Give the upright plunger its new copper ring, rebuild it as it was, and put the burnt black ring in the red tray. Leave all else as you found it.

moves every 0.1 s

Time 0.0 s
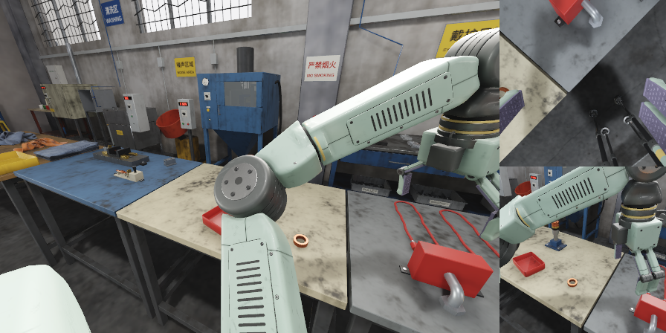C523 R586552322515599503533498406120e500539317 E541523

hold
R500497500
R500490500e500491500
R500482500e500482500
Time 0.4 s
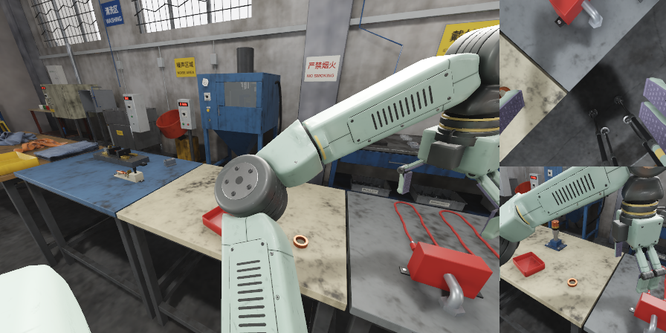C523 R586551322515599503533498406120e500540316 E541523

R500476500e500476500
R500477500e500477500
R500481500e499479501
R500489500e499487501
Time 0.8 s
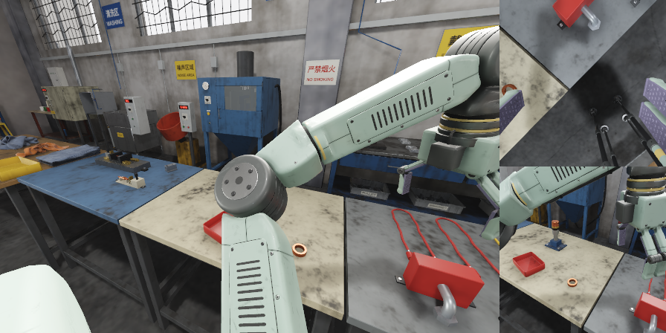C523 R586552322515599503533498406120e500540316 E541523

R500497500
hold
hold
hold
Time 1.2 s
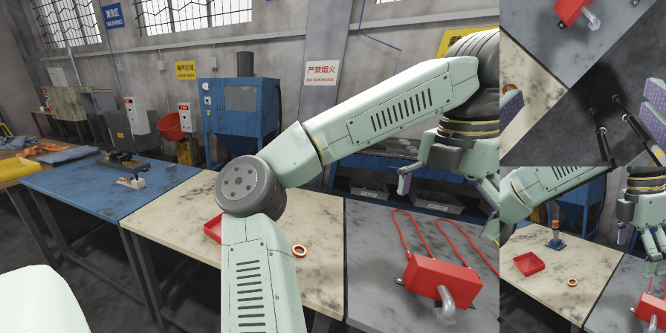C523 R586552322515599503533498406120e500539317 E541523

hold
B501502502
B504507506
B509515511
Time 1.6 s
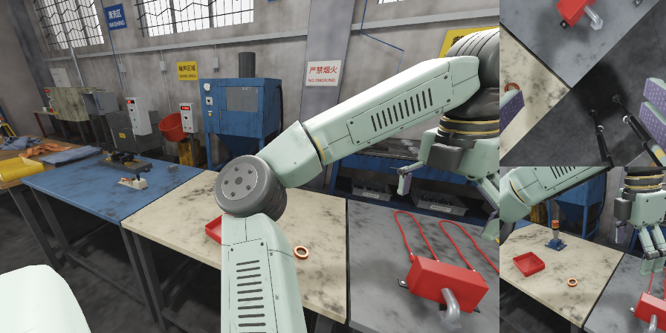C523 R586552322515599504533498406120e501539316 E541523

B514522517
B518529523
B520534528
B522539531
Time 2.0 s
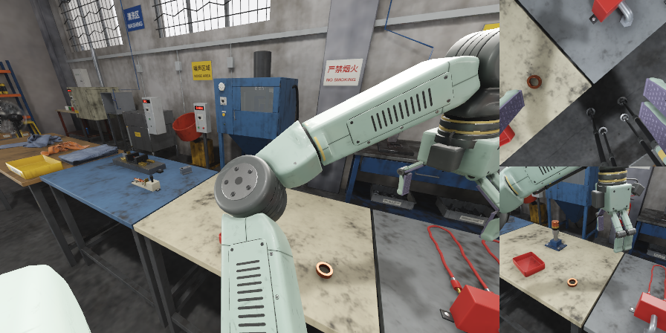C523 R586552322515599504533498406120e502539314 E541523

B524541532
B524542533
B524542533
B523540532
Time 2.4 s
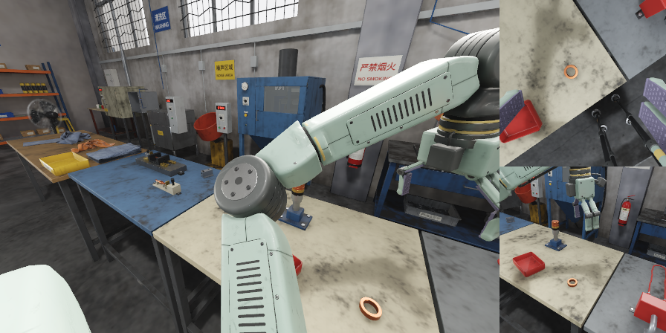C523 R586552322515599503533498406120e502539314 E541523

B521537529
B519532526
B516526521
B512520517
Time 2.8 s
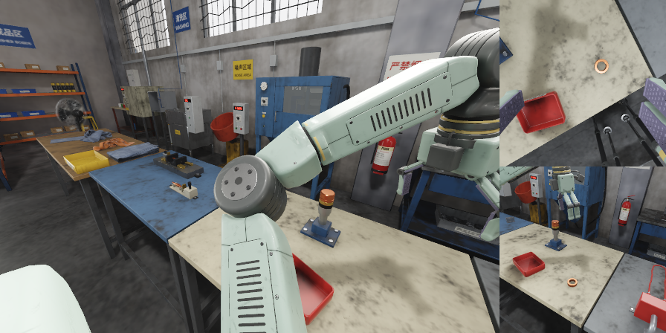C523 R586552322516599503533498406120e501539315 E541523

B507513511
hold
hold
hold
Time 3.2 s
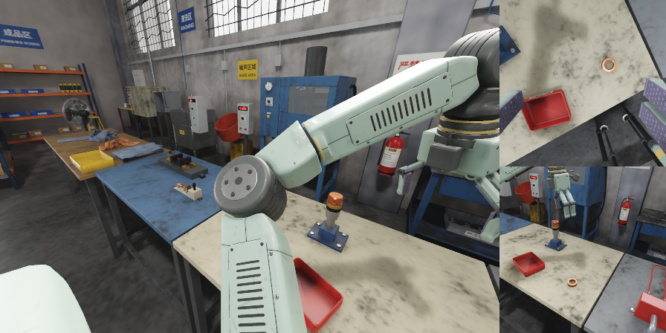C523 R586552322515599503533498406120e500539317 E541523

hold
hold
hold
hold
B501500500
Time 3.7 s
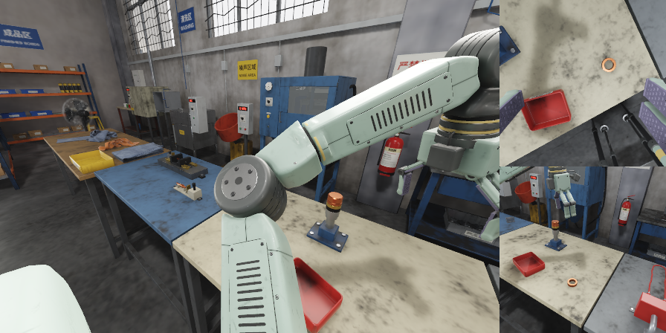C523 R586552322515599503533498406120e500539317 E541523

B508504500
B520510500
B528514500
B525513500
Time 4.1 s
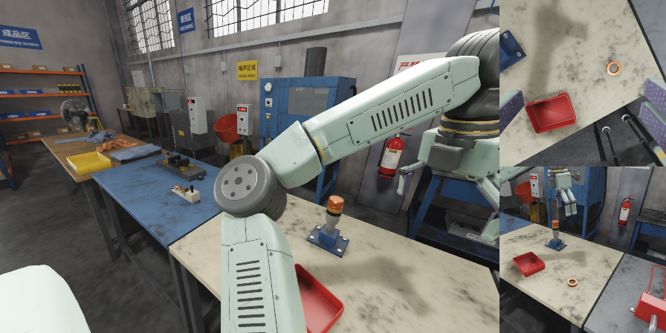C523 R586552322515599504533498406120e500539316 E541523

B513507500
hold
hold
hold
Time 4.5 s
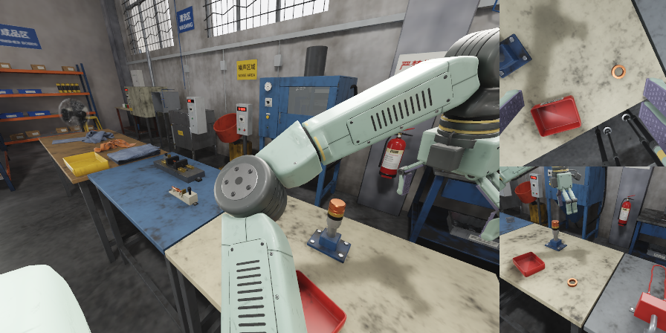C523 R586552322515599503533498406120e500539317 E541523

hold
hold
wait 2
E498501
E482509
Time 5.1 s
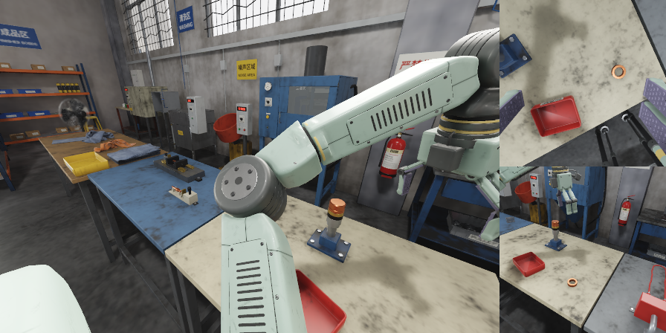C523 R586552322515599503534498406120e500539317 E541523

E452523
E417539
E388553
E376559
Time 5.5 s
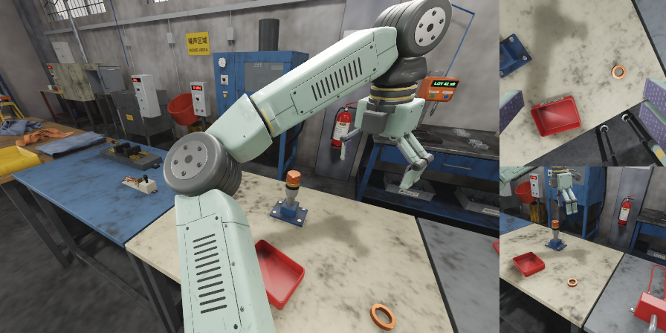C530 R558549343514599507557498418120e476536314 E526530

E381557
E406545
E442528
hold
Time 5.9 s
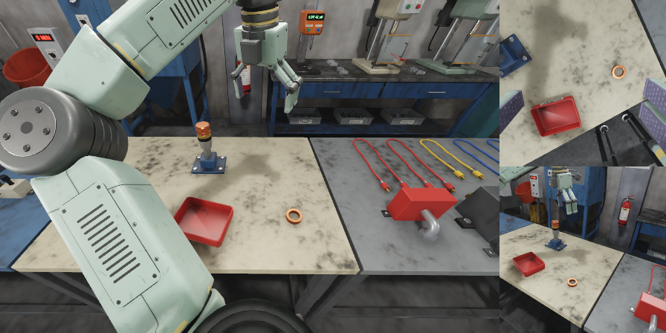C542 R504545358510599512586498450120e442532298 E501542

hold
hold
hold
hold
hold
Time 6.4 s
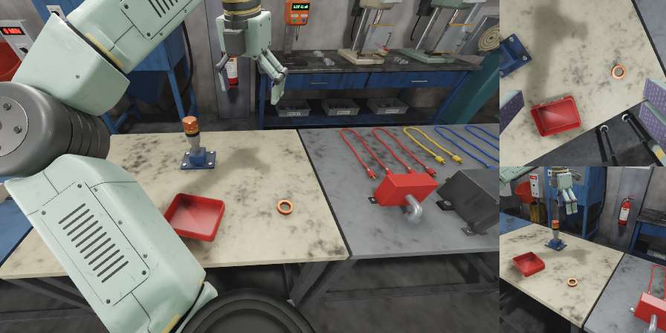C543 R500544359509599513588498453120e440531297 E499543

R494502504500507501496
R488505508501515503490
R481508513501524504500
R478509516501529505487
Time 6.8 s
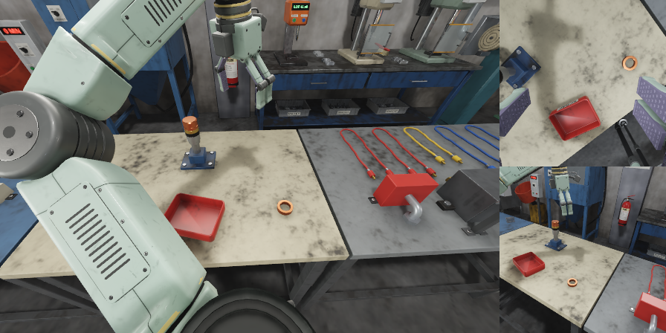C543 R494546363508599512573502432108e439534299 E499543

R475510518501531505500
R476510517501531506493
R475510517501532506500e499505503
R475510517500532505491e499501500
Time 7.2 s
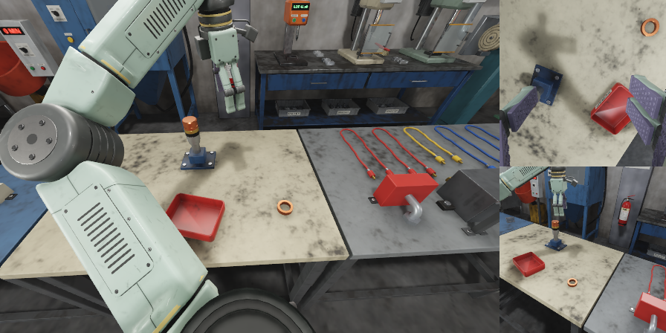C543 R484551370505599509536507407097e438540302 E499543

R475510517500532505500e500501500
R475510517500533504492e501503503
R476511518500533504500e501503503
R475511517500532504493e501503504
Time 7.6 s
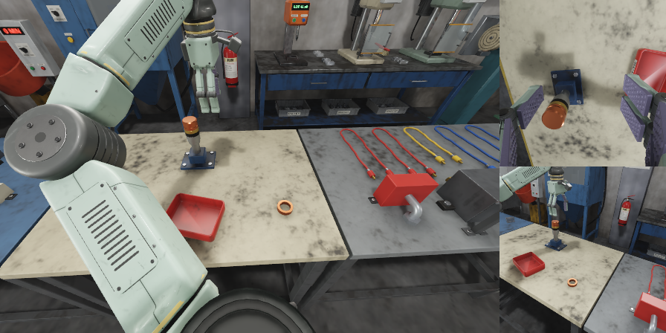C543 R474555377504600506490507401086e439540303 E499543

R476511517500532504500e502504505
R475512517500533503495e503504506
R476512518499533503500e505504507
R476512517499532503497e505505508
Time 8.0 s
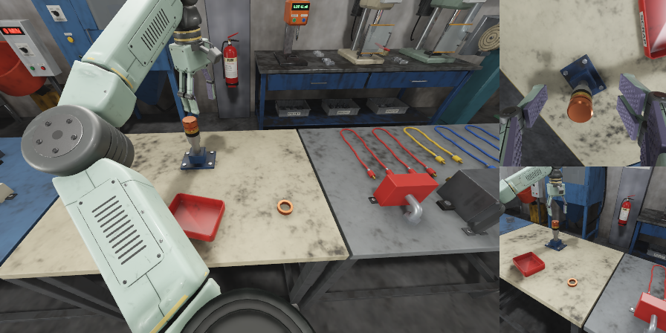C543 R463560384502600504446504416078e440542305 E499543

R476513517499532503500e506505509
R475514517499532502500
R476514517499532502500
R478514516499530502500
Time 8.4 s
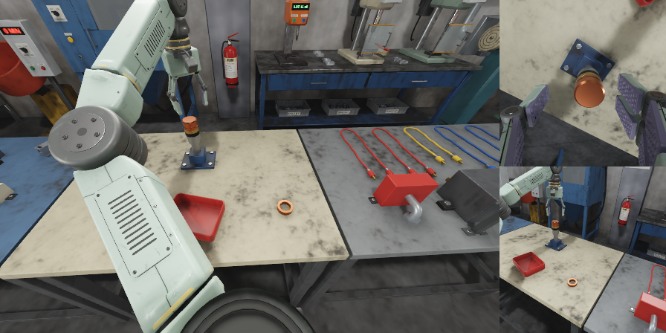C543 R453566391501600501415501448076e443544310 E499543

R482512513499525502500
R486509510499519501500
R493505505500510500500
hold
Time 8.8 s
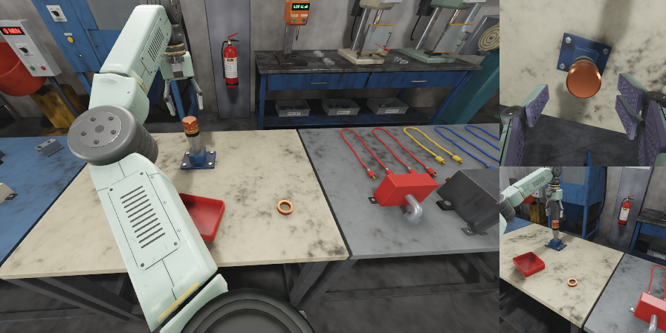C543 R449569395501600500405500468076e446546313 E499543

hold
R500499500
hold
R500501500500500500497
R500509501
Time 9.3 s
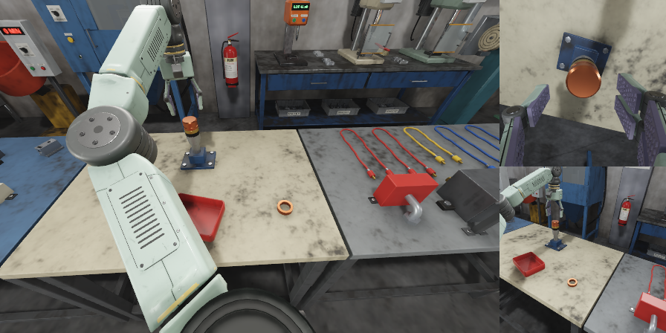C543 R448569395500600500405500468073e446546313 E499543

R499517502500500500494
R499525502
R499527501500500500494e489507494
R499525500e490505493
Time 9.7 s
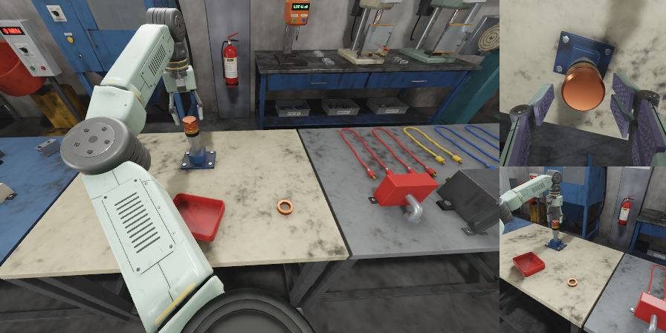C543 R448579395500600500405500468064e442550311 E499543

R499518500
R500510500
hold
hold
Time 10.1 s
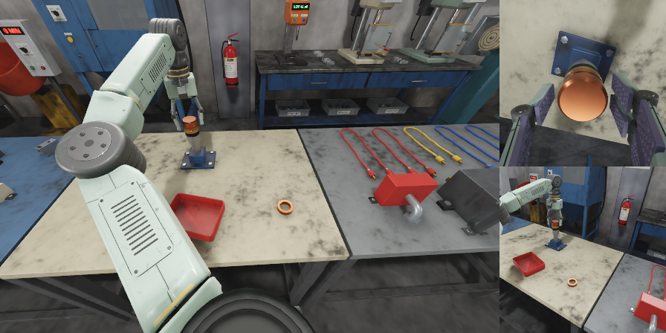C543 R448583395500600500405500468064e440551310 E499543

R500499500500500500472
hold
hold
hold
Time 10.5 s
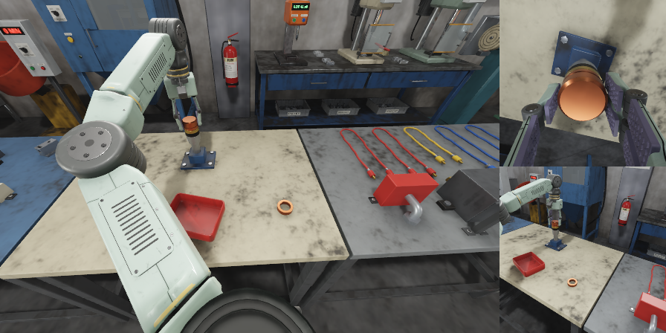C543 R448583395500600500405500468049e440551310 E499543

hold
hold
hold
hold
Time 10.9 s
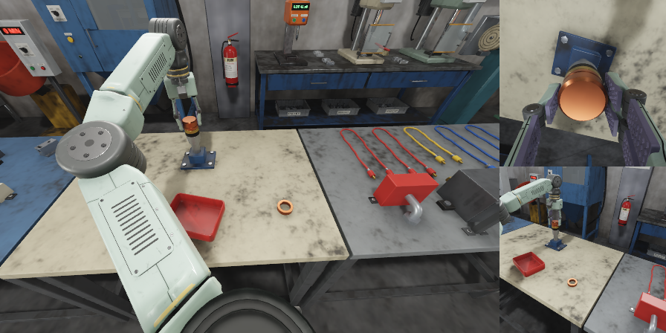C543 R448583395500600500405500468048e440551310 E499543

hold
hold
R500500500500492500500
R500500500500482500500
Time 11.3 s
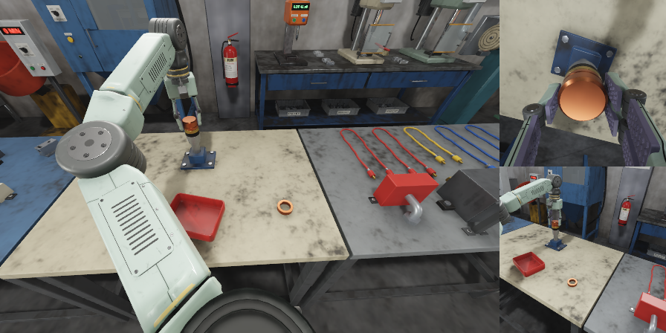C543 R448583395500600500408500461048e440551310 E499543

R500500500500466500500
R500500500500452500500
R500500500500445500500
R500500500500444500500
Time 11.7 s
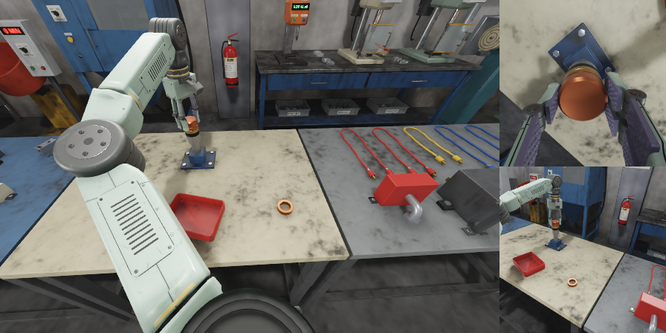C543 R448583395500600500443500418048e440550310 E499543

R500500500500444500500
R500500500500444500500
R500500500500444500500
R500500500500443500500
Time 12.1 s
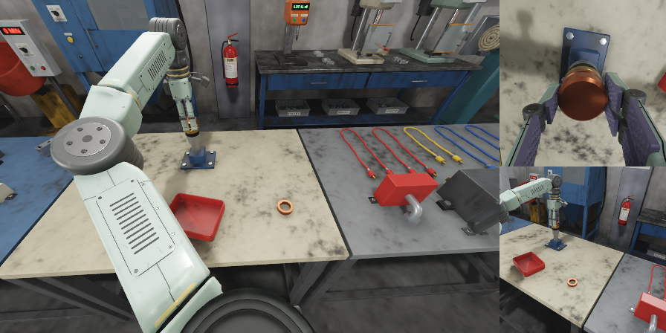C543 R448582395500600500530500404048e440549309 E499543

R500500500500444500500
R500500500500443500500
R500500499500444500500
R500500499500444500500
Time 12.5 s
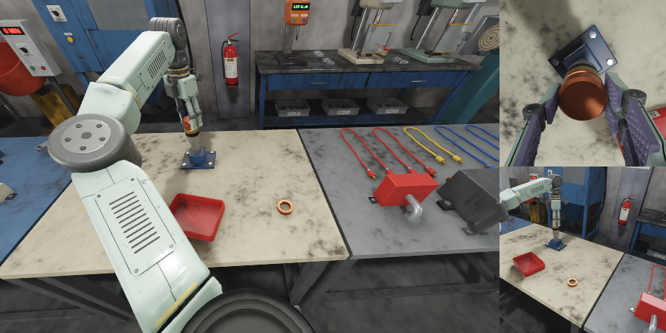C543 R448582395500600500590500456048e441547309 E499543

R500500499499443500500
R500500499499444500500
R500500499500443500500
R500500499500443500500
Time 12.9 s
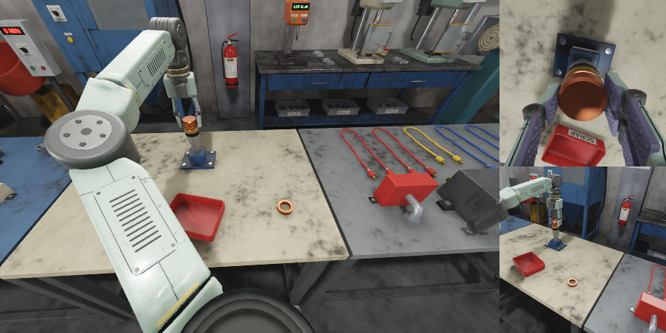C543 R448582395500600500597500524048e441545308 E499543

R500500499500444500500
R500500499500443500500
R500500499500444500500
R500500499500444500500
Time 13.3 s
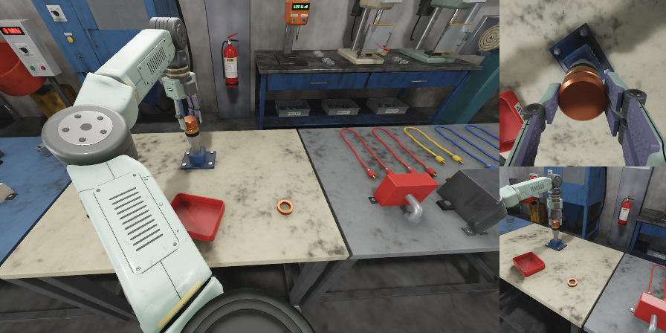C543 R448582395500600500550500587048e442543308 E499543

R501500499500444500500
R501500499500443500500
R501500500500443500500
R500500500500447500500
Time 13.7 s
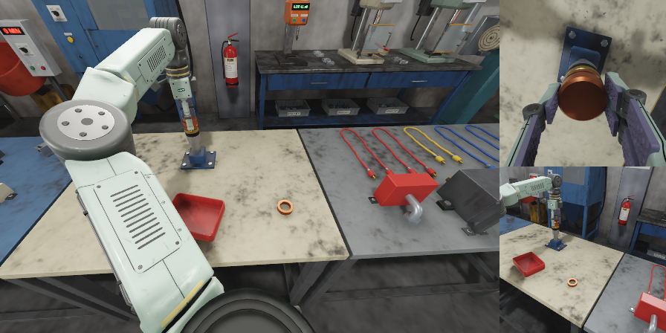C543 R448582395500600500463500593048e443541308 E499543

R500500500500466500500
hold
hold
hold
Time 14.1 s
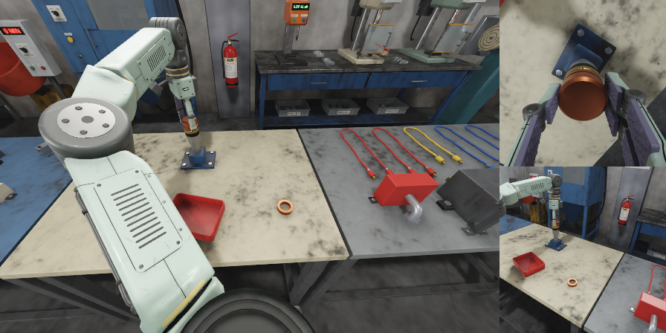C543 R448582395500600500445500583048e443540307 E499543

R501500500500503500511
R501500500500509500500
R500500500500527500500
R499501500500545500500
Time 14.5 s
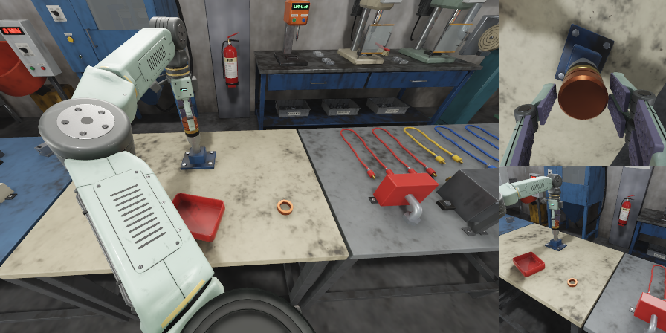C543 R448582395500600500460500592059e443541307 E499543

R499501500500554500500
R500500500500557500500
R500499500500557500500
R500500500500556500500
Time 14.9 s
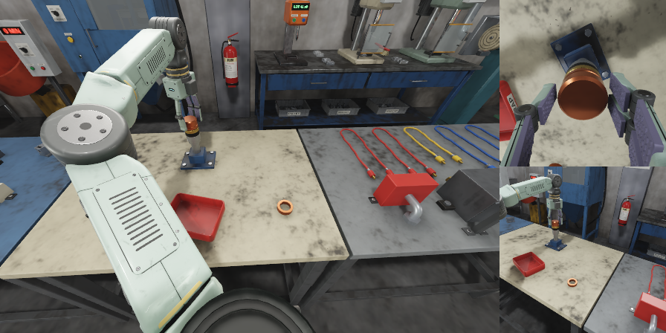C543 R448582395500600500546500589059e442543308 E499543

R500501500500556500500
R500500500500557500500
R500500500500557500500
R500500500500557500500
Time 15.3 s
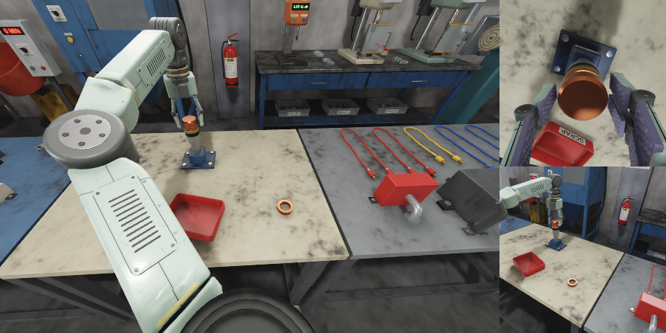C543 R448582395500600500596500528059e441545308 E499543

R500501500500556500500
R500500500500557500500
R500500500500557500500
R500500500500558500500
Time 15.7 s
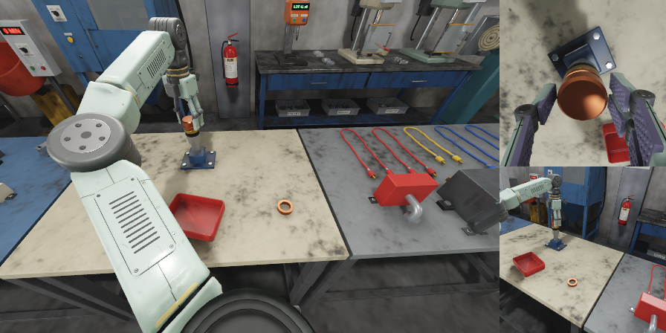C543 R448582395500600500586500450059e441547309 E499543

R500500500500558500500
R500500500500557500500
R500500500500557500500
R500500500500556500500
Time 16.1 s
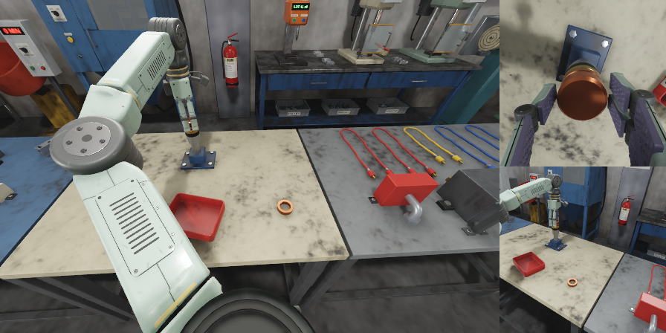C543 R448582395500600500523500403059e440549309 E499543

R500500500500557500500
R500500500500557500500
R500500500500557500500
R500500500500557500500
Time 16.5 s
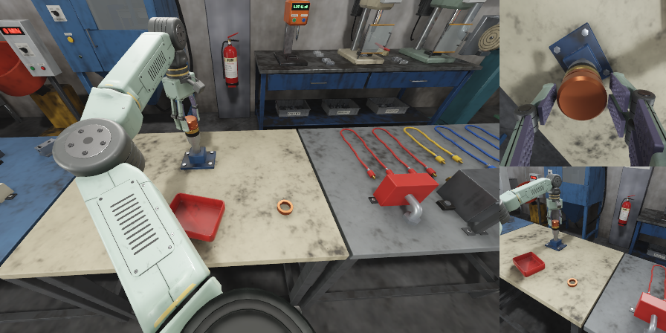C543 R448582395500600500445500416059e440550310 E499543

R501500500500557500500
R501500500500554500476
R500500500500537500500
hold
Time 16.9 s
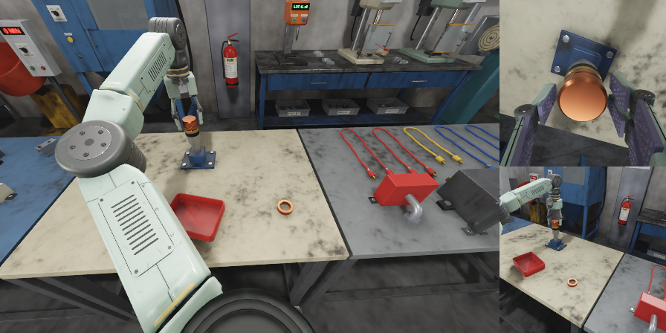C543 R448582395500600500407500463059e440551310 E499543

R500500500500484500500
R500500500500458501500
R500500500500445501500
R500500500500442500500
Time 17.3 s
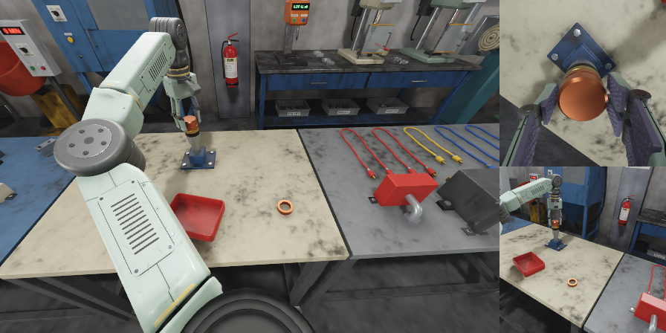C543 R448582395500600500442500419051e440550310 E499543

R500500500500441500500
R499500500500443500500
R499500500500442500500
R499500500500443500500
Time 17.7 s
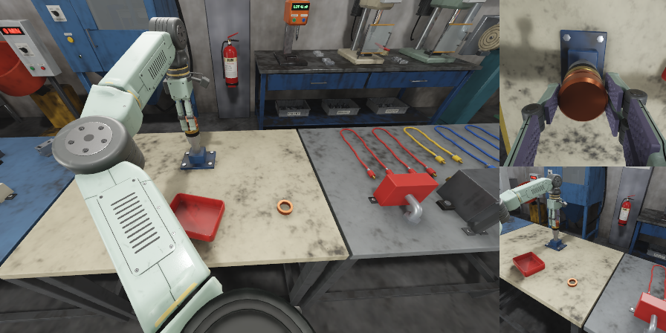C543 R448582395500600500520500402049e441549310 E499543

R499500500500441500500
R499500499500442500500
R499500499500441500500
R499500499500441501500
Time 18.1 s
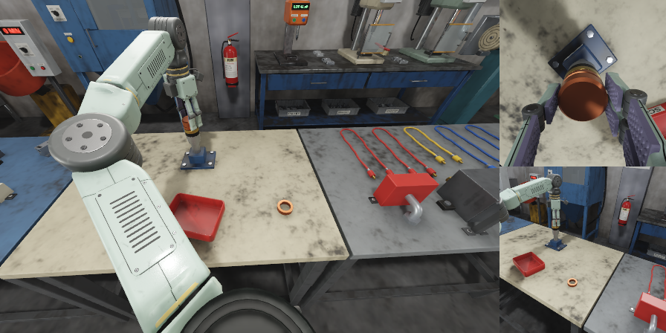C543 R448582395500600500586500449049e441547309 E499543

R500500499500442501500
R500500499500442501500
R500500499500442500500
R500500499500442500500
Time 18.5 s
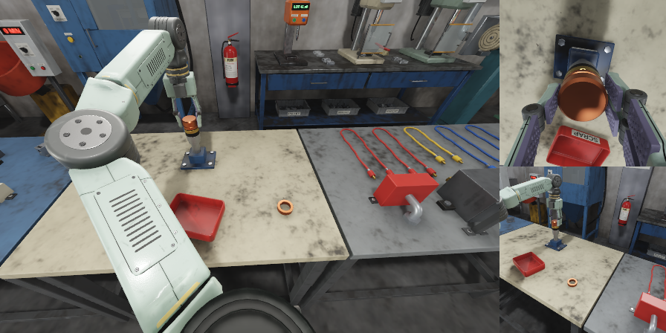C543 R448582396500600500596500529049e441545308 E499543

R500500499499443500500
R500500499499442500500
R501500499499441500500e501498500
R501500499500442500500
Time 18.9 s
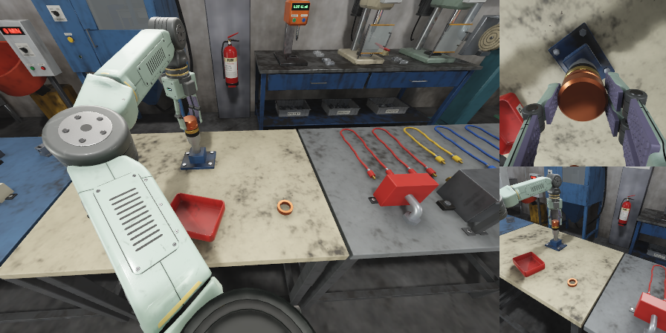C543 R448582395500600500543500590049e442544308 E499543

R501500499500442500500
R501500499500442500500
R501500500500442500500
R501500500500447500500
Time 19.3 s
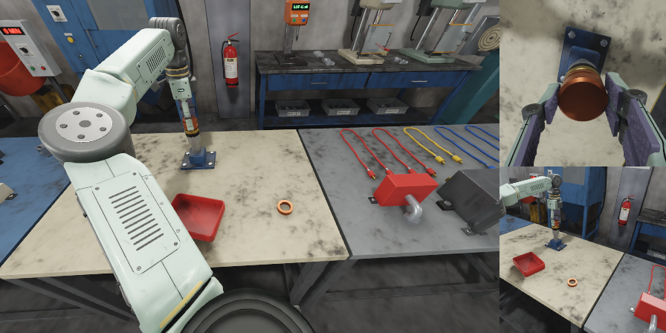C543 R448582395500600500464500593049e442542307 E499543

R501500500500466500500
R501500500500485500500
hold
hold
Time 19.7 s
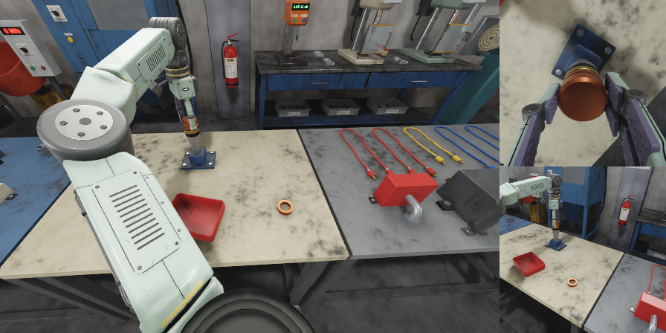C543 R448582395500600500444500583049e443541307 E499543

R501500500500503500510
R501500500500509500500
R500500500500527500500
R499500500500545500500
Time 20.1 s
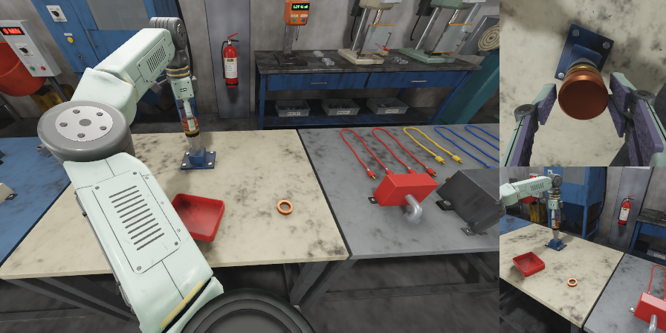C543 R448582395500600500460500592059e442541307 E499543

R499500500499555500500
R500500500500557500500
R501500500500558500500
R500501500500556500500
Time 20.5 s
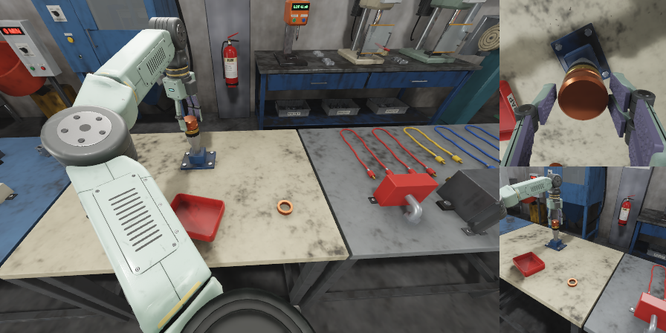C543 R448582395500600500546500589059e442544308 E499543

R500500500500556500500
R500500500500557500500
R500500500500558500500
R500500500500557500500
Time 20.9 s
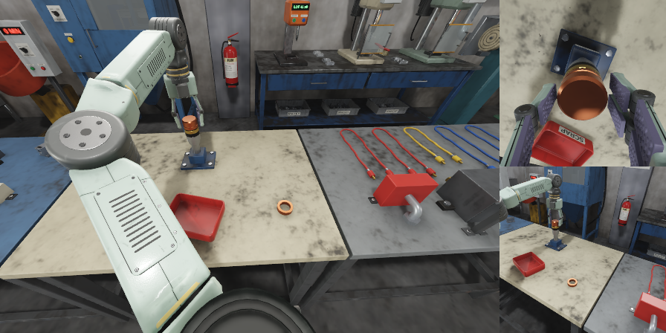C543 R448582395500600500596500527059e441546309 E499543

R500500500500556500500
R500500500500556500500
R500500500500556500500
R500500500500557500500
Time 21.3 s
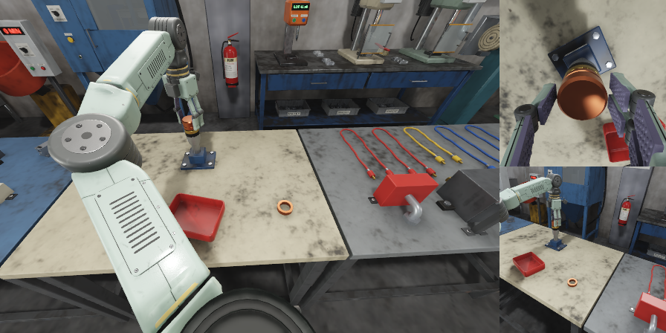C543 R448582395500600500586500450059e441547309 E499543

R500500500500557500500
R500501500500557500500
R500500501500557500500
R500500500500557500500
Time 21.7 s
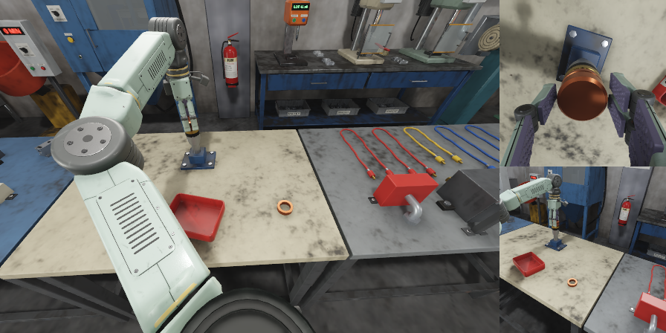C543 R448582395500600500522500403059e441549310 E499543

R500500500500557500500
R500500500500556500500
R500500500500557500500
R500500500500557500500
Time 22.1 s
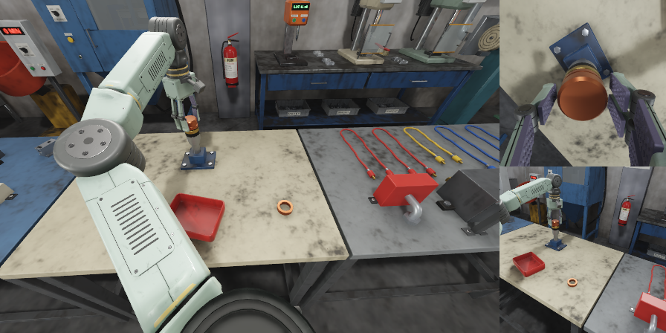C543 R448582395500600500445500416059e440550310 E499543

R500500500500557500500
R500500500500554500476
R500500500500537500500
hold
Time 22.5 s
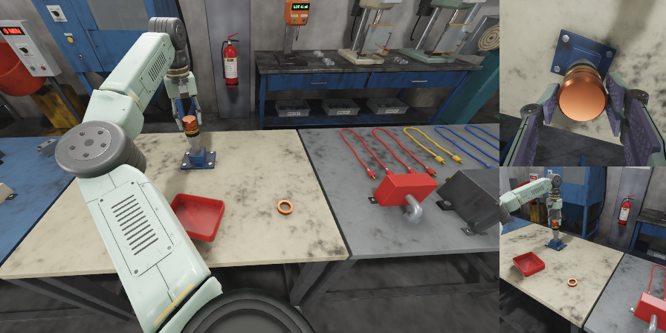C543 R448582395500600500406500465049e440551310 E499543

R500500500500483500500
R500500500500457500500
R500500500500444500500
R500500500500442500500
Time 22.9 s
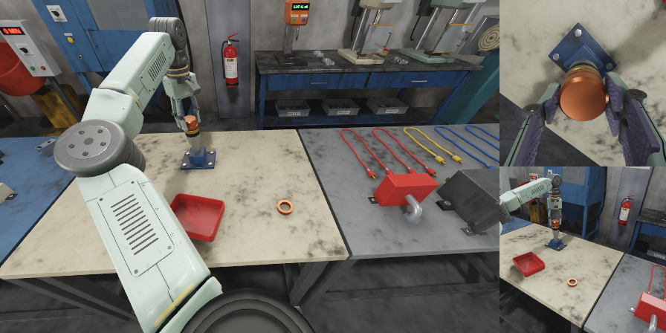C543 R448582395500600500441500419049e440550310 E499543

R500500500500442500500
R500500499499442500500
R500500499499442500500
R500500499499442500500
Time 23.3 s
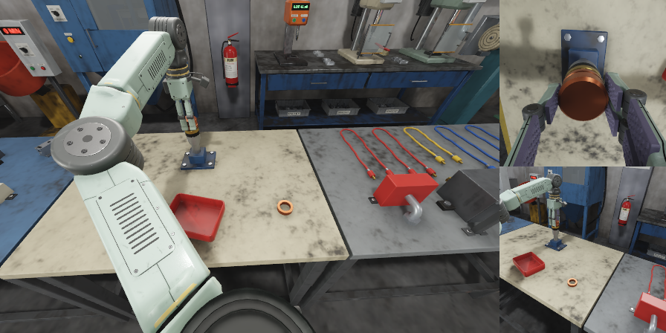C543 R448582395500600500509500400049e441549310 E499543

R500500499500441500500
R500500499500441500500
R500500499500443500500
R500500499500443500500
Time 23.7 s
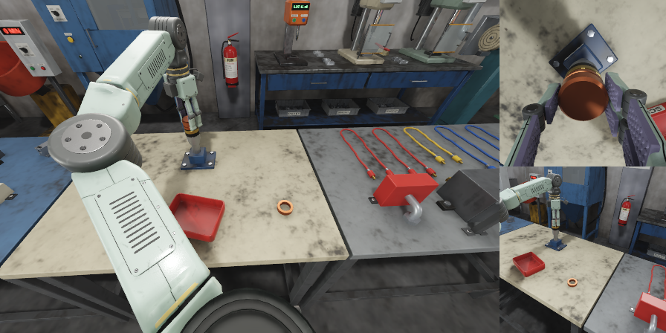C543 R448582395500600500586500449049e441547309 E499543

R500500499500441500500
R500500499500442500500
R500500499500442500500
R500500500500443500500
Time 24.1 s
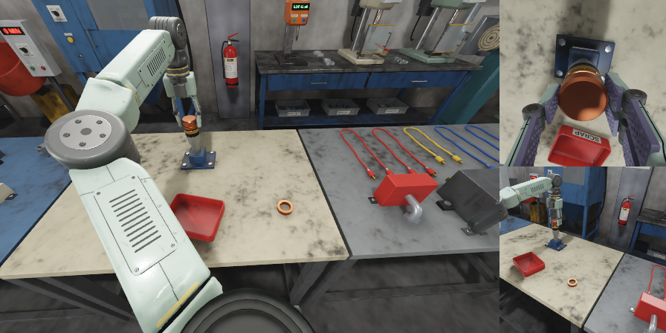C543 R448582395500600500596500528049e441545309 E499543

R500500500500442500500
R501500500500441500500
R501500500500442500500
R500500500500442500500
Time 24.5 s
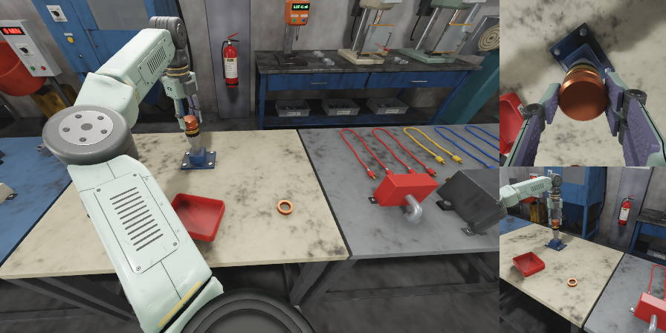C543 R448582395500600500544500590049e442543308 E499543

R500500500500441500500
R500500500500442500500e501498499
R500500500500441500500
R500500500500445500500
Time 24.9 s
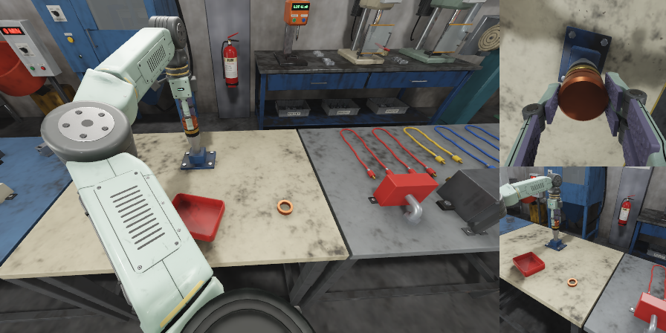C543 R448582395500600500464500593049e443542308 E499543

R500500500500465500500
R500500500500486500500
hold
hold
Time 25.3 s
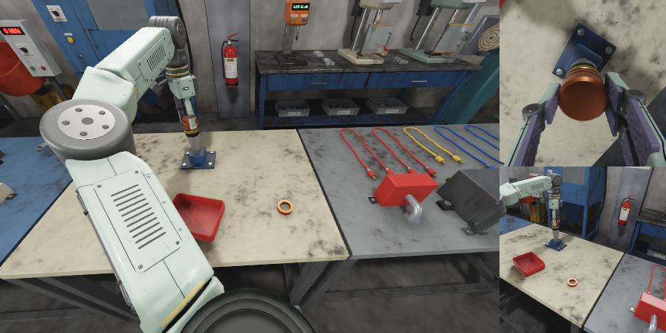C543 R448582395500600500445500583049e443541308 E499543

R500500500500503500510
R500500500500509500500
R500500500500527500500
R500501500500545500500
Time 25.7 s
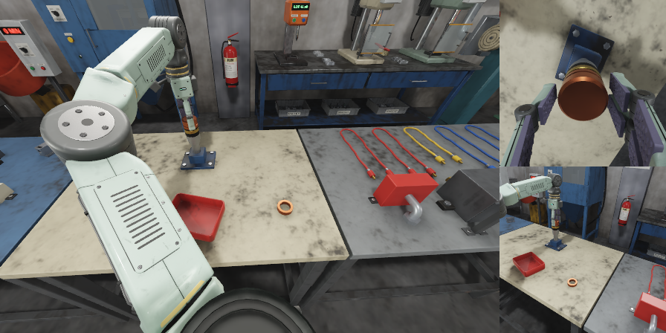C543 R448582395500600500468500595059e443541308 E499543

R500501500500555500500
R500500500500556500500
R500499500500556500500
R500500500500557500500
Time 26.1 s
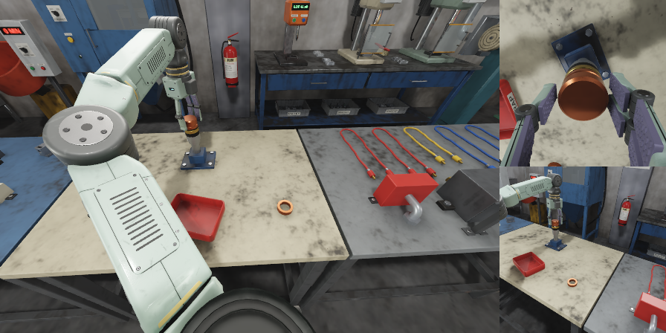C543 R448582395500600500546500589059e442544308 E499543

R500500500500557500500
R500500500500557500500
R500500500500557500500
R500501500500557500500
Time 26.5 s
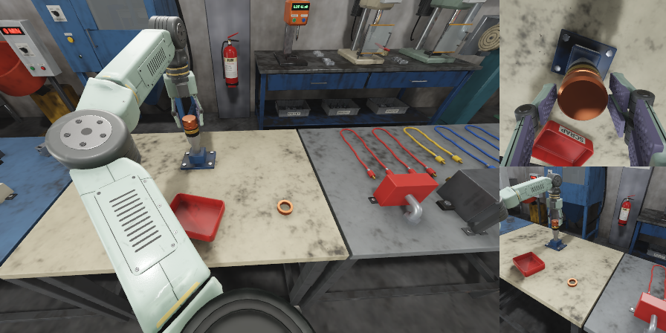C543 R448582395500600500596500528059e441545309 E499543

R500500500500556500500
R500500500500557500500
R500500500500557500500
R500500500500557500500
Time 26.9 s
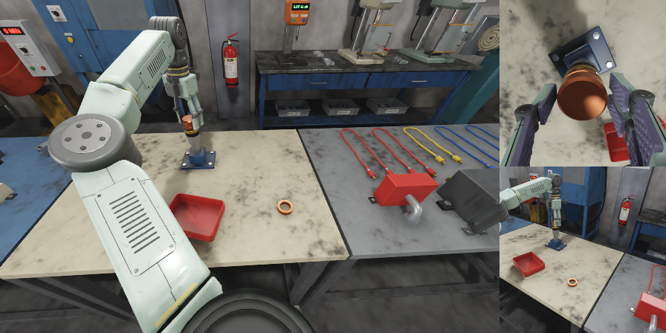C543 R448582395500600500586500449059e441547309 E499543

R500500500500556500500
R500500500500556500500
R500500500500557500500
R500500500500557500500
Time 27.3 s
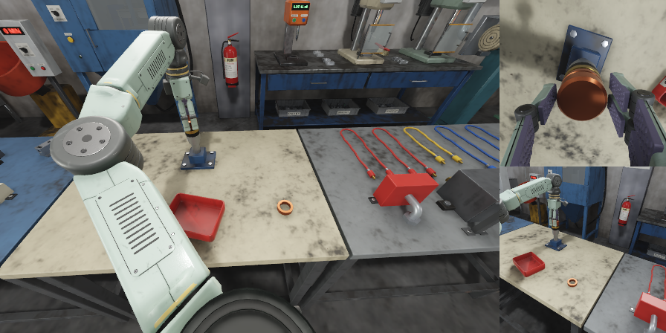C543 R448582395500600500522500403059e440549309 E499543

R500500500500558500500
R500500500500556500500
R500500500500556500500
R500500500499557500500
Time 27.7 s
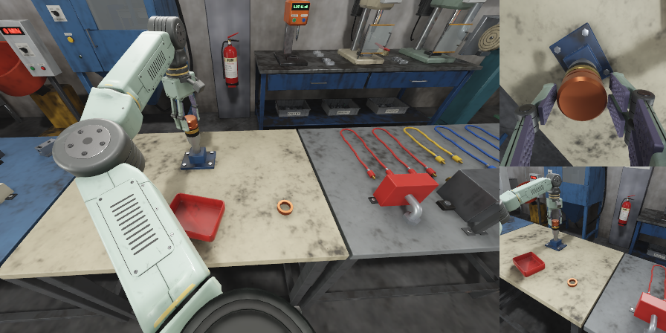C543 R448582395500600500445500417059e440550310 E499543

R500500500500557500500
R501500501500553500477
R500500500500536500500
hold
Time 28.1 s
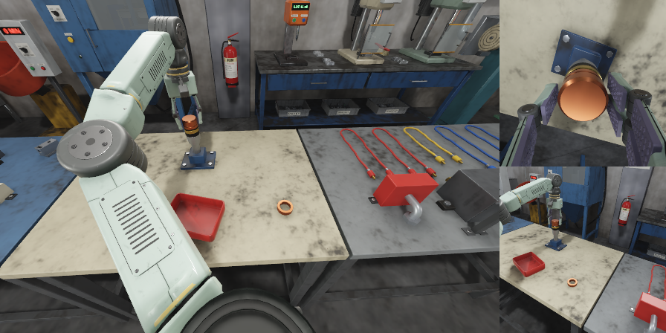C543 R448582395500600500406500465052e441551311 E499543

R500500500500483500500
R500499500500457500500
R500499500500445501500
R500499500500442501500
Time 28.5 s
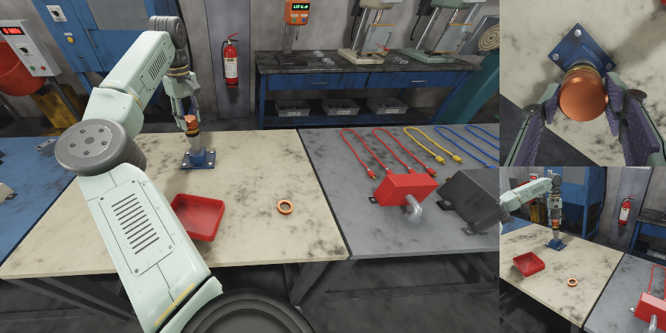C543 R448582395500600500441500419049e441550310 E499543

R500499500500442500500
R500498500500442500500
R500498500500442500500
R500498500500441500500
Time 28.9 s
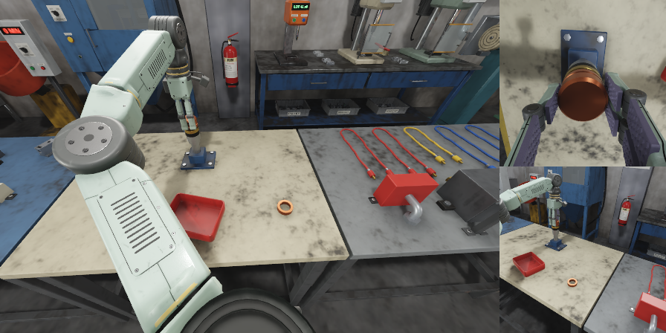C543 R448582395500600500520500402048e441549310 E499543

R500498500500442500500
R500497500500442500500
R500497499500442500500
R500497499500443500500
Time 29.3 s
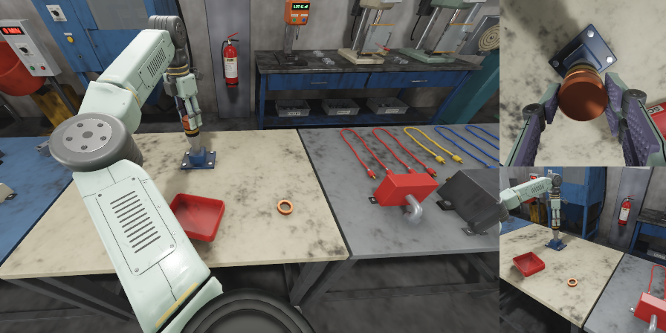C543 R448582395500600500586500449048e441547309 E499543

R500496499500442500500
R500496499500442500500
R500496499500441500500
R500496499500441500500
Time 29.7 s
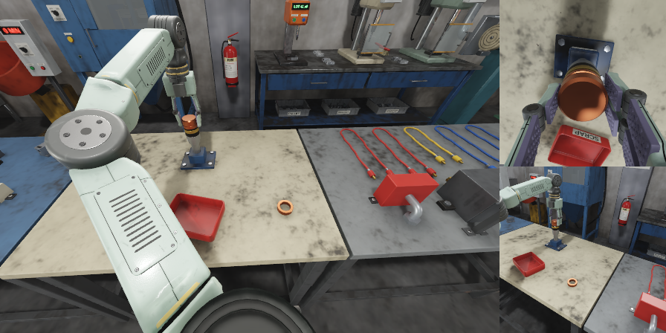C543 R448582395500600500596500529048e441545308 E499543

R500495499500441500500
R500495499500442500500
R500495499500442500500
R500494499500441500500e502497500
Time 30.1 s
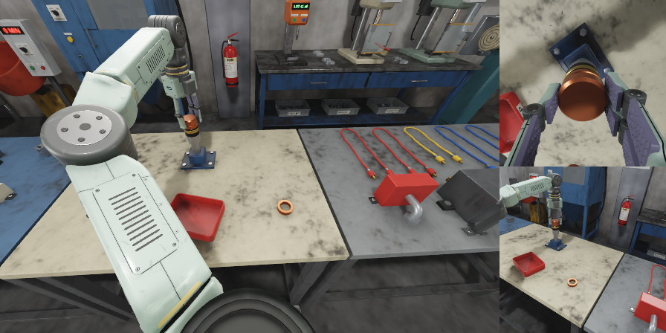C543 R448581395500600500544500590048e442543308 E499543

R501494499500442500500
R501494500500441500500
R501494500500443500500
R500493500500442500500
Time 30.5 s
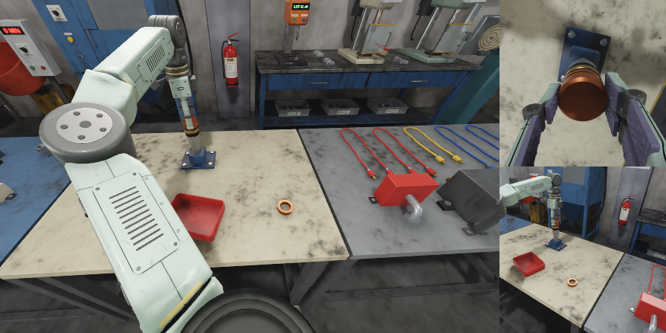C543 R448581395500600500463500593048e442542307 E499543

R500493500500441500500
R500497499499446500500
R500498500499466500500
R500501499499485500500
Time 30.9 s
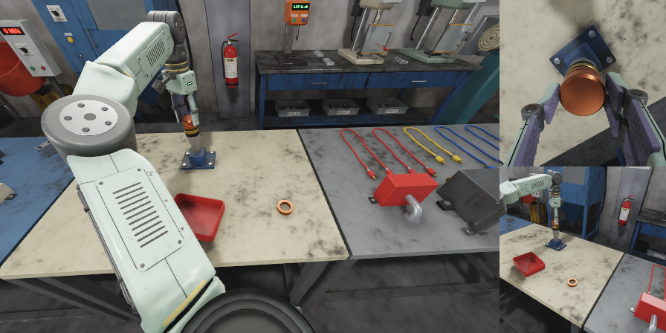C543 R448579395500600500416500554050e444539308 E499543

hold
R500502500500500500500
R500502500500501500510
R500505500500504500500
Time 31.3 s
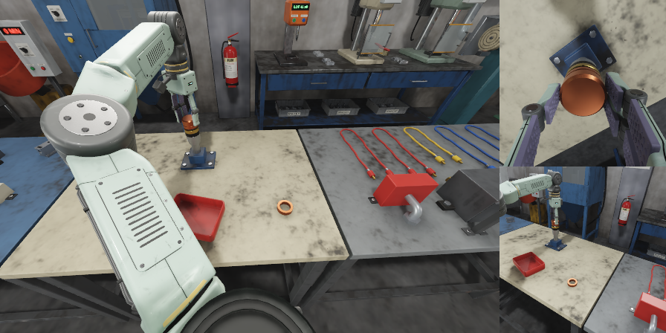C543 R448580395500600500416500554052e444539308 E499543

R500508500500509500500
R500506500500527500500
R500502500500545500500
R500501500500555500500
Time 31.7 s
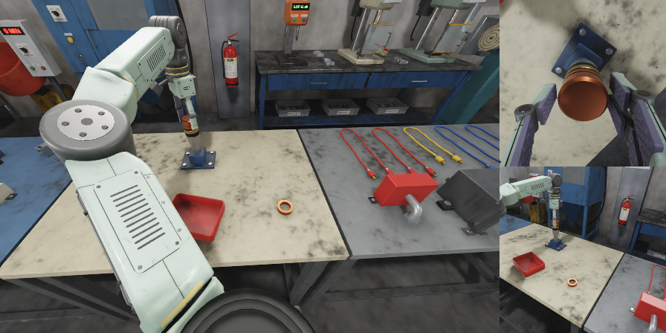C543 R448582395500600500448500586059e443541308 E499543

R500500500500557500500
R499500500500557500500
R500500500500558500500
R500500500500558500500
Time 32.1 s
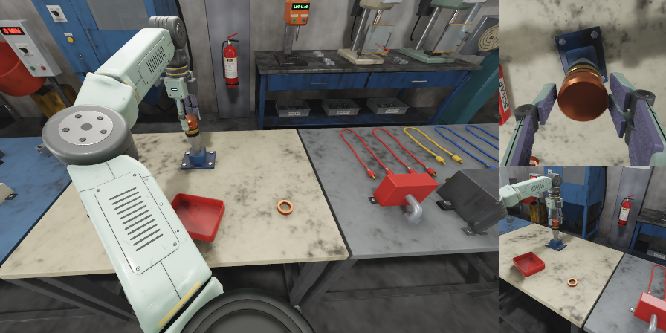C543 R448582395500600500516500599059e442543308 E499543

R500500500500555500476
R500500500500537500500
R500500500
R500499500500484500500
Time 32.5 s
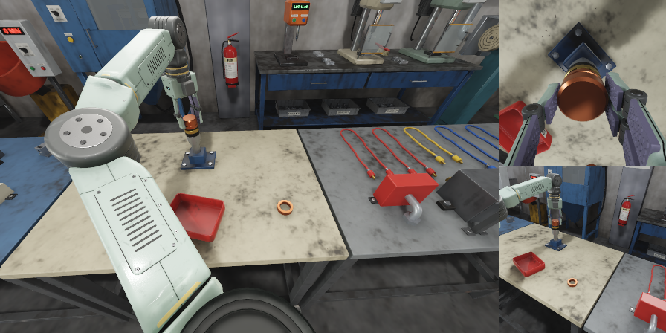C543 R448582395500600500564500577049e442545309 E499543

R500498500500458500500
R501497500500444500500
R500496500500441501500
R498496500500440501500
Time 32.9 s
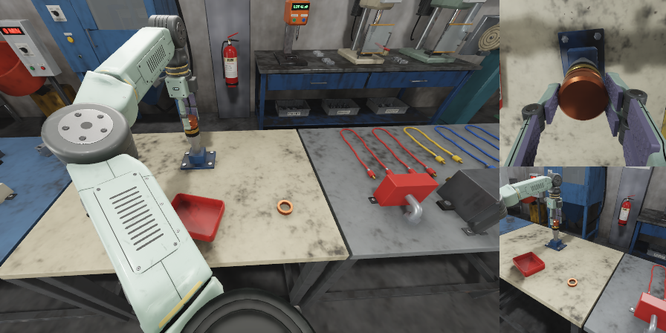C543 R448581395500600500494500600049e442543308 E499543

R500496500500441500500
R499495500500441500500
R498495499500444500500
R500495500500462500500
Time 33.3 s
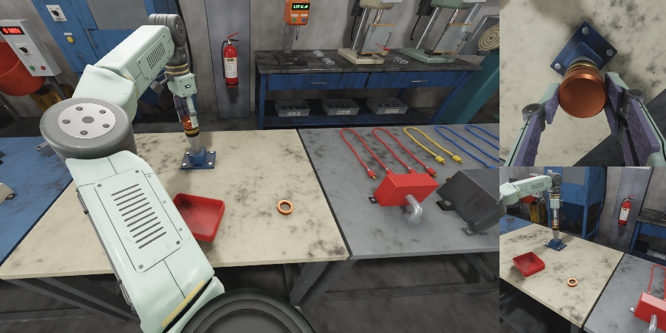C543 R448581395500600500427500568049e443540307 E499543

hold
hold
hold
R500496499500498500500
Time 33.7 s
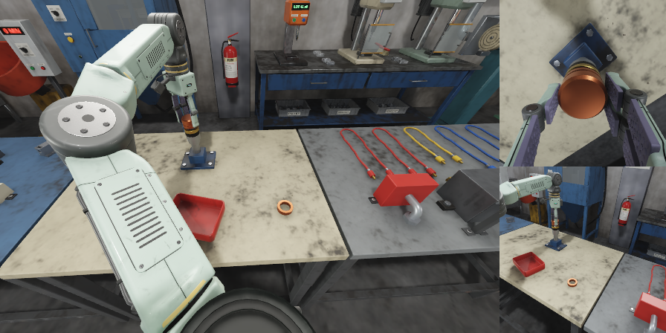C543 R448580395500600500422500562049e444540307 E499543

R500497500500502500500
R500497500
R501497500
R501496499
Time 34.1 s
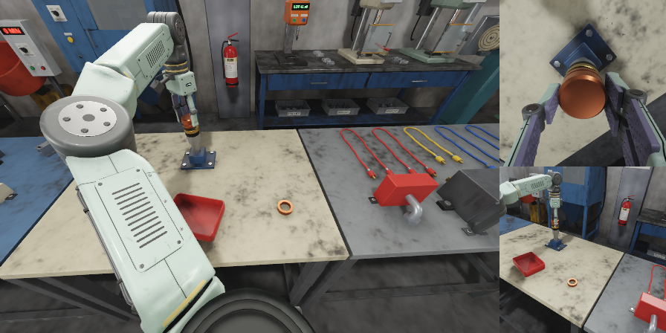C543 R448580395500600500423500564049e444540307 E499543

hold
R500497500
hold
hold
hold
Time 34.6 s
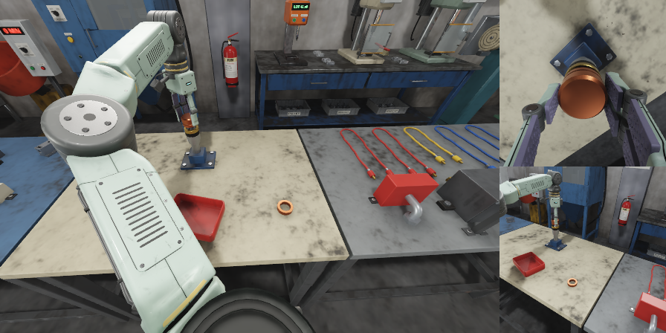C543 R448579395500600500423500564049e444539308 E499543

R493492493500505500500
R485487485500510500500
R473489473500516500500
R466495465500522500500
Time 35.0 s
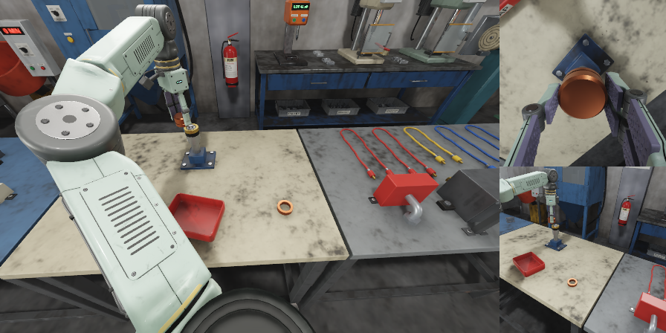C543 R442576390500600500432500574049e440538302 E499543

R462505461500527500500
R463514462500531500500
R468527468499533500500
R474538474499533500500
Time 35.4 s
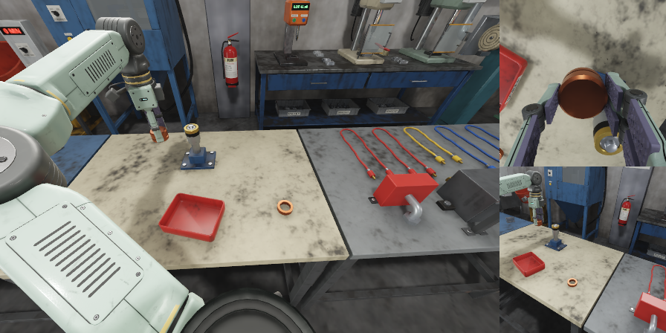C543 R427582375500600500469500595049e427540286 E499543

R484546483499530500500
R490551489500528500500
R494553494500527500500
R496553496500526500500
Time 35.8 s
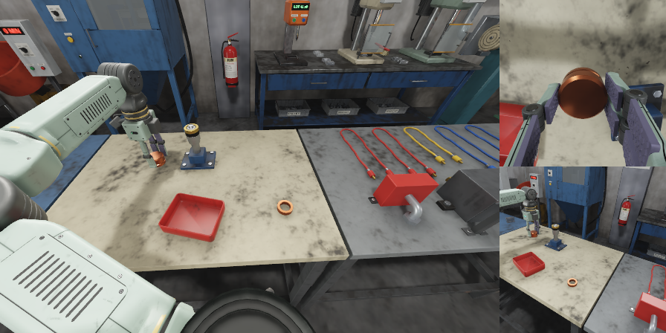C543 R422604369500600500510500599049e419551279 E499543

R497546497500520500500
R498538497500514500500
R499526498500507500500
R500515500500503500500
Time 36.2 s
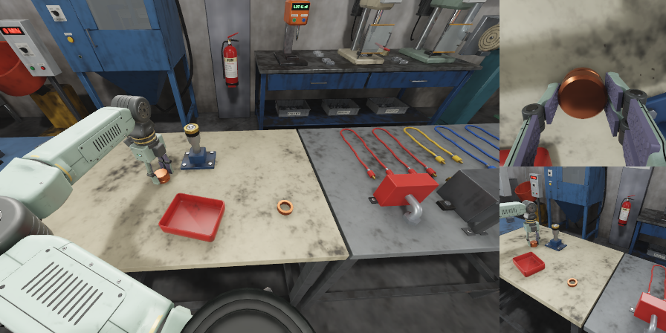C543 R421621368500600500532500595049e416560278 E499543

R500506500
hold
hold
R501501500500500500510
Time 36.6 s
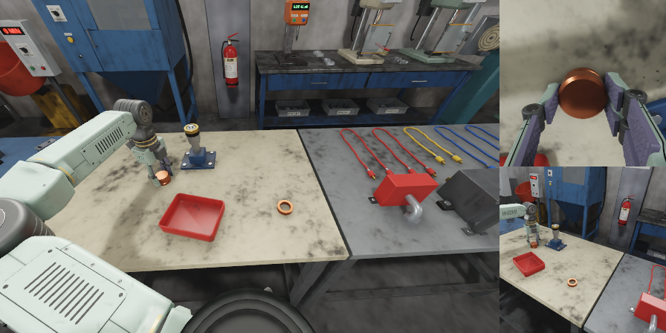C543 R421622368500600500533500595049e416561278 E499543

hold
hold
hold
R499493500
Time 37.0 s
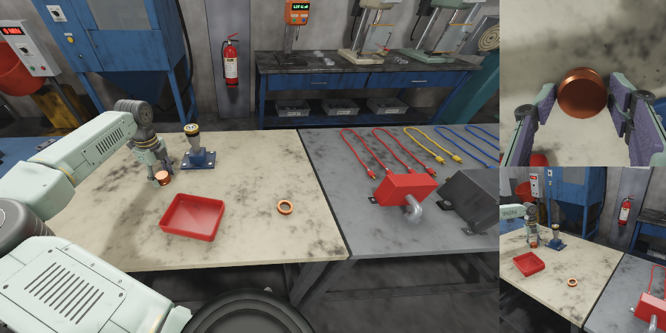C543 R421623368500600500533500595059e416561278 E499543

R499480500
R500467500502502501504e502487498
R502460501504507502500e502484495
R502460503506512503505e501485491
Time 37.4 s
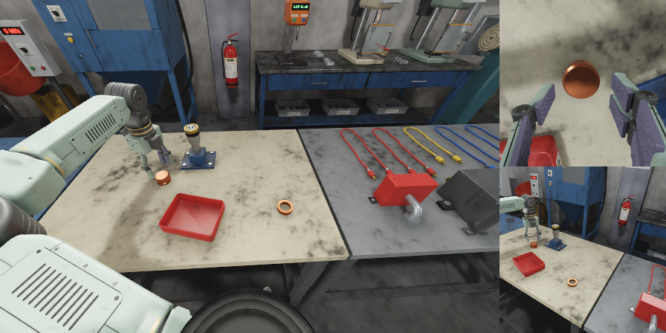C543 R421609369498600504539497592064e416556277 E499543

R503465504508516504500
R503469504509517505500
R504472504509517506500
R505473506508517505500
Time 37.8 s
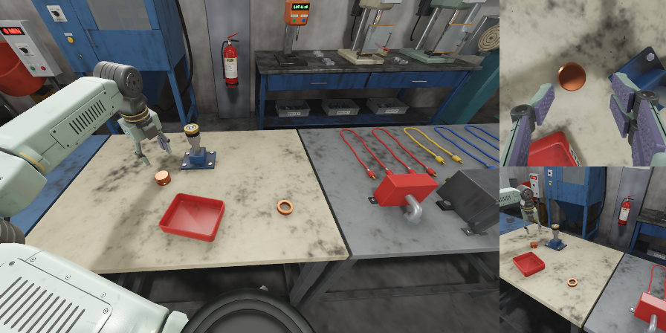C543 R423596370493598517560491579064e416551272 E499543

R505475506508517505500
R506477507509517505503
R507478507509517505500
R509480509509516504500
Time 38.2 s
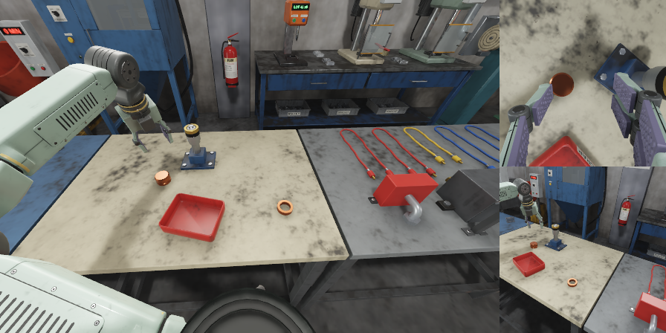C543 R426587373492595531578487561067e416549268 E499543

R510482510509517505500
R510484511509517505500
R511485511509517505500
R512487512508516505500
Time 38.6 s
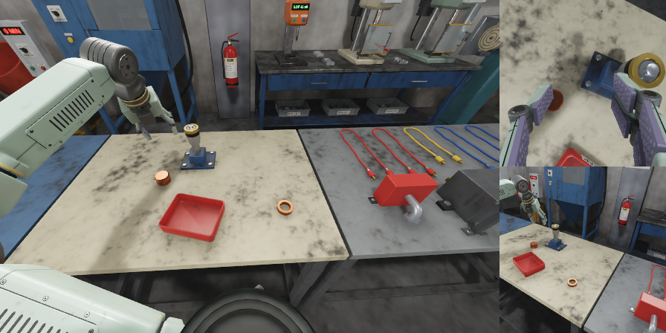C543 R430580378495589545591487538067e415550266 E499543

R514488513509517505500
R515491514509517505503
R515493515509517504500
R518495516509517504500
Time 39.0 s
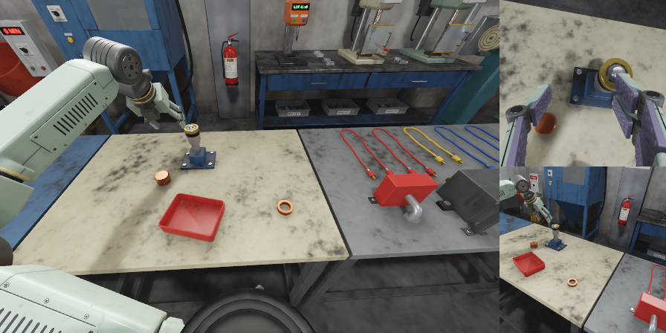C543 R436576384501583556599490513070e414554267 E499543

R519498517509516505500
R519499518509516505500
R519501518508516505500
R518502516507514504500
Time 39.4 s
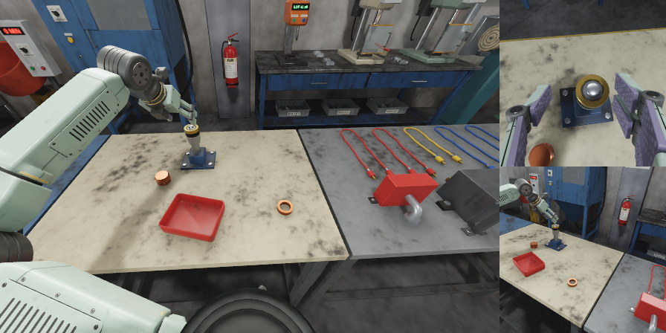C543 R445576391509576564599497489070e414559270 E499543

R515503513506511503500
R509502508504507502500
hold
hold
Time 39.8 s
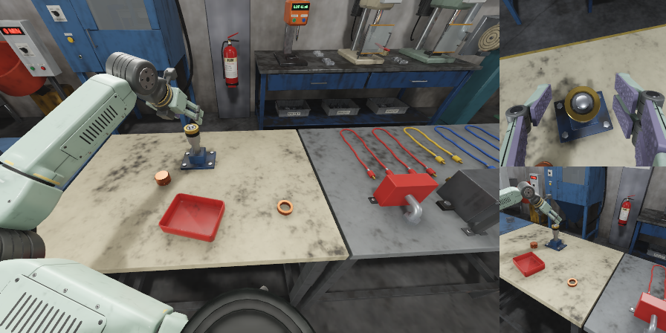C543 R448577394513573567598500481070e413562272 E499543

hold
R500509500500500500494
R500518500
R499521500
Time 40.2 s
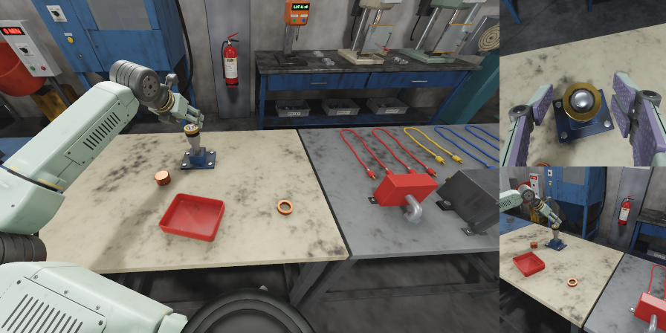C543 R448581394513573567598500481064e413564272 E499543

R499516500
R500510500
hold
hold
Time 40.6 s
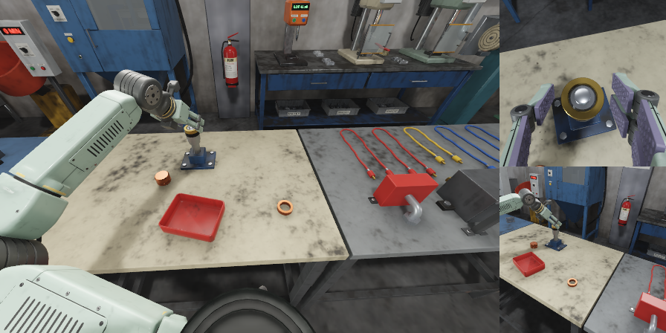C543 R448585394513573567598500481064e412566271 E499543

R500500500500500500471
R500500500
hold
hold
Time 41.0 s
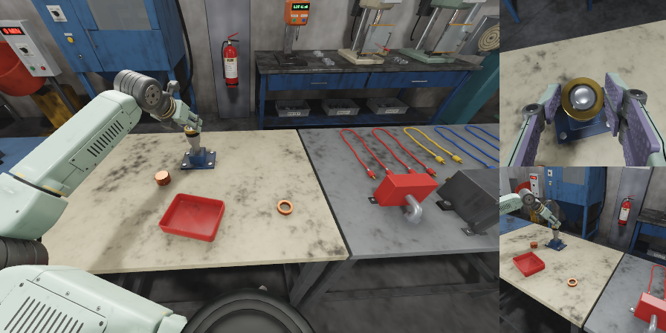C543 R448585394513573567598500481048e412566271 E499543

hold
hold
hold
hold
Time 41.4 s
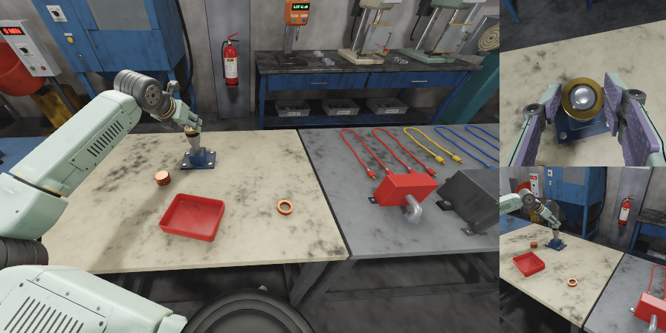C543 R448585394513573567598500481048e412566271 E499543

hold
hold
R500487500
R503475498
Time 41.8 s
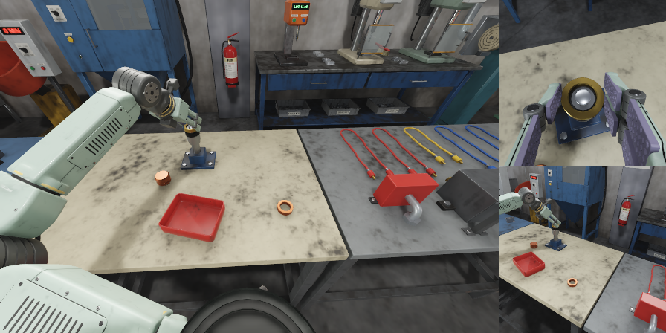C543 R448582394513573567598500481047e413566271 E499543

R519475488500499500500
R536486477500497500500
R545497471500496500500
R546507469500496500500
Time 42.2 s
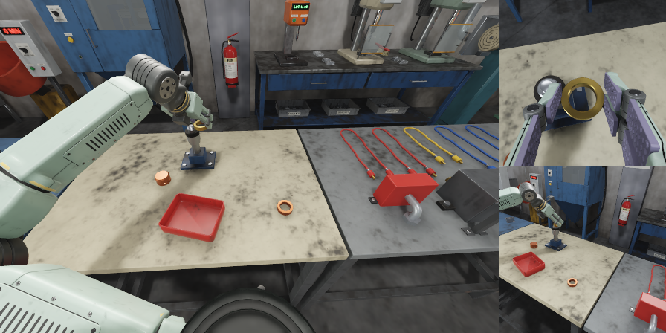C543 R462577385510573567599500485047e413559269 E499543

R543521472500496499500
R536532476500496499500e499503497
R528544482499496500500e498510502
R520551487499496500500
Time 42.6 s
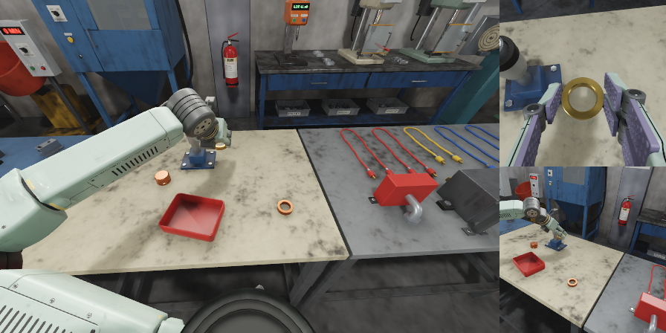C543 R475588376506573568600500491047e413558267 E499543

R512555493500496500500
R507555496500496499500
R504552497500497500500
R502545497500497500500
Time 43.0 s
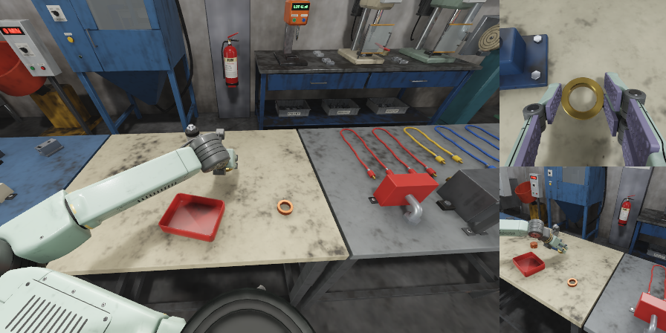C543 R479613374502573568600500496047e412568270 E499543

R501534498
R501523499499499500511
R500510500
hold
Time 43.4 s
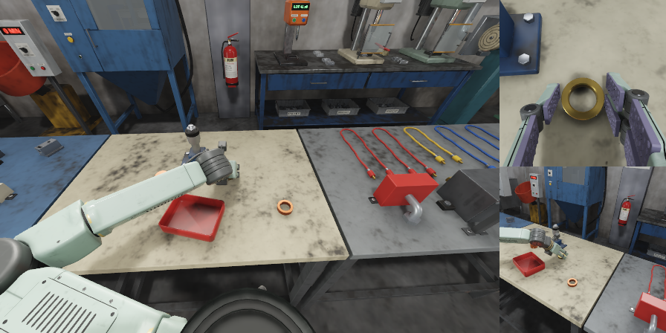C543 R479621374501573568600500498052e412574271 E499543

hold
R500500500
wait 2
R500487500500501500504
R499472500500501500506
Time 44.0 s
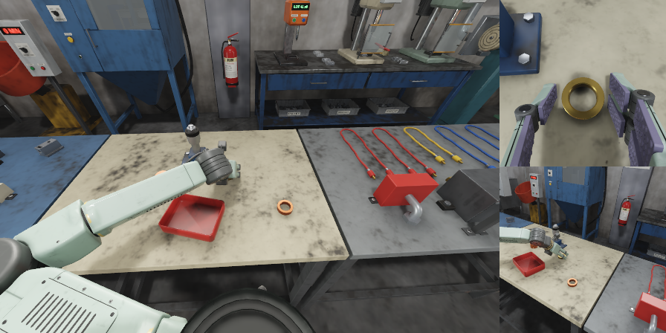C543 R479621374501573568600500498059e412573271 E499543

R497457501501502500500e501473493
R495450503501503500500
R492444506502503500500
R490444508502504499503
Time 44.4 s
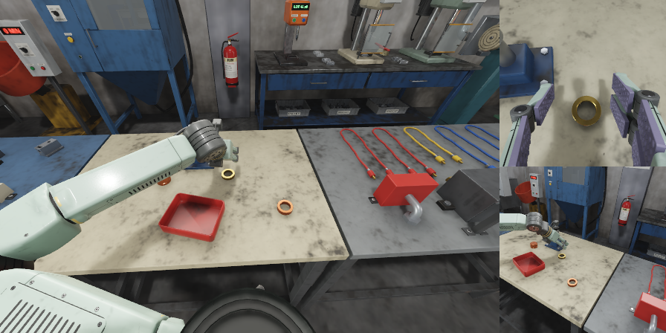C543 R477600375504572569600500494065e412563268 E499543

R484447511502504499500
R477452515502505500500
R468460520502505500500
R462470525502505500500
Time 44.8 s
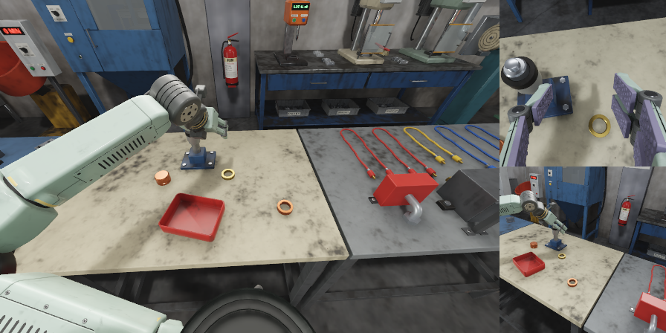C543 R468580381509571570599500487068e413558265 E499543

R458483528502504500500
R457494528502504500503
R464501523502503500500
R473504516502502500500
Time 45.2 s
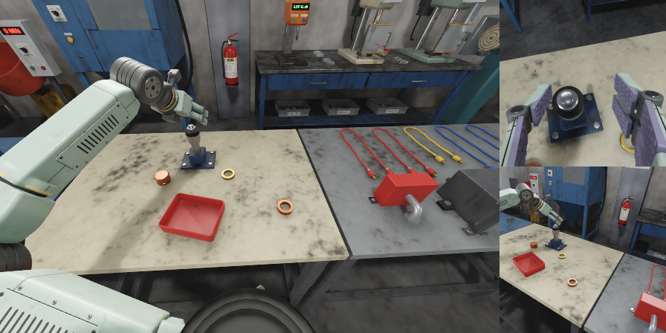C543 R451576392514569571598500481071e412563268 E499543

R486503508
R495501503
hold
hold
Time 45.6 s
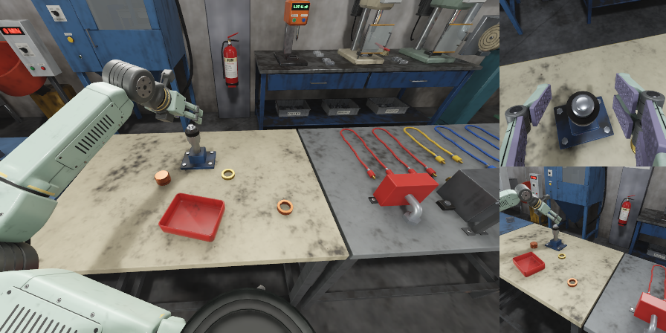C543 R448576394514568572598500480071e412564269 E499543

hold
hold
R500508500500500500497
R500516500500500500493
R500522500
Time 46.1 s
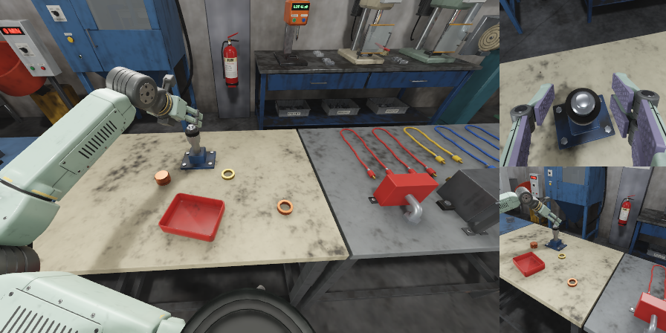C543 R448579394514568572598500481064e412566268 E499543

R500522500
R500519499
R500515499
hold
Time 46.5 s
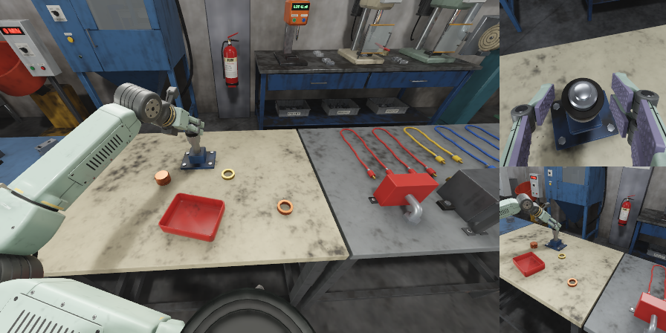C543 R448588394514568572598500481064e411570267 E499543

R500502500
hold
R500500500500500500472
hold
hold
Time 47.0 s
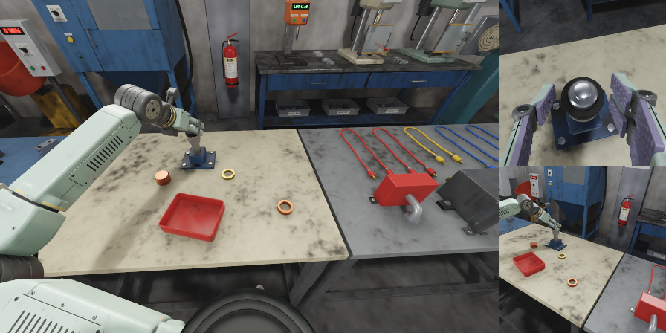C543 R448588394514568572598500481059e411570267 E499543

hold
hold
hold
hold
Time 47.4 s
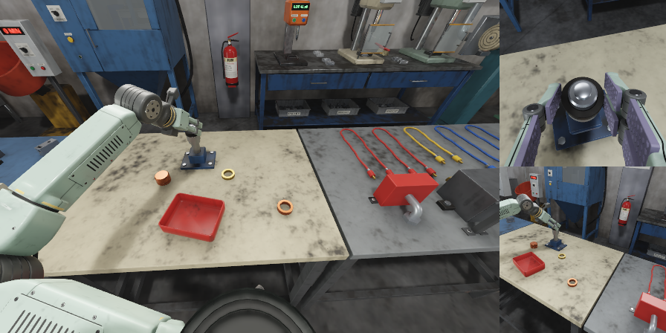C543 R448588394514568572598500481048e411570267 E499543

hold
hold
hold
R500487500
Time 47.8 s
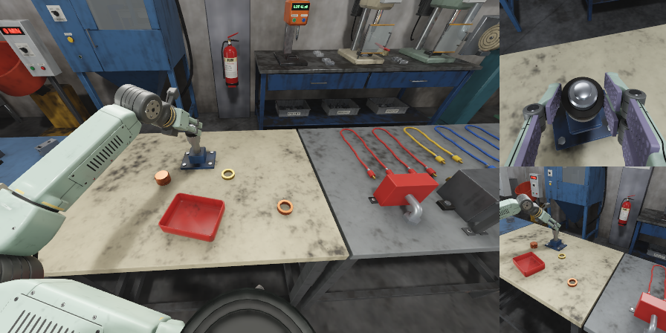C543 R448588394514568572598500481048e411570267 E499543

R500473499
R502462489500501500500
R504464476500503500500
R506475460500505500500
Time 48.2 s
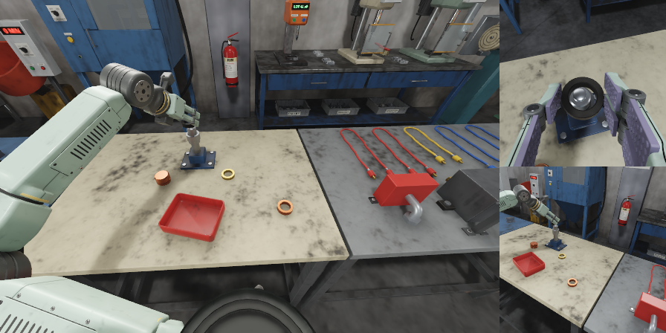C543 R448575389515568571598500479047e411564265 E499543

R508489449500506500500
R509497443500507500500
R509500443500507499500
R509504445499508499500
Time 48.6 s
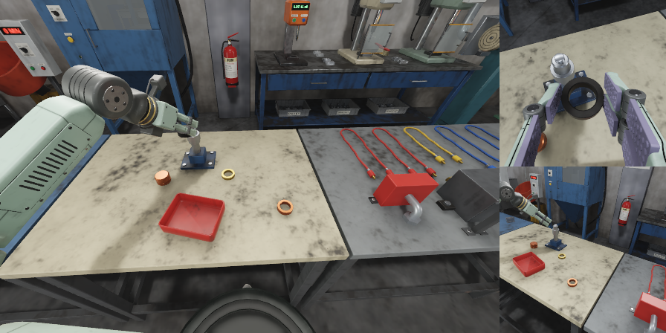C543 R452572367521568570596501471047e409568247 E499543

R509510445499508500500
R509519447499509500500
R508527451499509500500
R507538458499510499500
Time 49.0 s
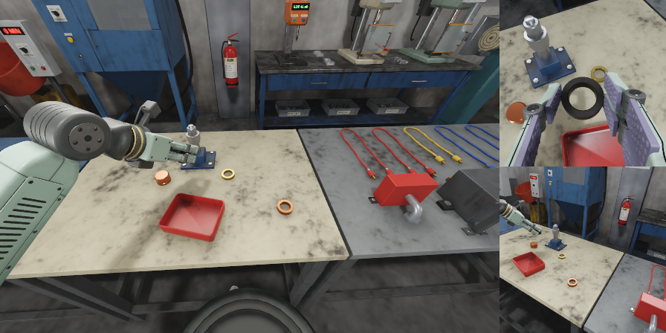C543 R455579346529568567592501460047e410580230 E499543

R506545465499509499500
R505550474500509500500
R504549481500508500500
R502541488499506500500
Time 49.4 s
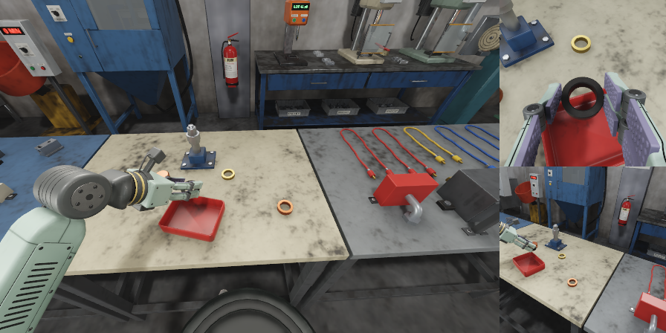C543 R457598334538568563586500449047e416600218 E499543

R501531493499504500500
R501517496
R501506498
hold
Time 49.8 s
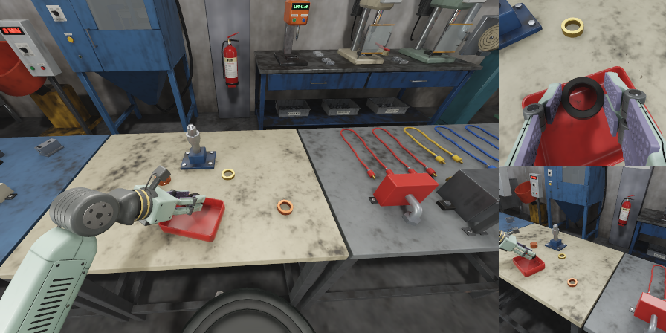C543 R458607332540568561584500446047e419606215 E499543

hold
R500510501
R500521501
R500526500
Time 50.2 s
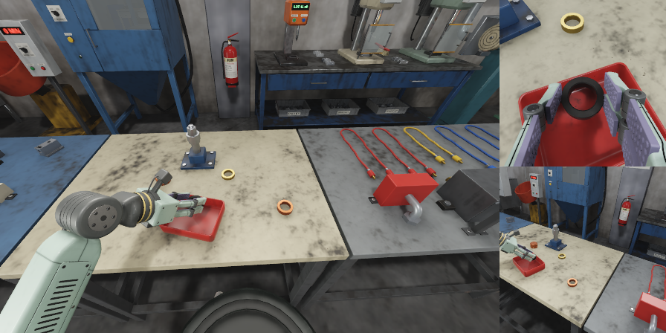C543 R458611332540568561584500445047e420609214 E499543

R500525499
R500520500
R500515500500500500511
hold
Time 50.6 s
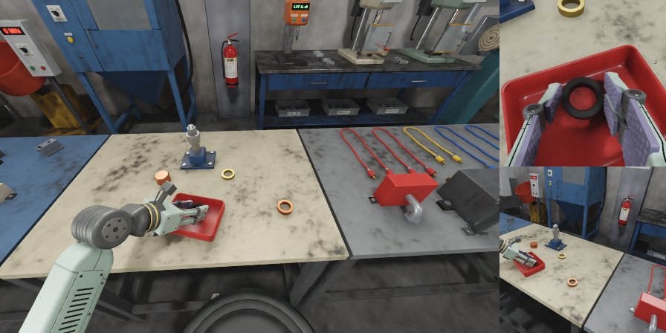C543 R458620332540568562584500446048e424614212 E499543

R500502499
hold
hold
hold
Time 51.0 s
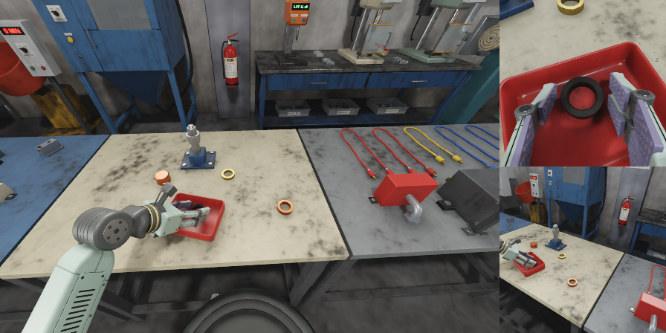C543 R458620332540568562584500446059e424615212 E499543

R500487500
R501473501500500500505
R510464501500504500500
R523464502500508500506
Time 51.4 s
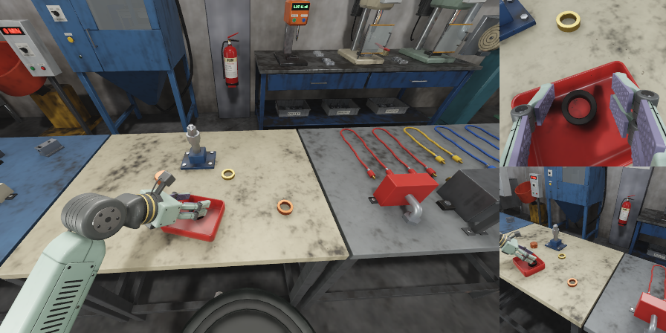C543 R460610332542568560582500443065e420609215 E499543

R539475504500512500500
R551487505500516500500
R556497505500518499500
R557499505500518499503
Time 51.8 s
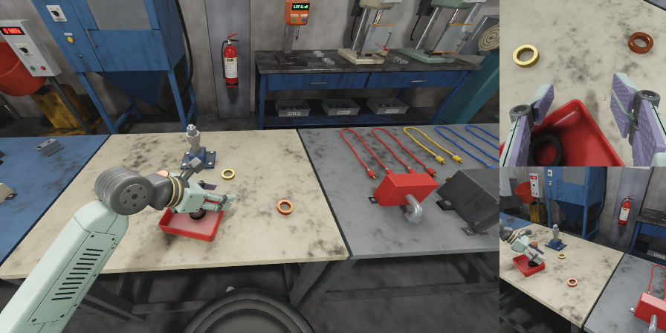C543 R481604334554568549567500426066e414603228 E499543

R557500505500518499500
R557500505501518500500
R557502504501518500500
R555505504500518499500
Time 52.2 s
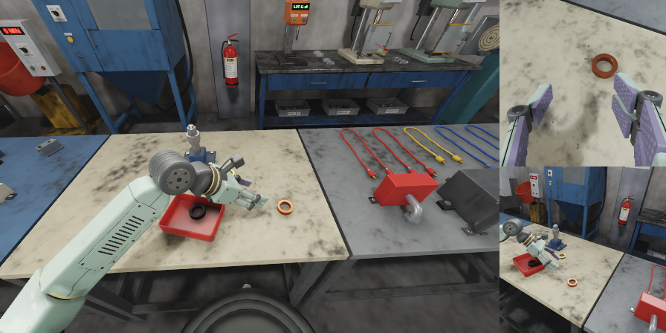C543 R505605336565568534546500411068e411600250 E499543

R555510504500519499500
R550514504500518499503
R540515503500514500503
R527513503501509500500
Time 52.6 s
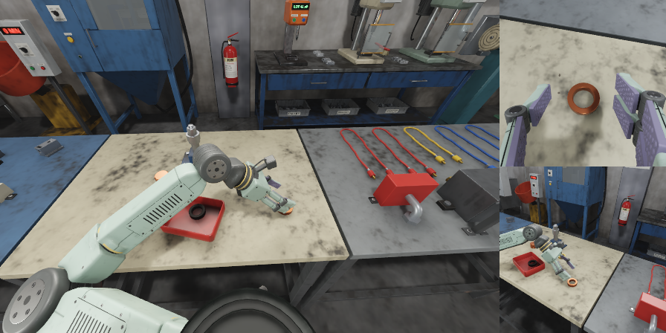C543 R523610337571568518525499403071e414600271 E499543

R514508501501505500500
hold
hold
R499500500
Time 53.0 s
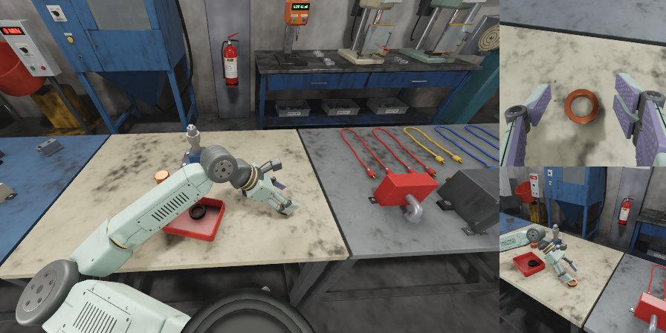C543 R526612337571568516522500402071e416601275 E499543

R500502500500500500493
R500511501
R500521501
R500523501
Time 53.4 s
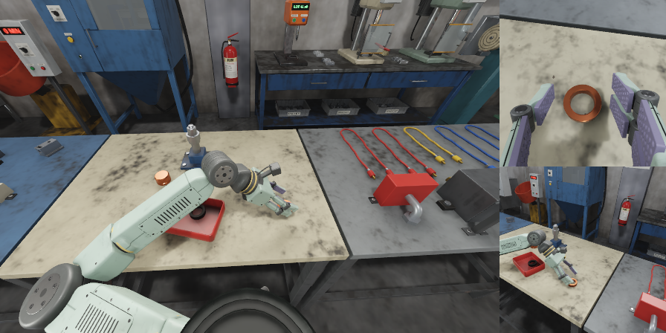C543 R526617338571568516522500402064e416603274 E499543

R499520500
R499511500
R500504500500500500500
hold
R500500500500500500471
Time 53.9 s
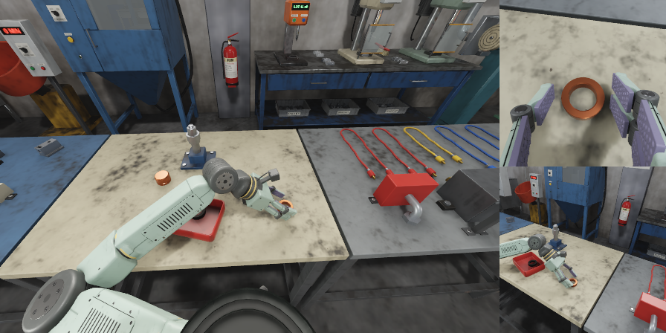C543 R526621338572568516522500402064e416607272 E499543

hold
hold
hold
hold
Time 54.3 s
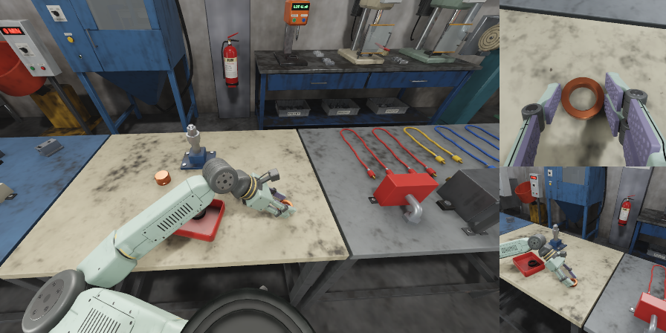C543 R526621338572568516522500402049e416607272 E499543

hold
hold
hold
hold
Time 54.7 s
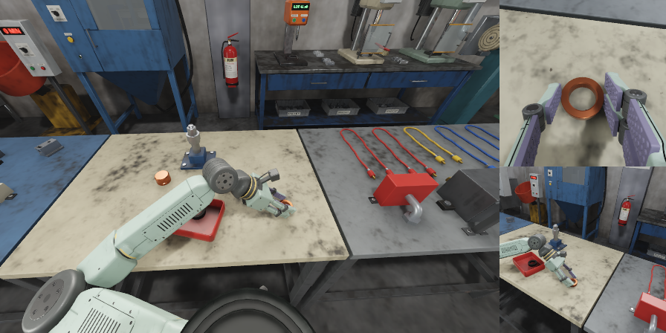C543 R526621338572568516522500402048e416607272 E499543

hold
R500488500
R498474501500498500500
R494461504500494500500
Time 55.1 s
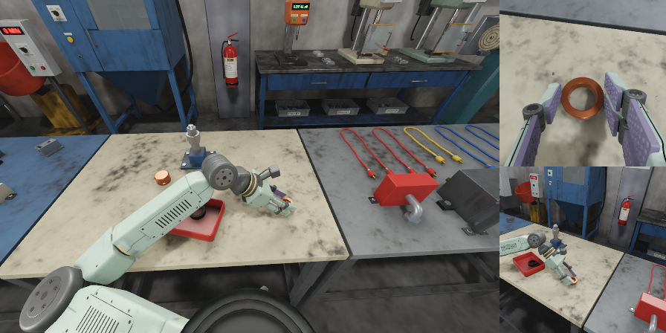C543 R525616338571568517523500403048e416604273 E499543

R489453508500489500500
R486449511500487499500
R484450512500486499500
R481453515500485499500
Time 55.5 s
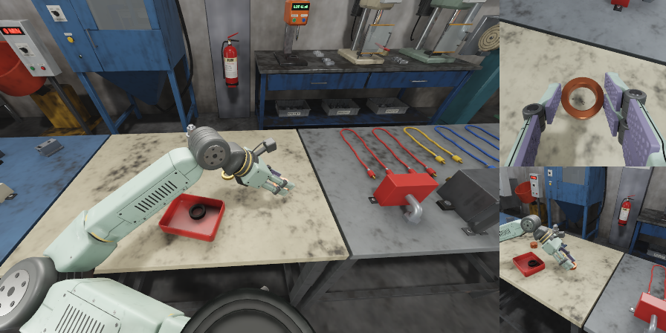C543 R521599341568568527537500407048e413590273 E499543

R476455518500483500500
R471460522501482500500
R467466524501482500500
R462473528500482500500
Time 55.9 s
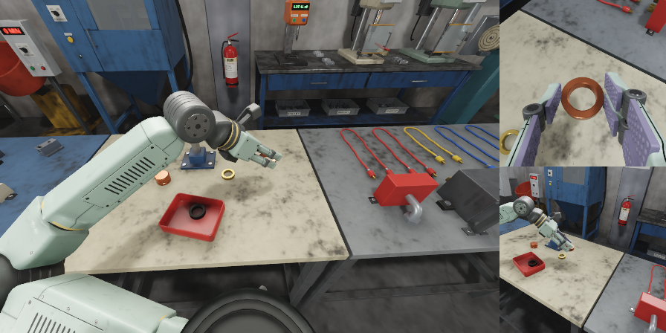C543 R508579351558568545561500421048e411577270 E499543

R459480529500483500500
R456487532501483500500
R456494531501484500500
R456500532500485500500
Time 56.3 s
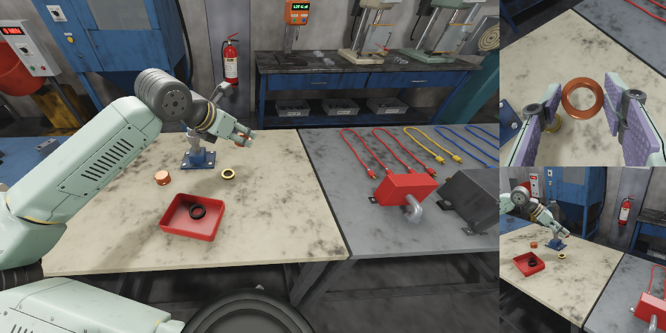C543 R491574363546568557578500437048e411571266 E499543

R455502532500485500500
R455504532500485500500
R455504531501486501500
R455504531501486501500
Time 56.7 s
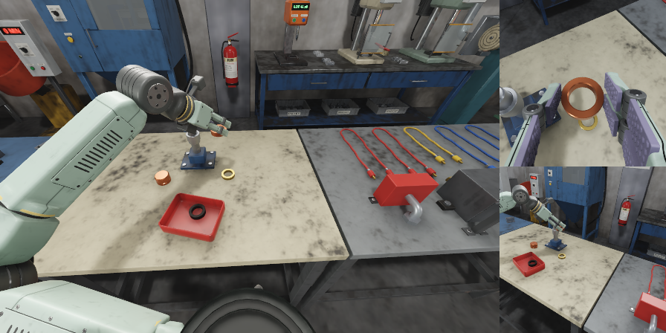C543 R472575376534568565589499454048e411570265 E499543

R455504532500485500500
R457504531500486500500
R459503529501486501500
R466503524501489501500
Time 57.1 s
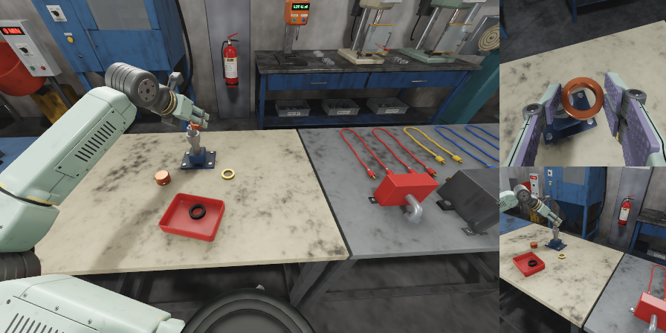C543 R454576389520568570596500473048e411568268 E499543

R476502516500492500500
R487501509500496500500
hold
hold
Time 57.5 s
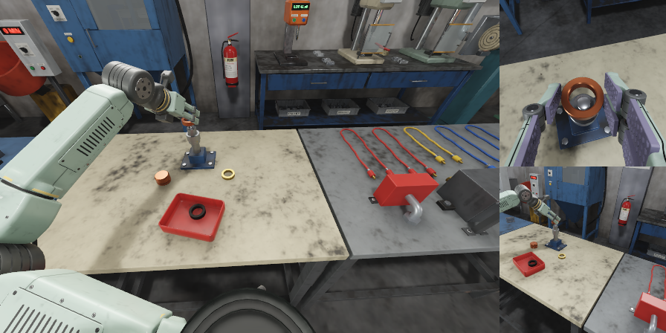C543 R447577394515568572598500480048e412567270 E499543

hold
R501506499
R501513499
R501515499
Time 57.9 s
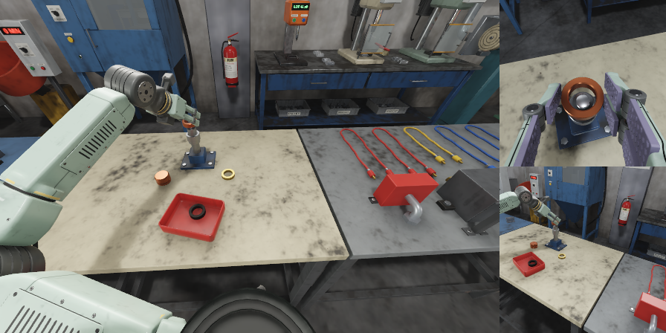C543 R448578394514568572598500480048e412568269 E499543

R500514499
R500512499
R500512500
R500512500
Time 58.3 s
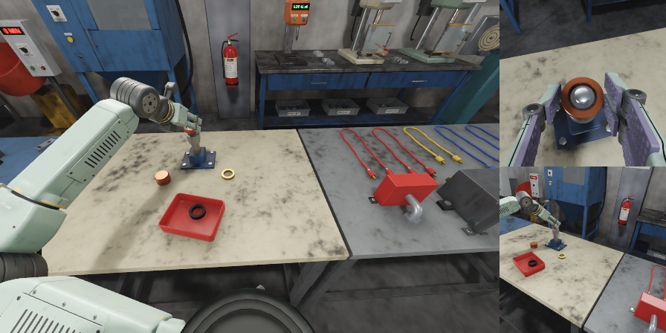C543 R448585394515568572598500480048e411571268 E499543

R500511499
R500506499
hold
hold
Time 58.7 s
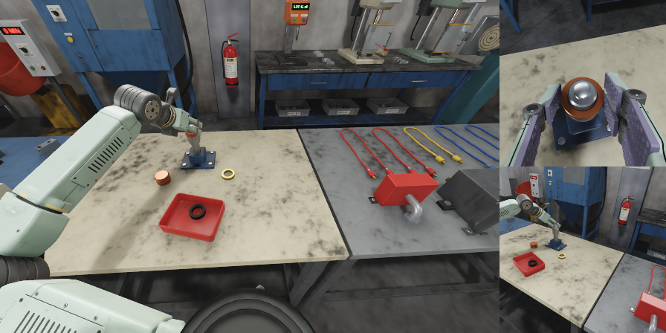C543 R448588393515568572598500480048e411573268 E499543

R500501500500500500511
hold
hold
hold
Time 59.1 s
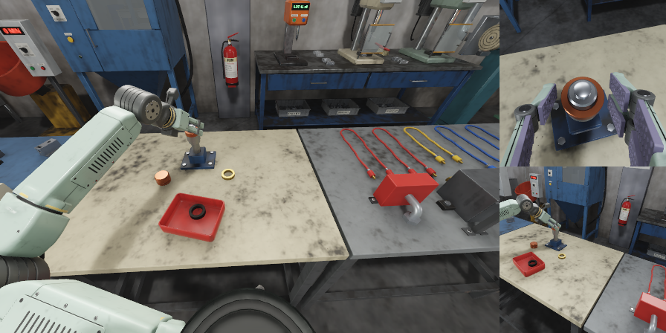C543 R448588393515568572598500480059e411573268 E499543

R500498500
R500488500
R501478499500500500504
R508471494499499500500
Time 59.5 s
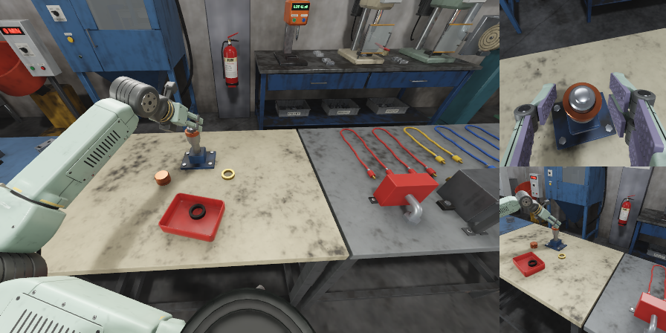C543 R448582393514568572598500480061e411571268 E499543

R518471488499498500505
R531481481499497501500e502484499
R538495477499497500500e501488496
R543507474498496500500e500490495
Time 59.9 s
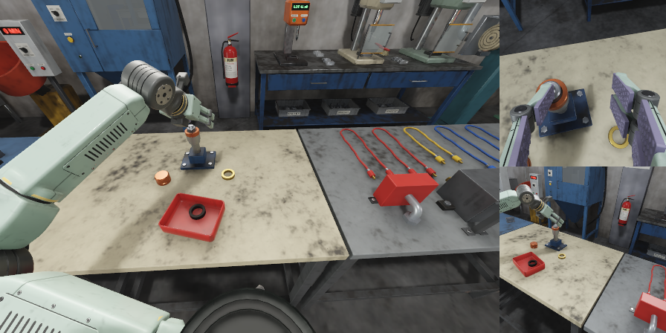C543 R461576385511569571599500485065e412564267 E499543

R541515474498496500504e501489496
R536525478498496500500e501495500
R530534481498496500500
R522542486497496500500
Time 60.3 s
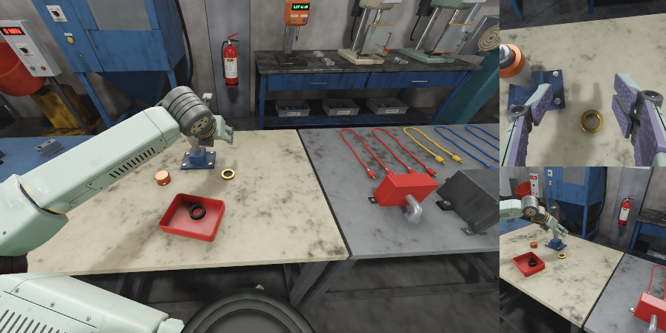C543 R475588376506571570600500491069e412562267 E499543

R514546491498496500500
R509549495498496500500
R505546497498497500500
R503538497498498500500
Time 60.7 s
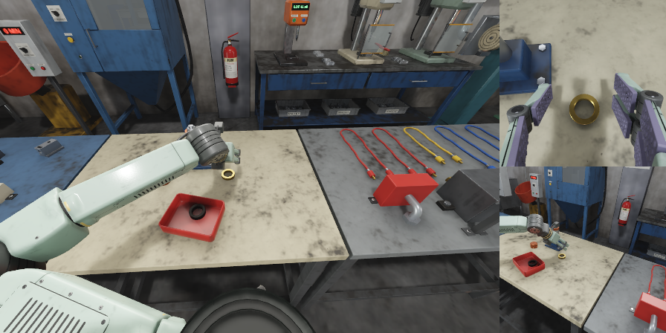C543 R479607374502573569600500496069e412568269 E499543

R502526498499498500500
R501514499
hold
hold
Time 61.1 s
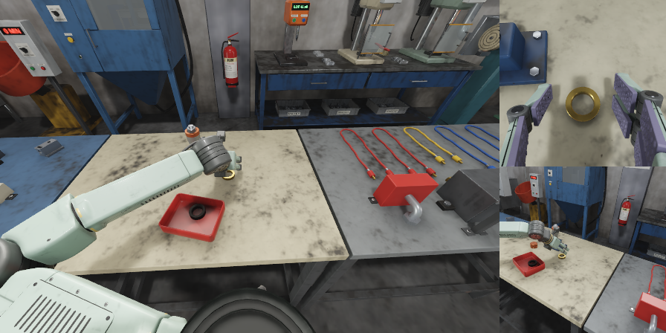C543 R479612374502573568600500498069e412572270 E499543

hold
R500510500500500500496
R500521500500500500495
R501524500
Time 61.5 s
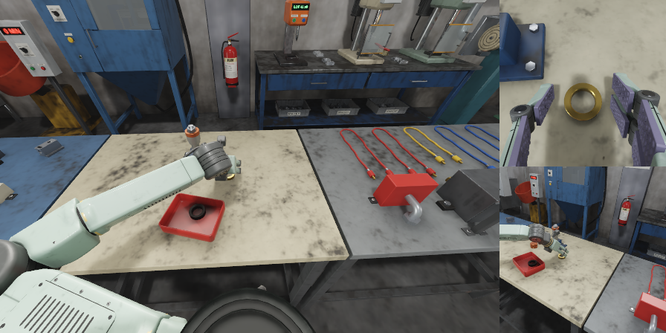C543 R479618374501573568600500498063e412574271 E499543

R501519500
R500511500
hold
hold
R500499500500500500472
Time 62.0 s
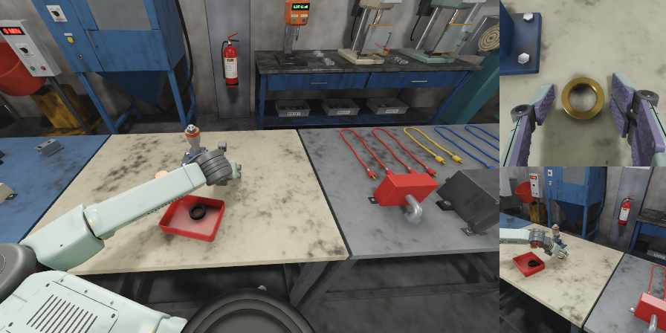C543 R479622374502573568600500498064e411578271 E499543

hold
hold
hold
hold
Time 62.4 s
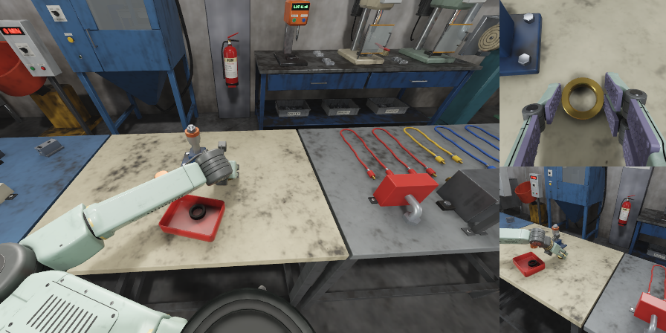C543 R479622374501573568600500498048e411578271 E499543

hold
hold
hold
hold
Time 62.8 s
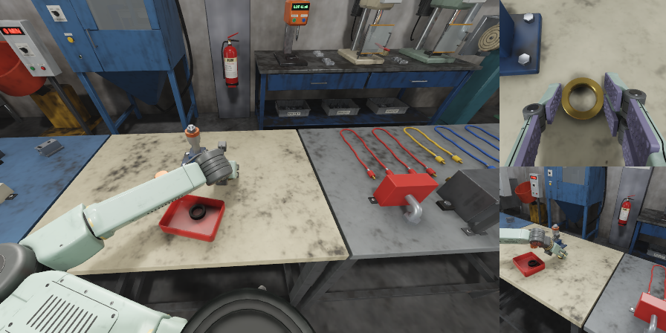C543 R479622374502573568600500498048e411578271 E499543

hold
R500487500
R500473500500501500500
R497457502500502500500e501471496
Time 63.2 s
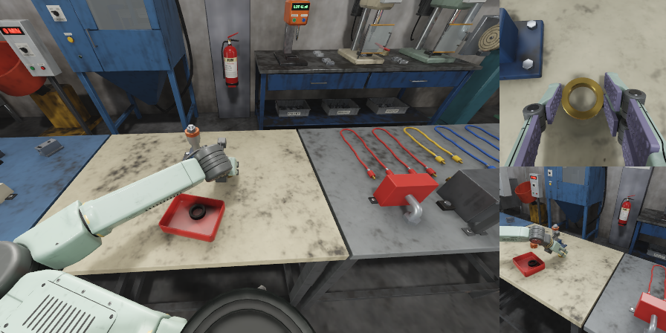C543 R479616374502573568600500497047e412575270 E499543

R495448503500503500500e502469495
R492444505500504500500
R489445507500504500500
R483448512500504500500
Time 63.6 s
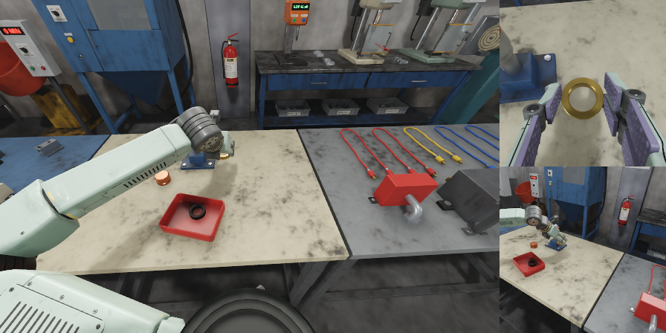C543 R476595376505574568600500492047e412563268 E499543

R477451516501504500500
R469461521501505500500
R461470525501505500500
R457484528500504500500
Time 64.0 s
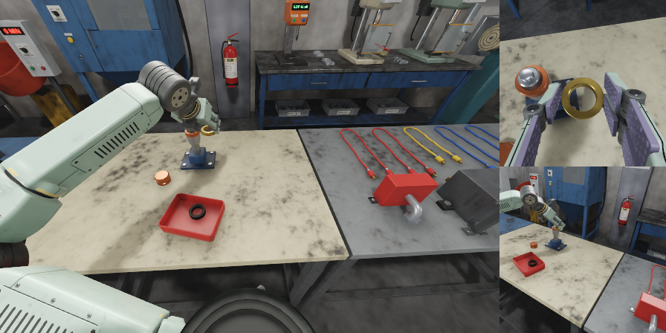C543 R463577384510573567599500485047e413560269 E499543

R458494527500504500500
R464501523
R473503517501502500500
R486503509
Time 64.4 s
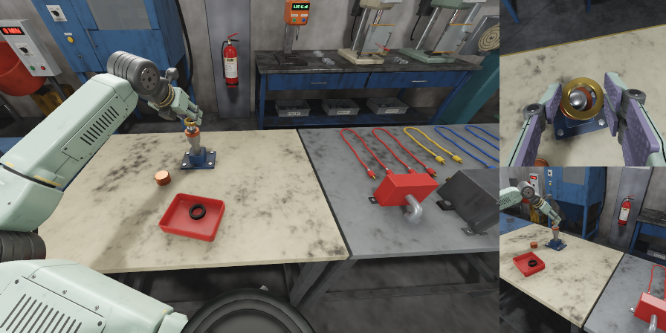C543 R449577393514573566598499480047e413563272 E499543

hold
hold
hold
R500505499
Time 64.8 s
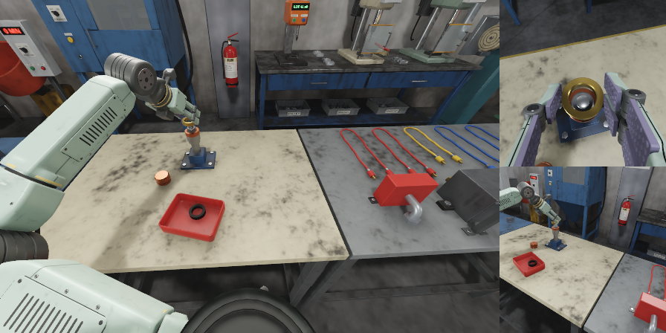C543 R448577394514573567598500480047e413564273 E499543

R501511499
R501513499
R500512500
R500510500
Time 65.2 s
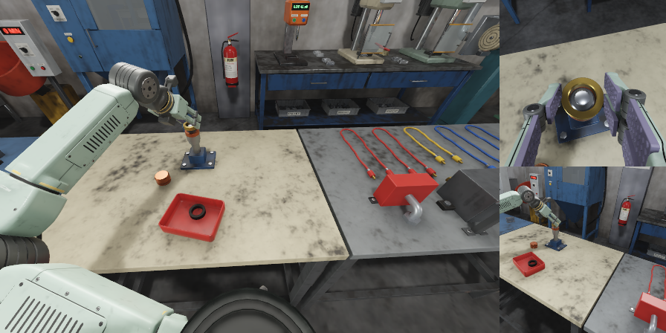C543 R448582394514573567598500480047e413566272 E499543

R500510500
hold
hold
hold
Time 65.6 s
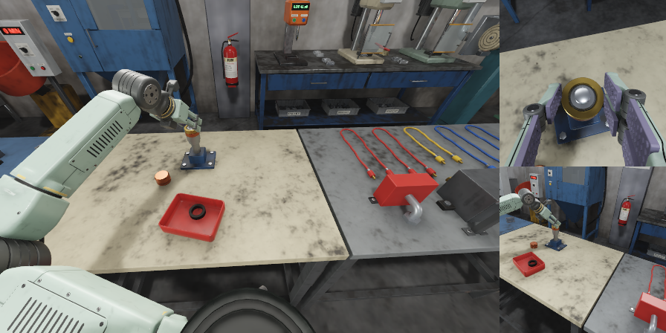C543 R448584394514573567598500480047e412568271 E499543

R500500499500500500511
hold
hold
hold
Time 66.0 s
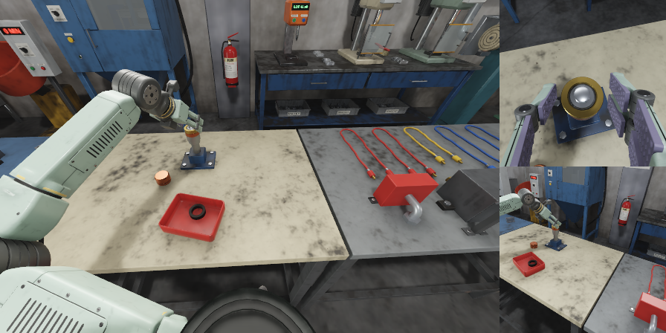C543 R448584394514573567598500480059e412568271 E499543

hold
hold
R500493500500500500504
R500481500
R495476496498496500505
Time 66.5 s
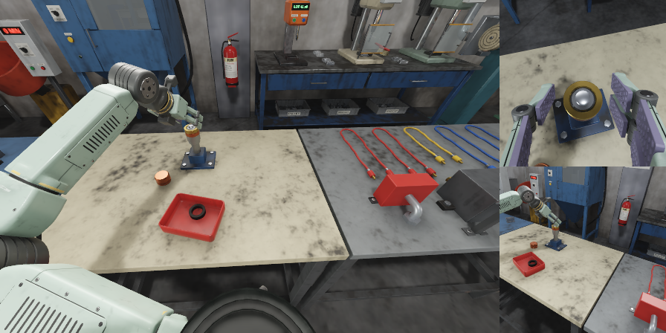C543 R448580394513573567598500481064e413566272 E499543

R487482489495490498500
R481490483493486496500
R478496480491484495500
R478500480491484495503
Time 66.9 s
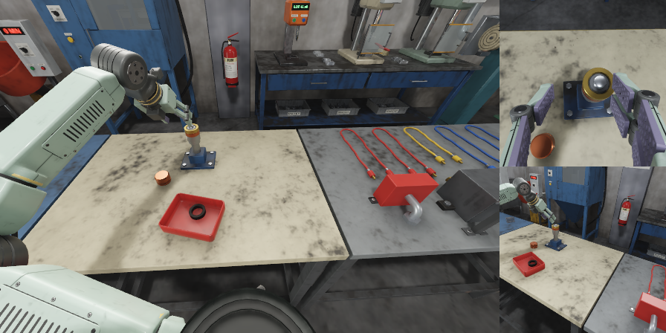C543 R440576387505580560600493501066e413559269 E499543

R479502481491484495500
R480503482491484495500
R481505483491484496500
R483508485491484496500
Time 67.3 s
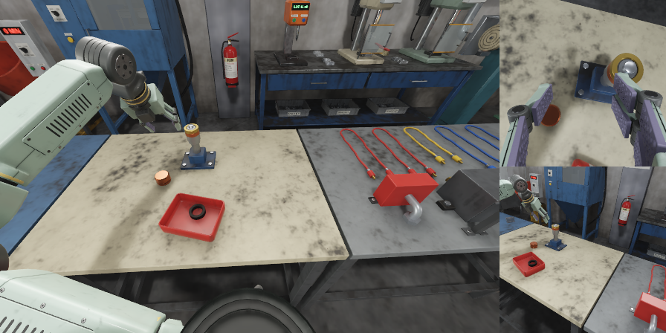C543 R431578379497586550596488525068e414554265 E499543

R484510486491484495500
R486511487491484495503
R487513488491484496500
R490515489491484496504
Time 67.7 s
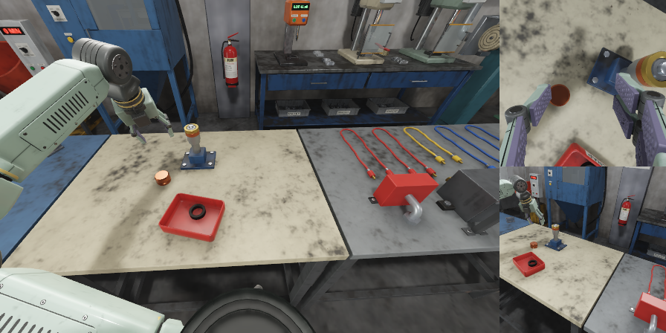C543 R426582375494592540588486545071e415551265 E499543

R490518491491484495500
R491520492491484495500
R494522493491485496500
R496525494491484496500
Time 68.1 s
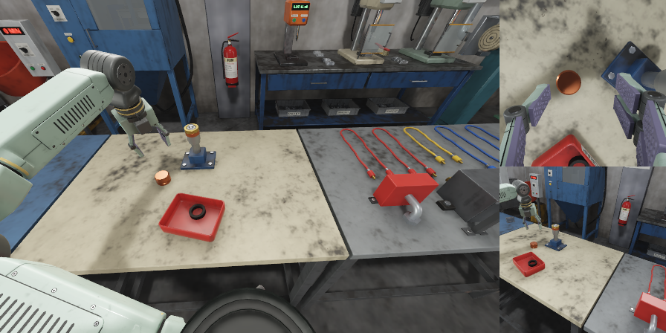C543 R423591371493597524573488568072e415551268 E499543

R497526496492484496500
R497528497492484495500
R498528497491484495500
R497529497491484495503
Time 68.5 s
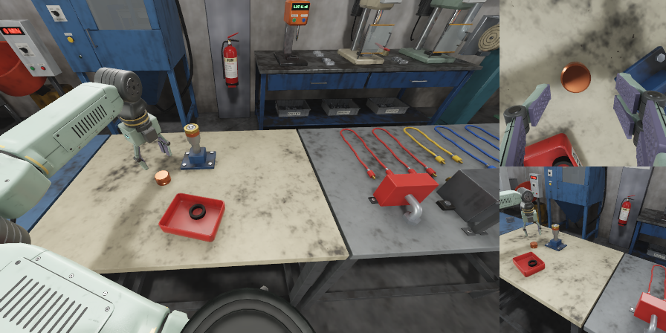C543 R422603369495599510554494584072e416553273 E499543

R498528497492485496500
R499525498493487496500
R500519498494490497500
R499512499496493498500
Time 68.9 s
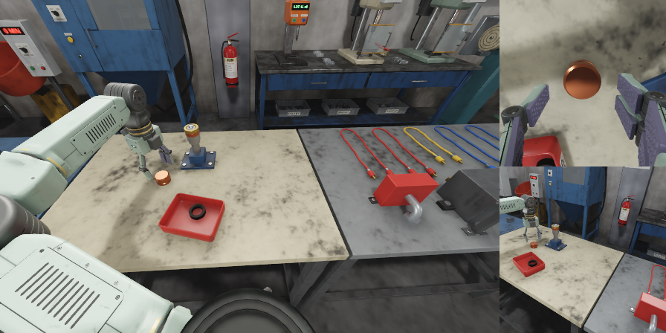C543 R421612368500600500538500592075e416557278 E499543

hold
hold
hold
R500511500500500500494
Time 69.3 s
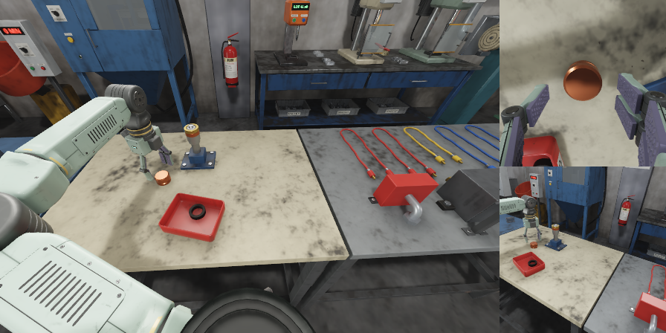C543 R421613368500600500537500593075e417558278 E499543

R500521500500500500488
R499525500
R499521500
R500513500
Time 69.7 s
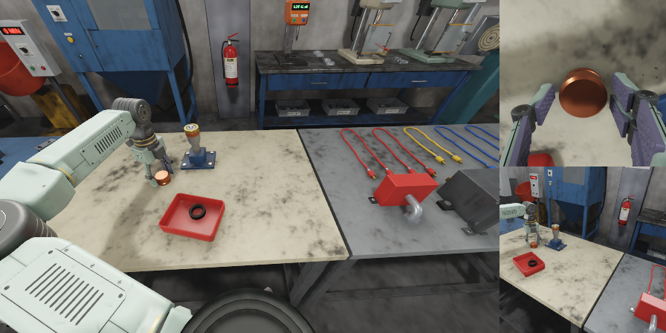C543 R421622368500600500537500593063e416562278 E499543

hold
R500500500
R500500500500500500472
hold
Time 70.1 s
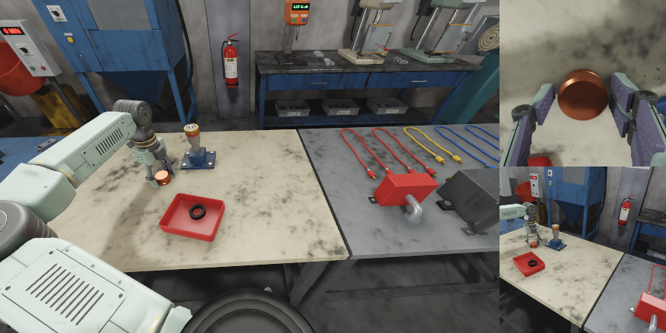C543 R421623368500600500537500593061e416562278 E499543

hold
hold
hold
hold
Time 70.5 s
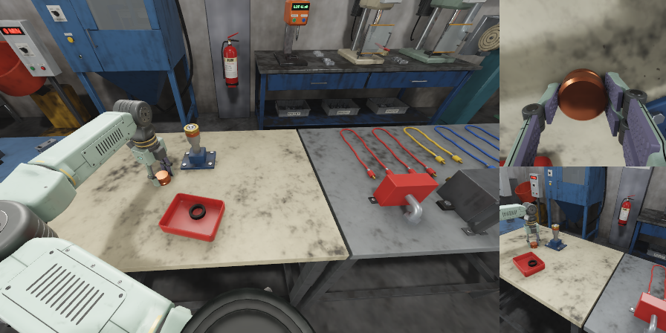C543 R421623368500600500537500593049e416562278 E499543

hold
hold
hold
hold
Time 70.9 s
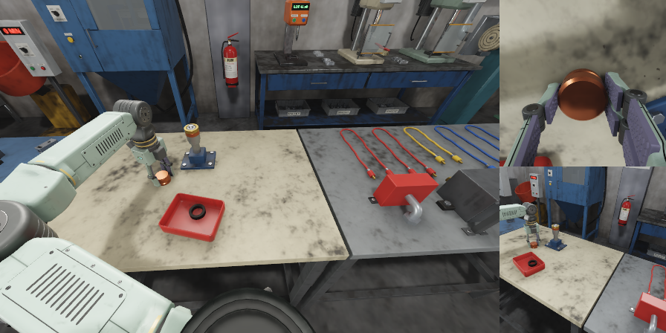C543 R421623368500600500537500593049e416562278 E499543

R500487500500498500500
R501472501500494500500
R503454503501487500500
R505444504500481500500e509476506
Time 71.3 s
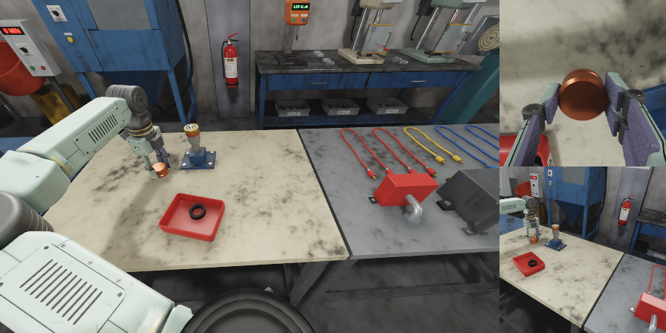C543 R422610369500600500524500597049e417557279 E499543

R507441507500477500500e512473510
R510444509500475500500
R515446515500473501500
R520451520500471501500
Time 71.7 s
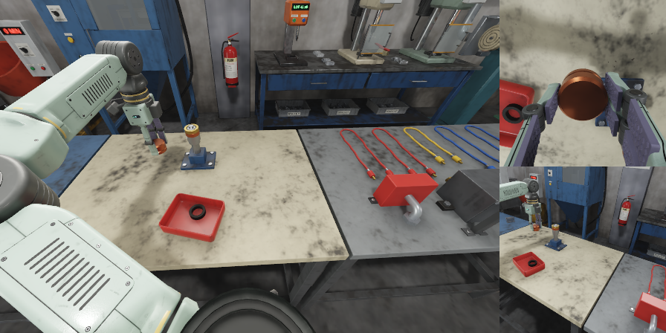C543 R426588374500600500487500599049e423546284 E499543

R528460527500468500500
R533471531500468500500
R536483536500471500500
R537492536500474500500
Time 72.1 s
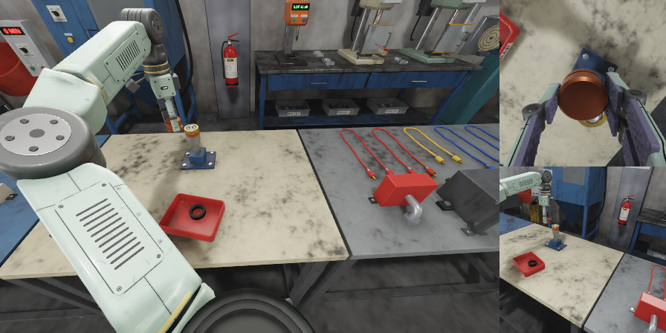C543 R438578386500600499450501587049e436539299 E499543

R530500530501480501500
R523502522501486501500
R511501512501492500500
hold
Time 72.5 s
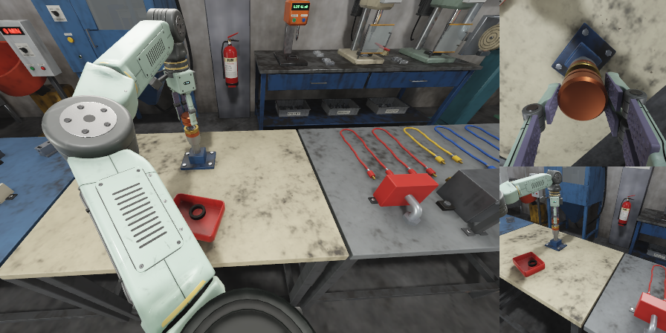C543 R448578395500600500432500573049e444540308 E499543

hold
hold
R501499499
hold
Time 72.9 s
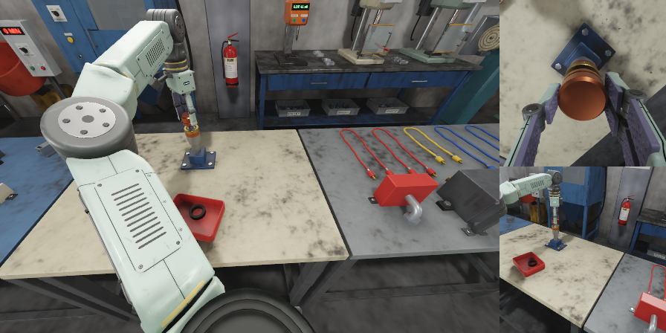C543 R448579395500600500432500574049e444540308 E499543

R500501499
R500504500
R500507500
R500507500
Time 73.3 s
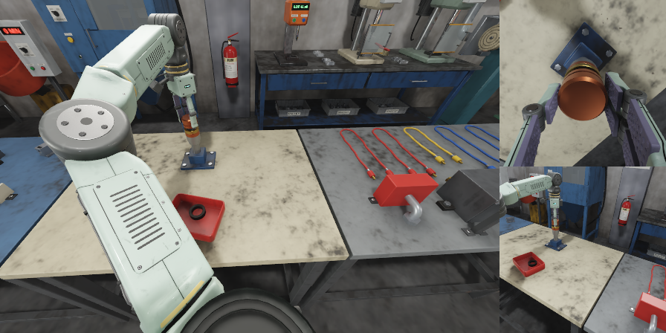C543 R448581395500600500432500574049e443541307 E499543

R500504499
hold
hold
R501500500500523500500
R501500500500546500500
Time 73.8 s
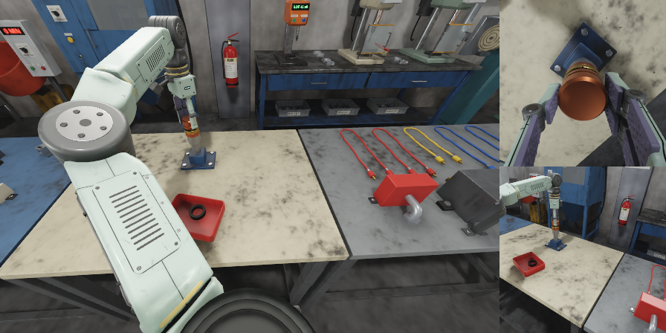C543 R448582395500600500440500580049e442542307 E499543

R501500500500558500500
R501500499500559500500
R501500499500558500500
R501500499500559500500
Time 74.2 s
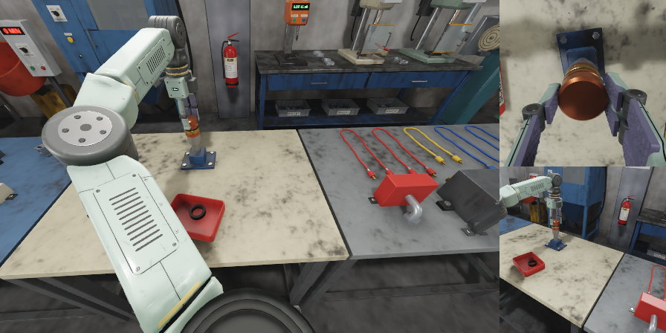C543 R448582395500600500519500598049e442544308 E499543

R501500499500558500500
R501500499500557500500
R501500499500558500500
R501500499500559500500
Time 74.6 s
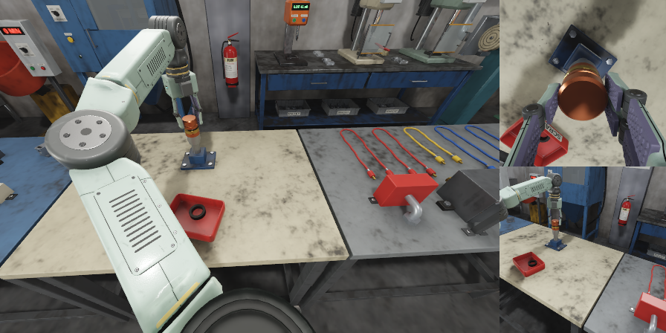C543 R448582395500600500585500553049e441546309 E499543

R501500499500559500500
R501500499499559500500
R501500499499559500500
R501500499499558500500
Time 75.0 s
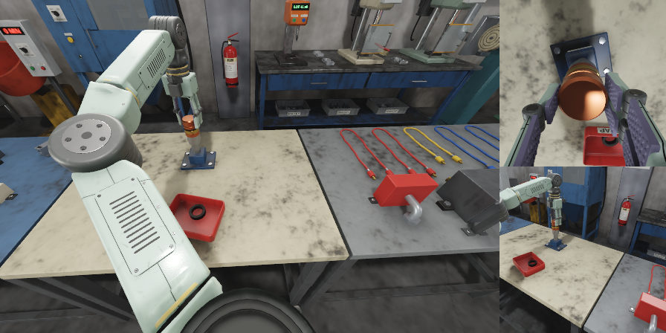C543 R448582395500600500596500473049e441547309 E499543

R501500499500559500500
R501500499500558500500
R501499499500557500500
R501499499500559500500
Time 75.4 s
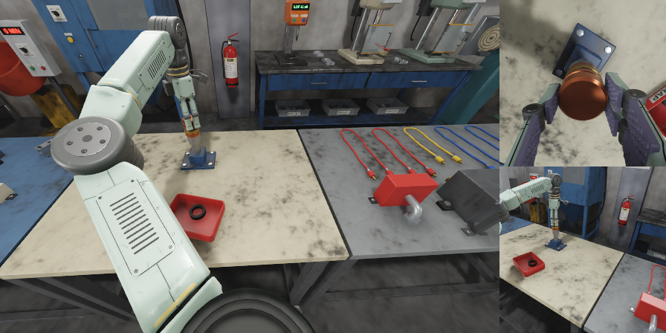C543 R448582395500600500554500416049e441549310 E499543

R501499499500558500500
R501499499500558500500
R501499499500558500500
R501499499500557500500
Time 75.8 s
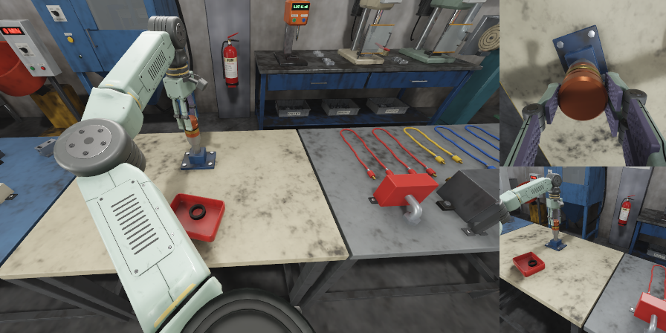C543 R448582395500600500464500407049e441550310 E499543

R501499499500558500500
R501499499500555500500
R501499499500535500500
R501499499500515500500
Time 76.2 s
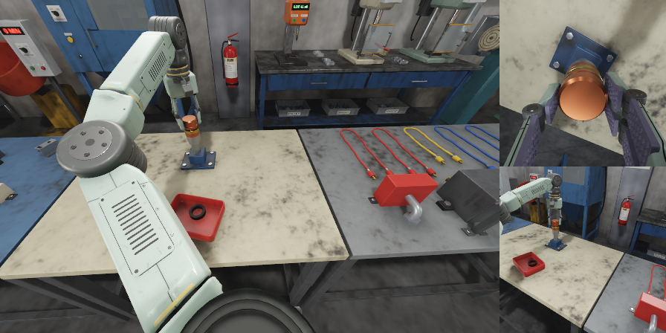C543 R448582395500600500413500452049e441551310 E499543

hold
hold
R500498500
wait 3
R501499499500497500510
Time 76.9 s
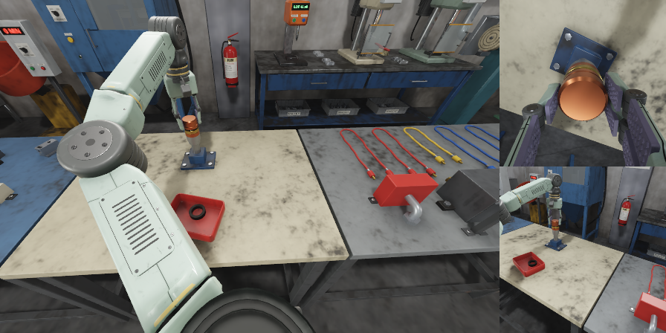C543 R448582395500600500411500454049e441551311 E499543

R501500499500491500500
R501500499500473500500
R500501500500455500500
R499501500500445500500
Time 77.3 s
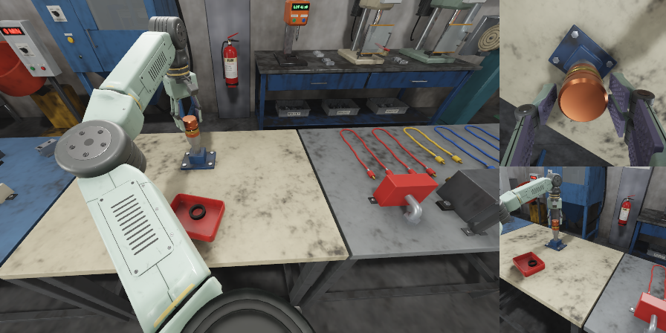C543 R448582395500600500426500433059e440551310 E499543

R499500500500443500500
R500500500500443500500
R500500500500443500500
R500500500500443500500
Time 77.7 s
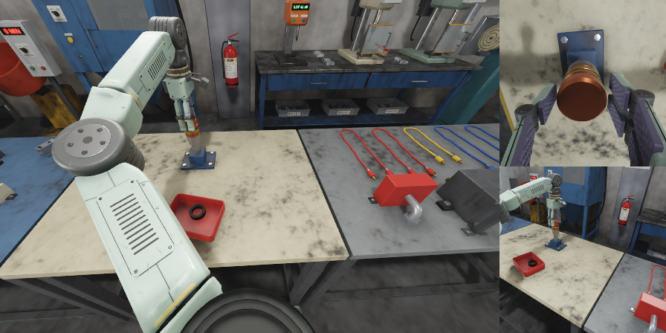C543 R448582395500600500508500400059e440549310 E499543

R500500500500444500500
R500500500500444500500
R500500500500443500500
R500500500500443500500
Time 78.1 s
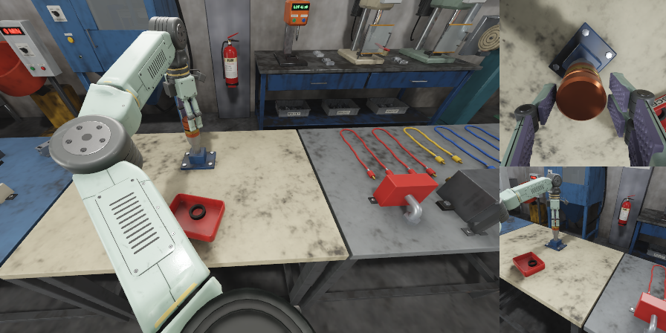C543 R448582395500600500577500437059e441548309 E499543

R500500500500443500500
R500500500500444500500
R500500500500443500500
R500500500500443500500
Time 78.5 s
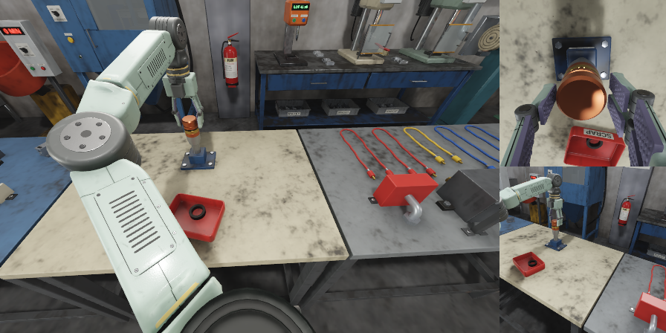C543 R448582395500600500599500512059e441546309 E499543

R500500500500443500500
R500500500500443500500
R499500500500443500500
R500500500500443500500
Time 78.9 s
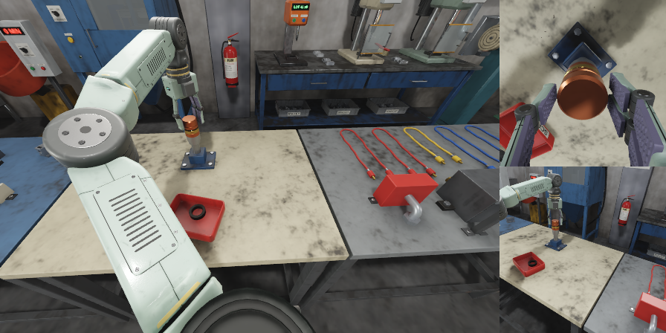C543 R448582395500600500559500580059e441544308 E499543

R500499500500443500500
R500500500500443500500
R500500500500444500500
R500500500500443500500
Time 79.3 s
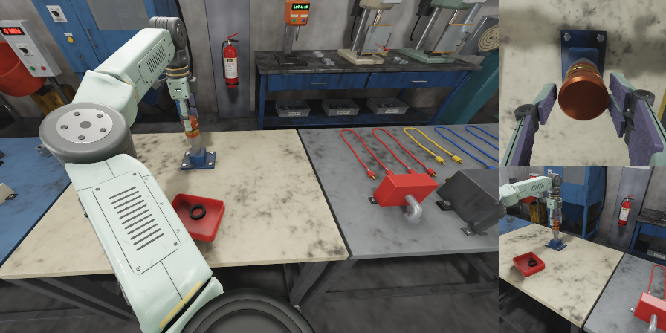C543 R448582395500600500482500598059e442542308 E499543

R500499500500447500477
R500500500500463500500
R500500500500485500500
R500501500500516500500
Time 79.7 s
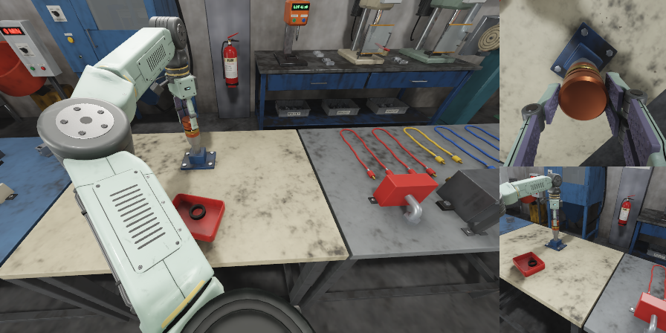C543 R448582395500600500435500576049e443540307 E499543

R500500499500543500500
R500500499500556500500
R500500500500557500500
R500500500500558500500
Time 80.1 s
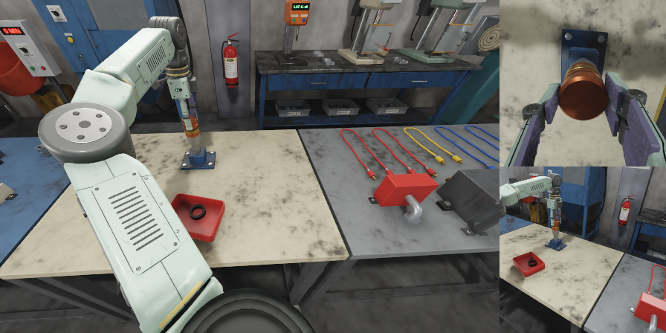C543 R448582395500600500497500600049e442542307 E499543

R501500500500559500500
R501500500500558500500
R501500500500557500500
R501500500500559500500
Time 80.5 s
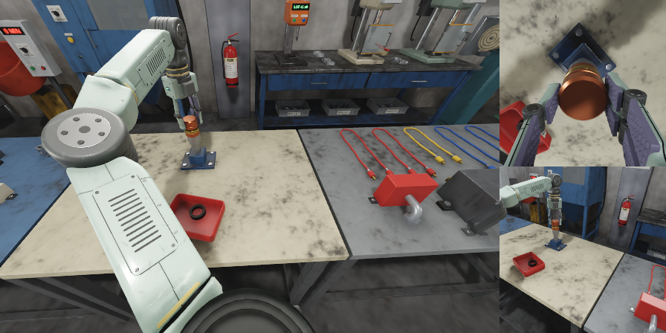C543 R448582395500600500572500569048e441545308 E499543

R501500500500559500500
R501500500500559500500
R501500500500558500500
R501500499500558500500
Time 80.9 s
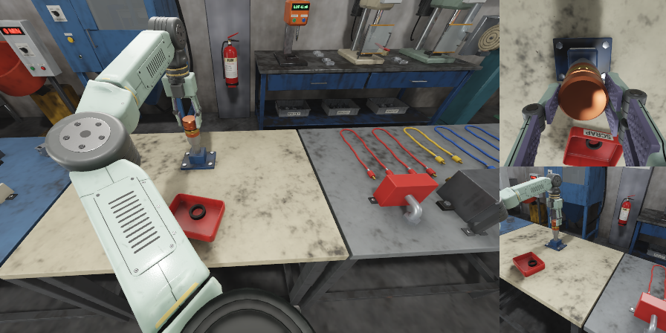C543 R448582395500600500600500493048e441547309 E499543

R501500499500558500500
R501500499500558500500
R501500499500558500500
R501500499500558500500
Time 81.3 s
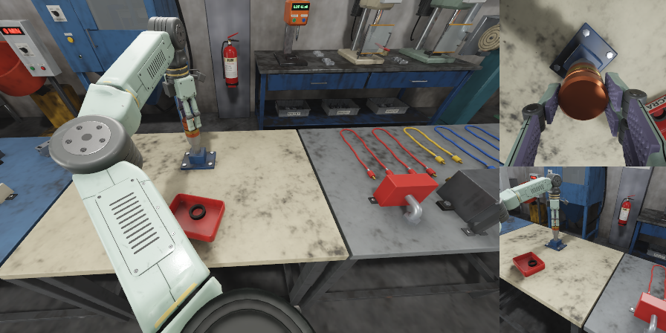C543 R448582395500600500562500421048e441548309 E499543

R501500499500557501500
R501500499500558501500
R501500499500559500500
R501500499500559500500
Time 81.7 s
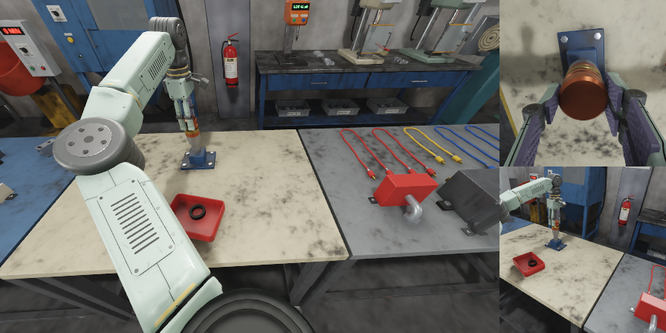C543 R448582395500600500485500401048e441549310 E499543

R501500499500559500500
R501500499500559500500
R501500499500554500500
R501500499500535500500
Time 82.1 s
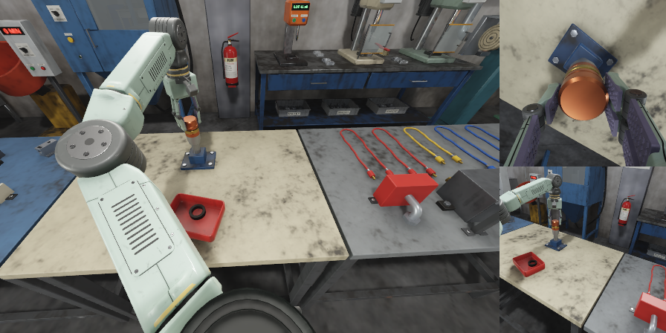C543 R448582395500600500418500443048e440551310 E499543

R500500499500514500500
hold
hold
R500500500500500500500
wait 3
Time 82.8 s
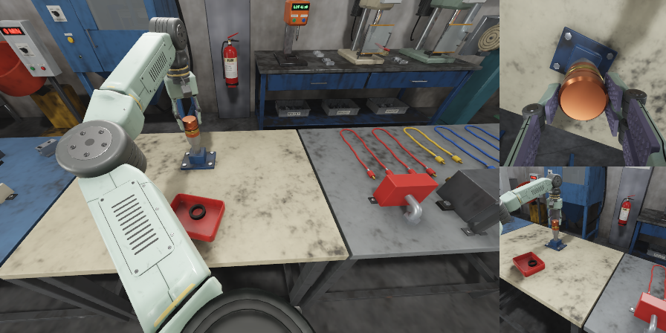C543 R448582395500600500411500454048e440551310 E499543

R500500499500497500510
R500500499500491500500
R500500499500473500500
R500500500500455500500
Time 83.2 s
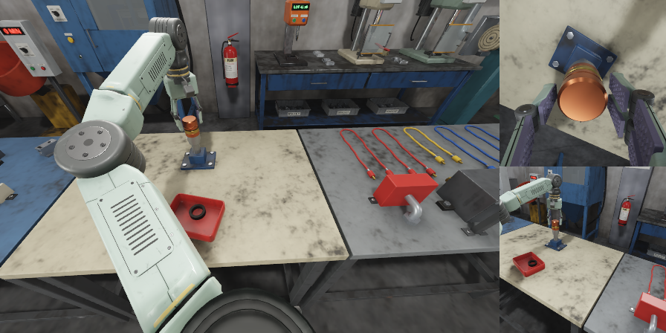C543 R448582395500600500420500439059e440551310 E499543

R500500500500445500500
R500500500500444500500
R500500500500444500500
R500500500500443500500
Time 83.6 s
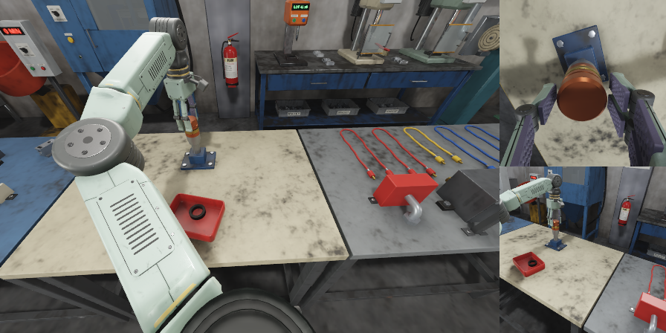C543 R448582395500600500487500401059e440549310 E499543

R500500500500443500500
R500500500500443500500
R500500500500443500500
R500499500500443500500
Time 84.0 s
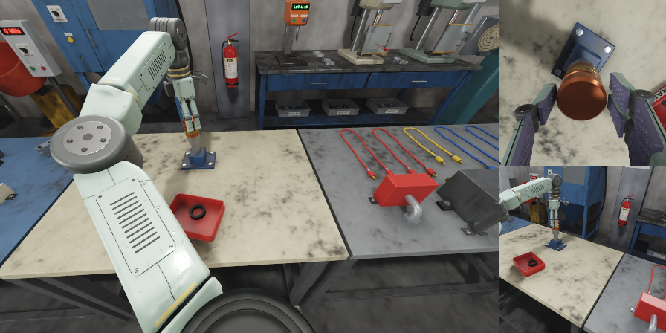C543 R448582395500600500554500416059e441548309 E499543

R500500500500442500500
R500500500500443500500
R500500500500443500500
R500500500500444500500
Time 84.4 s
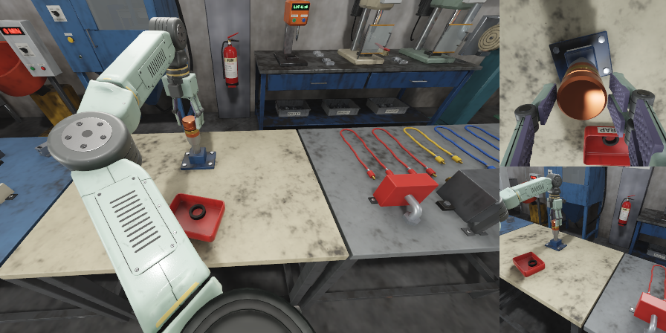C543 R448582395500600500600500492059e441546309 E499543

R500500500500443500500
R500500500500443501500
R500500500500444501500
R500500500500443500500
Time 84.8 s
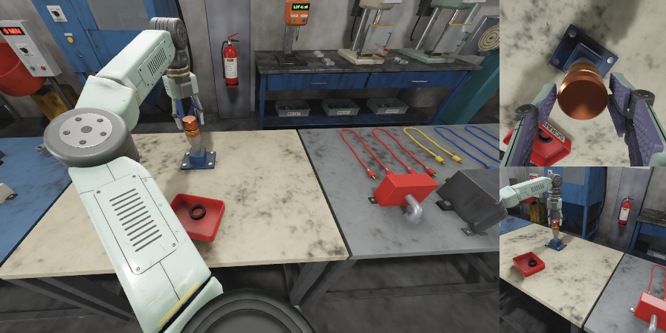C543 R448582395500600500574501567059e442544308 E499543

R500500500500443500500
R500500500500444500500
R500500500500443500500
R500500500500443500500
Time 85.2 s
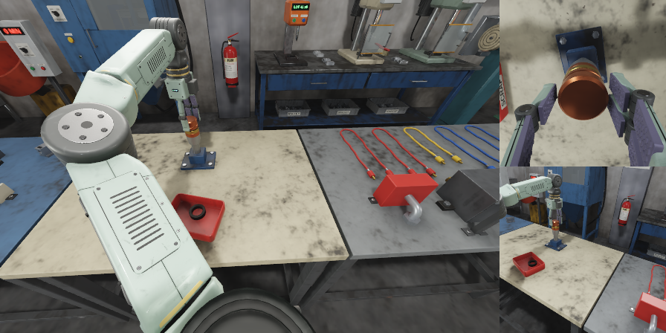C543 R448582395500600500503500600059e442542308 E499543

R500499500500443500500
R500500500500447500477
R500500500500462500500
R500500500500486500500
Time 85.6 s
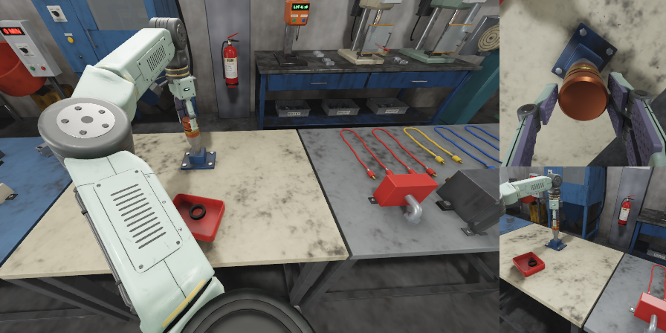C543 R448582395500600500437500577052e443540307 E499543

R500500500500517500500
R501500499500543500500
R501500499500556500500
R501500499500559500500
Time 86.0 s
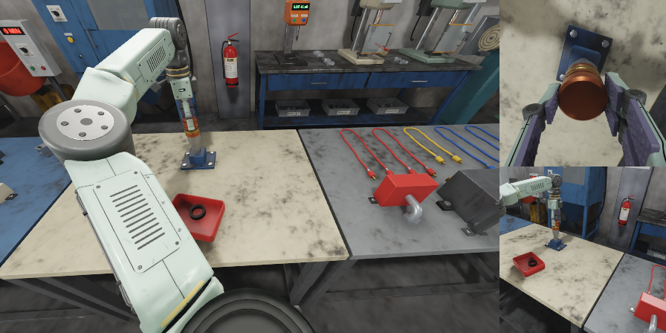C543 R448582395500600500477500597048e443541307 E499543

R501500499500559500500
R500500499500559500500
R500500499500558499500
R500500499500558500500
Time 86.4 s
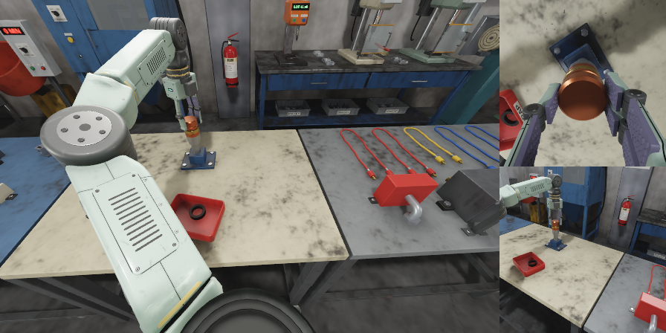C543 R448582395500600500557500582048e442544308 E499543

R501500499500558500500
R501500499499559500500
R501500499499558500500
R501500499499558500500
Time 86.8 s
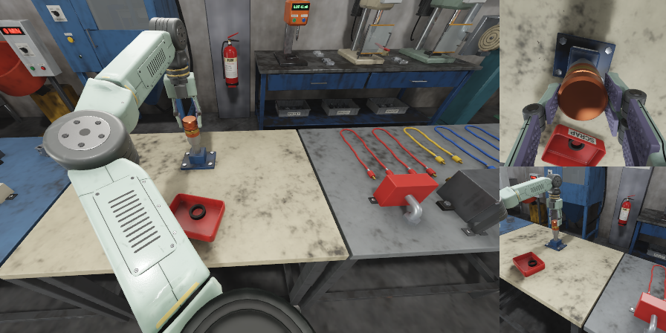C543 R448583395500600500599500514048e441546308 E499543

R501500499499558500500
R501500499500559500500
R501500499500559500500
R501500499500560500500
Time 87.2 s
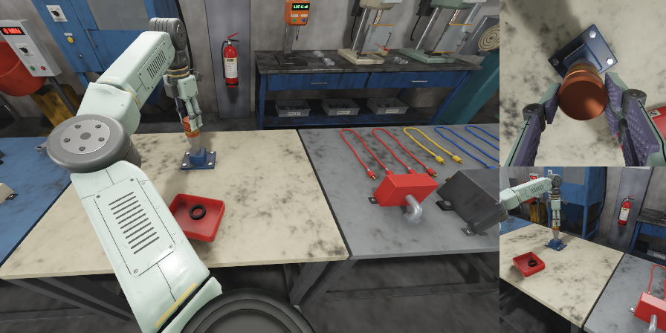C543 R448583395500600500577500437048e441548309 E499543

R501500499500559500500
R501500499500558500500
R501500499500558500500
R501500499500558500500
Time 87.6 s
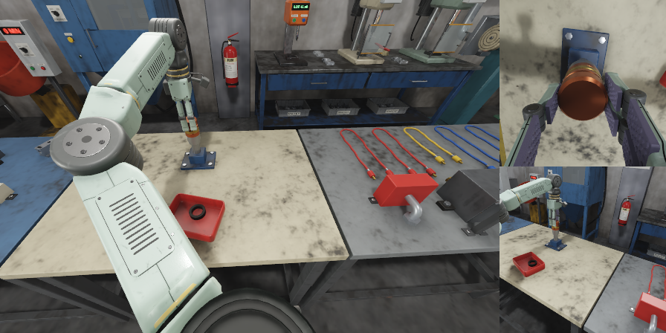C543 R448583395500600500506500400048e440549309 E499543

R501500499500559500500
R501500499500559500500
R501499499500558500500
R501499499500554500500
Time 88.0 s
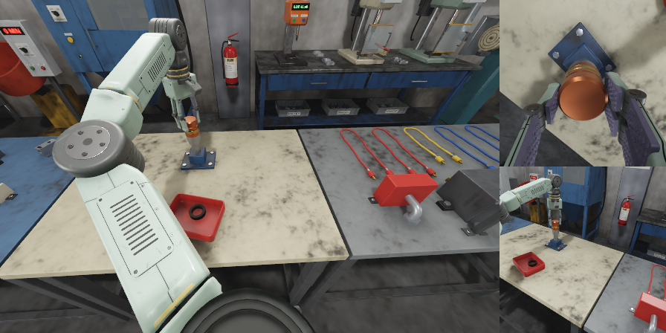C543 R448583395500600500437500422048e440550310 E499543

R501499499500535500500
R501499499500515500500
hold
hold
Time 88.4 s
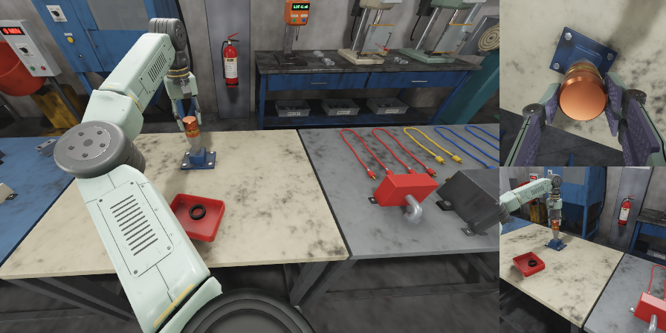C543 R448583395500600500411500454048e440551310 E499543

R500500500500500500500
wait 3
R501499499500497500511
R501499499500491500500
R500499500500473500500
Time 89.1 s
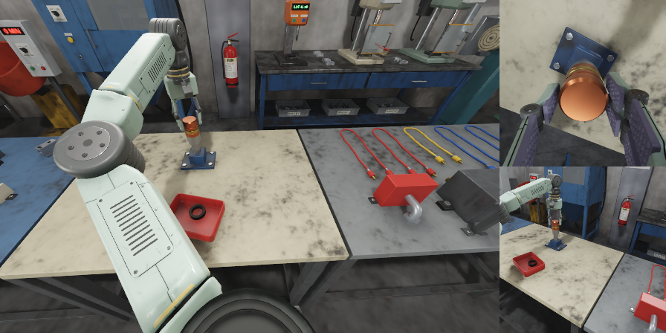C543 R448583395500600500414500449055e440551310 E499543

R500500500500455500500
R500500500500446500500
R500500500500444500500
R500500500500443500500
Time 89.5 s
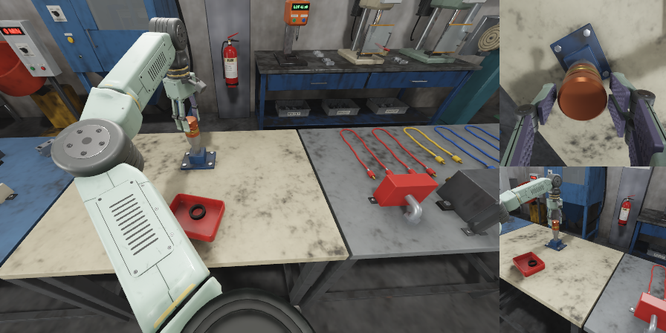C543 R448582395500600500459500409059e440549310 E499543

R500501500500444500500
R500500500500443500500
R500500500500443500500
R500500500500443500500
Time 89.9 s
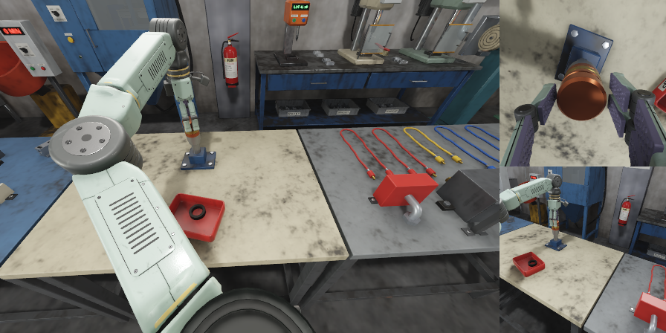C543 R448583395500600500547500412059e441548309 E499543

R500500500500443500500
R499500500500443500500
R500500500500444500500
R500500500500443500500
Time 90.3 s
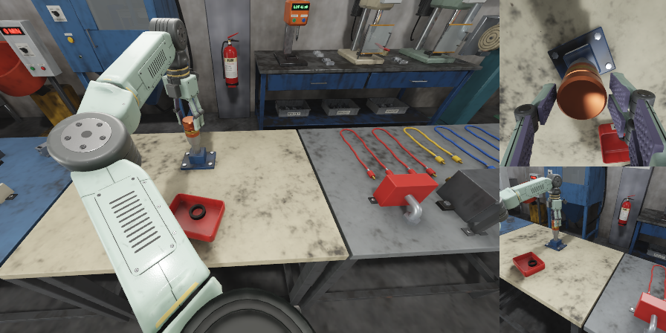C543 R448583395500600500597500474059e441546309 E499543

R500500500500443500500
R500500500500443500500
R500500500500443500500
R500500500500444500500
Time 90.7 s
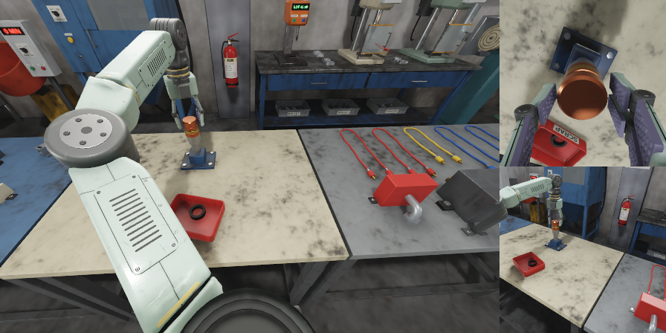C543 R448583395500600500585500553059e442545308 E499543

R500500500500444500500
R500500500500443500500
R500499500500443500500
R500500499500443500500
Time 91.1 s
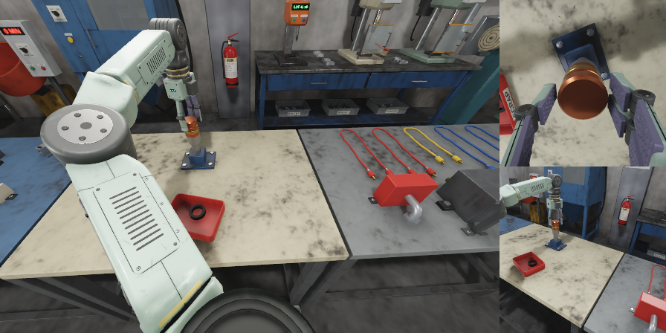C543 R448583395500600500520500598059e442542308 E499543

R500500500500446500476
R500500500500462501500
R500500500500485500500
R500500500500516500500
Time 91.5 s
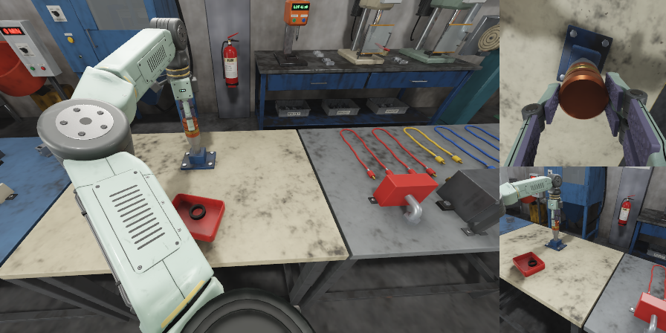C543 R448583395500600500468500595049e443541307 E499543

R500500499500541500500
R500500499500554500500
R500500500500557500500
R500500500500556500500
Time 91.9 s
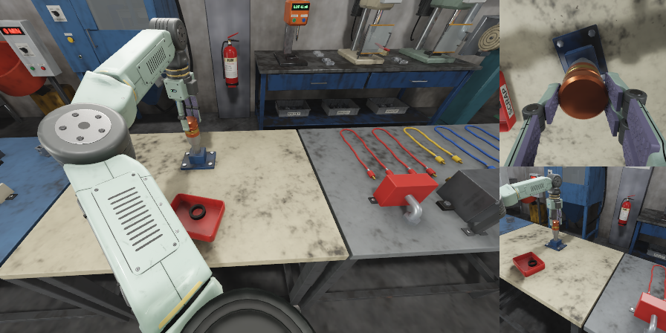C543 R448583395500600500535500594049e442543307 E499543

R500500500500555500500
R500500500500556500500
R500500500500557500500
R500500500500556500500
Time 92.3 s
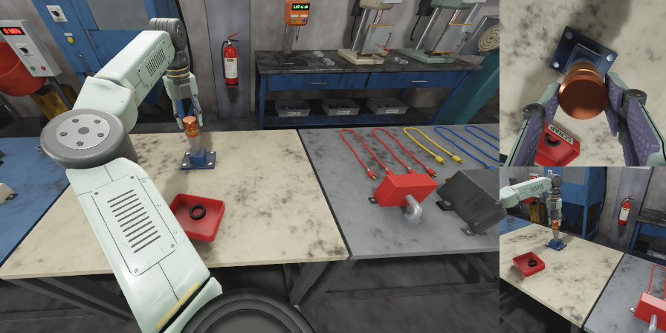C543 R448583395500600500591500541048e441545308 E499543

R501500500500557500500
R501500500500556500500
R501500500500556500500
R501500500500556500500
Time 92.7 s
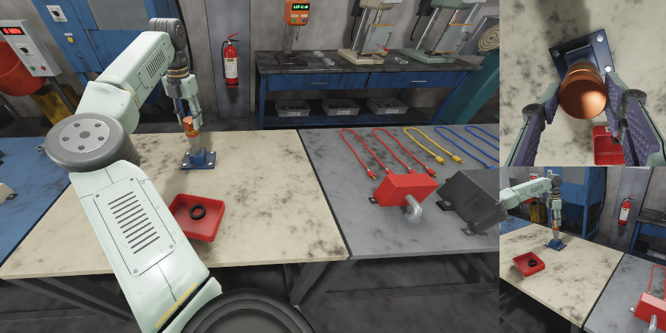C543 R448583395500600500593500463048e441547309 E499543

R501500500500556500500
R502500500500557500500
R502500500500557500500
R502500499500557500500
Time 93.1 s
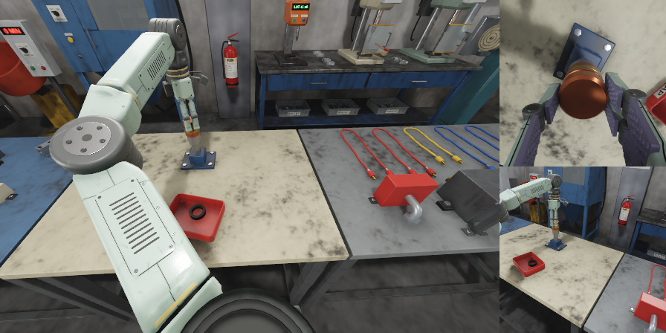C543 R448583395500600500538500408048e441549309 E499543

R502500499500556500500
R502500499500557500500
R502500499500555500500
R502500499500547500500
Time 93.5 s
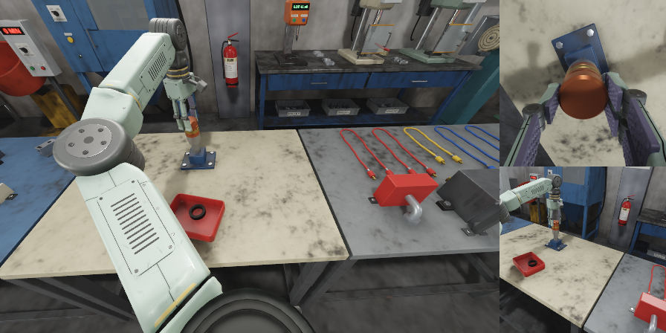C543 R448583395500600500461500408048e441550310 E499543

R502500498500539500500
R501500498500532500500
R501500498500529500500
R501500498499526500500
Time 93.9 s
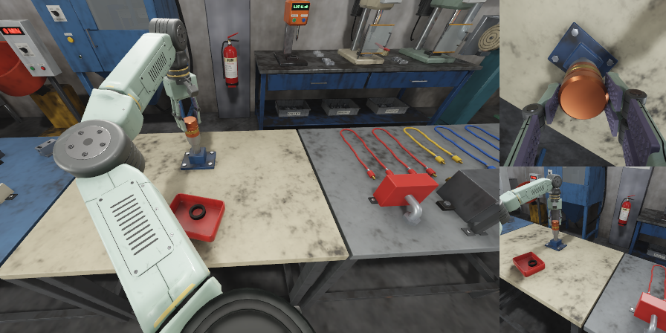C543 R448583395500600501423500436049e440550310 E499543

R501500499499522500500
R500500499499514500500
R500500500500507500500
R500500500
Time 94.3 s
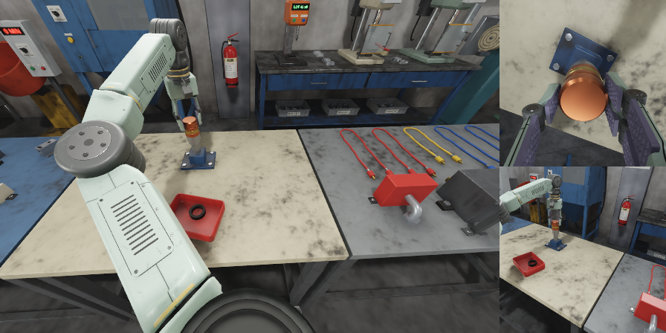C543 R448583395500600500412500452049e440551310 E499543

hold
R500500500500502500510
hold
hold
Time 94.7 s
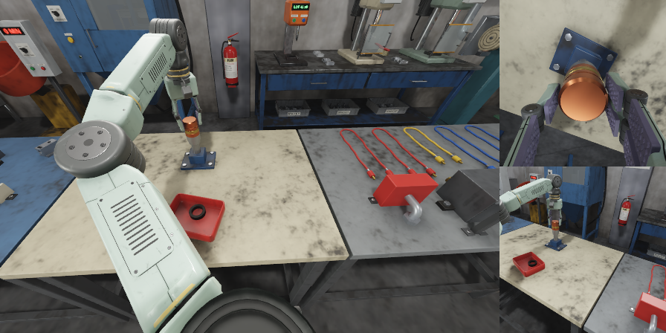C543 R448583395500600500412500453053e440551310 E499543

hold
R500498500500500500510
R500489500
R500478499502500500514
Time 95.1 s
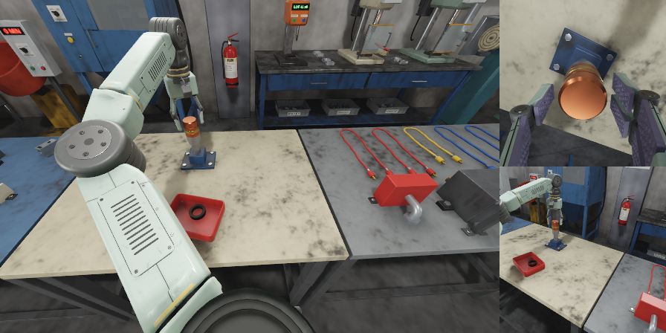C543 R448581395500600500411500454069e441550310 E499543

R498475495507498501500
R496478490513496502503
R495483487516495502500
R495488486517495501500
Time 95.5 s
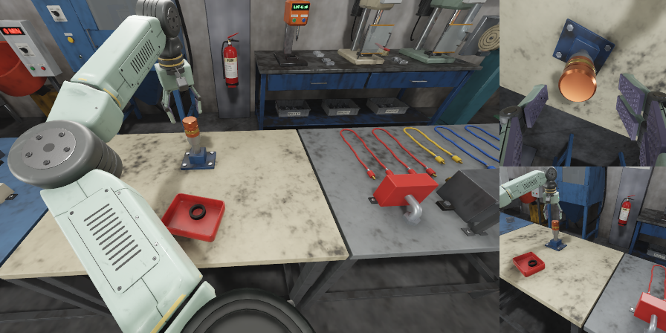C543 R447572392497599515413505450078e433546301 E499543

R495491487517494501500
R495492487517494501504
R496491487516495501500
R496491487516495502503
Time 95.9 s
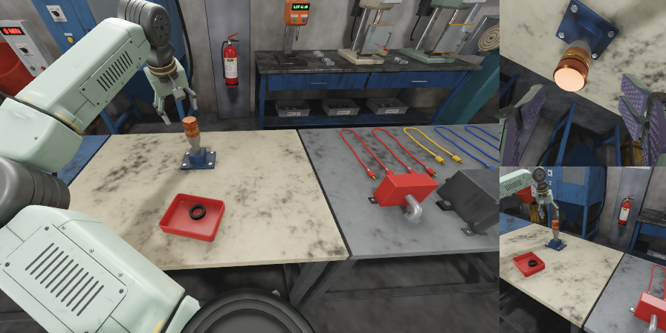C543 R445569387493593536417515446082e422548284 E499543

R496491487516495502500
R495491487517495502500
R495490487517495501500
R496491488515495501503
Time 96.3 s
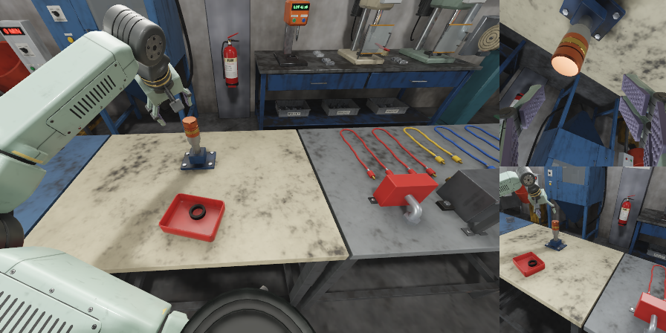C543 R443565382487582556420526445084e416551270 E499543

R497493490512496501500
R498495493509498501500
R498498497505499500500
R499500499
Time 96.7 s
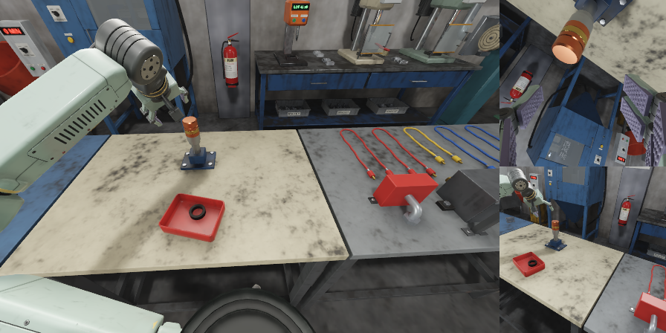C543 R442562378483571569423534446087e413554262 E499543

hold
hold
hold
hold
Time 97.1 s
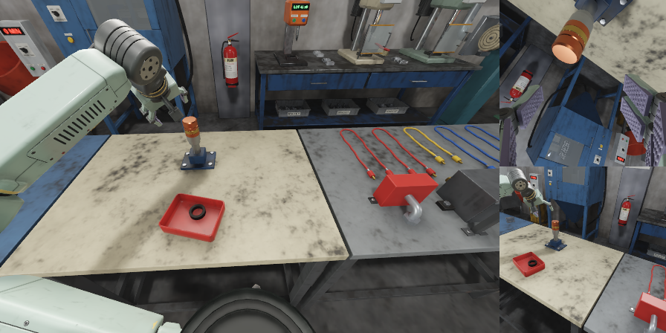C543 R442562378483571569423534446087e413554262 E499543

hold
hold
hold
hold
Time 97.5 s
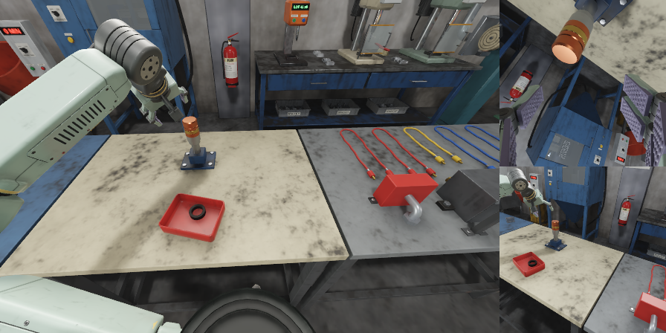C543 R442562378483571569423534446087e413553262 E499543

done
